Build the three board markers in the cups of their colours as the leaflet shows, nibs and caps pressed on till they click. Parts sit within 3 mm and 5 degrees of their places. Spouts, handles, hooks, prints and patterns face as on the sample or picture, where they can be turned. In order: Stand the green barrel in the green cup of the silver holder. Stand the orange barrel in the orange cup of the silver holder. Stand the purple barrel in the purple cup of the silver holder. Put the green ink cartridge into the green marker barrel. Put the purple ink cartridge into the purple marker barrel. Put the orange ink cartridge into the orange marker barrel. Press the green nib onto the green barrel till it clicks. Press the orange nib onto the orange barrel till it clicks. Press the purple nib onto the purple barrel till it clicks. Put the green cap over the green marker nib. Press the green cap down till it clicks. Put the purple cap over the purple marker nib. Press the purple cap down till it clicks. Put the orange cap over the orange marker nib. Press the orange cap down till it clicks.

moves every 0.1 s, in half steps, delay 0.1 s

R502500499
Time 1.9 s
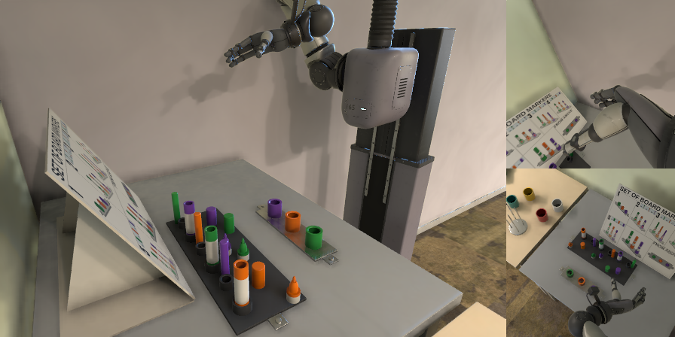C523 R493505441442544432426505567081t513490603i518589604m503590605r489590602e524461523

B500503499
B500511498
R503498497 B499522496
B499533494
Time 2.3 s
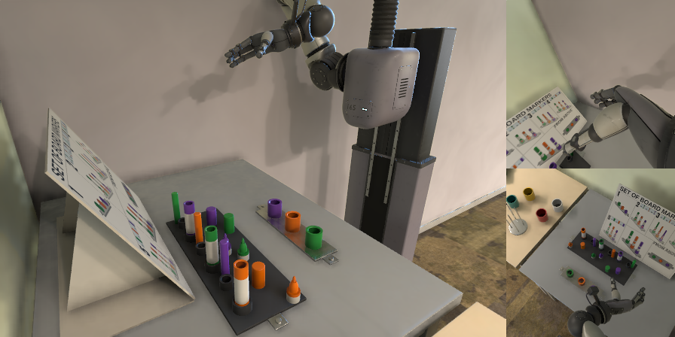C523 R495506439442544432426506567081t513490603i518589604m503590605r489590602e527461520

B498544491
B498553489
B498560488
B499564488
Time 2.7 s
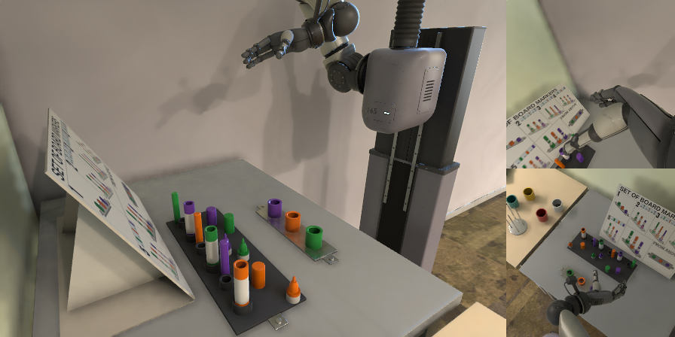C523 R506505428440544434428505569081t513490603i518589604m503590605r489590602e537461510

B498568487
B498570486
B498570486
B499567487
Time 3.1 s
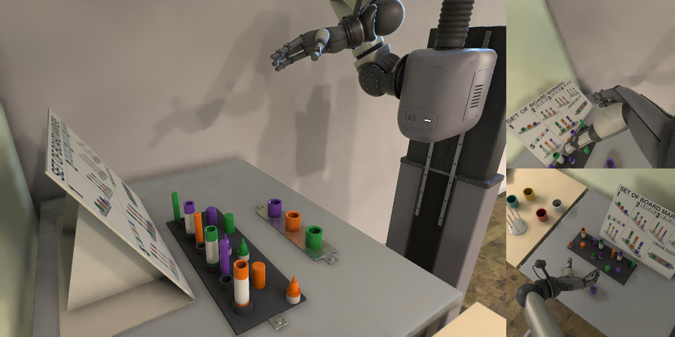C523 R521505410437544436431505572081t513490603i518589604m503590605r489590602e555461491

B498563488
B498557489
B498550490
B499541491
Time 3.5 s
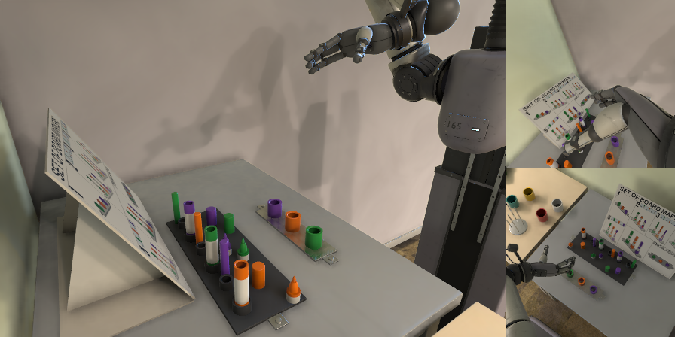C523 R537505391435544438433505574081t513490603i518589604m503590605r489590602e575461469

B499531493
B499520496
B500509499
R498500505
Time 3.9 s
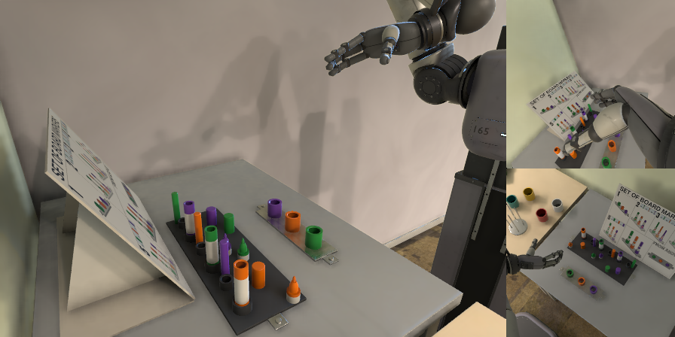C523 R542505384434544439434505575081t513490603i518589604m503590605r489590602e581461462

hold
hold
hold
hold
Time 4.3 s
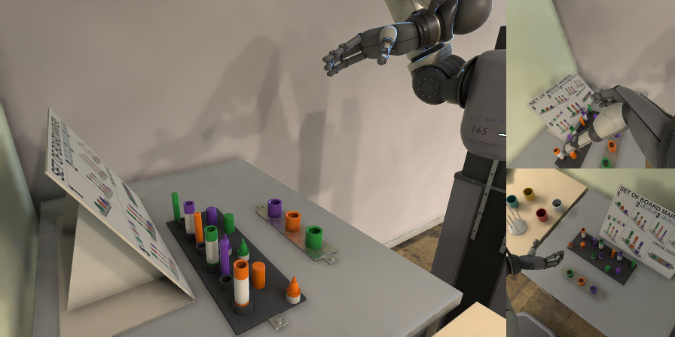C523 R541505385434544439434505575081t513490603i518589604m503590605r489590602e581461462

hold
Ri498500500m500490501r500495501
Ri497500500m500463490r500472498
Ri496500500m501451469r501448478
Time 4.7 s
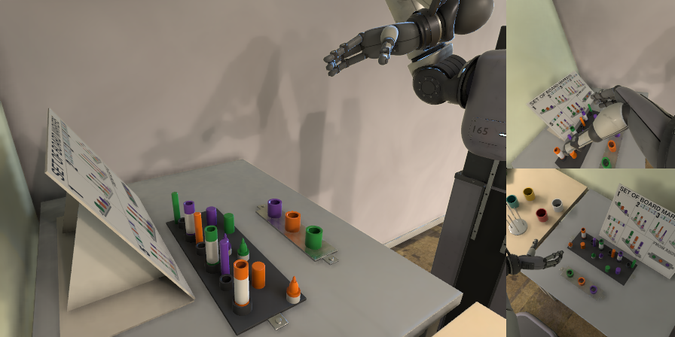C523 R541505385434544439434505575079t513490603i516589604m503574605r489580603e581461462

Ri497500500m502464462r502454460
Rm501484472r500476459
Rm501496488r501495475
Rm500498494
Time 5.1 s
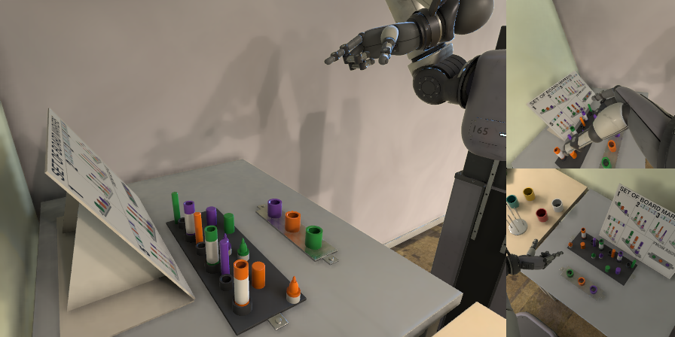C523 R541505385434544439434505575061t513489603i513589604m505537567r491534559e581461462

Rm500500496r501500496
R490512498502498499500t500507501i500493501m500500497e485510500
R466536493504494498500t500512501i500489501e455528497
R441564488507488497500t500513501i500487501e438542498
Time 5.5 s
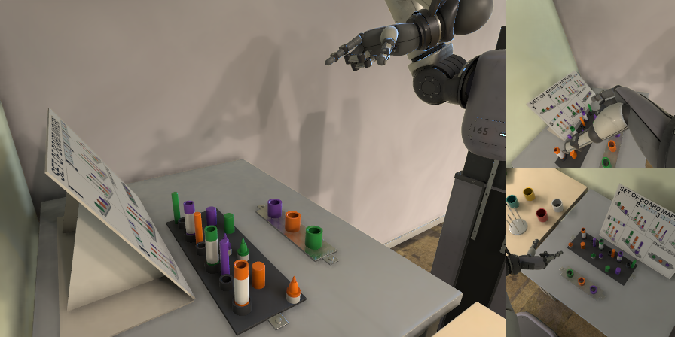C523 R540506385434545439434505575054t513494604i513584605m505537563r492534555e581461462

R416588486511480495500t500512500i500487500e428552500
R402602483515474494500t500512500i500487500e432556505
R397610483518468492500t500513500i500489500
R394614482521464493500t500508500i500494500
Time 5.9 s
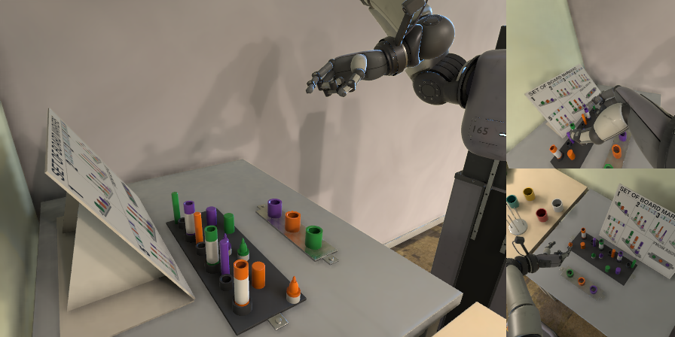C523 R526521382444551435426503567027t513511605i513566605m505537562r492534555e568470462

R393614483523460492500t500499500i500498500
R393614483523460492500t500501500i500498500e453554496
R393614483522458491500t500507499i500491499m500500499e456554488
R393614483522460491500t501520496i502480495m500500497r500500498e456556479
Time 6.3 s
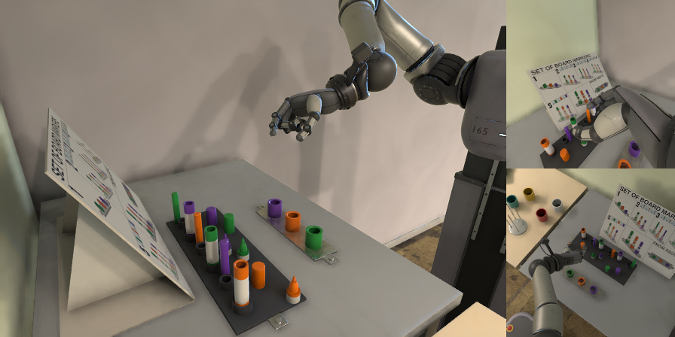C523 R512537380458560432415500553023t513514605i513563605m505536562r492534555e562477463

R394614480522460491500t500503500i500498500m500500501r499500500
R394614480523462492500t500495501i499508502m500500501r500500501
R396614479521464493500i498512502
R404608480517468495500
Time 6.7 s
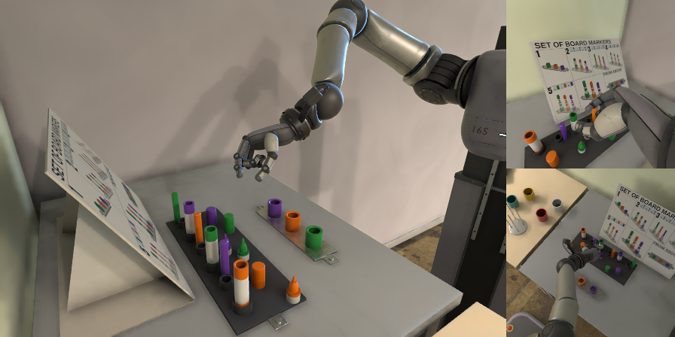C523 R496555377475569432406500534016t513519604i513559605m505536562r492534555e555485459

R420594480511476495500
R441572484507484497500
R465544489
hold
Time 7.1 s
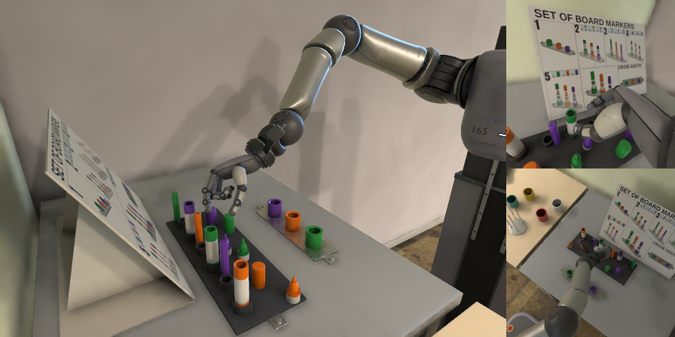C523 R484569375486574435402501522020t513517605i512562605m505536562r492534556e550495450

hold
hold
hold
hold
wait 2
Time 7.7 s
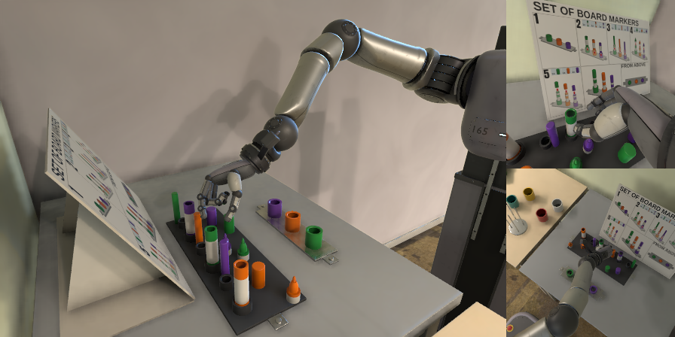C523 R482571375486575435402500521020t513517605i512562605m505536562r492534556e550498448

R504494498
hold
hold
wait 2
R498508479
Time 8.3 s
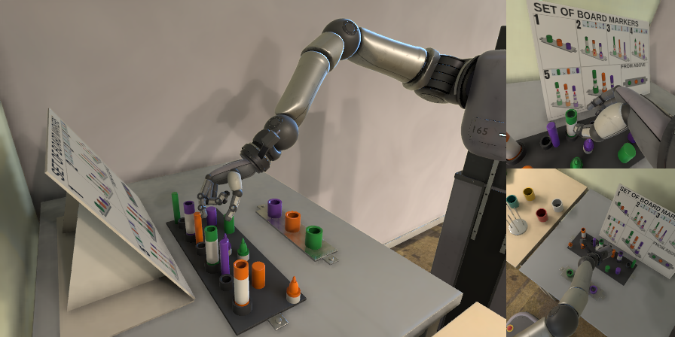C523 R482571375486575435402500521020t513517605i512562605m505536562r492534556e550498448

R494520461
R494536455
R495542463t500505500i500496500
R500536478t500506500
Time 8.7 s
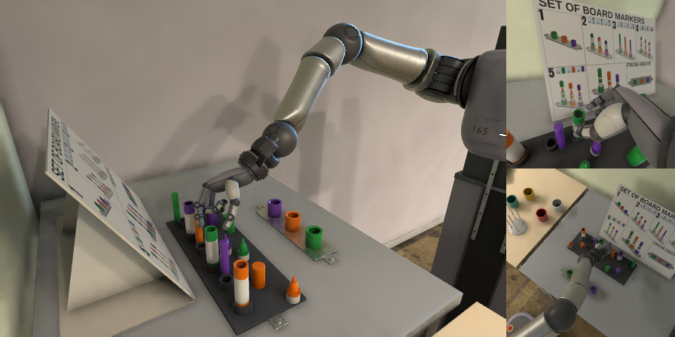C523 R481574370486575435402500521020t513517605i512562605m505536562r492534556e549500443

R501522491t500506500i500495500
Rt500505500i500495500
Rt500504500
Rt499504500i500495500
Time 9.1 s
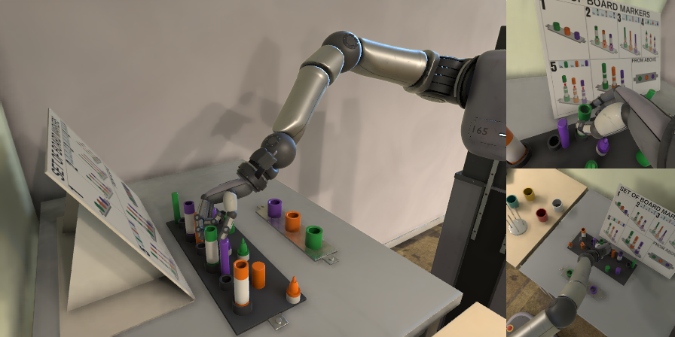C523 R481578368486575435402500521010t513524605i513556605m505536562r492534556e549504440

R502496499t500501500i500499500
R502474499t500506498i501494498r500500499
R506450499t501512496i502488496m500500497r500500497
R522426506t501516495i502485495
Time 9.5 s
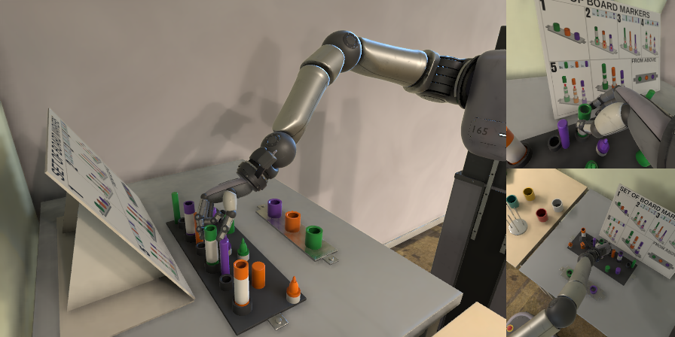C523 R481576368486575435402501521008t513525604i513555605m505536561r492534554e549502440

R543416514r500500498
R573424528500504500500m500500497r500500498
R601438538500510500500t502515495r500500498
R619460545500516500500m500500497r500500498e521446569
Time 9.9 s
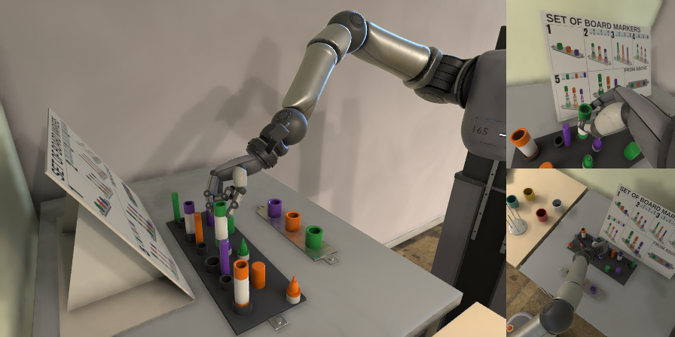C523 R489564371485575435403500523007t513526604i513555605m505537557r492534551e553491447

R633476546500522500500e520456561
R637490546501526502500t502514495m500500497r500500498
R638500548501528502500
R638510548501528502500
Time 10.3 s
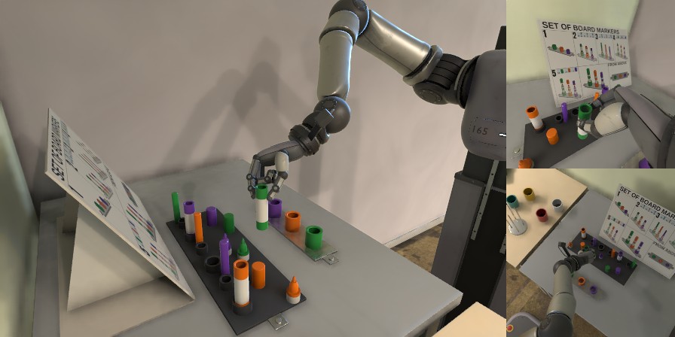C523 R509562378477575438406500535007t513526604i513555605m505537554r492534549e556485455

R633516546500528500500m500501499r500501498
R615522540500522500500
R589524531500516500500
R559520521
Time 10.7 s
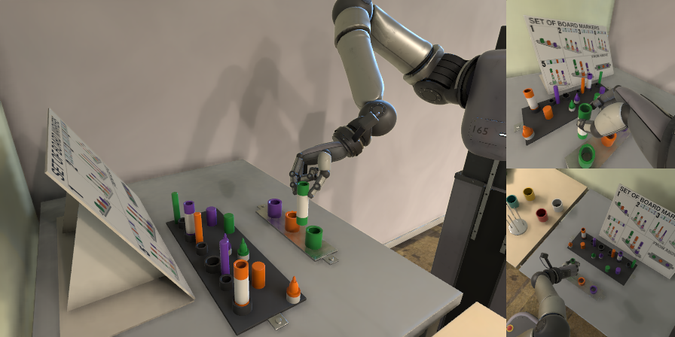C523 R527565385469574441411500546007t513526604i513555605m505537553r492535547e557483453

Rm500500499r499501499
hold
hold
hold
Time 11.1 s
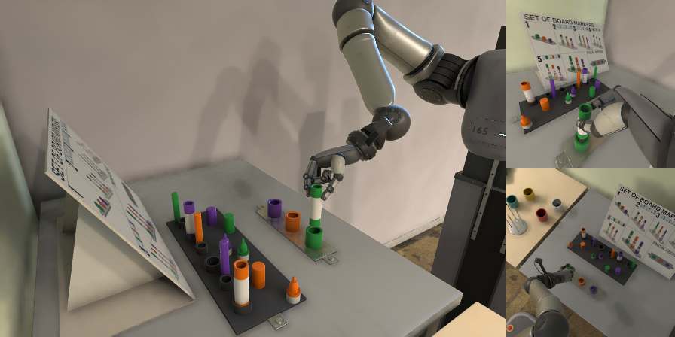C523 R530566386468574441412500548007t513526604i513555605m505537552r491536547e557483452

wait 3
R502500499
hold
hold
R501512497501502502500
R503524497502502504500
R503536497
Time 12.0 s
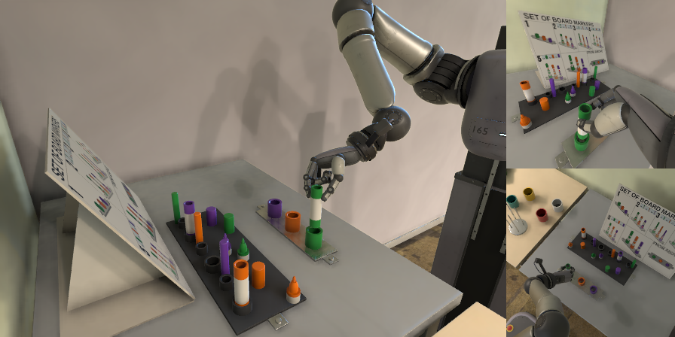C523 R530568386467574442413499548007t513526604i513555605m505537552r491536547e556484451

R503542497502500504500
R502550499
R504552498
R502540499
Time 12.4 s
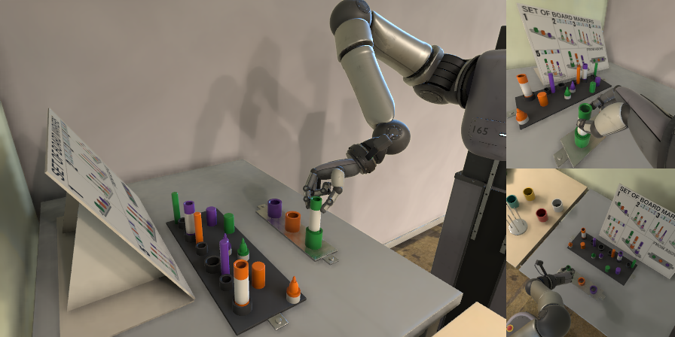C523 R530574386466574442413498549007t513526604i513555605m505537552r491536547e554487448

R502524499
hold
hold
hold
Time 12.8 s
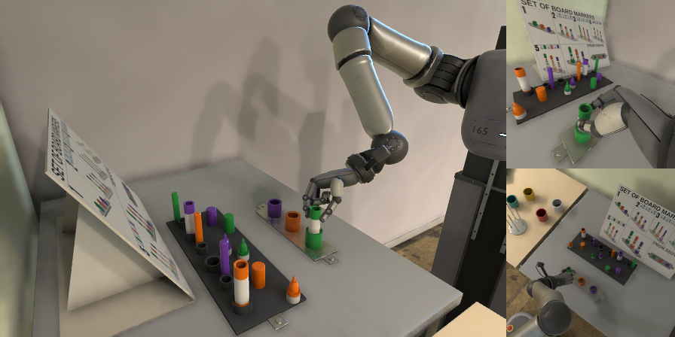C523 R530578386466574442413498548007t513526604i513555605m505537552r491536547e553491445

hold
R502500499t500507498i501492498
Rt499500500i500499500
Rt500499500i500502500
R501498497t500498500i500503500
R497480493t500497500i500504500
R489462485t500493500i500505500m500499502r500499502
R471450462500502500500i500503500m500500505r500498505
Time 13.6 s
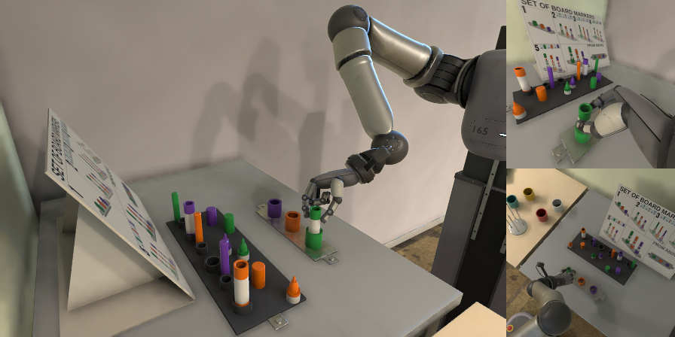C523 R530578386466574442413498548012t513523604i512558605m505537552r491536547e553491445

R450448439499504498500i500502500m500500506r501498505
R432458416499506498500t500498500m500500505r501499505
R422468403499506498500m500500505r500500504
R418480398497506499500r500500503
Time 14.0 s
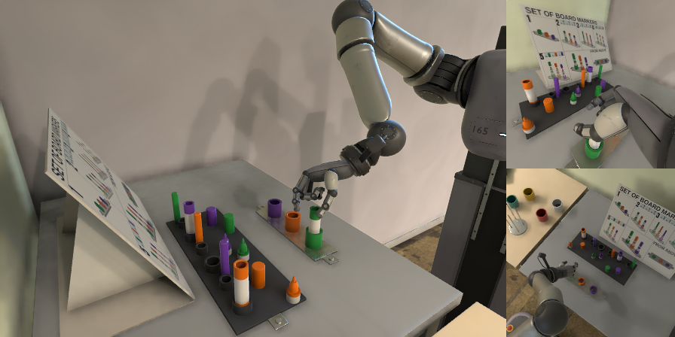C523 R522570377465575443414498550019t513517604i512562605m505537559r492534553e555488441

R416488395497506499500r500500502
R417496396m500500501
R418502398497504499500
R430508412
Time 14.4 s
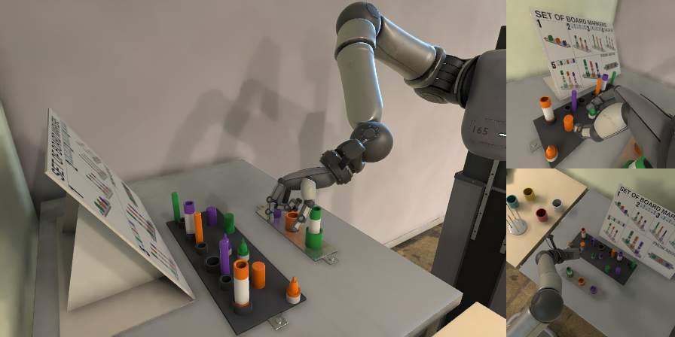C523 R509569361464575444415499553020t513517604i512562605m505537562r492534555e555494430

R445512432
R466510456
hold
hold
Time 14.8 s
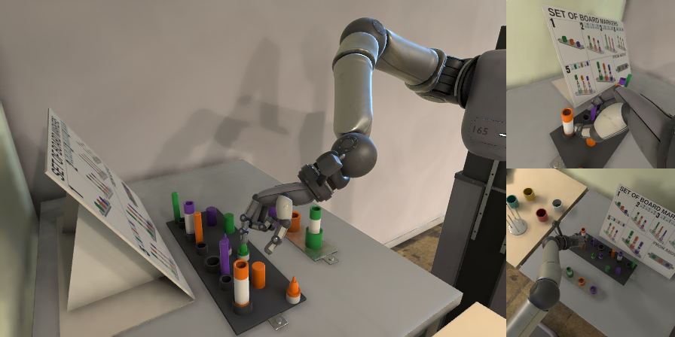C523 R500570351464574444416500554020t513517604i512562605m505537562r492534555e556499424

hold
hold
hold
R490510482
R481524467
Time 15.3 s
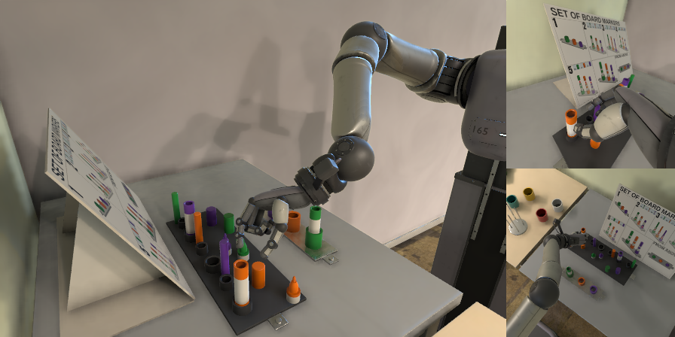C523 R499571350464574443416500554020t513517604i512562605m505537562r492534555e556500423

R477538462
R482544468t500504500i500496500
R490536482t500505500
R497522493i500495500
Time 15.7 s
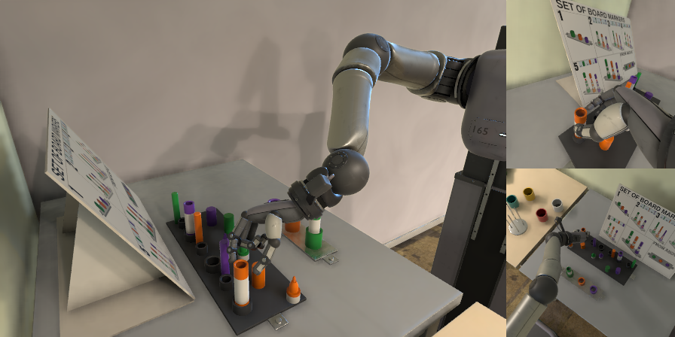C523 R496576345464574443416500554017t513519604i513560605m505537562r492534555e557509417

R499510498t500504500i500496500
Rt500504500i500496500
Ri500495500
R502494499t499499500i500499500
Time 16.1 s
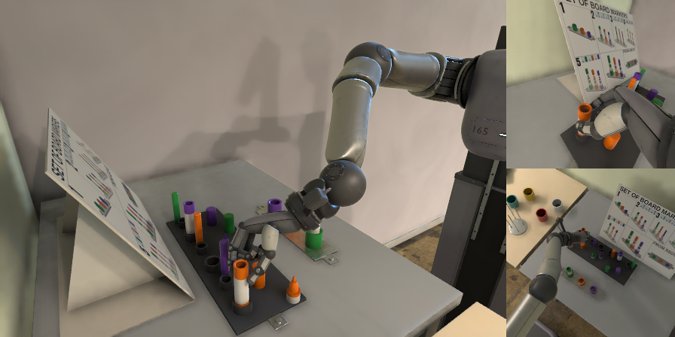C523 R496579345464574443416500554010t513523604i513556605m505537562r492534555e557510417

R503472501t500505499i501495499
R503446503500502500500t501511497i502489497m500500497r500500498
R509416516t501516495i502486495
R519400535500504500500r500500497
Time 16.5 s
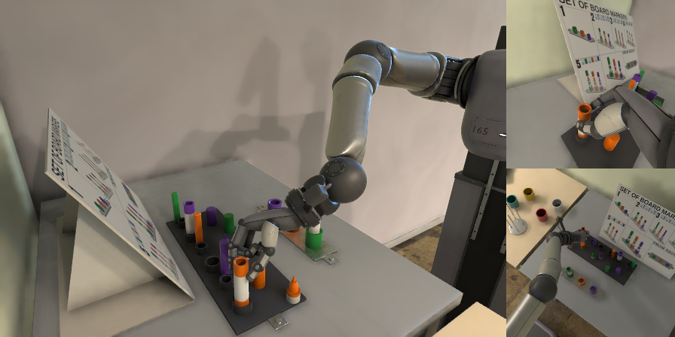C523 R495576345464574443416500554009t513524604i513554605m505537561r492534555e557508417

R531404563500506500500t501515495i502485495m500500497e493412570
R542422589500506500500r500500498
R551448609500506500500t502514496m500500497r500500498
R556468622500506500500m500500497r500500498
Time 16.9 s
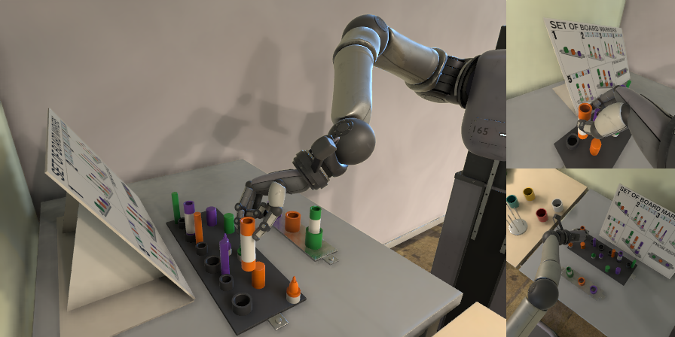C523 R500561354462574444417500556007t513525604i513554605m506537557r492534552e556493430

R559486627500506500500
R560500631502506499500m500500498r500500498
R560512631502508499500
R561520628
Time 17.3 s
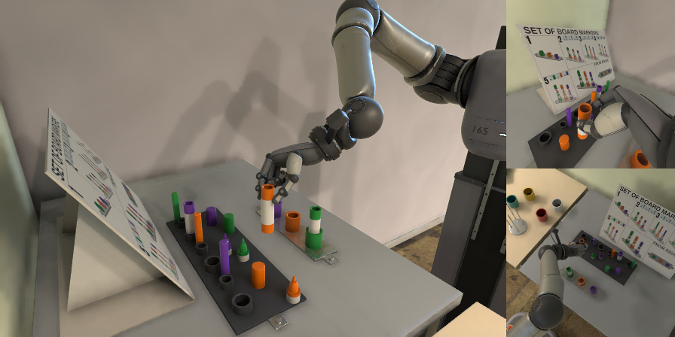C523 R508558373460574446419500559008t513525604i513554605m506537554r492534549e556485445

R560528626500506500500m500501499r500501499
R558534621
R551536604500504500500e498510577
R541534580
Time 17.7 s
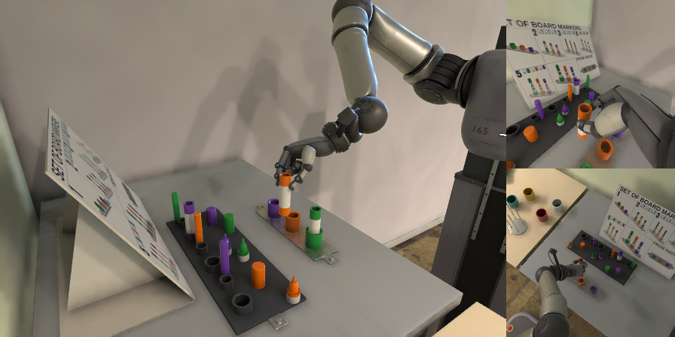C523 R517563392459574447421500561008t513525604i513554605m506538553r492535548e557484459

R526524550r500501499
hold
hold
hold
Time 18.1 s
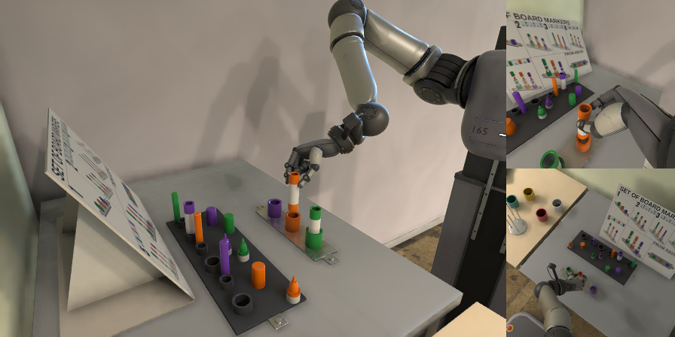C523 R521566401458574447421500562008t513525604i513554605m506538553r492536547e556485463

hold
R503512501
R504524500
R504536500
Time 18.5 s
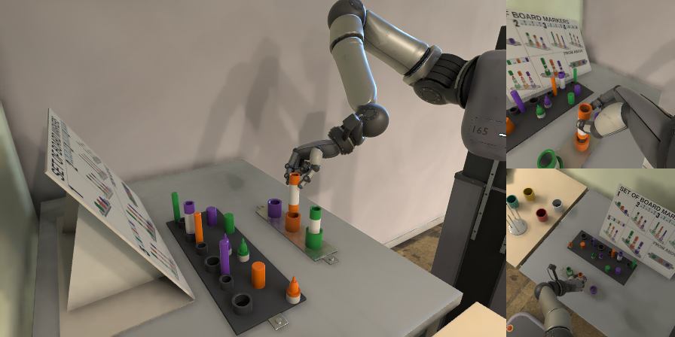C523 R521568401458574447421500562008t513525604i513554605m506538553r492536547e556486463

R504542498
R502550499
R502552499
R502540499
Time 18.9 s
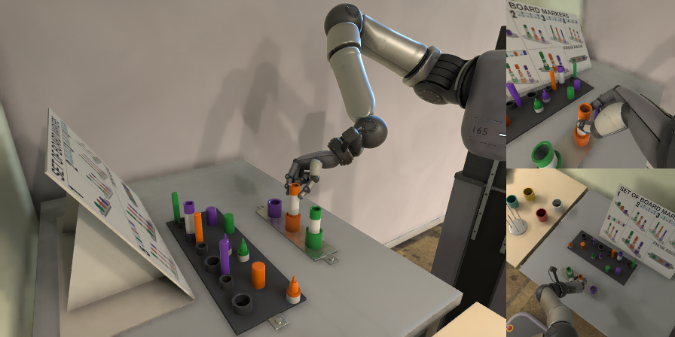C523 R521575401458574447421500562008t513525604i513554605m506538553r492536547e553490459

R502524499
hold
hold
hold
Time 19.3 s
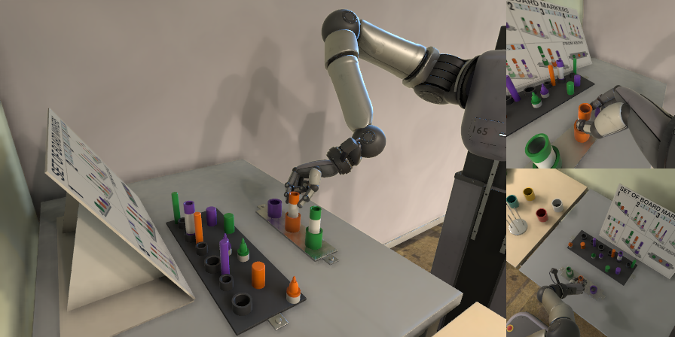C523 R521578401458574447421500562008t513525604i513554605m506538553r492536547e552492458

hold
R501500497t501508498i501493498
Rt499500500i500499500
Rt500499500i500501500
R502494499t500497500i500502500
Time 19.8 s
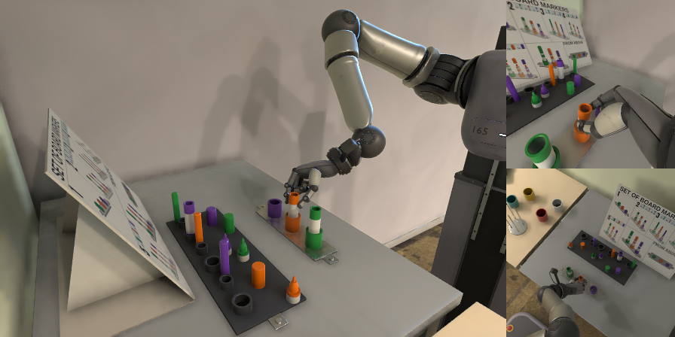C523 R521579401458574447421500562010t513523604i513555605m506538553r492536547e552492458

R500464500501496502500t500497500i500504500
R496426500501492502500t500494500i500506500m500499502r500499502
R482390499500486500500m500499505r500499504
R464372498500480500500m500499506r500499504
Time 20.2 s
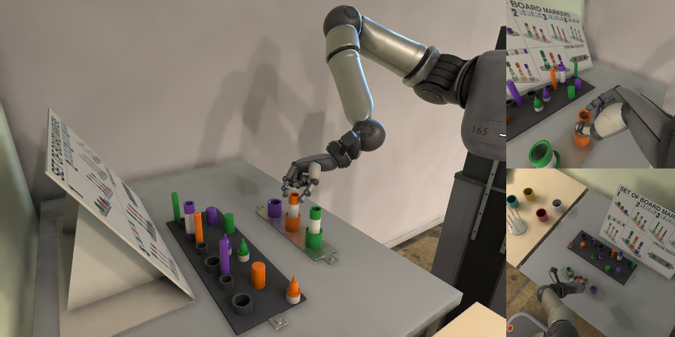C523 R520571401460574446420499559018t513518604i513561605m506537555r492535549e555487462

R433378496500476500500m500499506r500499505
R402400494500474500500m500500504r500499504
R377440492500472500500m500500503r500500503e512500538
R359478490500474500500r500500502e487522510
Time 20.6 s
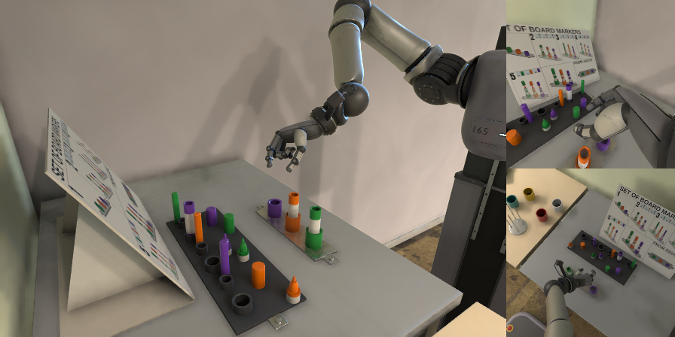C523 R508555400467574441413500548019t513517604i513562605m506536561r492534554e562481473

R353516491500478500500
R353542493500482500500
R360564492
R370576490
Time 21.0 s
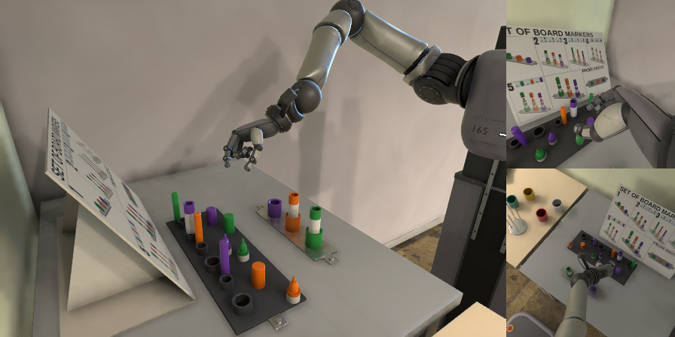C523 R486559399474574438408500539020t513517604i513562605m506536562r492534555e556487469

R391576490
R415570489
R449548491
R473528494
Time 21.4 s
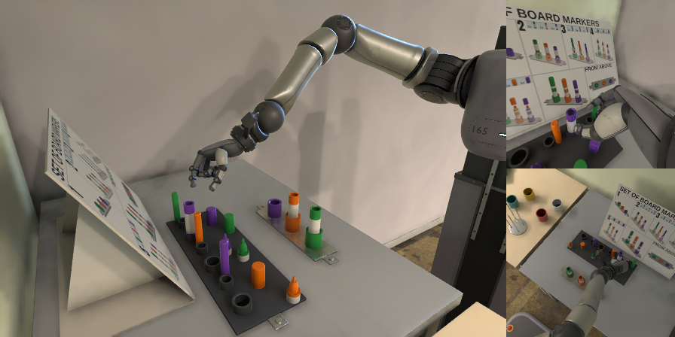C523 R472568398475574438407500538020t513517604i513562605m506536562r492534555e551495461

hold
hold
hold
hold
R495512478
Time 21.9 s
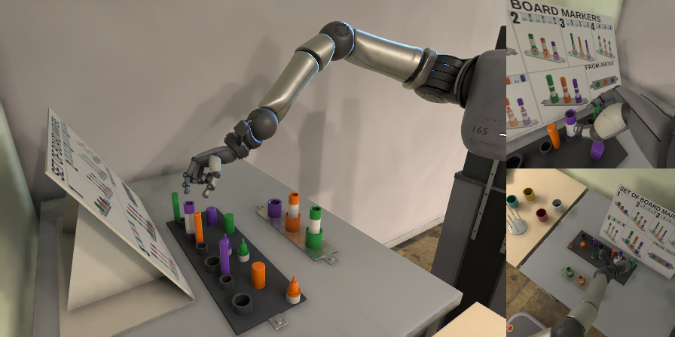C523 R469571398475574438408500538020t513517604i513562605m506536562r492534555e549498458

R488524462
R486538456
R489544463t500504500i500496500
R493536479t500505500i500495500
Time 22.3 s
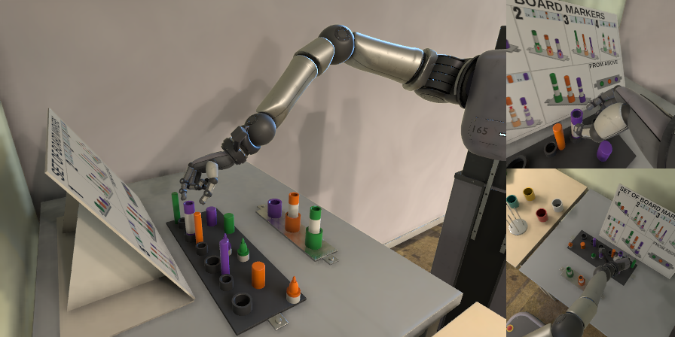C523 R468574394475574438407500538020t513517604i513562605m506536562r492534555e548501453

R498524490i500495500
Rt500504500i500495500
Rt500504500i500495500
Rt500504500i500495500
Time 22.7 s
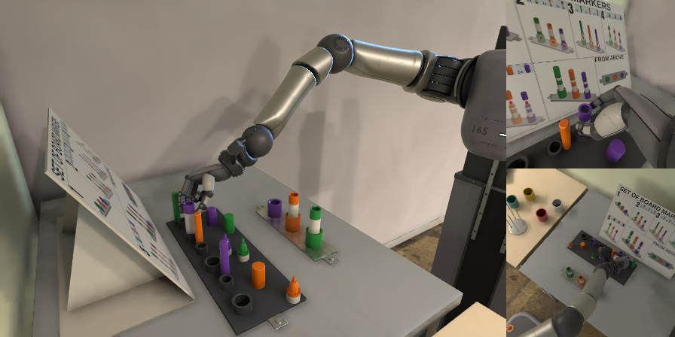C523 R466579391475574438408500538011t513522604i513555605m506536562r492534555e547506450

R504494498t500501499i500497499
R504474500500502500500t500507498i501492497m500500499r500500499
R507450501500504500500t501513496i502487495m500500497r500500497
R521426508500510500500t501515495i502486495
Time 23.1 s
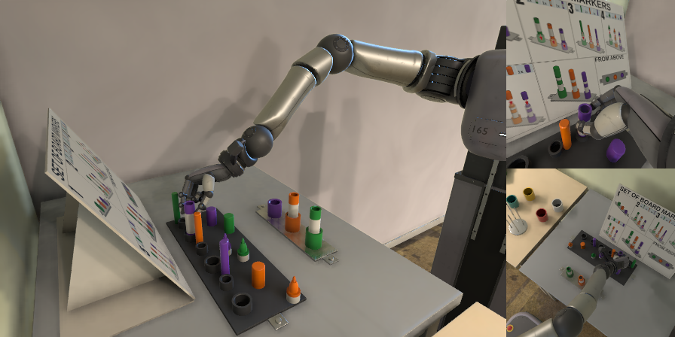C523 R466578391475574438408500538009t513523604i513553605m506536562r492534555e547505450

R540416518500516500500t501515496i502487496m500500497r500500498
R567424535500524500500m500500497r500500498e528426555
R593438550500528500500r500500498
R612460559500532500500m500500497r500500498
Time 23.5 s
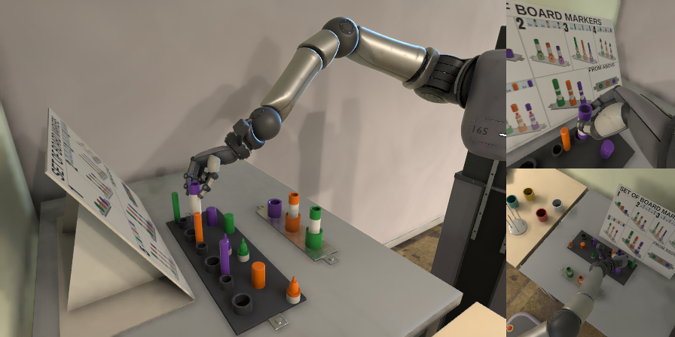C523 R472566394469574441411500546008t513524604i513553605m506536558r492534552e552493456

R623474563500532500500
R627490563500534500500m500500497r500500498
R627500563500534500500
R627510563500532500500
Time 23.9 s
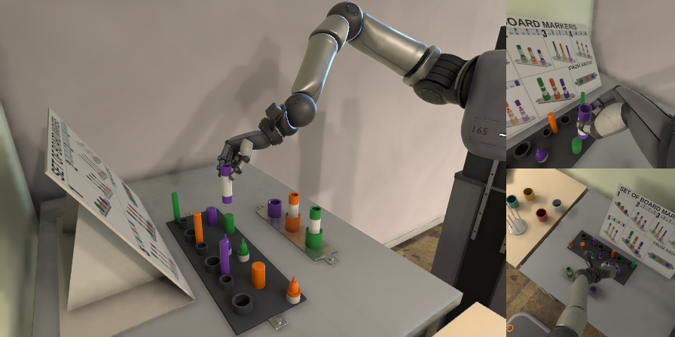C523 R487562403461574446419500559008t513524604i513553605m506536555r492534550e555487464

R623518563503528501500m500501499r500501498
R606522555503522501500
R583524543
R553518527500508500500
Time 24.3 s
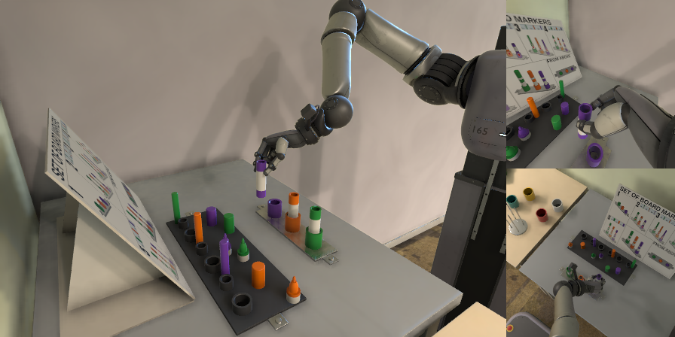C523 R506564412453574453429500571008t513524604i513553605m506537553r492535548e558484470

Rr500501500
hold
hold
R504500498
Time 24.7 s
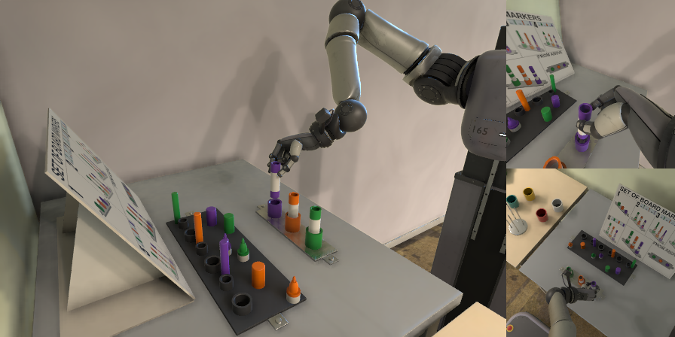C523 R512567416451574454432500573008t513524604i513553605m506537553r492536547e559484471

hold
R502502499
R501512497
R501524497502500499500
R500534496
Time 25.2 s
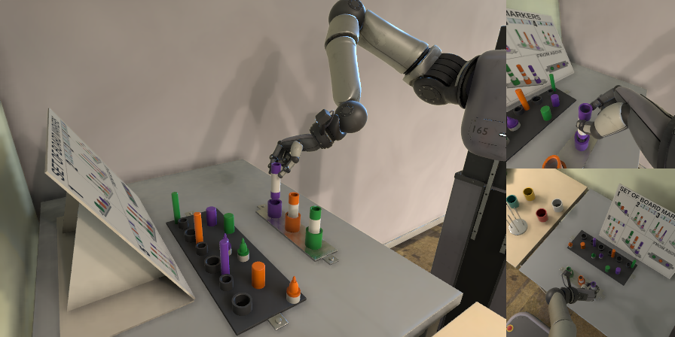C523 R512568416451574454432500573008t513524604i513553605m506537553r492536547e558485471

R501542497
R501550497
R502554499
R502542499
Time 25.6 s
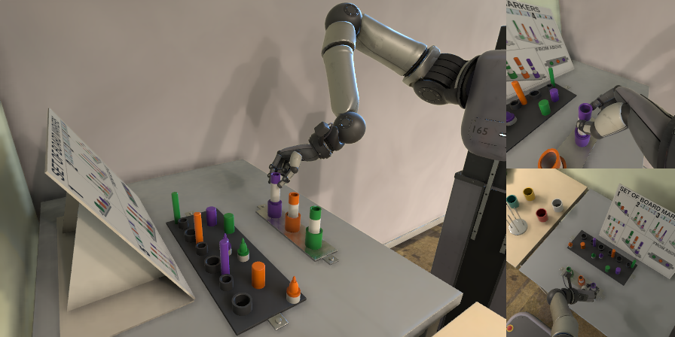C523 R512574415451575455432500573008t513524604i513553605m506537553r492536547e556488468

hold
hold
hold
hold
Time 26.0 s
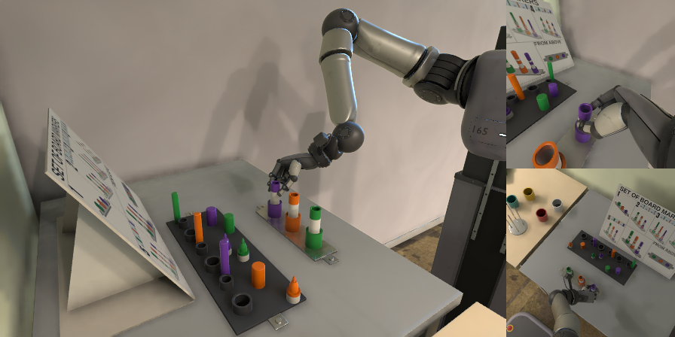C523 R512579415451575455432500573008t513524604i513553605m506537553r492536547e553491465

R502500499t501511497i502489497
Rt500504499i500496499
R502500499t500499500i500501500
R502494499t500498500i500502500
R499464498500502500500t500497500i500503500
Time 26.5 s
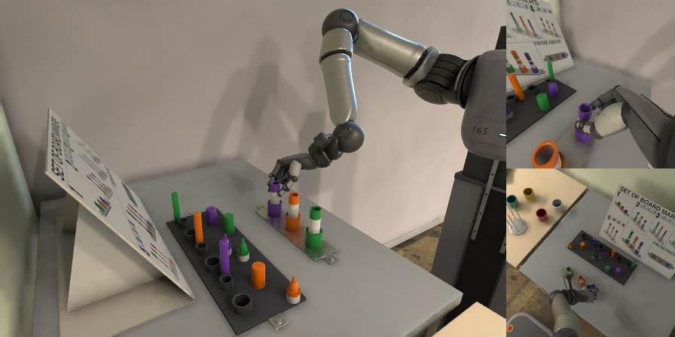C523 R512579415451575455432500573010t513523604i513554605m506537553r492536547e553491465

R497428497t500496500i500504500e527462532
R485392496t500495500i500506500m500499504r500499504e541446546
R470372495498504501500t500500501i500501500m500500505r500498505e547444549
R440376493t500501500m499500505r500498505
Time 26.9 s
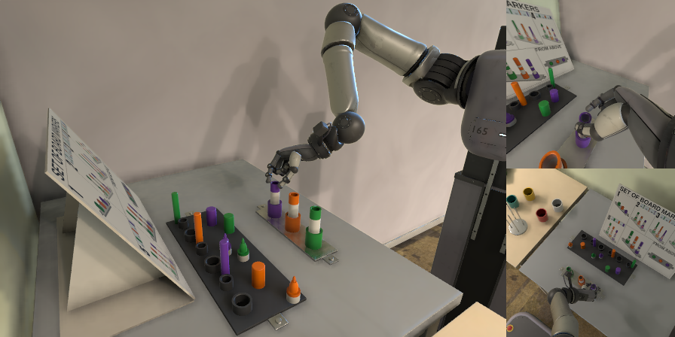C523 R511571415451575455432500574016t513519604i513559605m506537554r492535548e556487469

R411394490498504501500t500502500m499500505r500499504
R383434487498504501500m500500504r500500503
R366470486499506503500m500500503
R358508484
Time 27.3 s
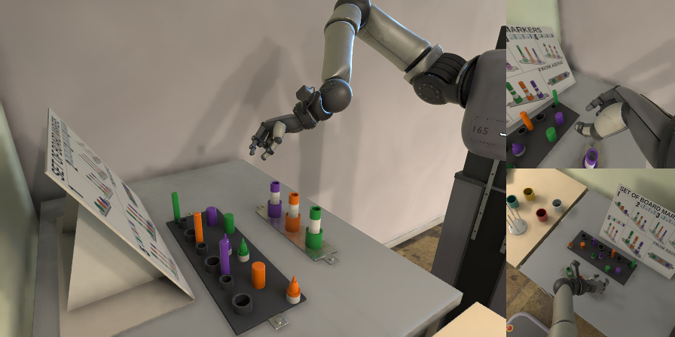C523 R500554414450574456434500575015t513520604i513559605m505537561r492533554e561481472

R358534482499504503500r500500501
R362556483499504503500
R371568483
R392570485
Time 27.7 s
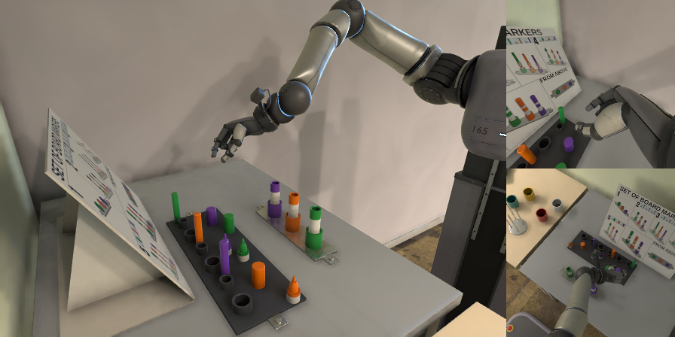C523 R475559412448574457436500577015t513520604i513558605m505537562r492534555e553490460

R417564488
R449546491
hold
hold
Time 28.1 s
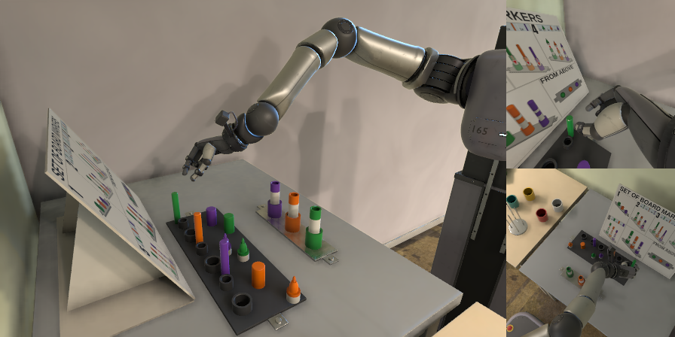C523 R463567411448574457437500577015t513520604i513558605m505537562r492534556e549498454

hold
hold
hold
R483510486
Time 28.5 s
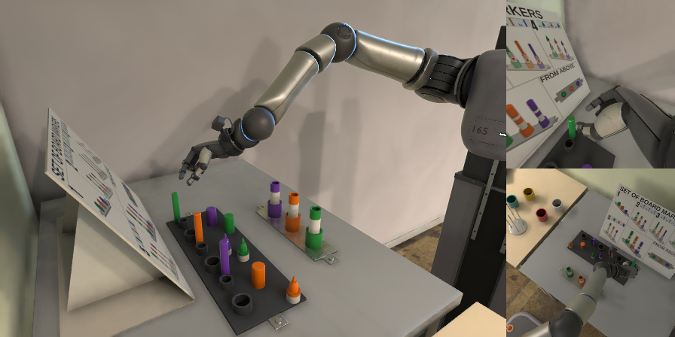C523 R461569410447573457437500577015t513520604i513558605m505537562r492534556e549499452

R469522474
R465538469
R472544475t500504500i500496500
R485536485t500505500i500495500
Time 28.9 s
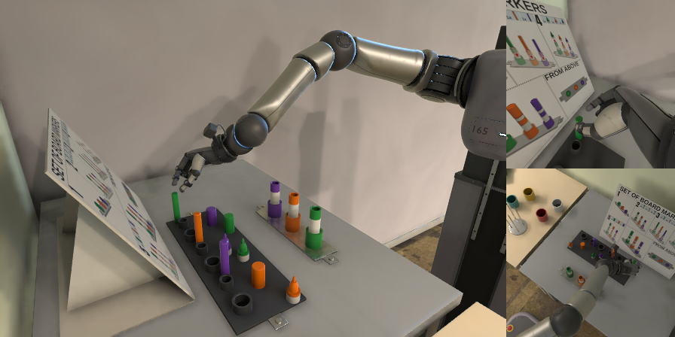C523 R456573407448574457437500577013t513521604i513558605m505537562r492534556e547506447

R495522493i500495500
R499510498t500504500i500495500
Rt500504500i501495500
Rt500504500i501495500
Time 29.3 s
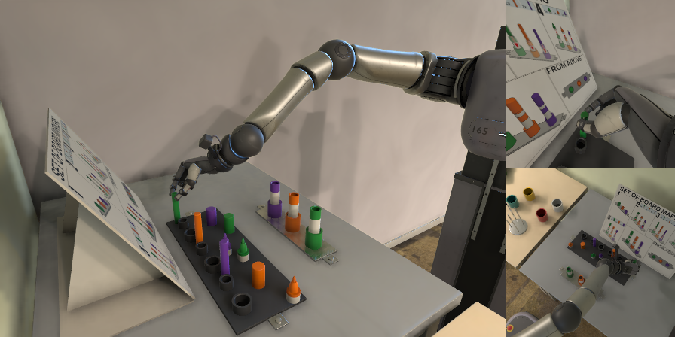C523 R455577406447573457437500577005t513526605i513552606m505537562r492534556e547509445

R502494499t499500500i500498500
R504470498t500505498i500494498r500500499
R510442498t501510497i502490496m500500497r500500498
R532412493500498500500t501513495i502488495r500500497
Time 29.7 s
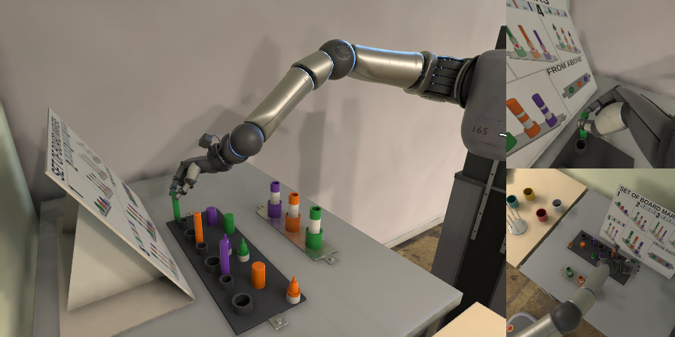C523 R455575406447573457437500577004t513527604i513550605m505537562r492534555e547508445

R557400486500496500500
R586402478t501513496m500500497r500500498
R608416473500494500500r500500498
R622434470500494500500i502488496m500500497r500500498
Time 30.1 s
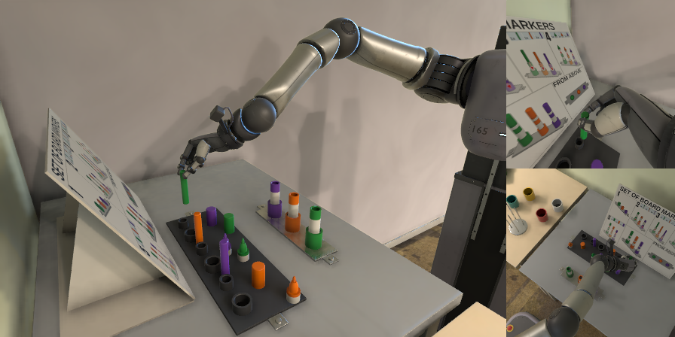C523 R464561404448573456435500576003t512528604i513549605m505537558r492534552e550497450

R632448468500492500500
R637460465502492499500t502512496m500500498r500500498
R639468465502492499500
R642476466502492499500m500500498r500501498e531456513
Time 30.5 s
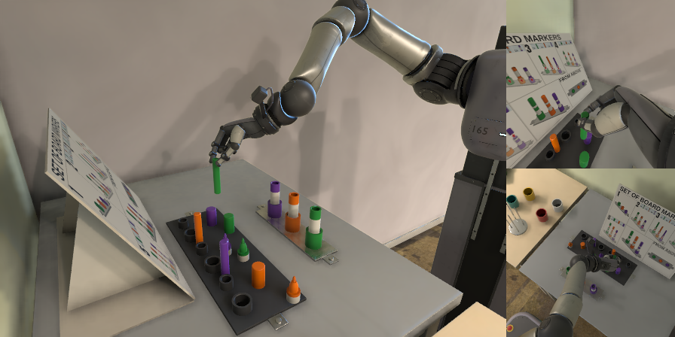C523 R486552398450573454432500573003t513528604i513549605m505537555r492534549e557483455

R644484465500492500500
R644490465
R643494463500494500500m500501498r500501499
R643498463
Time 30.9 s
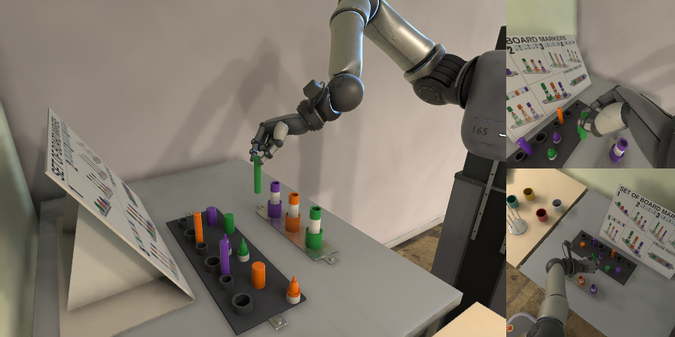C523 R504550393451573452430500571003t513528604i513549605m505537554r492535548e560478456

R638504463502494499500
R622510470
R598512476
R563510484
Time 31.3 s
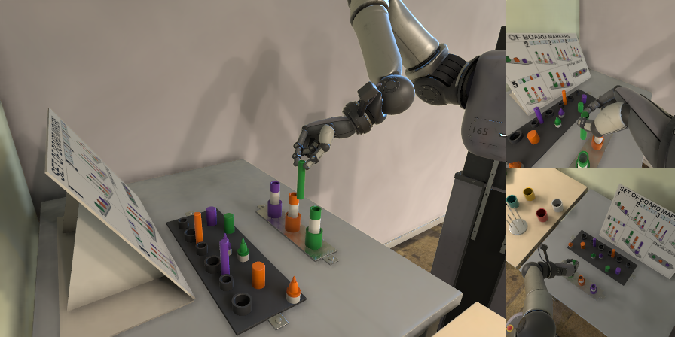C523 R526551387453573451428500569003t513528604i513549605m505538552r492535548e564474449

R535506491
hold
hold
hold
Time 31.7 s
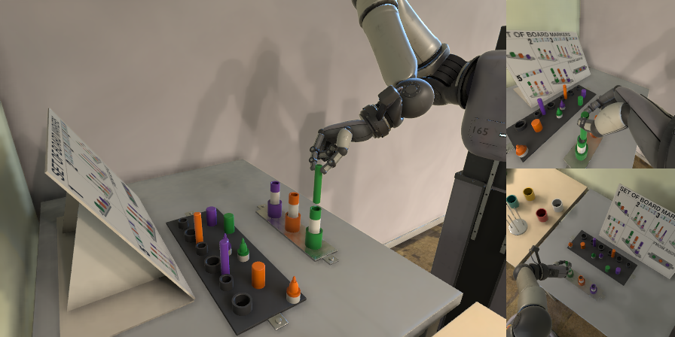C523 R530552386453574451428500569003t513528604i513549605m505538552r492535548e565473447

hold
R500504496
R499510494499500503500
R499516494
R500522496
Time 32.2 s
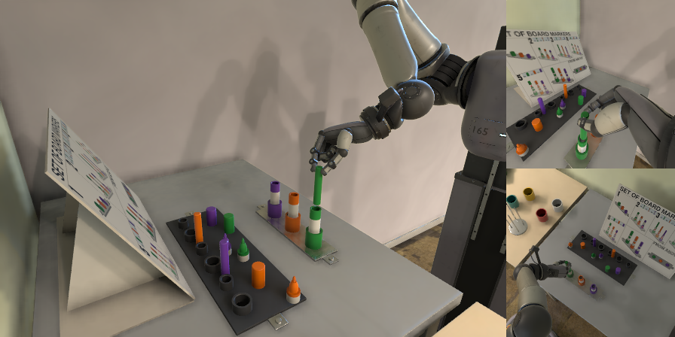C523 R530553386453573451428500569003t513528604i513549605m505538552r492535548e565474446

R501532497
R502544499
R502562499
R502576499
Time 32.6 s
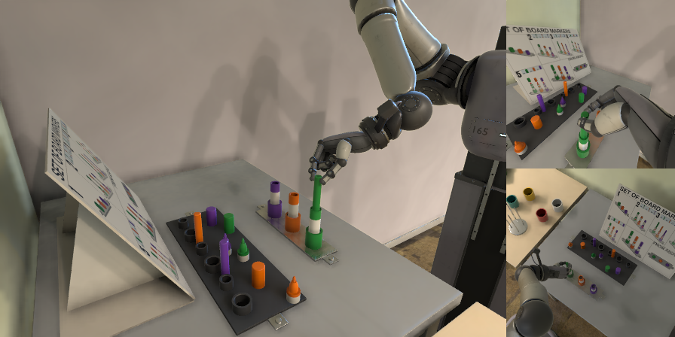C523 R530558385452573451428499569003t513528604i513549605m505538552r492535548e563476443

R502578499
R504568498
R503544501
R503524501
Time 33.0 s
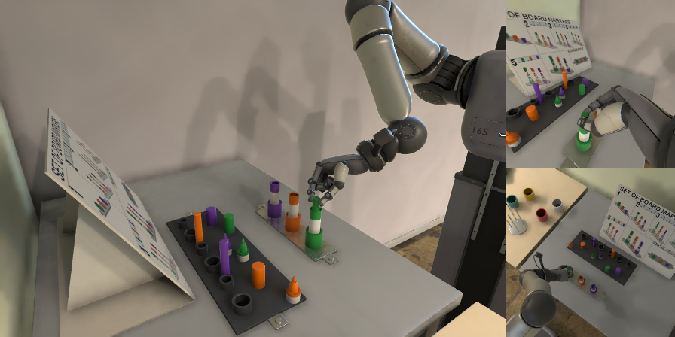C523 R530571385452573451428499569003t513528604i513549605m505538552r492535548e559483436

hold
hold
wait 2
Rt501506498i501494498
R502500499t499500500i500499500
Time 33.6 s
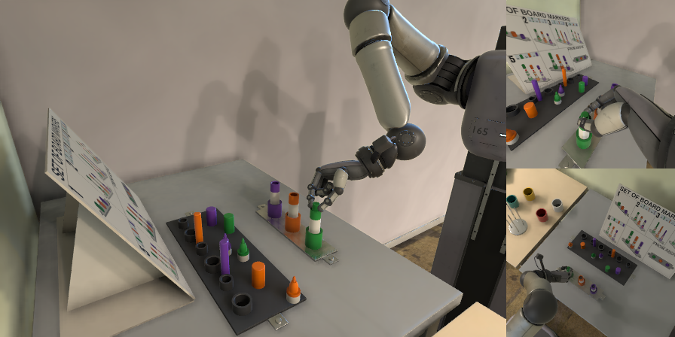C523 R530572385452573451428499569003t513528604i513549605m505538552r492535548e559484435

Rt500499500i500502500
R499500498t500498500i500503500
R488492492t500497500i499504500
R471486482500502500500t500494500i499507500m500500502r500499502
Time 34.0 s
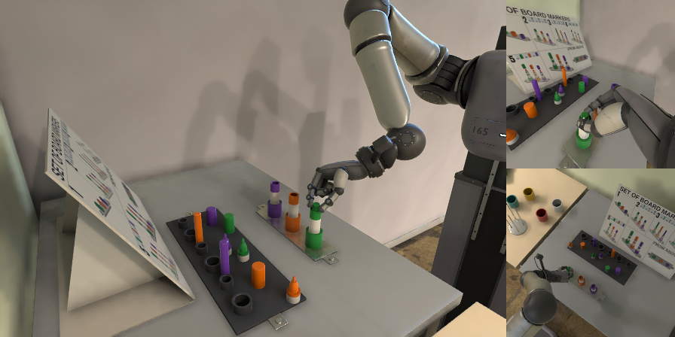C523 R530572385452573451428499569007t513525604i513552605m505538552r492535548e559484435

R442480466t500496500m500497504r500499504
R414480452501504497500m500499504r500499505
R392482440501504497500m500499506r500499505
R380484434501506497500m500500505
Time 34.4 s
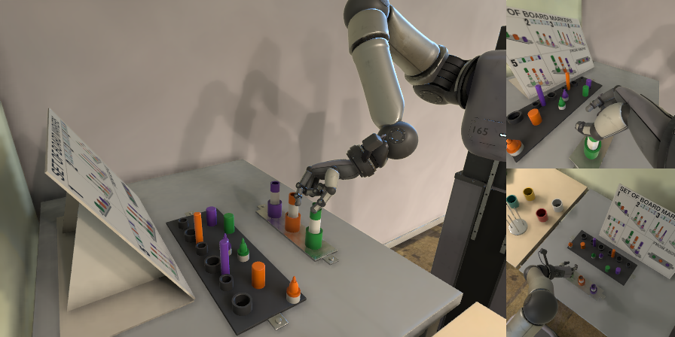C523 R521570380452574452429500570014t512521604i512558605m505536556r492534552e558485435

R377486431501506497500r500500502
R380490432m500500502
R396496440m500500502r500500501
R417500453500502500500
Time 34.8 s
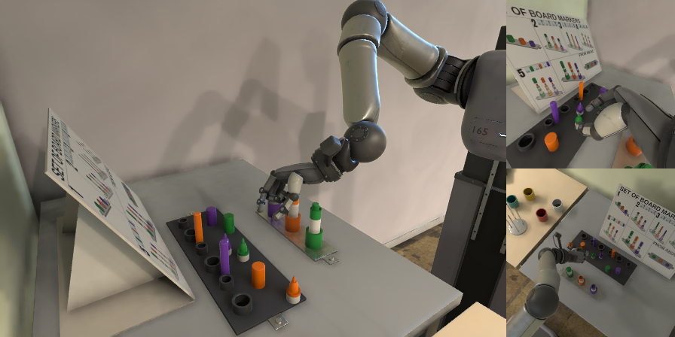C523 R502568370452575454431500572014t512521604i512559605m506536561r492534555e557492429

R448502470m500501501
hold
R491500493
hold
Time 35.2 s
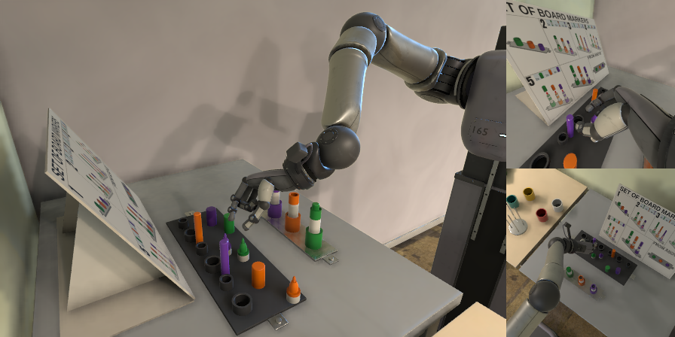C523 R493569366452575454431500573014t512521604i512559605m506536562r492534555e556496426

hold
hold
R487510486
R473522472
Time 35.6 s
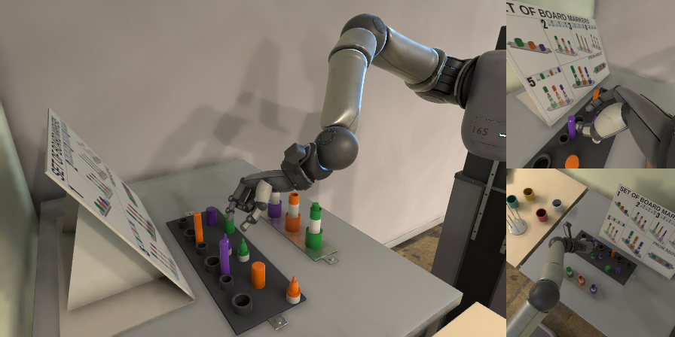C523 R493569366452575454431500573014t512521604i512559605m506537562r492534555e556497426

R470536469
R474542474t500503500i500495500
R485536485t500504500
R495524493i501494500
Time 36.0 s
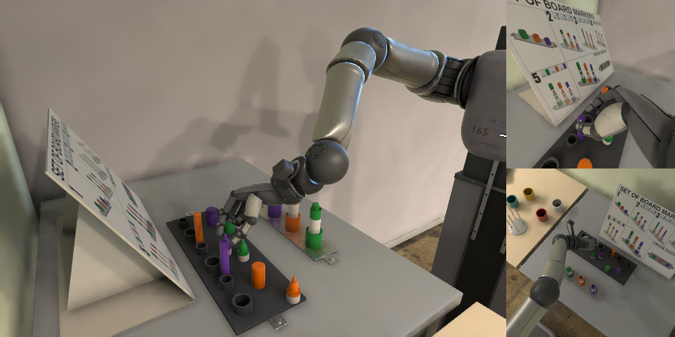C523 R488575361452575454432500573010t513523604i512555606m506537562r492534555e556505421

Rt500503500i501494500
Rt500503500i501494500
Rt500503500i500494500
R502492499t500500499i500498499
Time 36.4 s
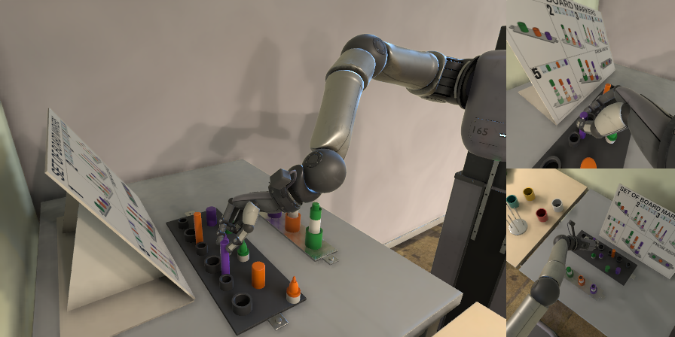C523 R488576361452575454431500573005t513526604i513550606m506537562r492534555e556506420

R503466501t500505499i501494498r500500499
R506436508t501510497i502490496m500500497r500500498
R514404529t501513496i502488495r500500497
R525390554
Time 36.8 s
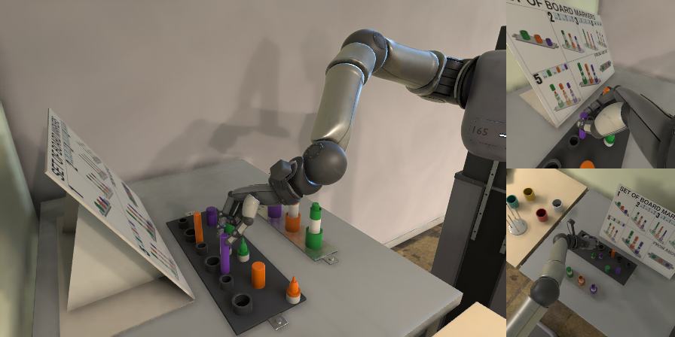C523 R488571361452575454431500573004t513526604i514548605m506537560r492534554e556504421

R538394584m500500497r500500498
R548410608r500500498
R555432624i502488496m500500497r500500498
R561450633502502499500
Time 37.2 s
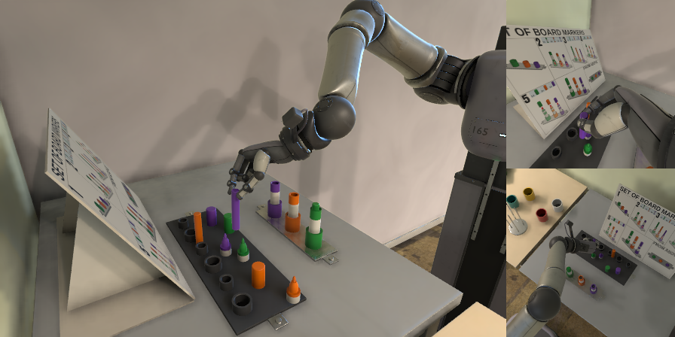C523 R494555376451574454431500573004t512527604i513548605m506537557r492534551e557485438

R563466638t502512497m500500498r500500498e520444633
R565478642
R566490644m500500498r500501498
R564498640
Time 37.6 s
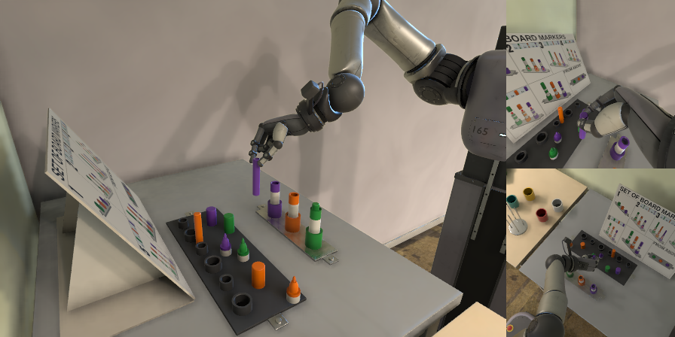C523 R503550397451575455432500573004t513527604i513548605m506537555r492534549e561478459

R558508621
R547514595m500501498r499501499
R532514560
hold
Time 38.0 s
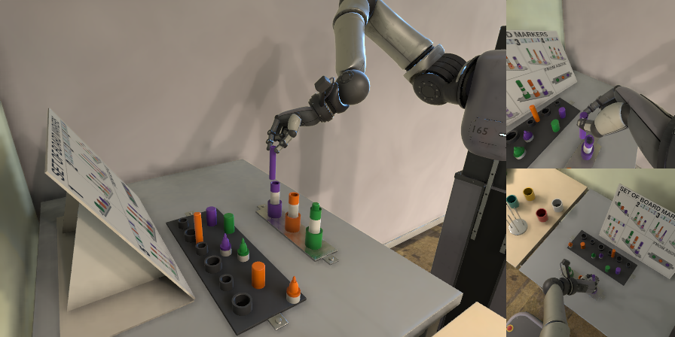C523 R511552414451575455432500573004t513527604i513548605m506538553r491535547e565477475

hold
hold
hold
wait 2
R501510502497500499500
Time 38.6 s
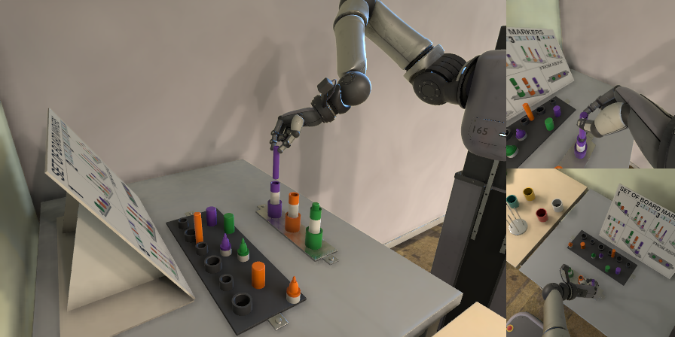C523 R512552416451575455432500573004t513527604i513548605m506538552r491535547e566477476

R499520503496500500500
R499534503
R500546500
R500564500
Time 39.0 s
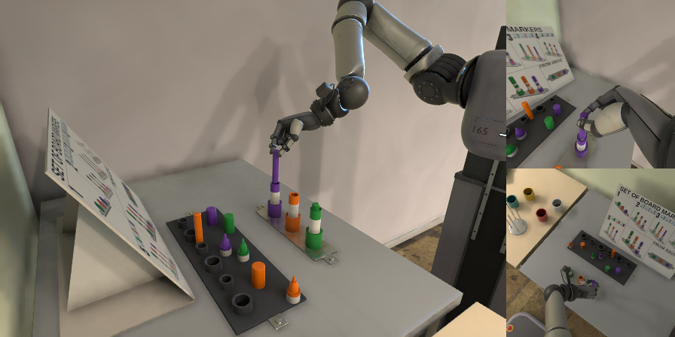C523 R512556416452574454432501573004t513527604i513548605m506538552r491535547e565479476

R502578499
R502580499
R502570499
R502548499
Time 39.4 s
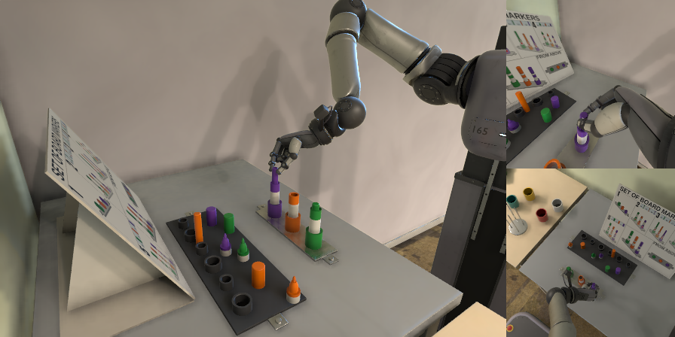C523 R512567416452574454432501573004t513527604i513548605m506538552r491535547e559484472

hold
hold
hold
hold
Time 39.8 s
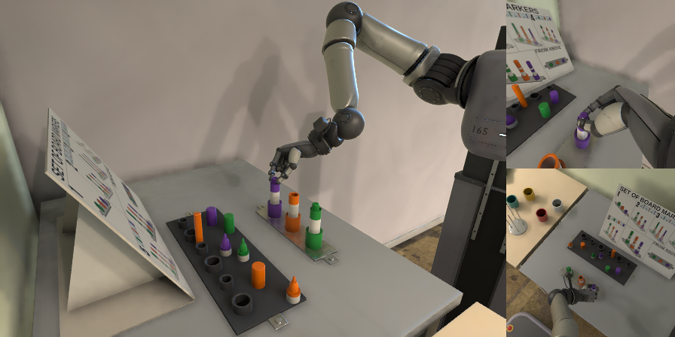C523 R512572416452574453432502573004t513527604i513548605m506538552r491535547e557487470

hold
R502500499t501506498i501494498
Rt499500500i500499500
Rt500499500i500501500
R500500496t500498500i500503500
R490492487t500497500i499504500
R475486476t500494500i499508500m500500502r500499502
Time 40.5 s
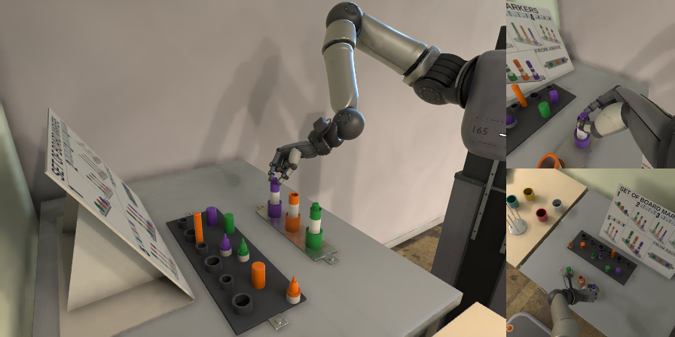C523 R512572416452574453432502573008t513524604i513551606m506538552r491535547e556487469

R447480453500502500500m500497504r500499504
R421480432t500498500m500500505r500499505
R403482415503504501500m500498504r501499505
R393486407m500500502r501499504
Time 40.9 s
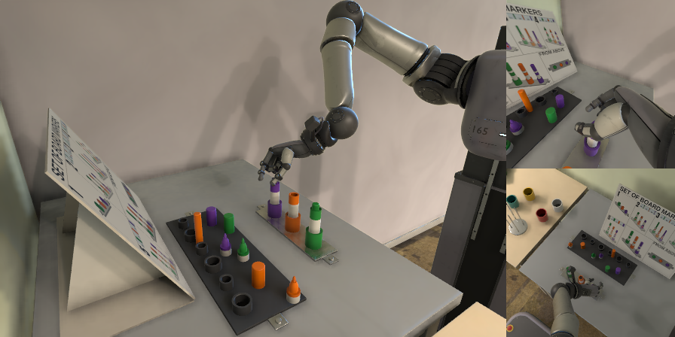C523 R505570411451574454433501574015t512520604i512558606m506536556r491534551e556487465

R391488403503504501500m500500502r500500503
R392490405m499500502
R407496415
R425500432m500500502
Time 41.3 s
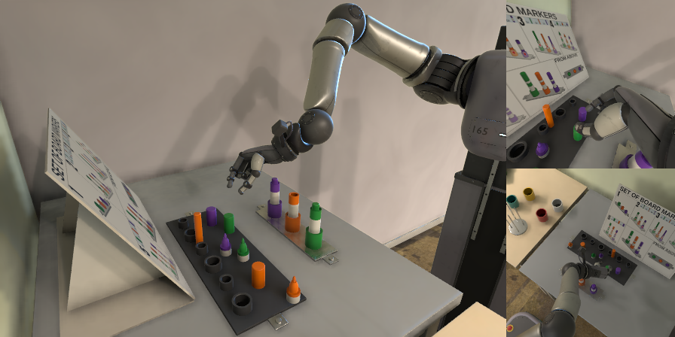C523 R488568397450575456434500575015t512520604i512559606m506536559r491534555e553490450

R453502455m500500502
hold
Rm500501502
hold
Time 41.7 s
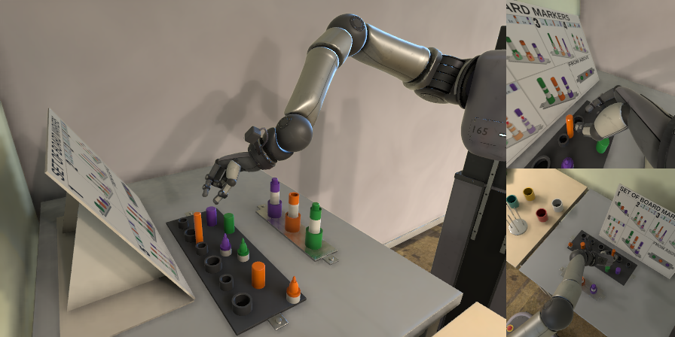C523 R478569389450575456434500575015t512520604i512559606m505536561r491534555e551496441

hold
R502498499
R498500496
R485510485
R471522473
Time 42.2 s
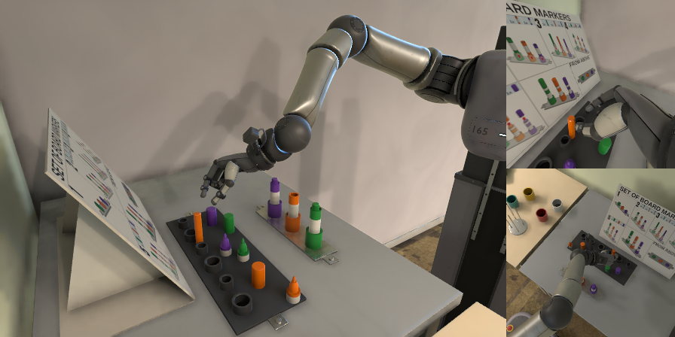C523 R477569388450575456434500575015t512520604i512559606m505537562r491534555e551497441

R469536472
R475542476t500504500i500494500
R486536487t500505500
R495522493i501493500
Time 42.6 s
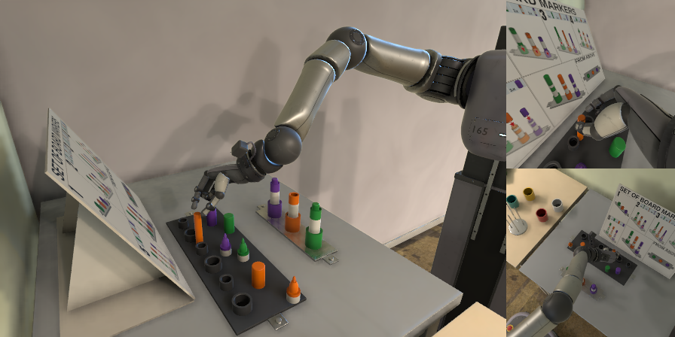C523 R472575384450575456434500575010t512523604i512555606m505537562r491534555e550504435

R498510496t500504500i501493500
Rt500504500i501493500
Rt500504500i501493499
R503494501t500503499i501495498
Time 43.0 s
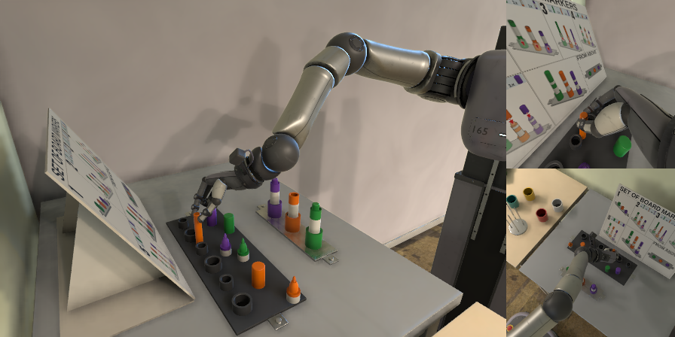C523 R472576384450575456434500575005t513525605i513549606m505537562r491534555e550505435

R504474500t501508497i502491496m500500498r500500498
R510448502t501514496i502487495m500500497
R528422510t501514496r500500497
R554410519500498500500m500500497
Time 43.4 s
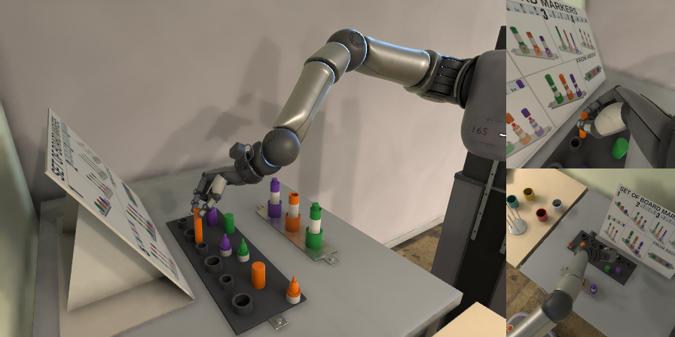C523 R472573384450575456434500575004t512526604i514548605m505537560r491534554e550503435

R579410527500496500500t502513496r500500498e520414568
R599420534500496500500t502511497i502489496m500500497r500500498
R612436539500496500500t502513496i502487495r500500498
R622448541500494500500m500500497r500500498
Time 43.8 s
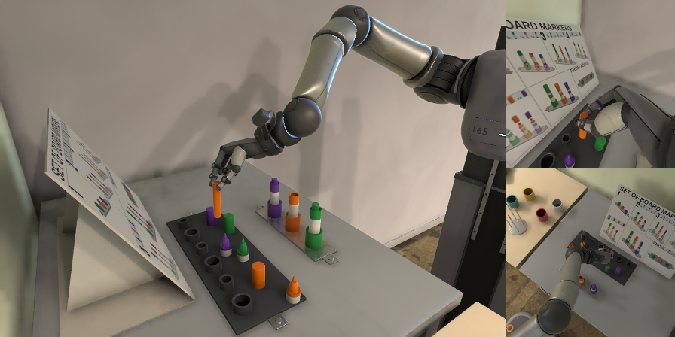C523 R484560388451575455433500574004t513526604i514548606m505537557r491534551e553491444

R627458544r500501498
R630466545500494500500m500500498r500501498
R630474545
R625482544m500501498r500501498
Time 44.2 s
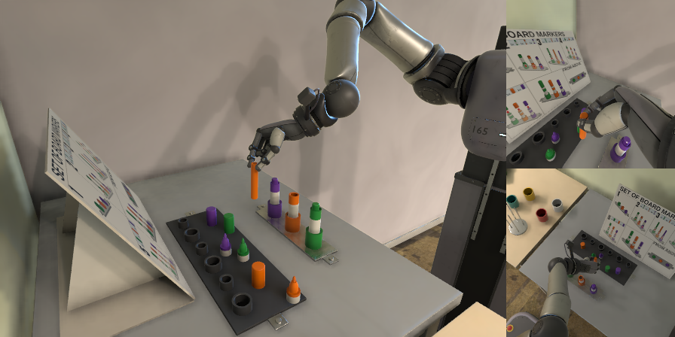C523 R505553395452574454431500572004t513526604i513548606m506537554r491535548e560479457

R610492538
R589500530
R558504519
R533504510
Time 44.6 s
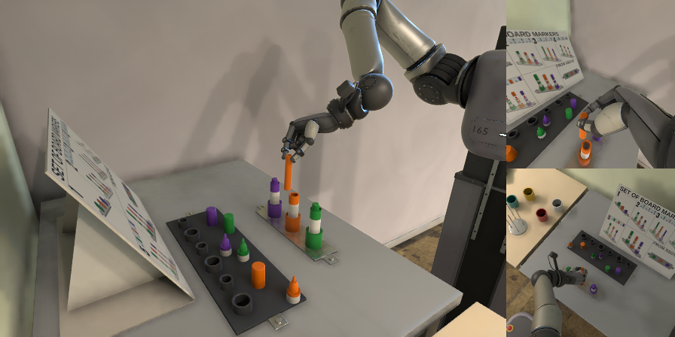C523 R519552400452574453430500572004t513526604i513548606m506538553r491536547e563476462

Rt501509497i501491497
Rt501506498i501495498
Rm500499501r500500501
Rm500499502r500500502
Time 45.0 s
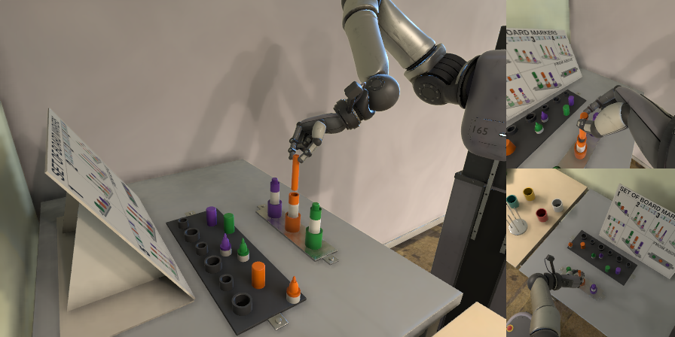C523 R521552401452574453430500572005t513526604i513548606m506538553r491536547e563475462

Rt501506499
R499502498
R499508498497498499500
R499514498
R500520500
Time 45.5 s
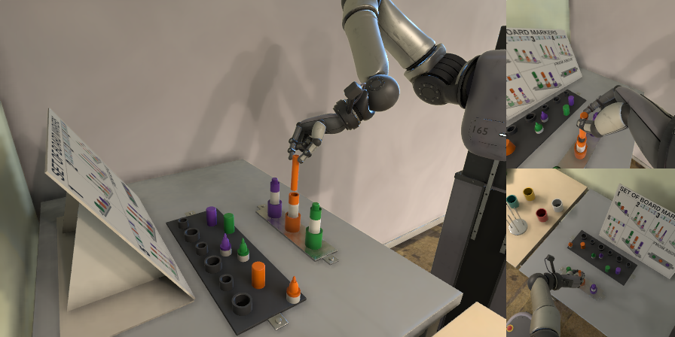C523 R521553401452574453430500572005t513526604i513549605m506537555r491536549e563475462

R502532499
R502544499
R501562497e469536472
R501576497
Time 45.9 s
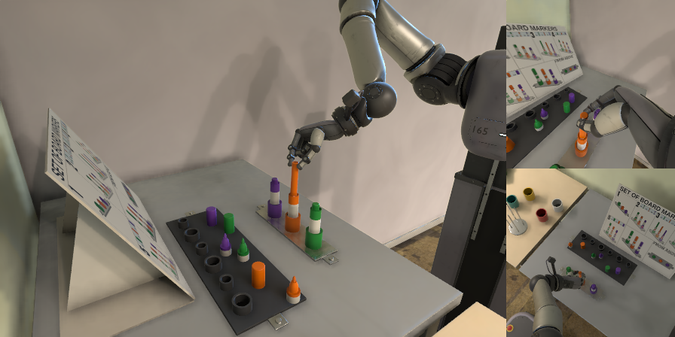C523 R521557401453574452430502571004t513526604i513549605m506537555r491536549e561477461

R502578499
R504568498
R504546498
hold
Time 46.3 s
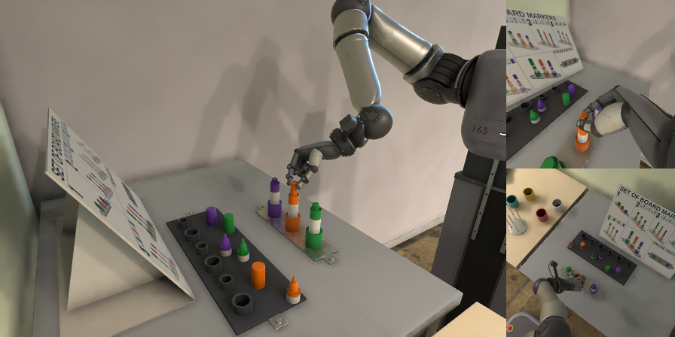C523 R521570401453574452430501571004t513526604i513549605m506537555r491536549e555485455

hold
hold
hold
R502498499
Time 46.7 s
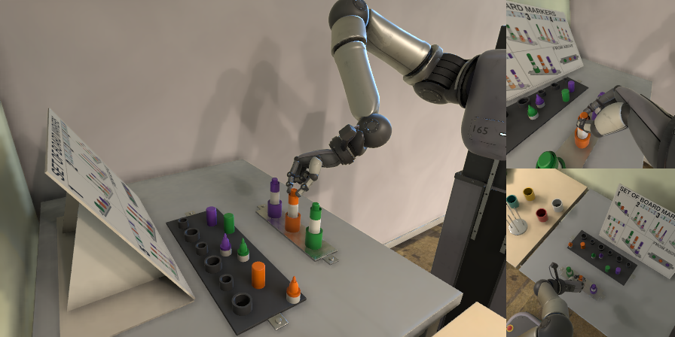C523 R521572401453574452430502571004t513526604i513549605m506537555r491536549e555486454

Rt500505499i500496499
R502500499t500502500i500499500
Rt500499500i500501500
Rt500498500i500502500
R501498497t500496500i500503500
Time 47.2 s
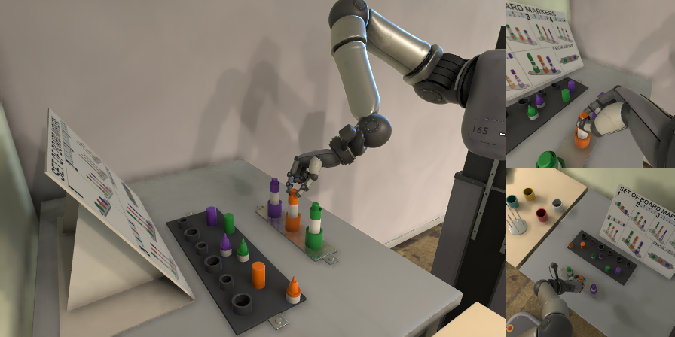C523 R521572401453574452430502571006t513525605i513550606m506537555r491536549e555486454

R498482494500504500500t500496500i499504500
R492468486500508500500t500496500i499509500m500500502r500499503
R477468466502514499500t500498500i499507500m500501503r500499504
R462482447502520499500i500504500m500500504r500499504
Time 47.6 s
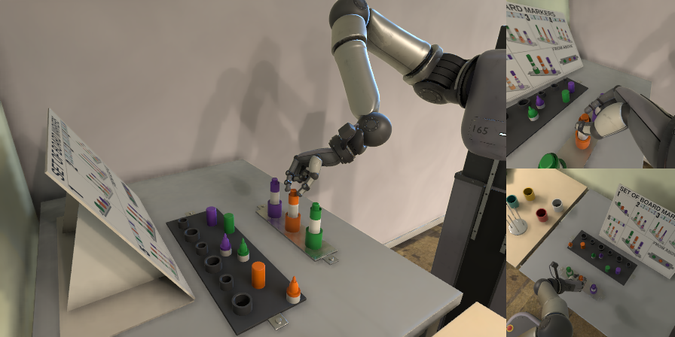C523 R520570400452574453431502572012t513521605i513555606m506537555r491535549e555485454

R446506425504528498500m500500503r500499504
R436530410504534498500i500499500
R433548405504536498500m500500502
R437558407503534497500
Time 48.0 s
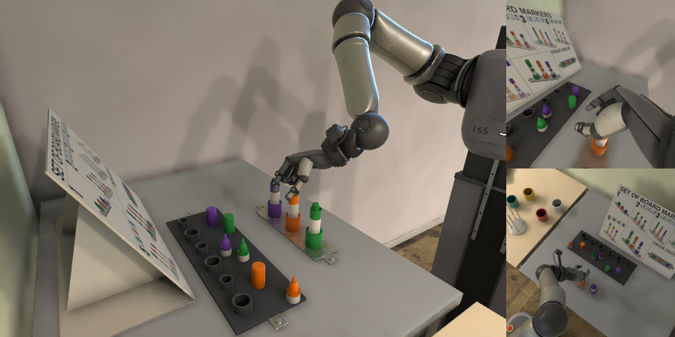C523 R513569392447575461441501581015t512520605i513559606m506537559r491534555e555487443

R447556422501528497500m500500502
R460548441501520497500
R476532464
R488516481m500500501
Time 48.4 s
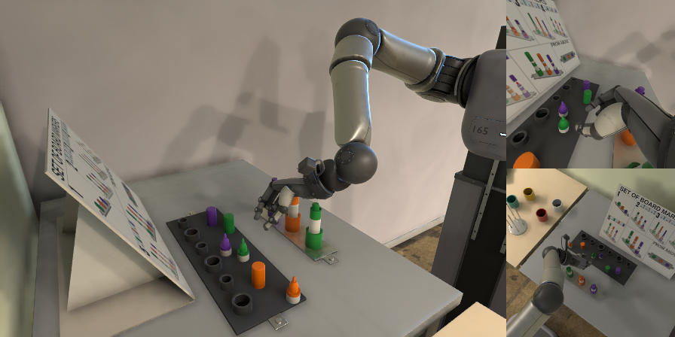C523 R502579379443577472456500590015t512520605i513558606m506537561r491534555e554502425

hold
hold
hold
hold
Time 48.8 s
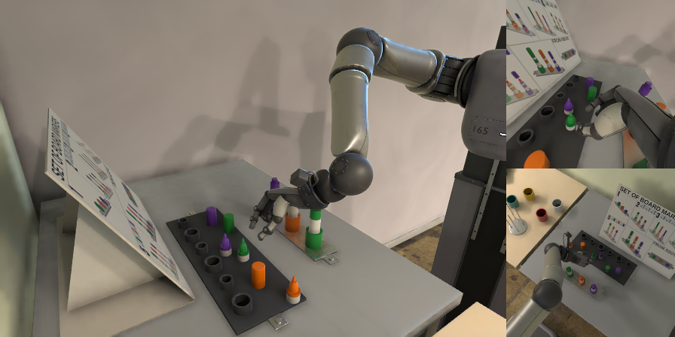C523 R501581377443577472457500590015t512520605i513558606m506537562r491534555e554503424

hold
hold
hold
R501496502
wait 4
R483510492
R469524483
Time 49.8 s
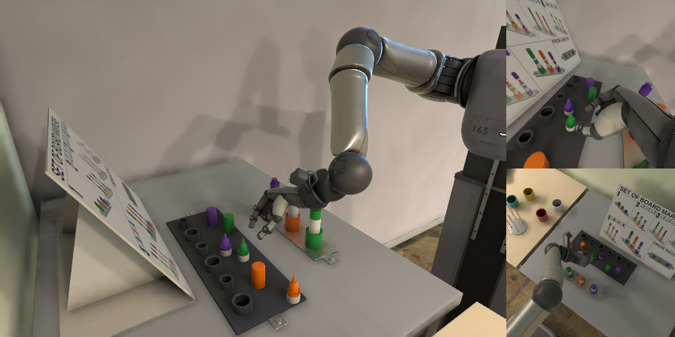C523 R501580377443577472457500590015t512520605i513558606m506537562r491534555e554503424

R464538481
R471546484t500505500i500494500
R483536490t500506500
R494524496t500506500i501493500
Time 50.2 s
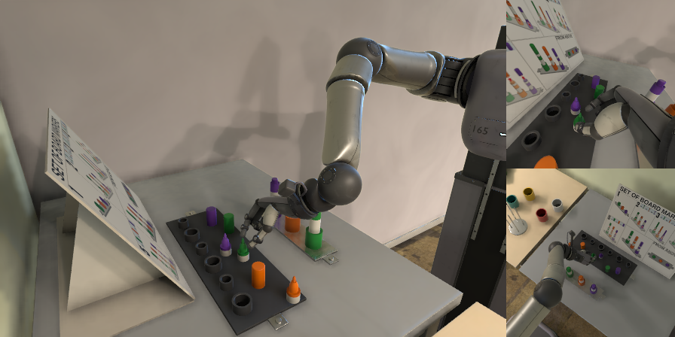C523 R496585375443577472457500590013t513521605i512557606m506537562r491534555e554509422

Rt500506500i501493500
Rt500505500i501493500
Rt500503499i500496499
R502496499t500507497i501492496m500500499r500500499
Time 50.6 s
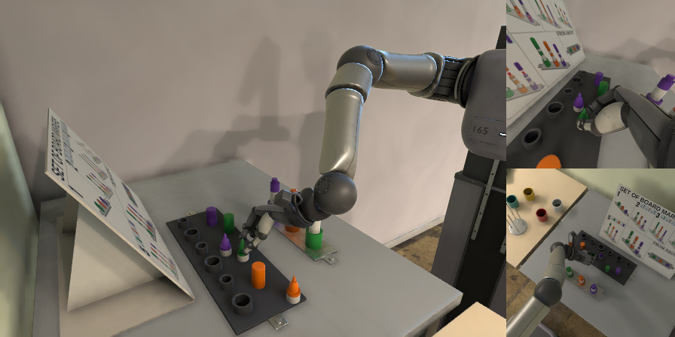C523 R495588375442577472457500590004t513527605i513550607m506537562r491534555e554512421

R504476500500498500500t501512495i502488494m500500497r500500497
R510450502501494502500t501514495i502487495
R529422512501486502500i502488496m500500497
R552406519500480500500t501513496m500500497r500500498
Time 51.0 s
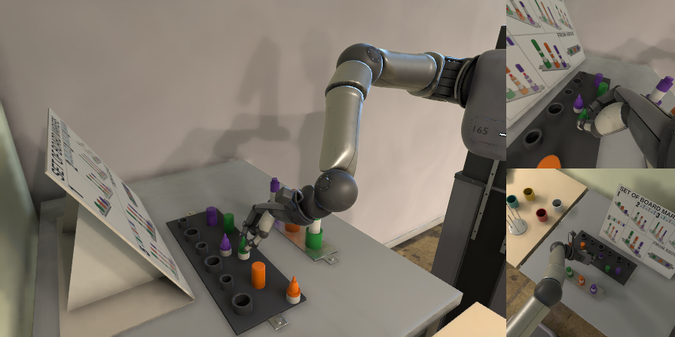C523 R496584375443577471455500589003t513527604i513549605m506537559r491534552e554507423

R576402526500474500500r500500498
R594406532500470500500
R604416536500468500500i502487495m500500497r500500498
R612424539500468500500
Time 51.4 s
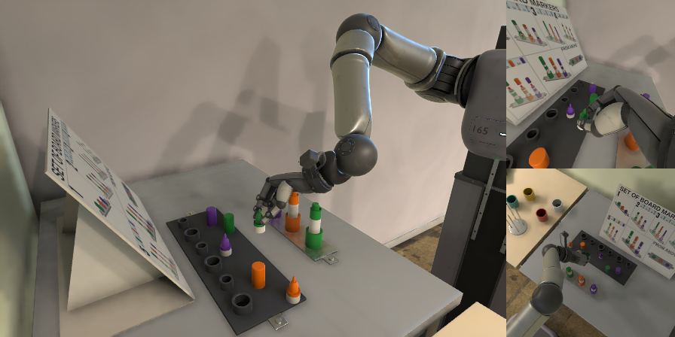C523 R505572378446577465445500584003t512527604i513549605m506537557r491534551e555494430

R615438540500470500500r500501498
R612452539500472500500m500500498r500501498
R594478532500480500500
R568498521500486500500
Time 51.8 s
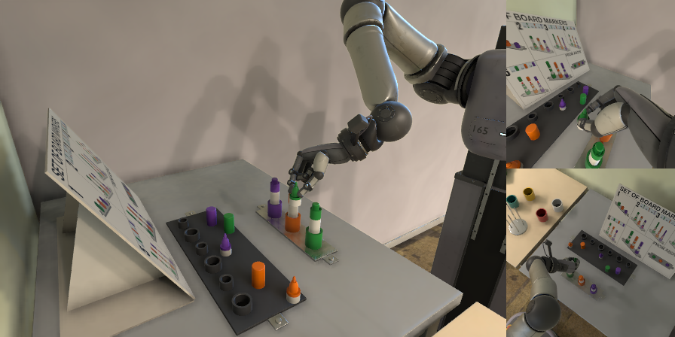C523 R524561384453576455431500572003t512527604i513549605m506537554r491535548e560480443

R540508511r500501499
hold
hold
hold
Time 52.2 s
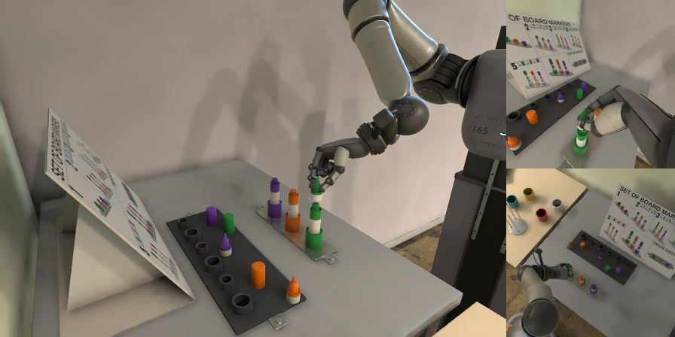C523 R530561386455576453428500569003t512527604i513549605m506537553r491536547e560479443

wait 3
R502500499
hold
hold
R502504499
R500506500502500499500
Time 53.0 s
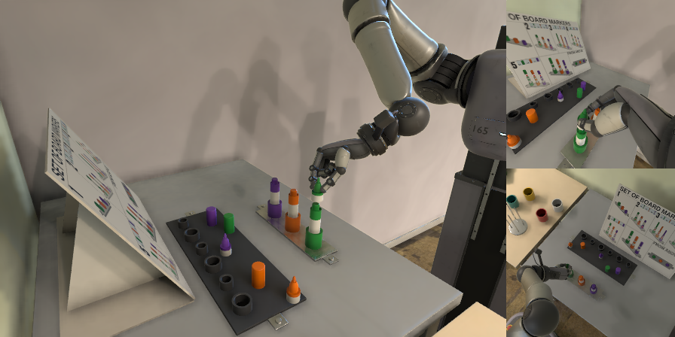C523 R530562386455577453428500569003t512527604i513549605m506537553r491536547e560479443

R500512500
R500516500
R500522500
R502526499
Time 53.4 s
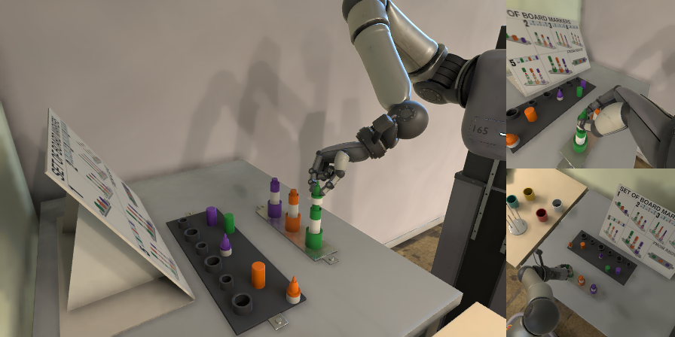C523 R530564386456577454428500569003t512527604i513549605m506537553r491536547e559480442

R502530499
R502532499
R502532499
R502538499499500498500
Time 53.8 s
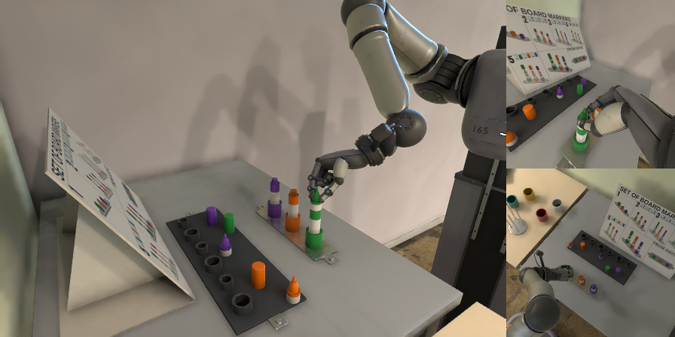C523 R530567386455576454428500569003t514527604i513549605m506537553r491536547e558483440

hold
R501536497
hold
hold
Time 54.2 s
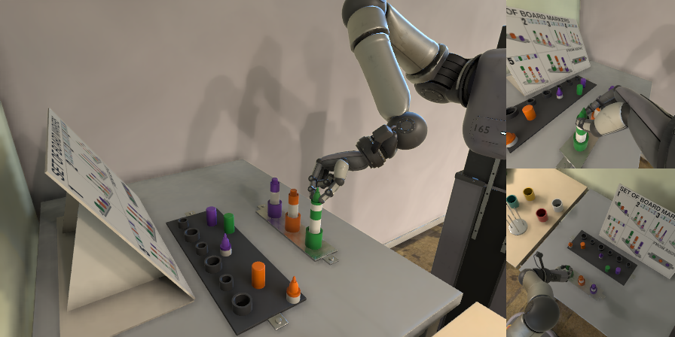C523 R530568386453575453428499570004t516526604i514548605m506537553r491536547e558483440

hold
hold
hold
R500518496
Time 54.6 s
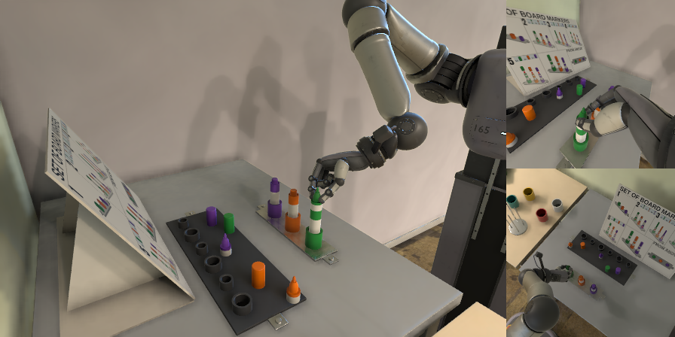C523 R530568386453575453428499570004t516526604i514548605m506537553r491536547e558483439

R500504496t499510497i501491497e498502510
R500498496t499503499i500497499
R500490496t500499500i500501500
R499466494501498497500t500498500i500502500
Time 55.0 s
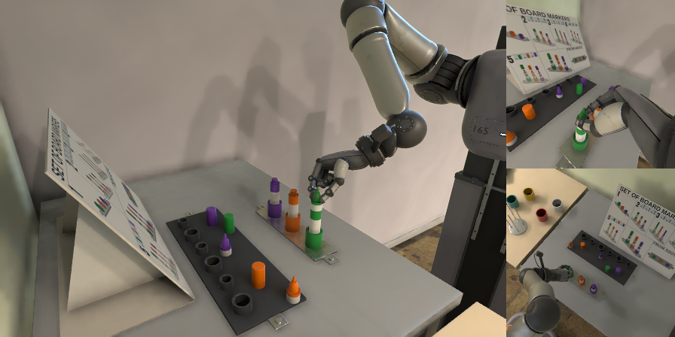C523 R530567386455577454428500570005t515525604i514549605m506537553r491536547e558483441

R499438487t501497500i500503500
R495424474500494500500t501496500i500504500
R489434455500492500500t499496500i499506500m500500502r500499504
R482470427500490500500t498498500i499506500m500499506r500498505
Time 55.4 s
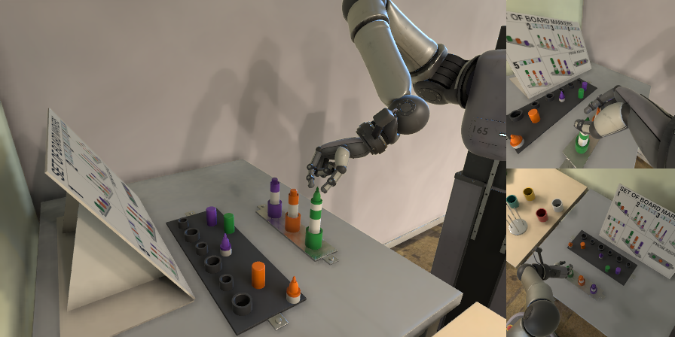C523 R530559384457577453427500568011t516522604i514552605m506537553r491536547e560480444

R473512407500490500500t497499500m499499507r500498506
R471552395501488502500t498500500m499500506r500499505
R471578395499486503500
R473596401499486503500m500500502
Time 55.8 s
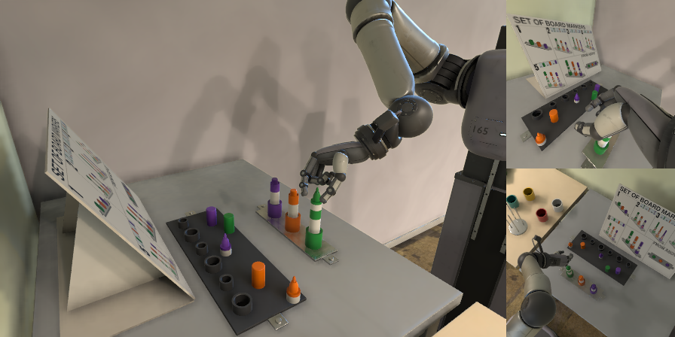C523 R525561371459577451423500564014t513520604i513558605m505536561r491533554e560481437

R475602411498488501500
R481594430m500500501
R485576450
R492550471
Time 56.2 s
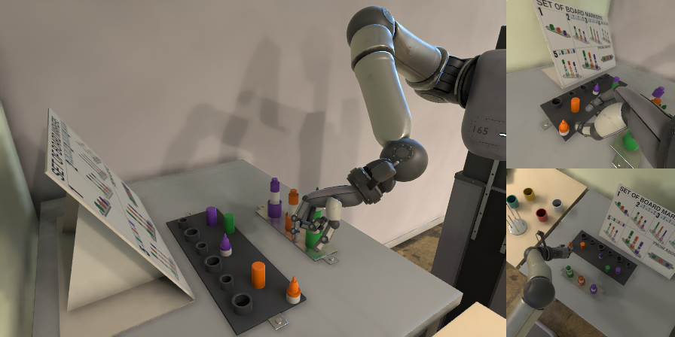C523 R521577357462577449420500560014t513520604i513558605m505536562r491534555e558496421

hold
hold
hold
hold
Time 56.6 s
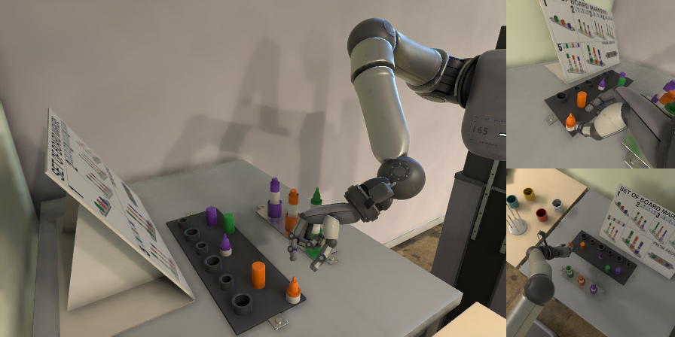C523 R520580355462577448420500559014t513520604i513558605m505536562r491534555e558499419

R488512483
R478524468
R476540464
R481546471t500504500i500498501
R490538482t500505500i500497501
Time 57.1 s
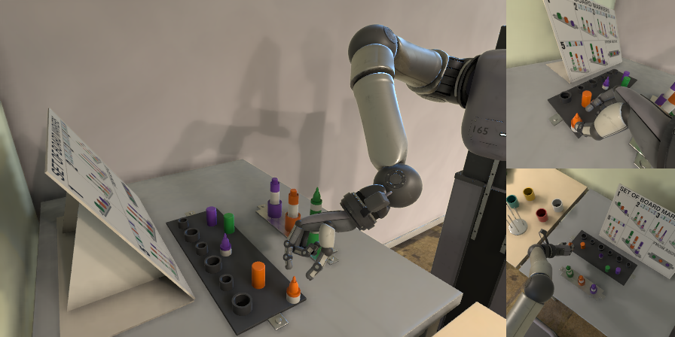C523 R518583351462577448420500560014t513520604i513558605m505536562r491534555e558503417

R497524493t500505500i500496500
Rt499504500i500493500
Rt499504500i500494500
Rt500504500i501494500
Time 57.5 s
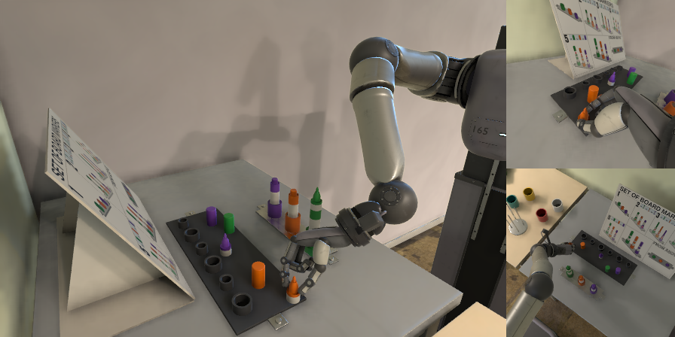C523 R516588349462577448420500559007t513526605i513554606m505536562r491534555e559508414

R502496499t500501500
R501472502t501505498i501493498
R502444506t501510497i502489496m500500498r500500498
R503410523t501512496i501489496m500500497
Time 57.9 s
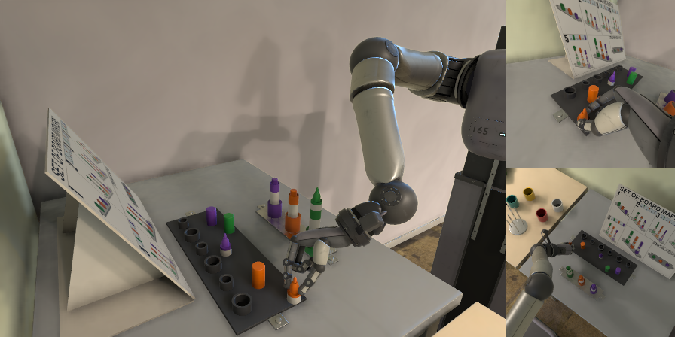C523 R516587349462577448420500559004t513527605i513550606m505536562r491534555e559506415

R505394543t501508498i501494498r500500497
R506392571500502500500t501506498i501495498m500500497
R510404594i501495498r500500498
R511420613500504500500t501507498i501493498m500500497r500500498
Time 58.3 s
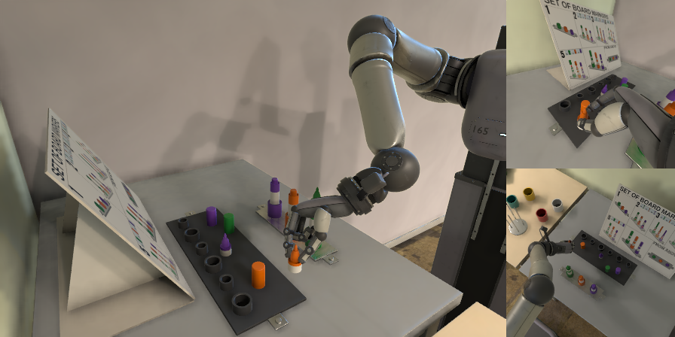C523 R517574354462577448420500560003t513527604i514550606m505537559r491534552e558496422

R514438625t501509498i501492498r500500498
R513454633t501510497i501490497m500500497r500501498
R515468637t501511497i501489496r500501498e501458624
R514480640500504500500t502512496i502488495m500500498e502472627
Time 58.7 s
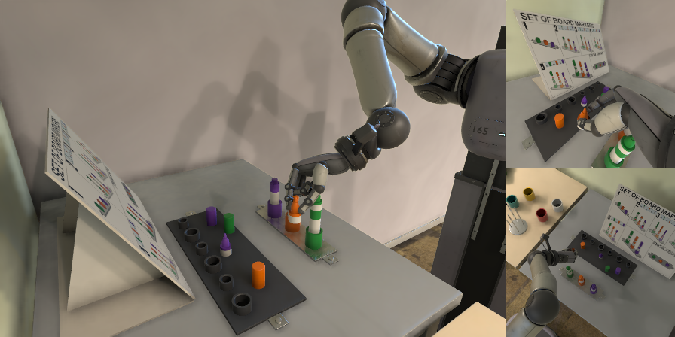C523 R518562375461576449421500561003t513528604i513550606m505537555r491534549e558482443

R515490637i502487495m500501498r500501498
R513500618t501513496
R511508593i502488496r500501499
R508508560
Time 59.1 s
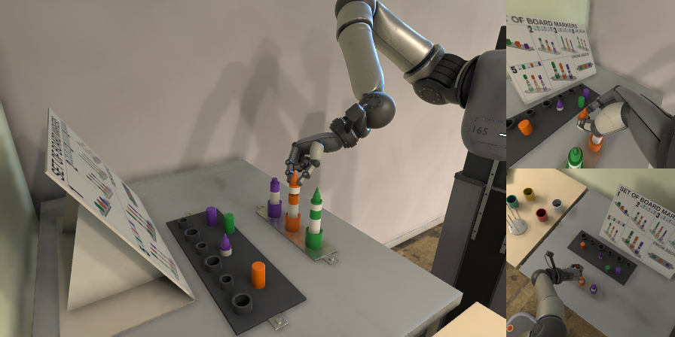C523 R520561395460576449421500562003t513528604i513549605m505538553r491535547e559480461

Rt501509497i501492497
Rt501505499i501494498
Rm500500501r500500501
Rr500500502
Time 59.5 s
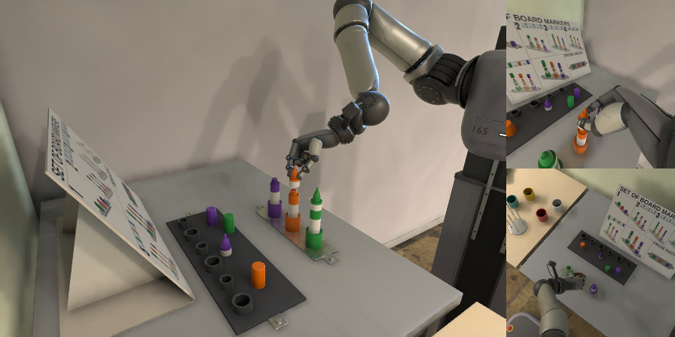C523 R521562401460576449421500562004t513527604i513550605m505538553r491536547e559481464

R502500499i501494498m500500502
R502502499503500501500
R502510499
R502518499
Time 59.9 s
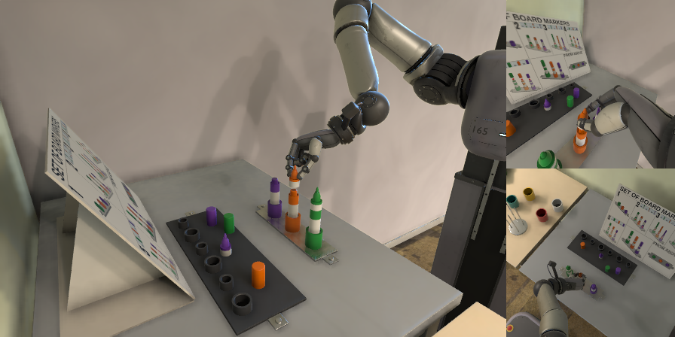C523 R521562401460576449422500562004t513527605i513550605m505538555r491536549e559481464

R502526499503500501500
R502528499
R502532499
R502532499
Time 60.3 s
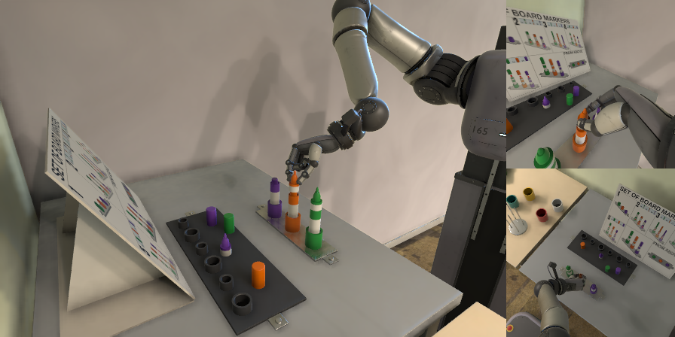C523 R521566401460577450421499562004t513527605i513550605m505538555r491536549e557483461

R502534499
R502536499t500507498
R502536499t499508497i500494498
Rt499509497i501491497m500500499r500500499
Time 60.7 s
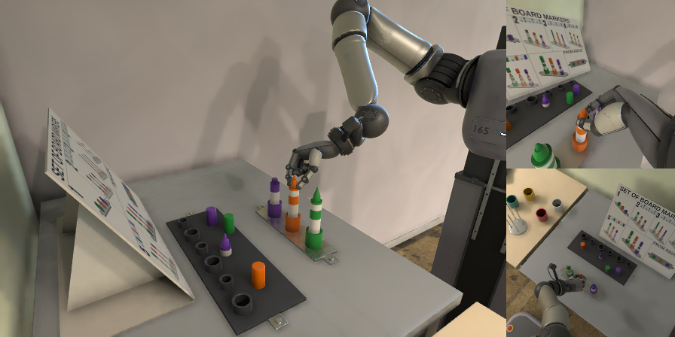C523 R521568401458576450422498562004t515527605i514549605m505538555r491536549e556484460

Rt499510497i501490497m500500498
Rt498512497i500489497
Rt498513496i500488496r500500499
Rm500500499
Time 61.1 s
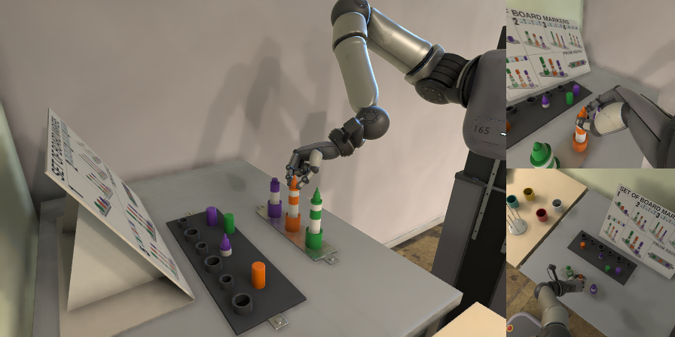C523 R521568401457575450422497562004t516527604i515549605m505538553r491536547e556484460

R499532498
R499518498
R499504498t499510497i501491497
R500498496t500503499i500497499
R498492496t500499500i500501500
R493474490501504497500t500498500i500502500
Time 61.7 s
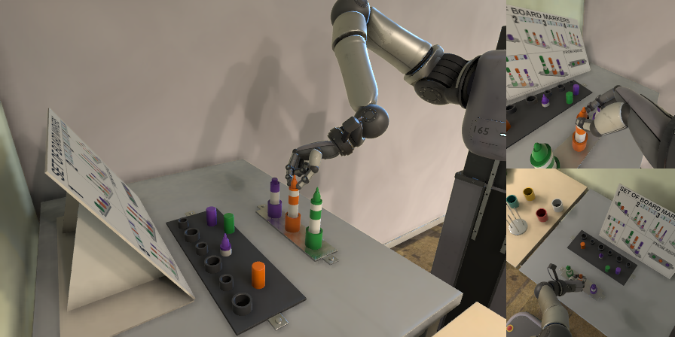C523 R521568401459576450422498562004t516526604i515549605m505538553r491536547e557484460

R482456479500510500500t500497500i500504500
R458446457500522500500t500496500i500504500
R434454437498532501500t499496500i499506500m500499504r500499504
R414480421498542501500t498498500i498505500m500500505
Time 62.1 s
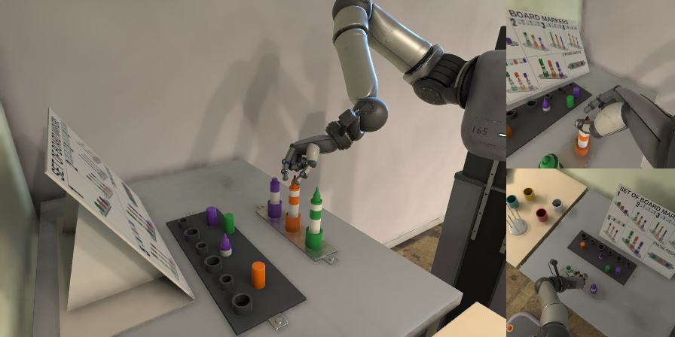C523 R518563399457577452424499565010t515523604i515553605m505538553r491536547e558481459

R406512418498546501500t498499500m500500505r500499505
R411550423498550501500m500500505r500499504
R420578434496548502500r500499504
R434594448496544502500m500499503
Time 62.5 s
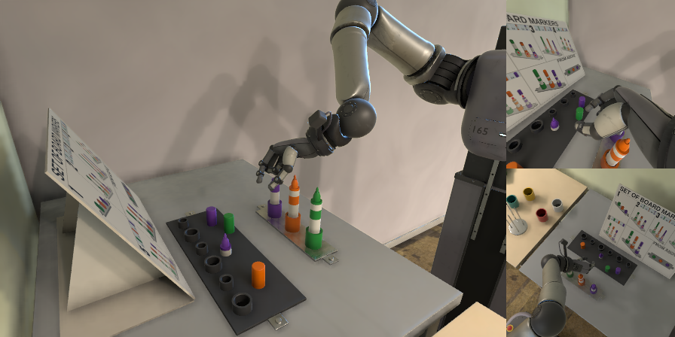C523 R504563388447577463441499581014t514521604i513558605m505537559r491534553e556486443

R449596461496536502500t499500500m500500502
R466576476498524501500
R481552486
R491528495
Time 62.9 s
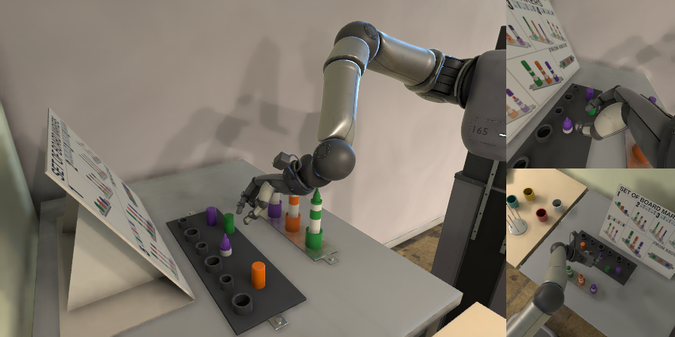C523 R494578381441576474460500592014t513521604i513558605m505537562r491534555e553504426

hold
hold
hold
hold
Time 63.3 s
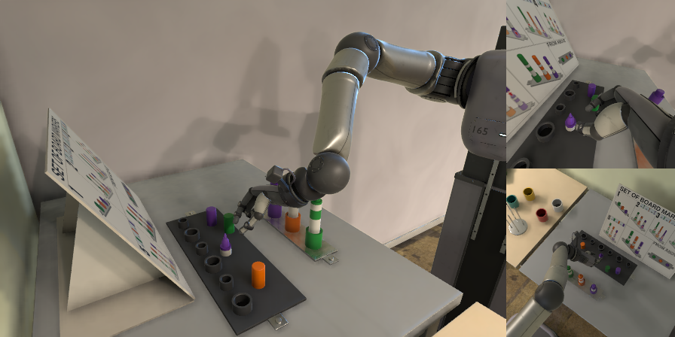C523 R493581381440576475461500592014t513521604i513558605m505537562r491534555e553505425

R483510490
R465524484
R460538482
R468546485t500504500i500497500
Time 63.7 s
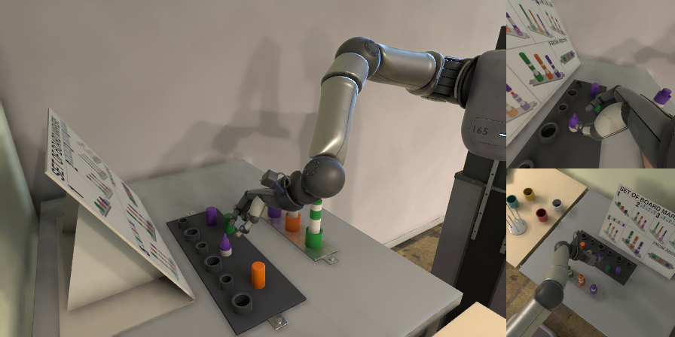C523 R490583380440576475461500592014t513521604i513558605m505537562r491534555e553508424

R482536493t500505500
R494524496t500505500i500496500
R499510498t500504500i500496500
Rt500504500i500496500
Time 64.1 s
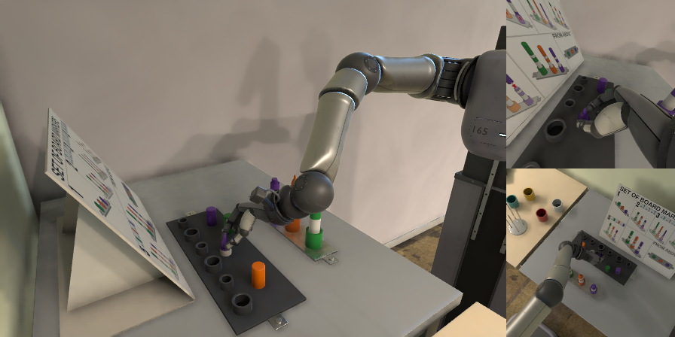C523 R486588378440576475461500592007t513526604i513554605m505537562r491534555e554515421

Rt500504500i500496500
R503494501t500504500
R503470503t500503499i500496499
R508442508t500508497i501492497m500500498r500500498
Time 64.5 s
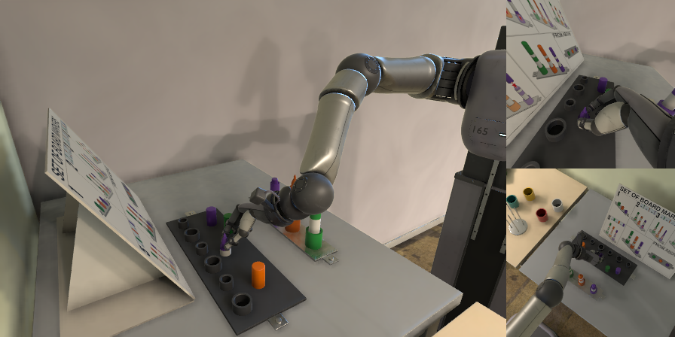C523 R486588378440576475461500592004t513528605i513552606m505537562r491534555e554515421

R520412526500498500500t501512495i502488495m500500497
R536400550500494500500i502489496r500500497
R551402574500492500500t501512496i502489496m500500497
R563412593500492500500r500500498
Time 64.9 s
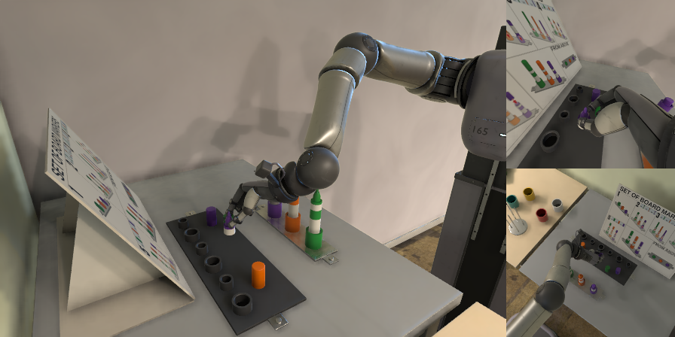C523 R490574384440576474459500591002t513529604i513551605m505537559r491534552e553501429

R573428604500492500500m500500497r500500498
R578440612500492500500
R582452617500492500500m500500497r500500498e518432625
R582464617500494500500e522448623
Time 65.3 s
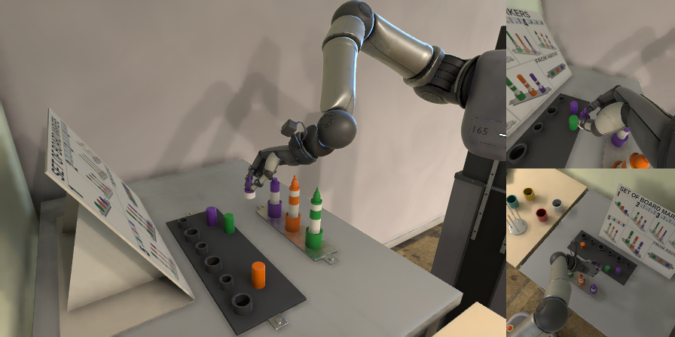C523 R500565398441576471456500590003t513529604i513551605m506537556r491534550e554489442

R574478601m500500498r500501498
R560492581
R541498550m500501498r500501498
R523500527
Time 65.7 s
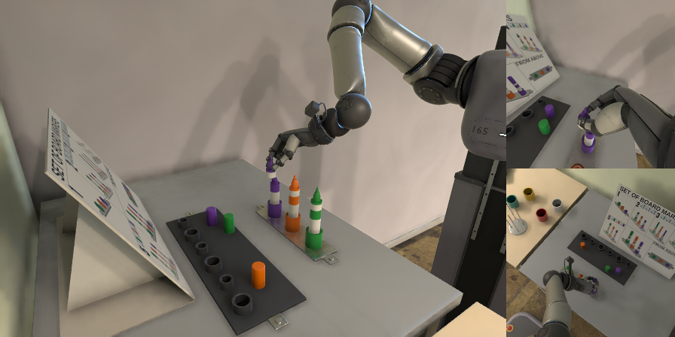C523 R511562414442576469454500589003t513529604i513551605m506537553r491535548e558482461

hold
Rr500501499
hold
R502500499
hold
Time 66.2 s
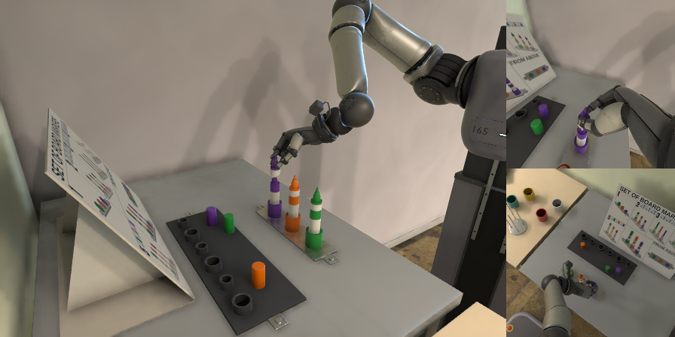C523 R512562415442576470454500589003t513529604i513551605m506538552r491536547e558482462

R501510497502500499500
R501518497
R501526497
R501530497
R502532499
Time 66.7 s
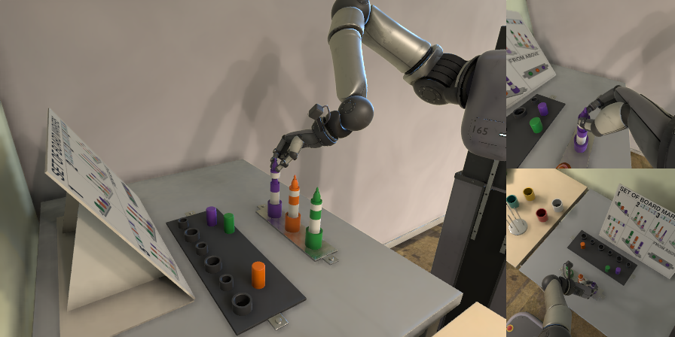C523 R512564415442576470454500589003t513529604i513551605m506538552r491536546e558483461

R502532499
R502532499
R502538499
R499538498
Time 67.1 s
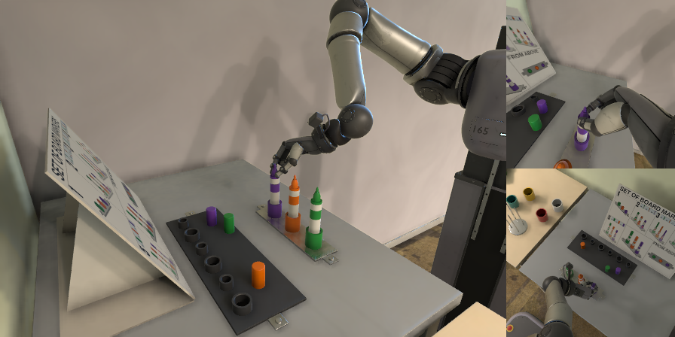C523 R512567415442575470454499589003t514529604i514551605m506538552r491536546e556484459

hold
R497534499501498493500
R497534499
hold
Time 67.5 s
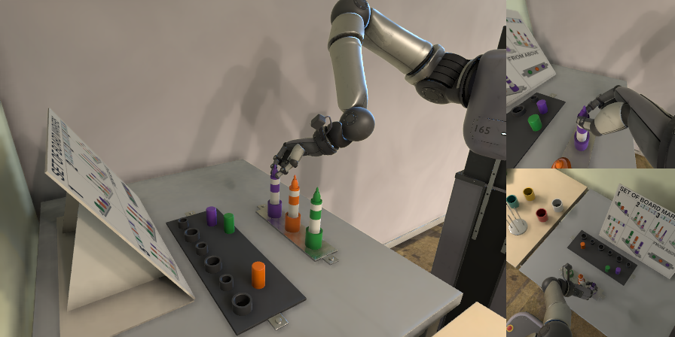C523 R512568415440574470454499589003t516529604i515551604m506538552r491536546e555485458

hold
R497518499
R497504499t498509497i500492498
R497498499t500503499i500497499
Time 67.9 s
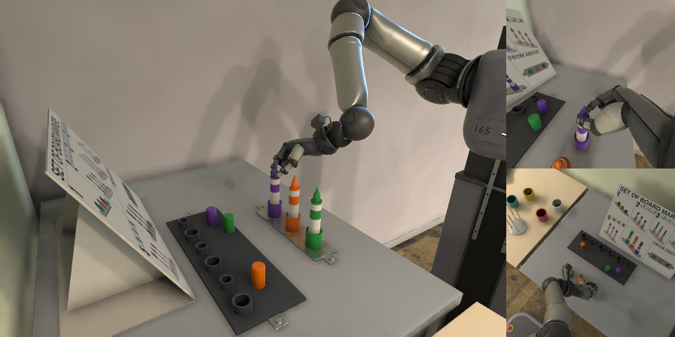C523 R512568415441575470453499588003t516529604i515551604m506538552r491536546e556485459

R497490499500502496500t500499500i500501500
R498462494501508497500t500498500i500502500
R495430487499516498500t500497500i500503500
R487412469500524500500t500496500i500504500
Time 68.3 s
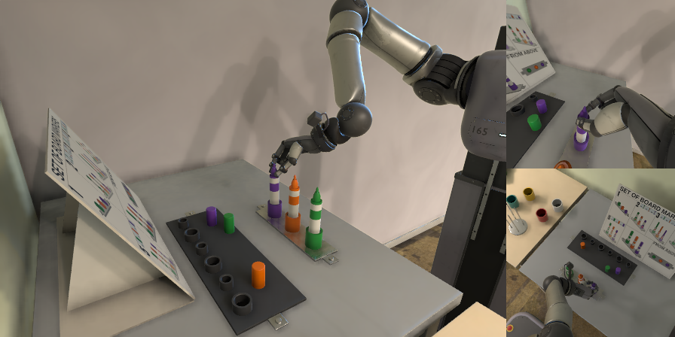C523 R511564415442577472456500590007t515526604i515553604m506538552r491536546e557482460

R475420452500530500500t499491500i499508501m500499504r500499504
R458464433500536500500t498492500m500499505
R446514423499538498500m500500505r500500505
R438566426499536498500i499502500m500500505r500499505
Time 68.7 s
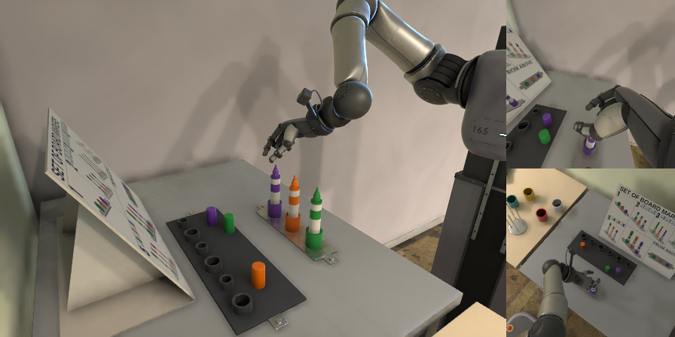C523 R507555409439577481470500595018t514518604i514560605m506537556r491535550e559480454

R437600438500530500500t499499500m500500505
R444616454500520500500i499501500m500499504r500499503
R453614470
R467590484
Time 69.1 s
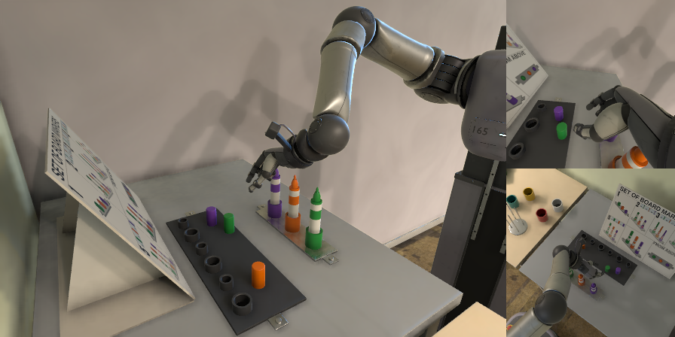C523 R496572400437577491486500599020t513517604i513562605m506536562r491534555e553496434

R477562492
R490534496
hold
hold
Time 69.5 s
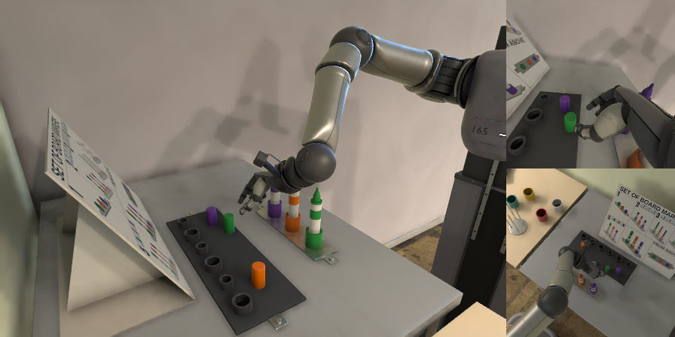C523 R493580398437577491486500599020t513517604i513562605m506536562r491534555e552503431

hold
hold
R481510497
R464524496
R456538495
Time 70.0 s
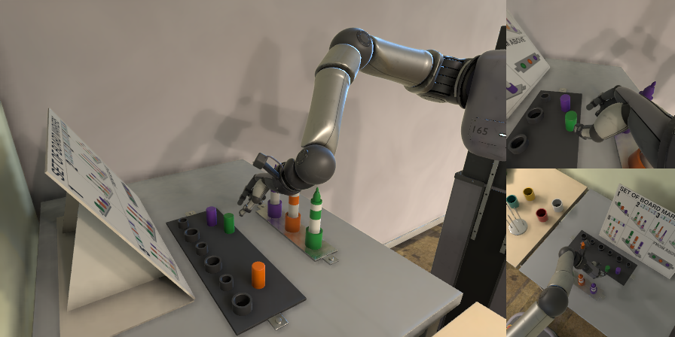C523 R493580398437577491486500599020t513517604i513562605m506536562r491534555e552503431

R465544495t500504500i500496500
R481536497i500495500
R493524499t500504500i500495500
Rt499503500i500495500
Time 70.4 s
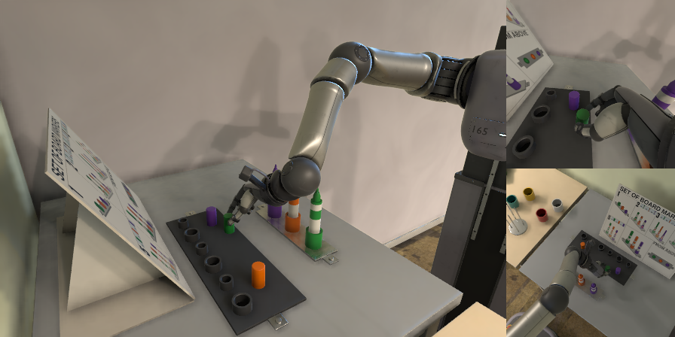C523 R486587398437577491486500599014t513520604i513558605m506536562r491534555e551511428

Rt499503500i500495500
Rt499503500i500495500
R502494499t500501500i500497499
R504472500500496500500t501507498i501492497m500500499r500500499
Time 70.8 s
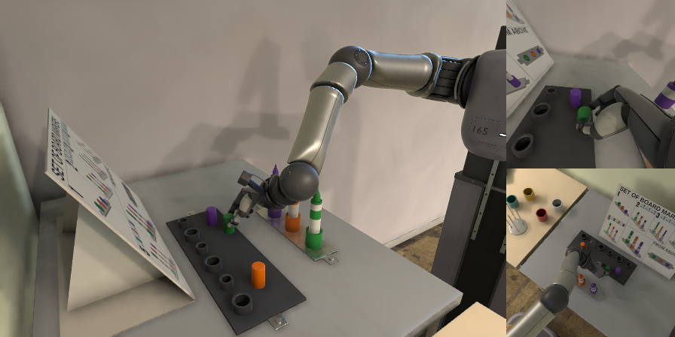C523 R486588398437577491486500599011t513522604i513554606m506536562r491534555e551512428

R506444499500492500500t501513496i502487495m500500497r500500497
R519412498500480500500t501516495i502486495
R534390494500470500500m500500497r500500498
R556386489500462500500m500500497r500500498
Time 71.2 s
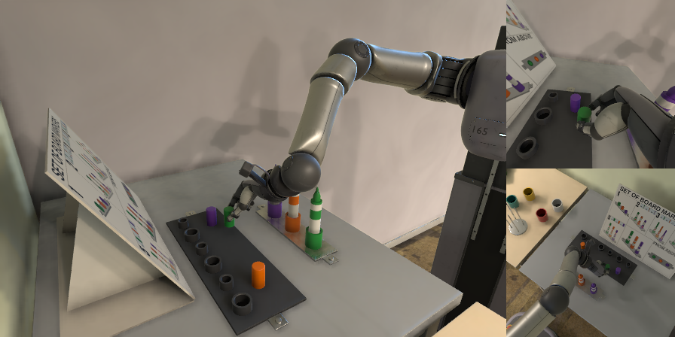C523 R487582398437577489482500598009t513523604i513552605m506536560r491534553e551506430

R576390485500456500500t502515496r500500498
R592406481500454500500m500500497r500500498
R604418478500454500500
R613432474500452500500m500500497r500501498
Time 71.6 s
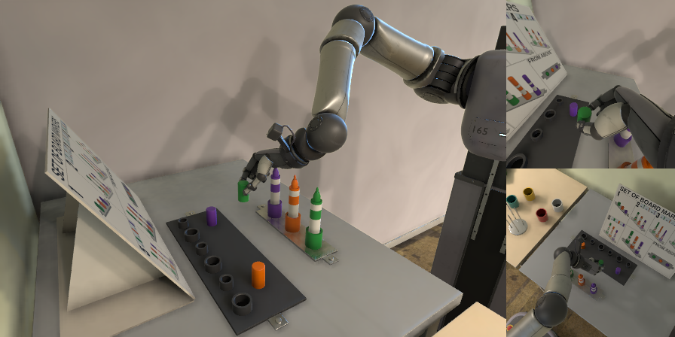C523 R496566395441577475461500592009t512523604i513553605m506536557r491534551e554490440

R619444473500452500500
R625454471500454500500e530450539
R625464471500458500500m500501499r500501498
R611478475500468500500
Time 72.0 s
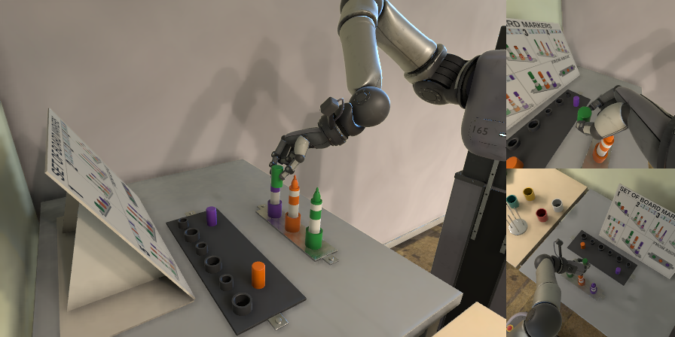C523 R514556390449577461440500580009t513523604i513553605m506536554r491535549e560479447

R591492479500478500500
R559500486
hold
R514500496
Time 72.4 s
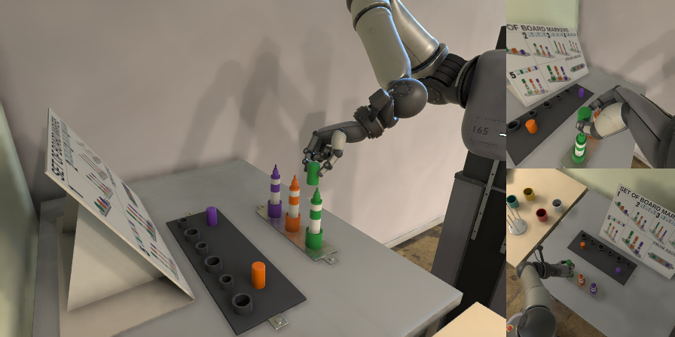C523 R529554386455577454429500570009t513523604i513553605m506537553r491536547e563475447

hold
hold
hold
R501514497501500497500
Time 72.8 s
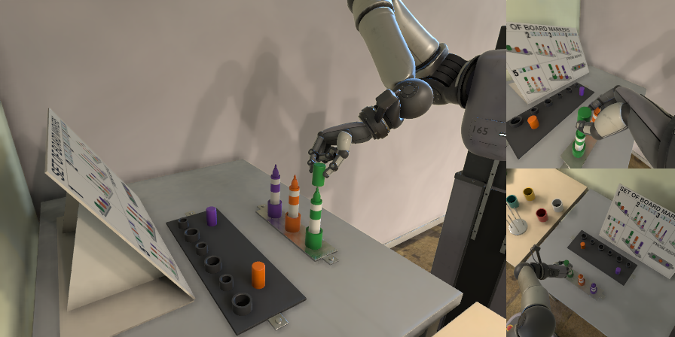C523 R530554386455577454428500570009t513523604i513553605m506537553r491536547e563475447

R500528496499500494500
R500540496
R501542497
R502534499
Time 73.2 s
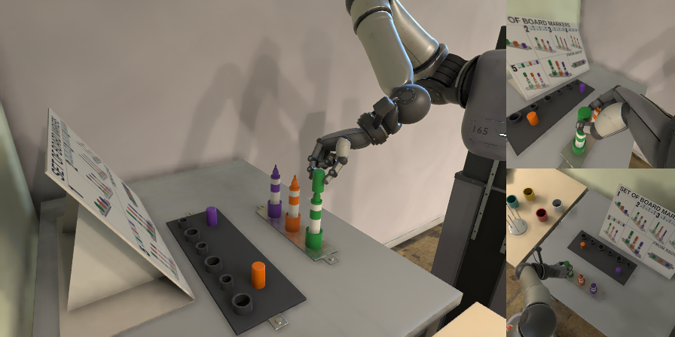C523 R530559386457578454428502570009t513523604i513553605m506537553r491536547e561477445

R502522499t502511497i502490497
Rt500504499i500497499
R502498499t500499500i500501500
R502480499t500498500i500502500
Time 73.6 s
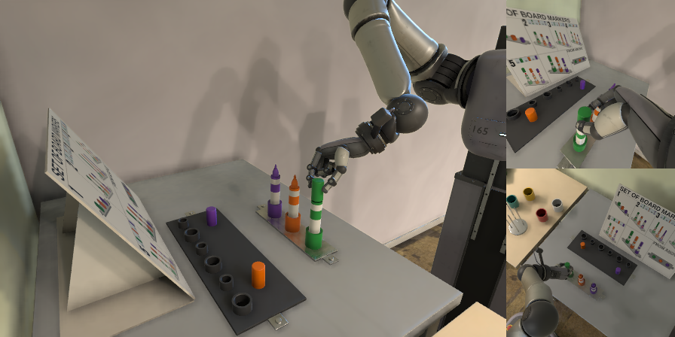C523 R530562386458578454428502570010t513523604i513554605m506537553r491536547e560479444

R504462498t500497500i500502500
R504456498t500496500i500503500
R504460498t500504500i500497500m499499509r500498509
R502474499
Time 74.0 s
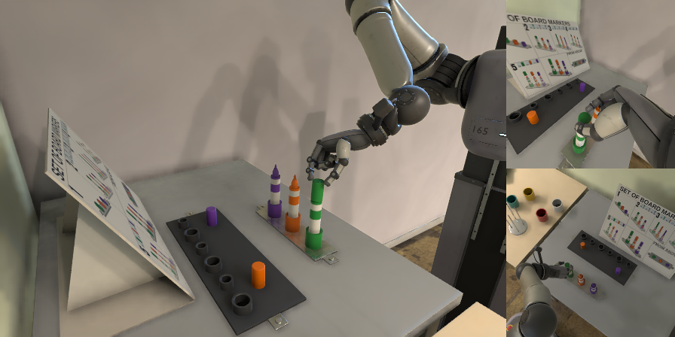C523 R530556386457578454428502570014t513520604i513556605m506537555r491535549e562476446

hold
R500496500t500504500i500496500r500500502
R502500499t500503500i501496500
R502502499t500503500i501496500
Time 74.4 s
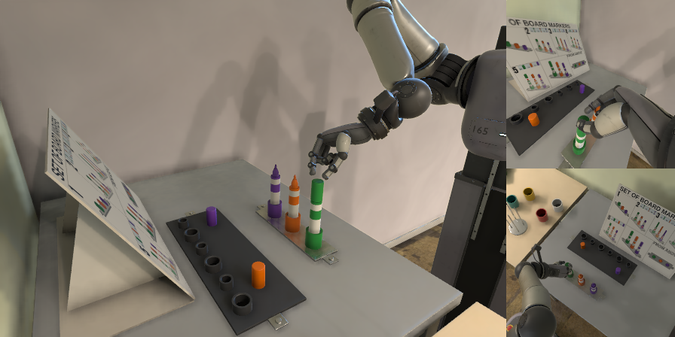C523 R530555386458578454428502570006t513525604i513552605m505536562r491534556e563475447

Rt500503500i501496500
R502502499t500503500i500497500
R502502499t500503500
R502502499t500503500
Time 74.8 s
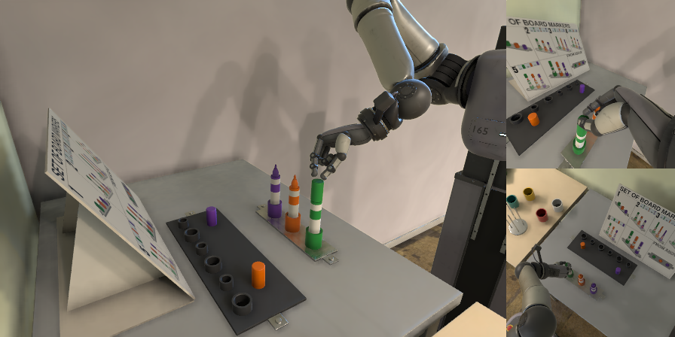C523 R530555386458578454428502570000t513529604i514547605m505536562r491534556e562476447

R502502499t500504499i501495498r500500499
R502502499t500502500i500500501r500501500
R502504499t500503499i500497499
R502510499t500508497i501492496m500500498r500500498
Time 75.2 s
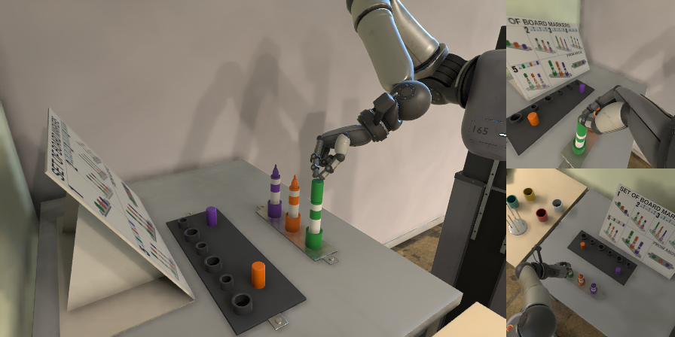C523 R530556386458578454428502570000t513533604i514545605m505536562r491534555e562476447

R502516499t500499501i500501500m501500500r500499500
R502522499m500500501
R502528499t499498501r500500501
R502532499i499503501
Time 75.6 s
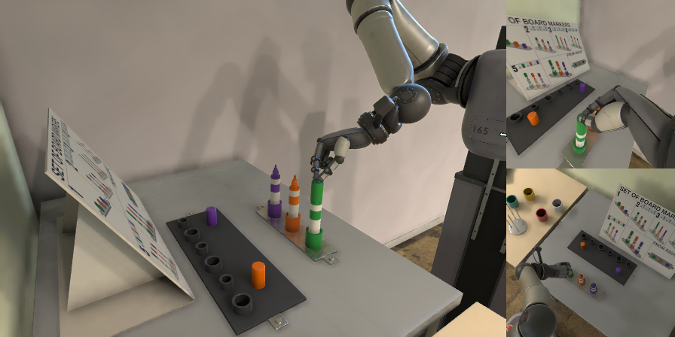C523 R531557386457577453428502570000t515534604i514544604m505536562r491533555e562476446

R500536500t497498501i499504502
R497536499t496498501i498505502
Rt495498501i498506502
Ri498508502
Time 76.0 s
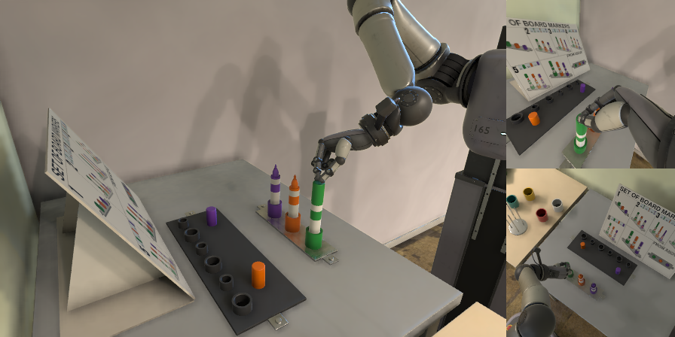C523 R531557386456576453428502570000t516533605i515542605m505536563r491534555e561477445

Rt494498500i498509502
Rt493498500i497510502
Rt492498500i497511503
R497534499t490499500i496512503
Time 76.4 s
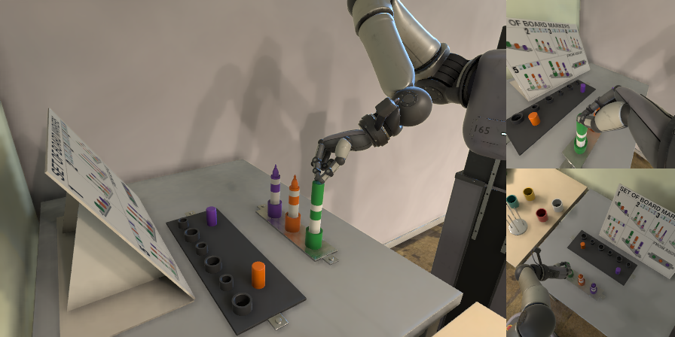C523 R531557386456576452428502570000t516532605i515542604m505536563r491534555e561477445

R497530499t490496500i495516503
R497512499t489495499i495518502
R496492500t489493499i495520502
R488474503503502497500t488483499i494529501
R477462508501506497500t499484499i495531499
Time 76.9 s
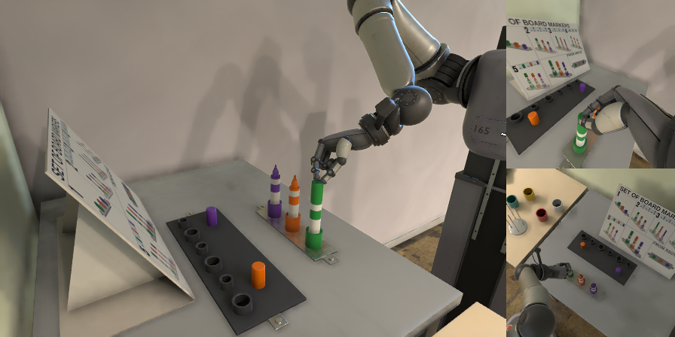C523 R531557386457577453428502570005t507527604i513551605m505537563r491534555e562476446

R450466521500516500500t505491500i497519498
R424482537501524502500t507498501i501496500
R401510549501534502500i502488502
R386534553501540502500i502489501
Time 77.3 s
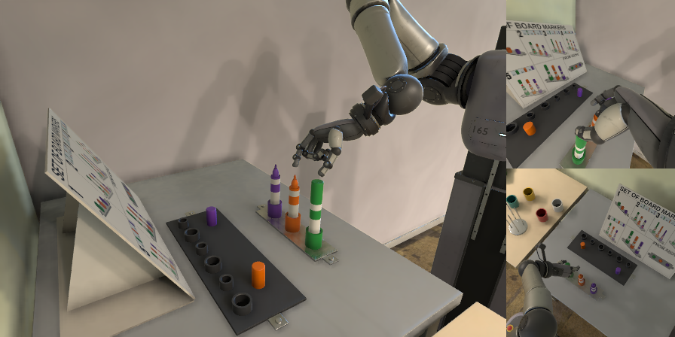C523 R525553388454577456433502574027t510515604i510574604m505537563r491534555e562475449

R379550554502544504500i501494500
R379560554502548504500
R382568550502548504500
R387578546500548504500
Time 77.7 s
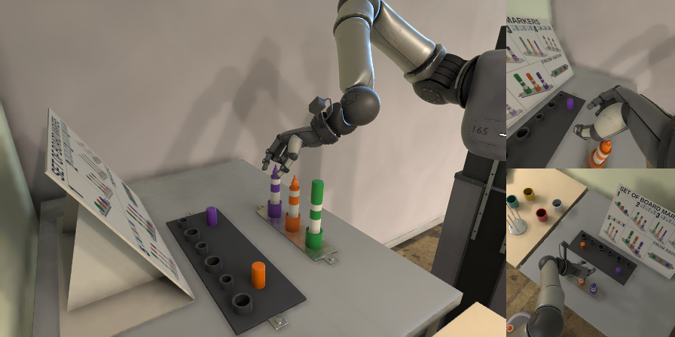C523 R506559397445577468450501587021t512516605i512563605m505536563r491534555e558482448

R395586538500544504500
R405590532500538504500
R427580522502528504500
R451564512
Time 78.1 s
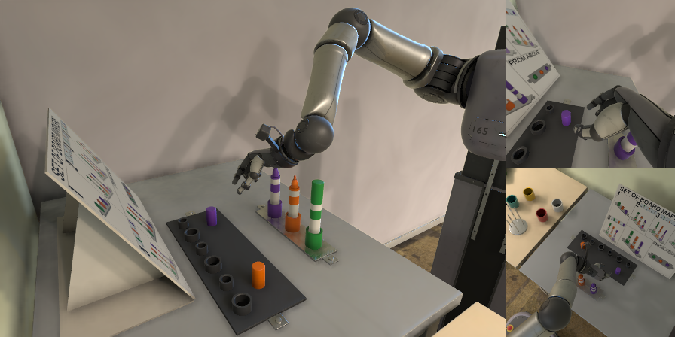C523 R489572404438577482473501596021t512516605i512563605m505536563r491534555e552494441

R474540505501508502500
R490520502
hold
hold
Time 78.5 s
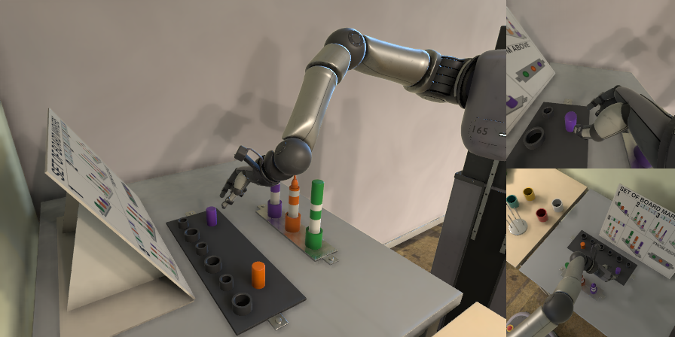C523 R482580406436576487480500598021t512516605i512563605m505536563r491534555e550503437

hold
R482510494
R464524492
R459538489
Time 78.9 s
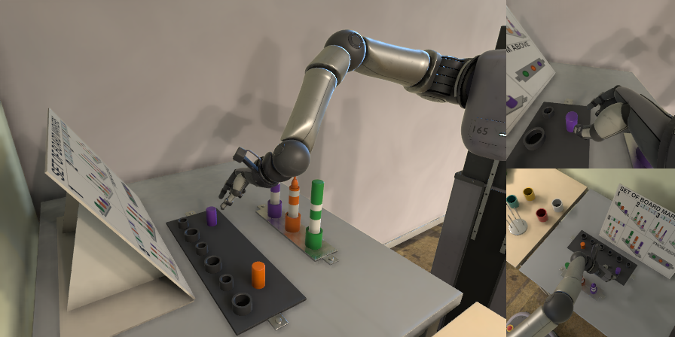C523 R481581406436576487480500598021t512516605i512563605m505536563r491534555e550504436

R468544492t500504500i500496500
R482536494t500505500i500495500
R492522497t500505500i500495500
R499510498t500505500i500495500
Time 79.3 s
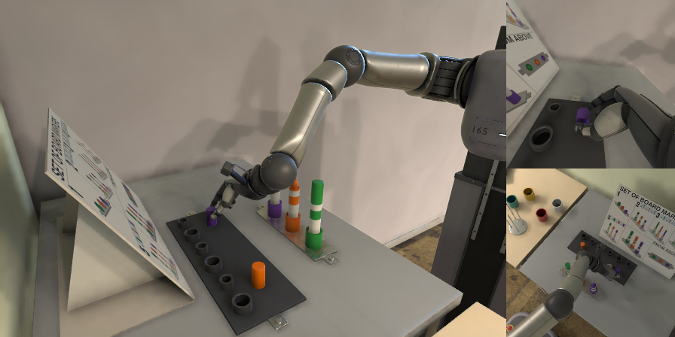C523 R476588405436576487480500598015t512520605i513559605m505536563r491534555e549512433

Rt500505500i500495500
Rt500505500i500495500
R502494499t500501500i500499500
R503470501500498500500t501506498i501494498m500500499
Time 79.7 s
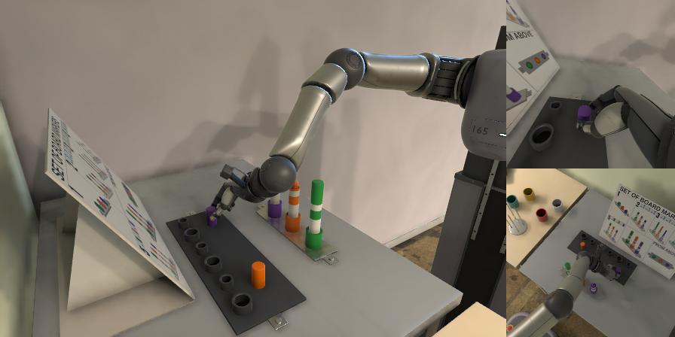C523 R476588405436576487480500598010t512524605i513556606m505536563r491534555e549513432

R505438502500494500500t501512496i502488496m500500497r500500498
R518404506500490500500t501516495i502485495
R535382511500484500500t501515495m500500497r500500497
R558378519500480500500i502485495m500500497
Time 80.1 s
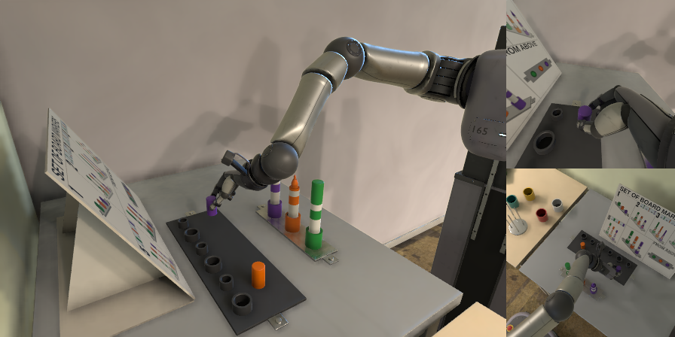C523 R477577405437576484476500597008t512525604i513555605m505537560r491534553e550503437

R578384525500478500500r500500498
R598398530500476500500m500500497r500500498
R613412535500476500500e541410602
R624428536500476500500m500500497r500500498
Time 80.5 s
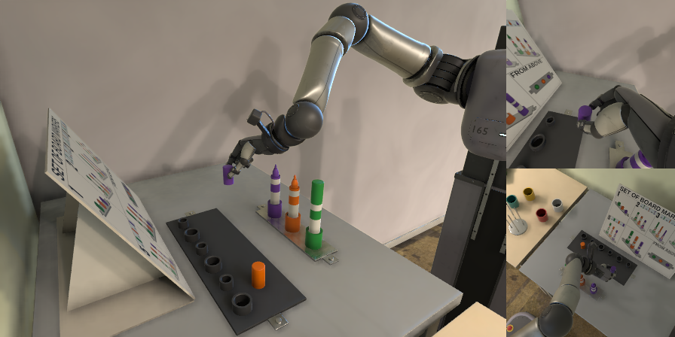C523 R490561409439576476464500593008t512525604i513555605m505537556r491534551e555486451

R629446538500478500500
R616466533500482500500m500500498r500501498
R596484526
R562494517
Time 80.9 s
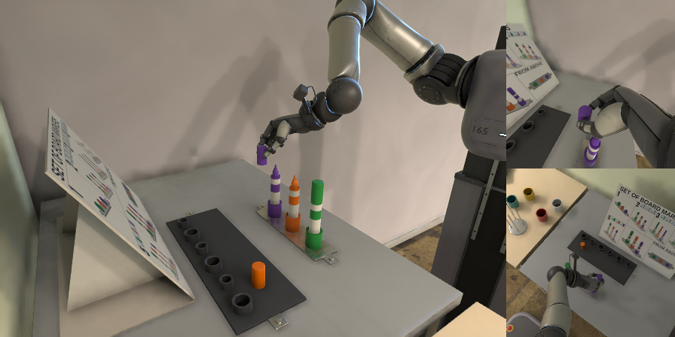C523 R506554414442576470455500589008t512525604i513555605m505537554r491534549e560479462

R534500509m500501499r500501499
hold
hold
hold
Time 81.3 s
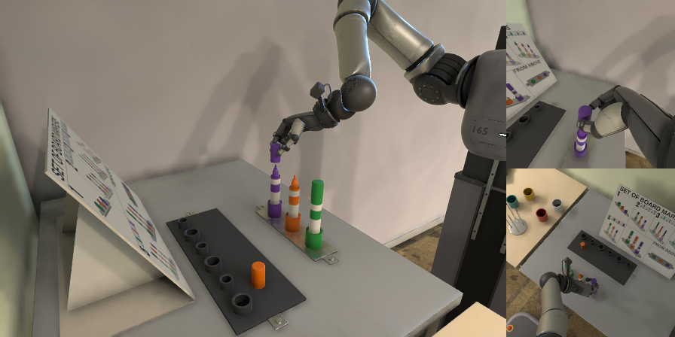C523 R512554415442576470454500589008t512525604i513555605m505537553r491536548e562477465

hold
R503514497502500499500
R502528495503500501500
R502542495
R501546497
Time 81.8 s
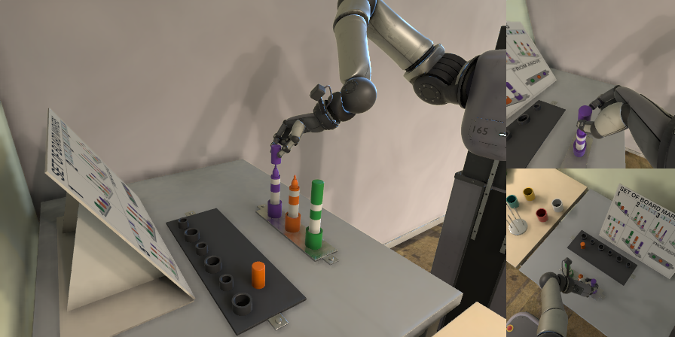C523 R512556415442576470454500589008t512525604i513555605m505538553r491536548e561478463

R502538499
R502524499t501511497i502489497
R502508499t501504499i501496499
R503496501t500499500i500501500
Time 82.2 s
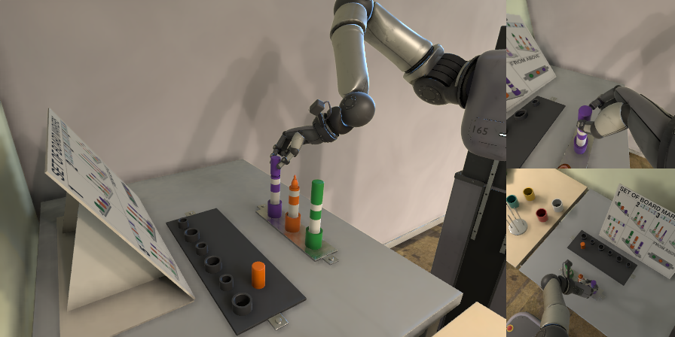C523 R512562415442576471454499589009t512525604i513555605m505538553r491536548e559480461

R501478502t500498500i500502500
R501460502t500497500i500503500
R502454499t500496500i500504500
R504458498t500504500i500496500m500499510r500498508
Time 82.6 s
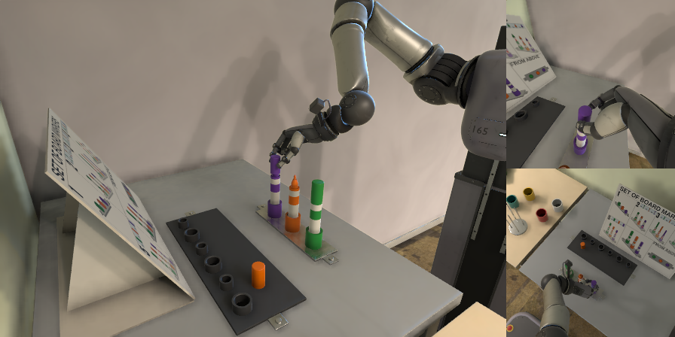C523 R512560415442576471454499589012t512523604i513557605m505538553r491536548e560480462

Ri500496500
Ri500495500
R499496498t500504500i500495500
Rt500503500
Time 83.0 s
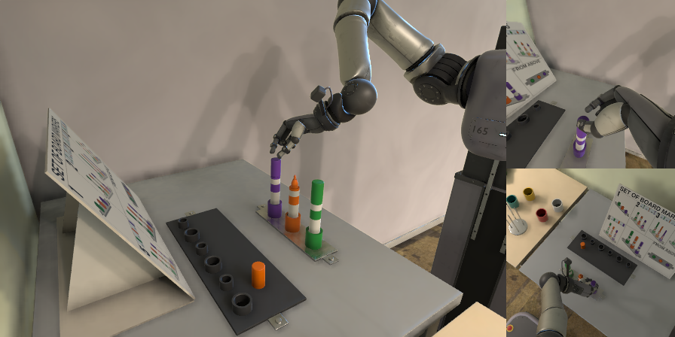C523 R512555415442576471454499589007t512526604i513555605m505536562r491534555e562477464

R501502497t500503500i500495500
Rt500504500i500495500
R504502498t501500500i500499500
R502502499t501506498i501493498m500500499r500500499
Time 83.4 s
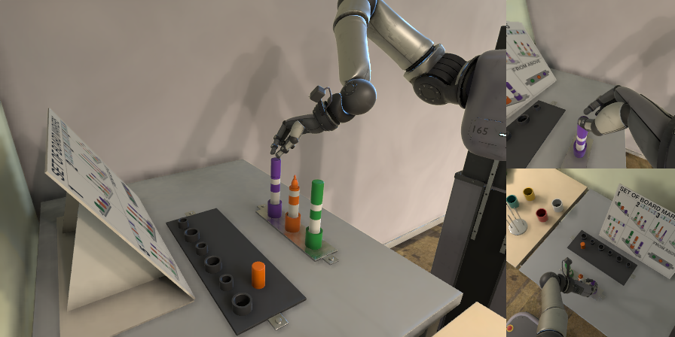C523 R512555415442576471454499589000t513530604i513549606m505537562r491534556e562478464

R502502499t500502500i500498500m500500499r501500500
R502502499t500503499i501496499r500500499
R502502499t500507498i501492497m500500498r500500498
R502502499t500499501i500501501m500500501r500500501
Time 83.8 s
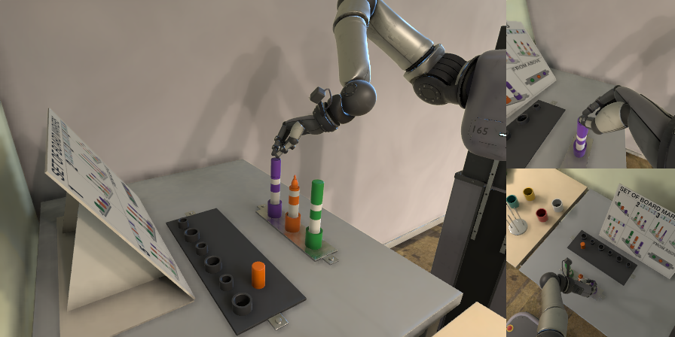C523 R512556415442576471454499589000t513533603i514545605m505537562r492534555e561478463

R502508499t500501500i500498500m500500501r500500501
R502514499m500500499r500501499
R502522499t500499500i500502500m500500501r500500501
R504528498t499498501m500500501r500500501
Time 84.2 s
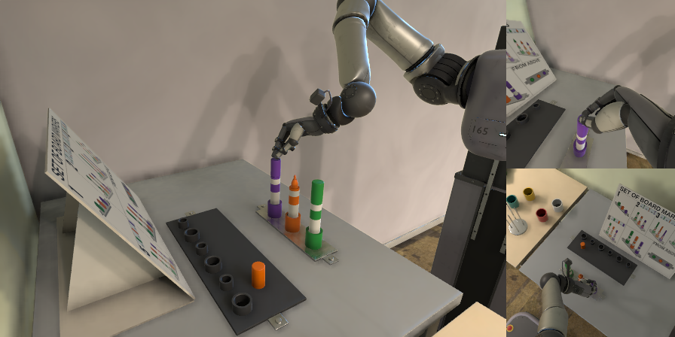C523 R512557415442576470454499589000t514534604i514544605m505537561r492534554e561478463

R502532499t498498501
R500536500t497497501i499503501
R498536501t496497501i499504501
Rt495496501
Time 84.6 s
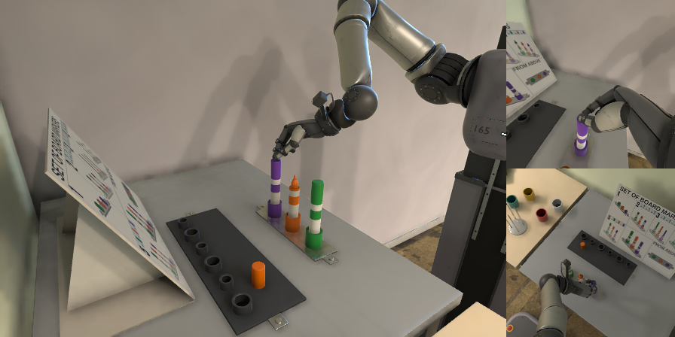C523 R513557415440574470454499589000t516534604i515544604m505537562r492534556e560479462

Ri498505502
R496534500503500492500t493496501i498506502
Rt492495501
Ri497508502
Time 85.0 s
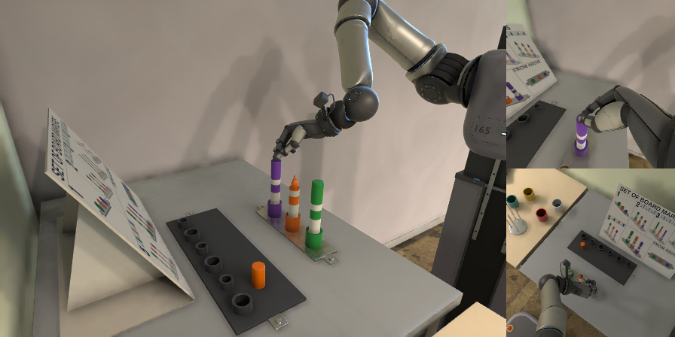C523 R513557415440574470454498589000t516533604i515543604m505537562r492534556e560479462

Rt491495501
R496530502t490492501i496512502
R496514502t490491501i496513502
R497494499t489488501i495516502
R498480486502498495500t489476501i494525501
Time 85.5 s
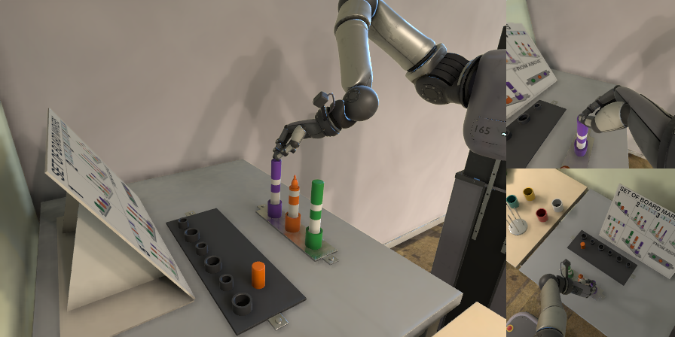C523 R513557415441575470454499589000t515534603i514545604m505537562r492534556e561479462

R502470464501496497500t489471500i494529500
R507464430502492499500t491475498i499509499
R512462395500486500500t503495499i502496499
R512474371500482500500t507507500i502491500
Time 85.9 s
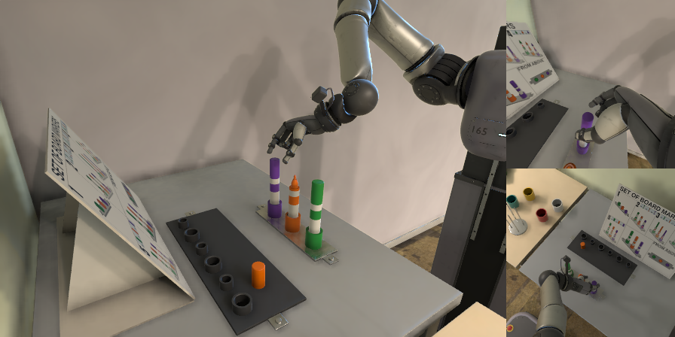C523 R512554411443576470452499588033t504508604i510571605m505537562r492534556e562477461

R509490357500478500500t507510501
R503512355500476500500
R498534357497474499500
R492558369497472499500
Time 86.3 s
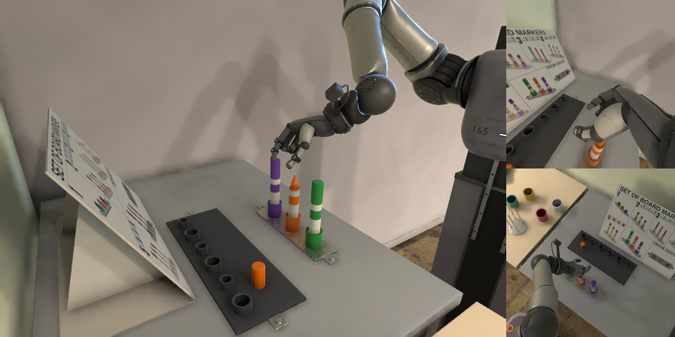C523 R513552391446576464444499583022t512515605i512563605m505537562r492534556e561477447

R486580380497474499500t501501500
R480598398498474501500
R477610414498476501500
R477604436498480501500
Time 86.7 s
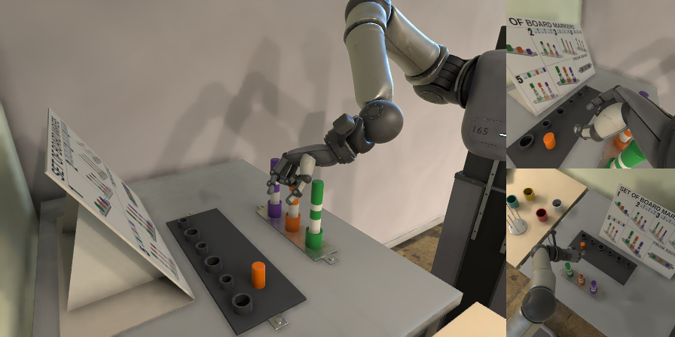C523 R511562372452576457433500574021t512516605i513562605m505537562r492534556e559486432

R479590457498486501500
R486566473
R491546484500496500500
R497526493
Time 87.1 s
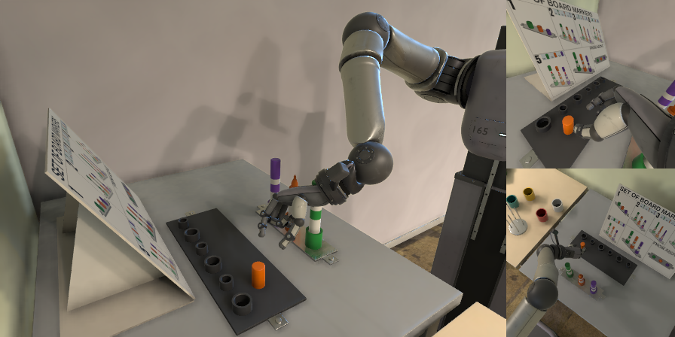C523 R508577363456576452427500568021t513516605i513562605m505537562r492534556e557497424

R498512496
hold
R500500500
hold
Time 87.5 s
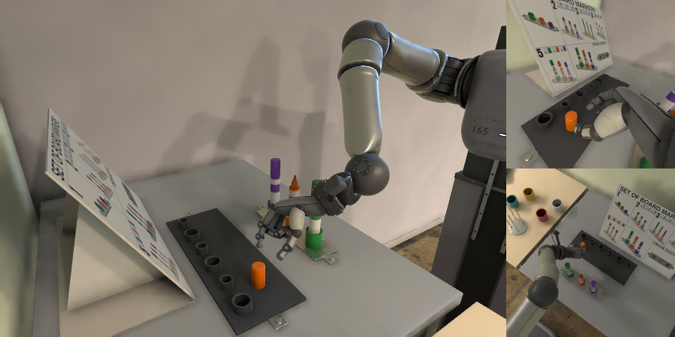C523 R507580362456576452426500568021t513516605i513562605m505537562r492534556e556500422

hold
R487512486
R475524472
R471538469
R477544473t500504500i500496500
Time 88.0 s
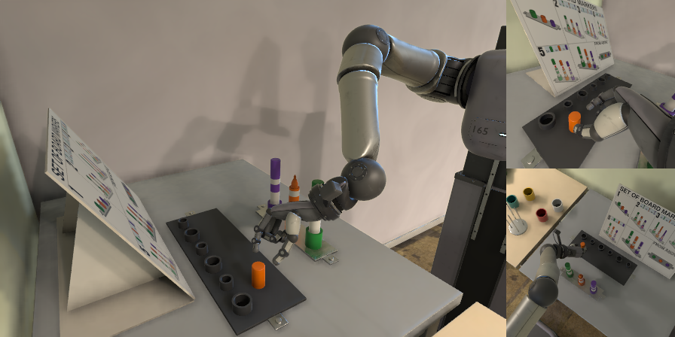C523 R504582360456576452426500568021t513516605i513562605m505537562r492534556e556502421

R487536486t500505500i500495500
R495524493t500505500i500495500
Rt500505500i500495500
R502504499t500505500i500495500
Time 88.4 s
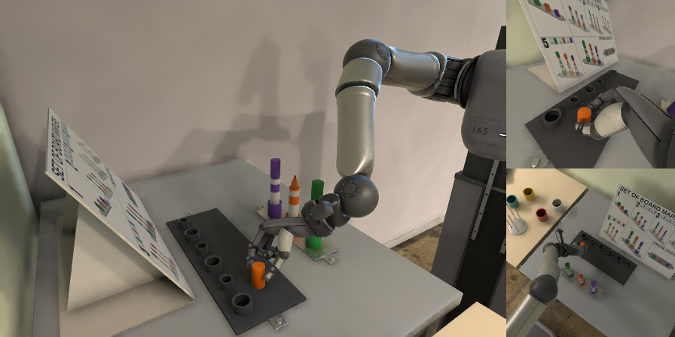C523 R502588357456576452426500568012t513522605i513557605m505537562r492534556e556509418

Rt500505500i500495500
R503496501t500502499i500497499
R503472501t500508497i501492497m500500498r500500498
R504444505t501514495i502486495m500500497
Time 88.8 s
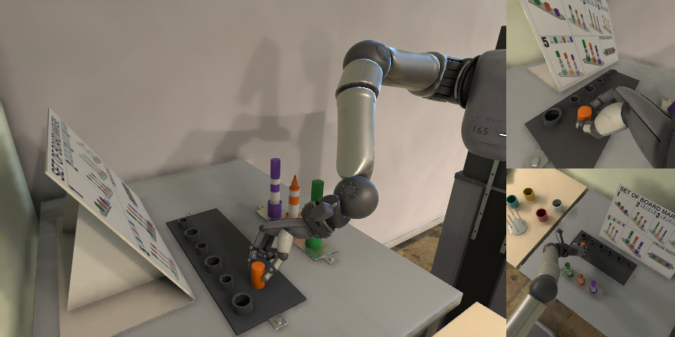C523 R502588357456576452426500568010t513523605i512555605m505537562r492534556e556509418

R509410516500502500500t501516495i502486495r500500497
R516390532m500500497
R525386554500504500500i502486496r500500498
R534392575500504500500m500500497r500500498
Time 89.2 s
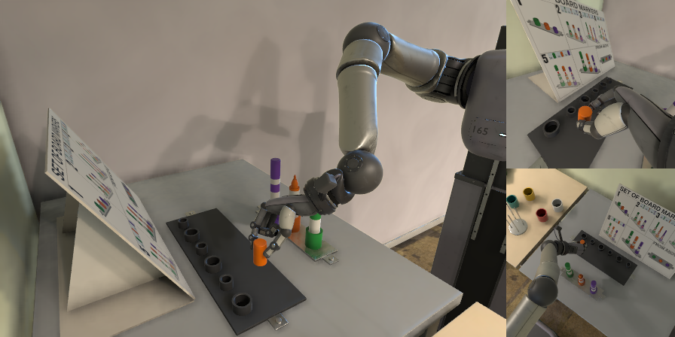C523 R504573361456576452427500568008t513524604i513554605m505537558r492534552e557497424

R543404590500506500500r500500498e505412594
R548418601
R551432611500506500500m500500498r500500498
R552442617
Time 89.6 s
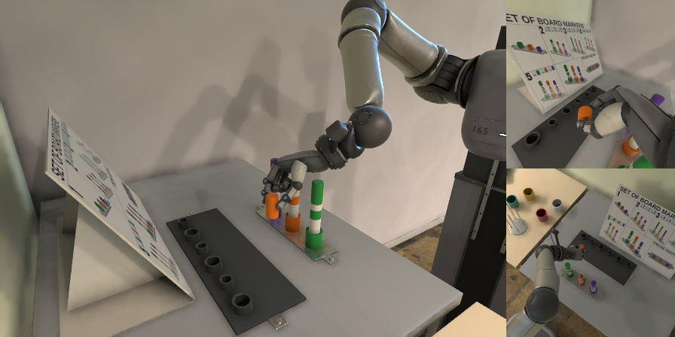C523 R510560376454576453429500570008t513525604i513554605m505537556r492534550e558484439

R554454622500504500500
R554466622m500500498r500501498
R550480607
R541494585
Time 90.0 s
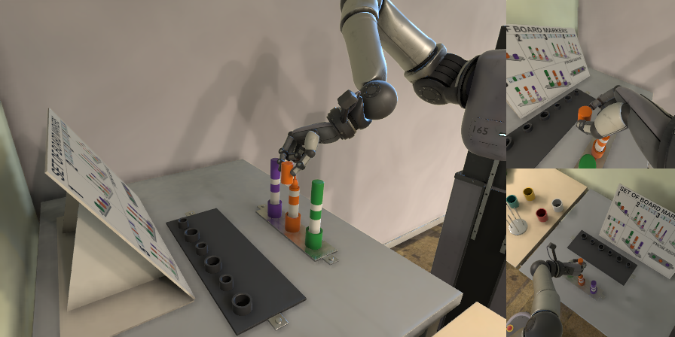C523 R517554392454576454430500571008t513525604i513554605m506537554r492535548e560478452

R527500554502502499500
Rm500501499r500501499
hold
hold
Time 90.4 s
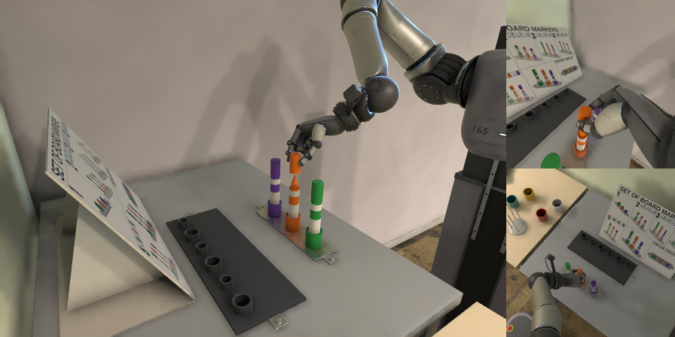C523 R521554401454576454430500572009t513525604i513554605m506538553r492536547e563476461

hold
R502514499501500502500
R501530497503500503500
R501544497
R501546497
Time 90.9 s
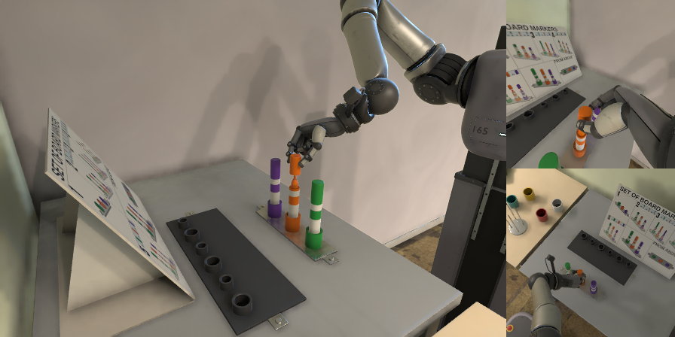C523 R521555401453576455430500572009t513525604i513554605m506538552r492536547e562476460

R502536499501500502500
R502522499t501511497i502489497
R502508499t500504499i500496499
R503498501t500499500i500501500
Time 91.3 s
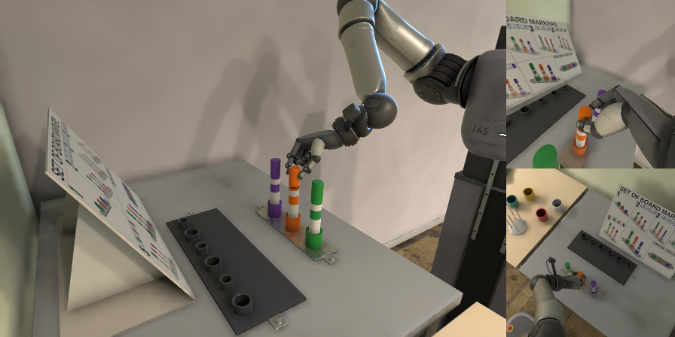C523 R521562401452576456430498572009t513525604i513554605m506538552r492536547e560479456

R503478501t500498500i500502500
R503460501t500497500i500503500
R502454499t500496500i500504500
R502458499t500504500i500495500m500499510r500498509
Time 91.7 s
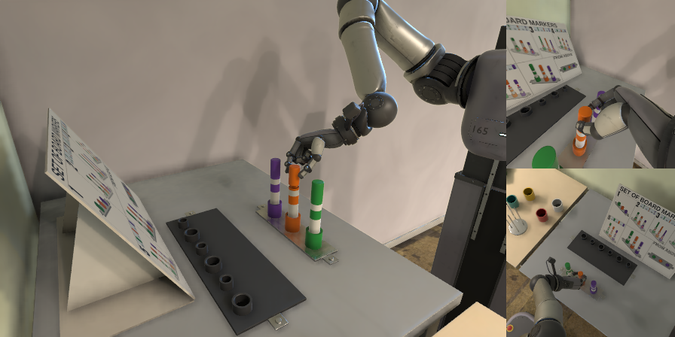C523 R521560401452576456430498572013t513522604i512557605m506538552r492536547e560478458

Ri500495500
Ri500494500
R501496497t500504500i501494500
R501500497t500503500i501494500
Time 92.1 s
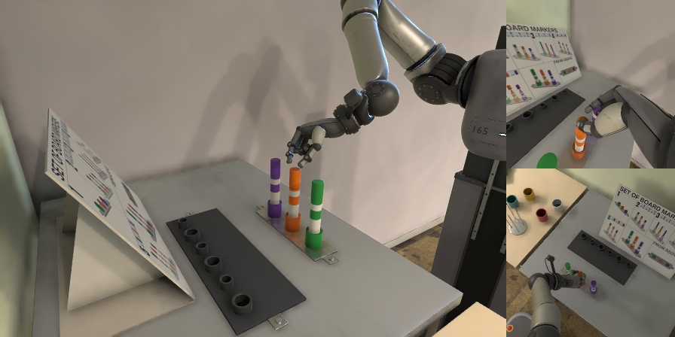C523 R521555401452576456430498572006t513526604i513553606m506537562r492534555e562476460

R501502497t500503500i501495500
R502502499t500504500
R502504499t500504500
Rt500503499i500495498
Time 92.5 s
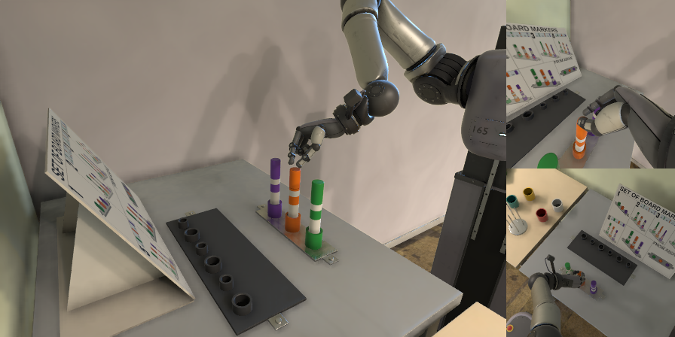C523 R521555401452576456430498572000t513530604i514547606m506537562r492534555e562476460

Rt501508497i502490496m500500498r500500498
R502502499t500501500i500498500m499500500r499500500
Rt500505499i500496499m500500499r500500499
R502504499t500501500i500499500m500500497r500500498
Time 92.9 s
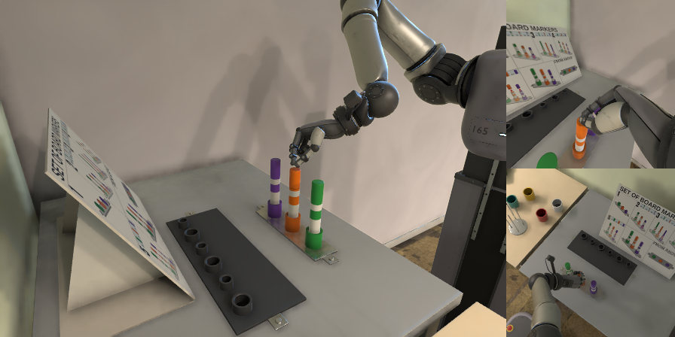C523 R521556401452576456430498572000t513533604i514543605m505537562r491534555e562476459

R504508498t500499501i500504501m500500501r500500501
R504516498
R502522499
R502528499t498499500
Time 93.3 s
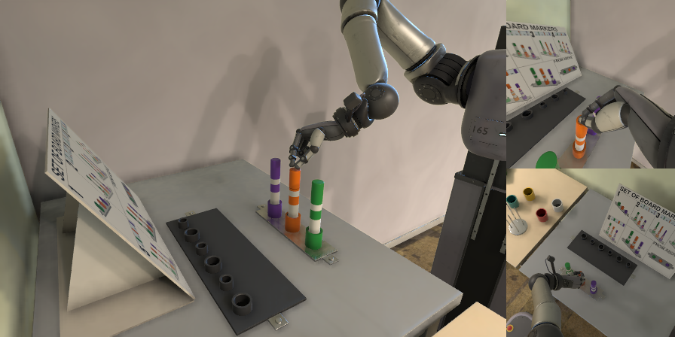C523 R521557401452576456430498572000t514533604i514546605m505537562r491534555e562476459

R502534499i499500500
R499538498t495498501
Rt494497501i499500500
hold
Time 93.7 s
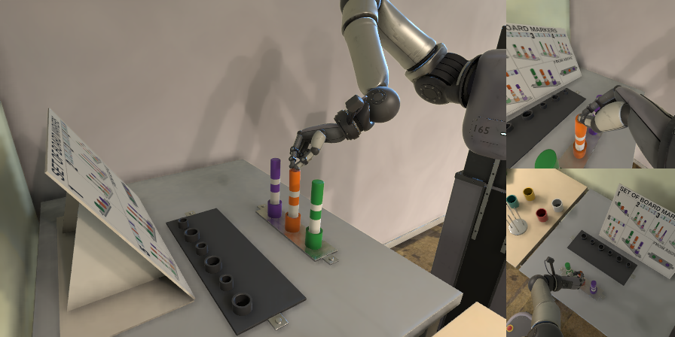C523 R521557401450574455430497572000t516533604i515546606m505537562r491534556e561477458

Rt493497501
Rt492496500
Rt490496500
Ri498501500
R499532498t489491500i497505499
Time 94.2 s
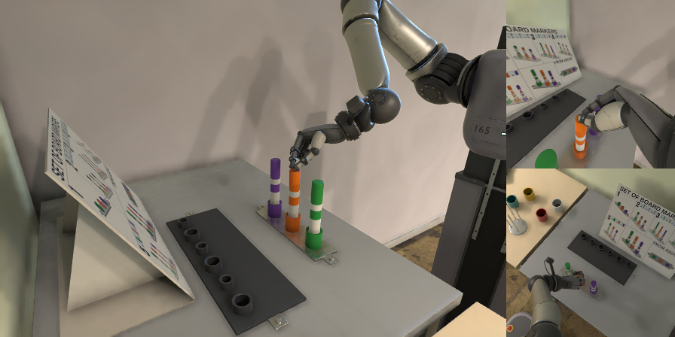C523 R521557401450574455431497572000t517533604i515546605m505537562r491534556e561478458

R499514498t488481500i495515499
R499490498t487470498i494526498
R499456503t483457496i494536496
R508426508t484453492i499527499
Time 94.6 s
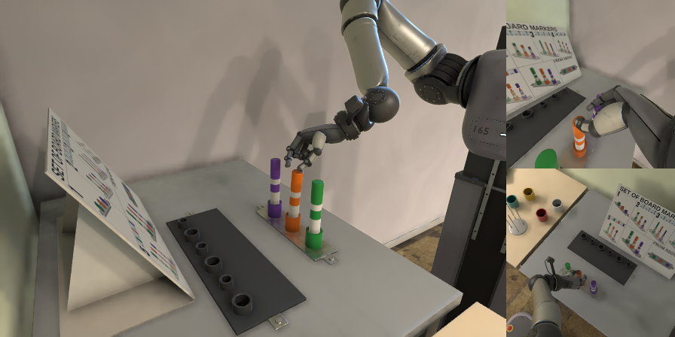C523 R521557401452575455431498572020t515519604i511566604m505537563r491534556e561477458

R529400522t497472495i502518500
R550392542t506494501i503507501e558466595
R562406554t508505504e544492609
R560430555t507506503e527518608
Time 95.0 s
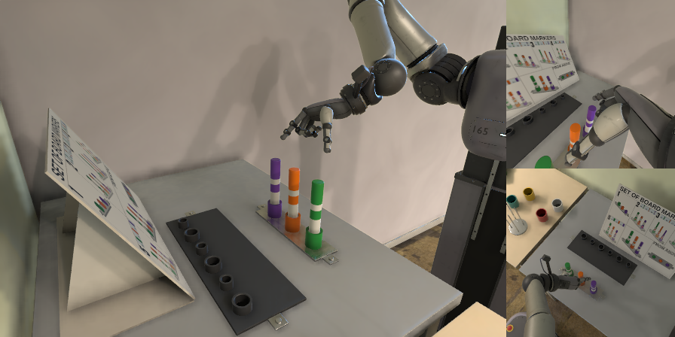C523 R525544405452576456430498572067t507484601i512590603m505537563r491534556e568472467

R545458539t504504502e510526579
hold
hold
hold
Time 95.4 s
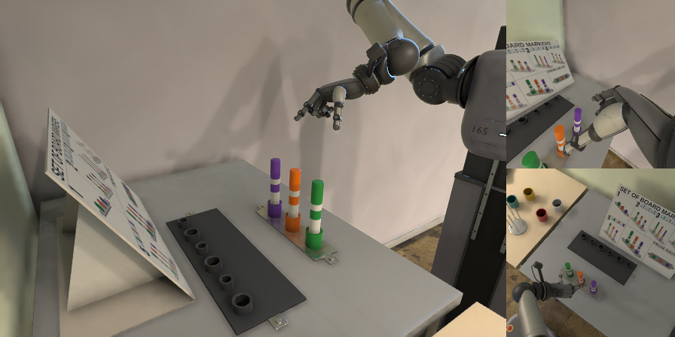C523 R532537411452576456430498572060t513489603i512588604m505537563r491534556e571474481

hold
hold
hold
hold
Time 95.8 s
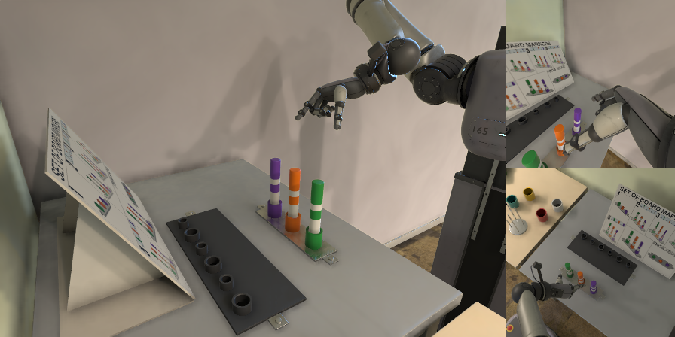C523 R532536411452576456430498572060t513489603i512588604m505537563r491534556e571474481

hold
hold
hold
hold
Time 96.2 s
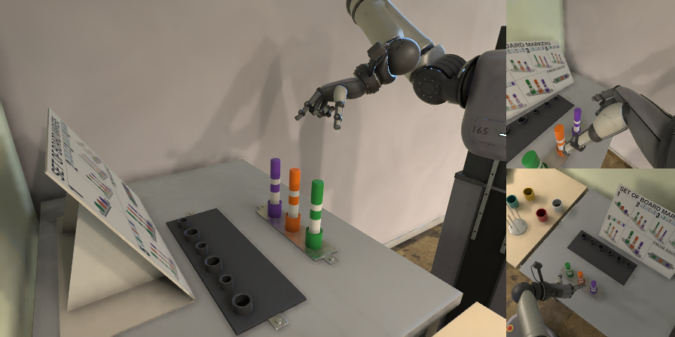C523 R532537411452576456430498572060t513489603i512588604m505537563r491534556e571474481

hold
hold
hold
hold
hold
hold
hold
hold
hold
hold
R502498499
done
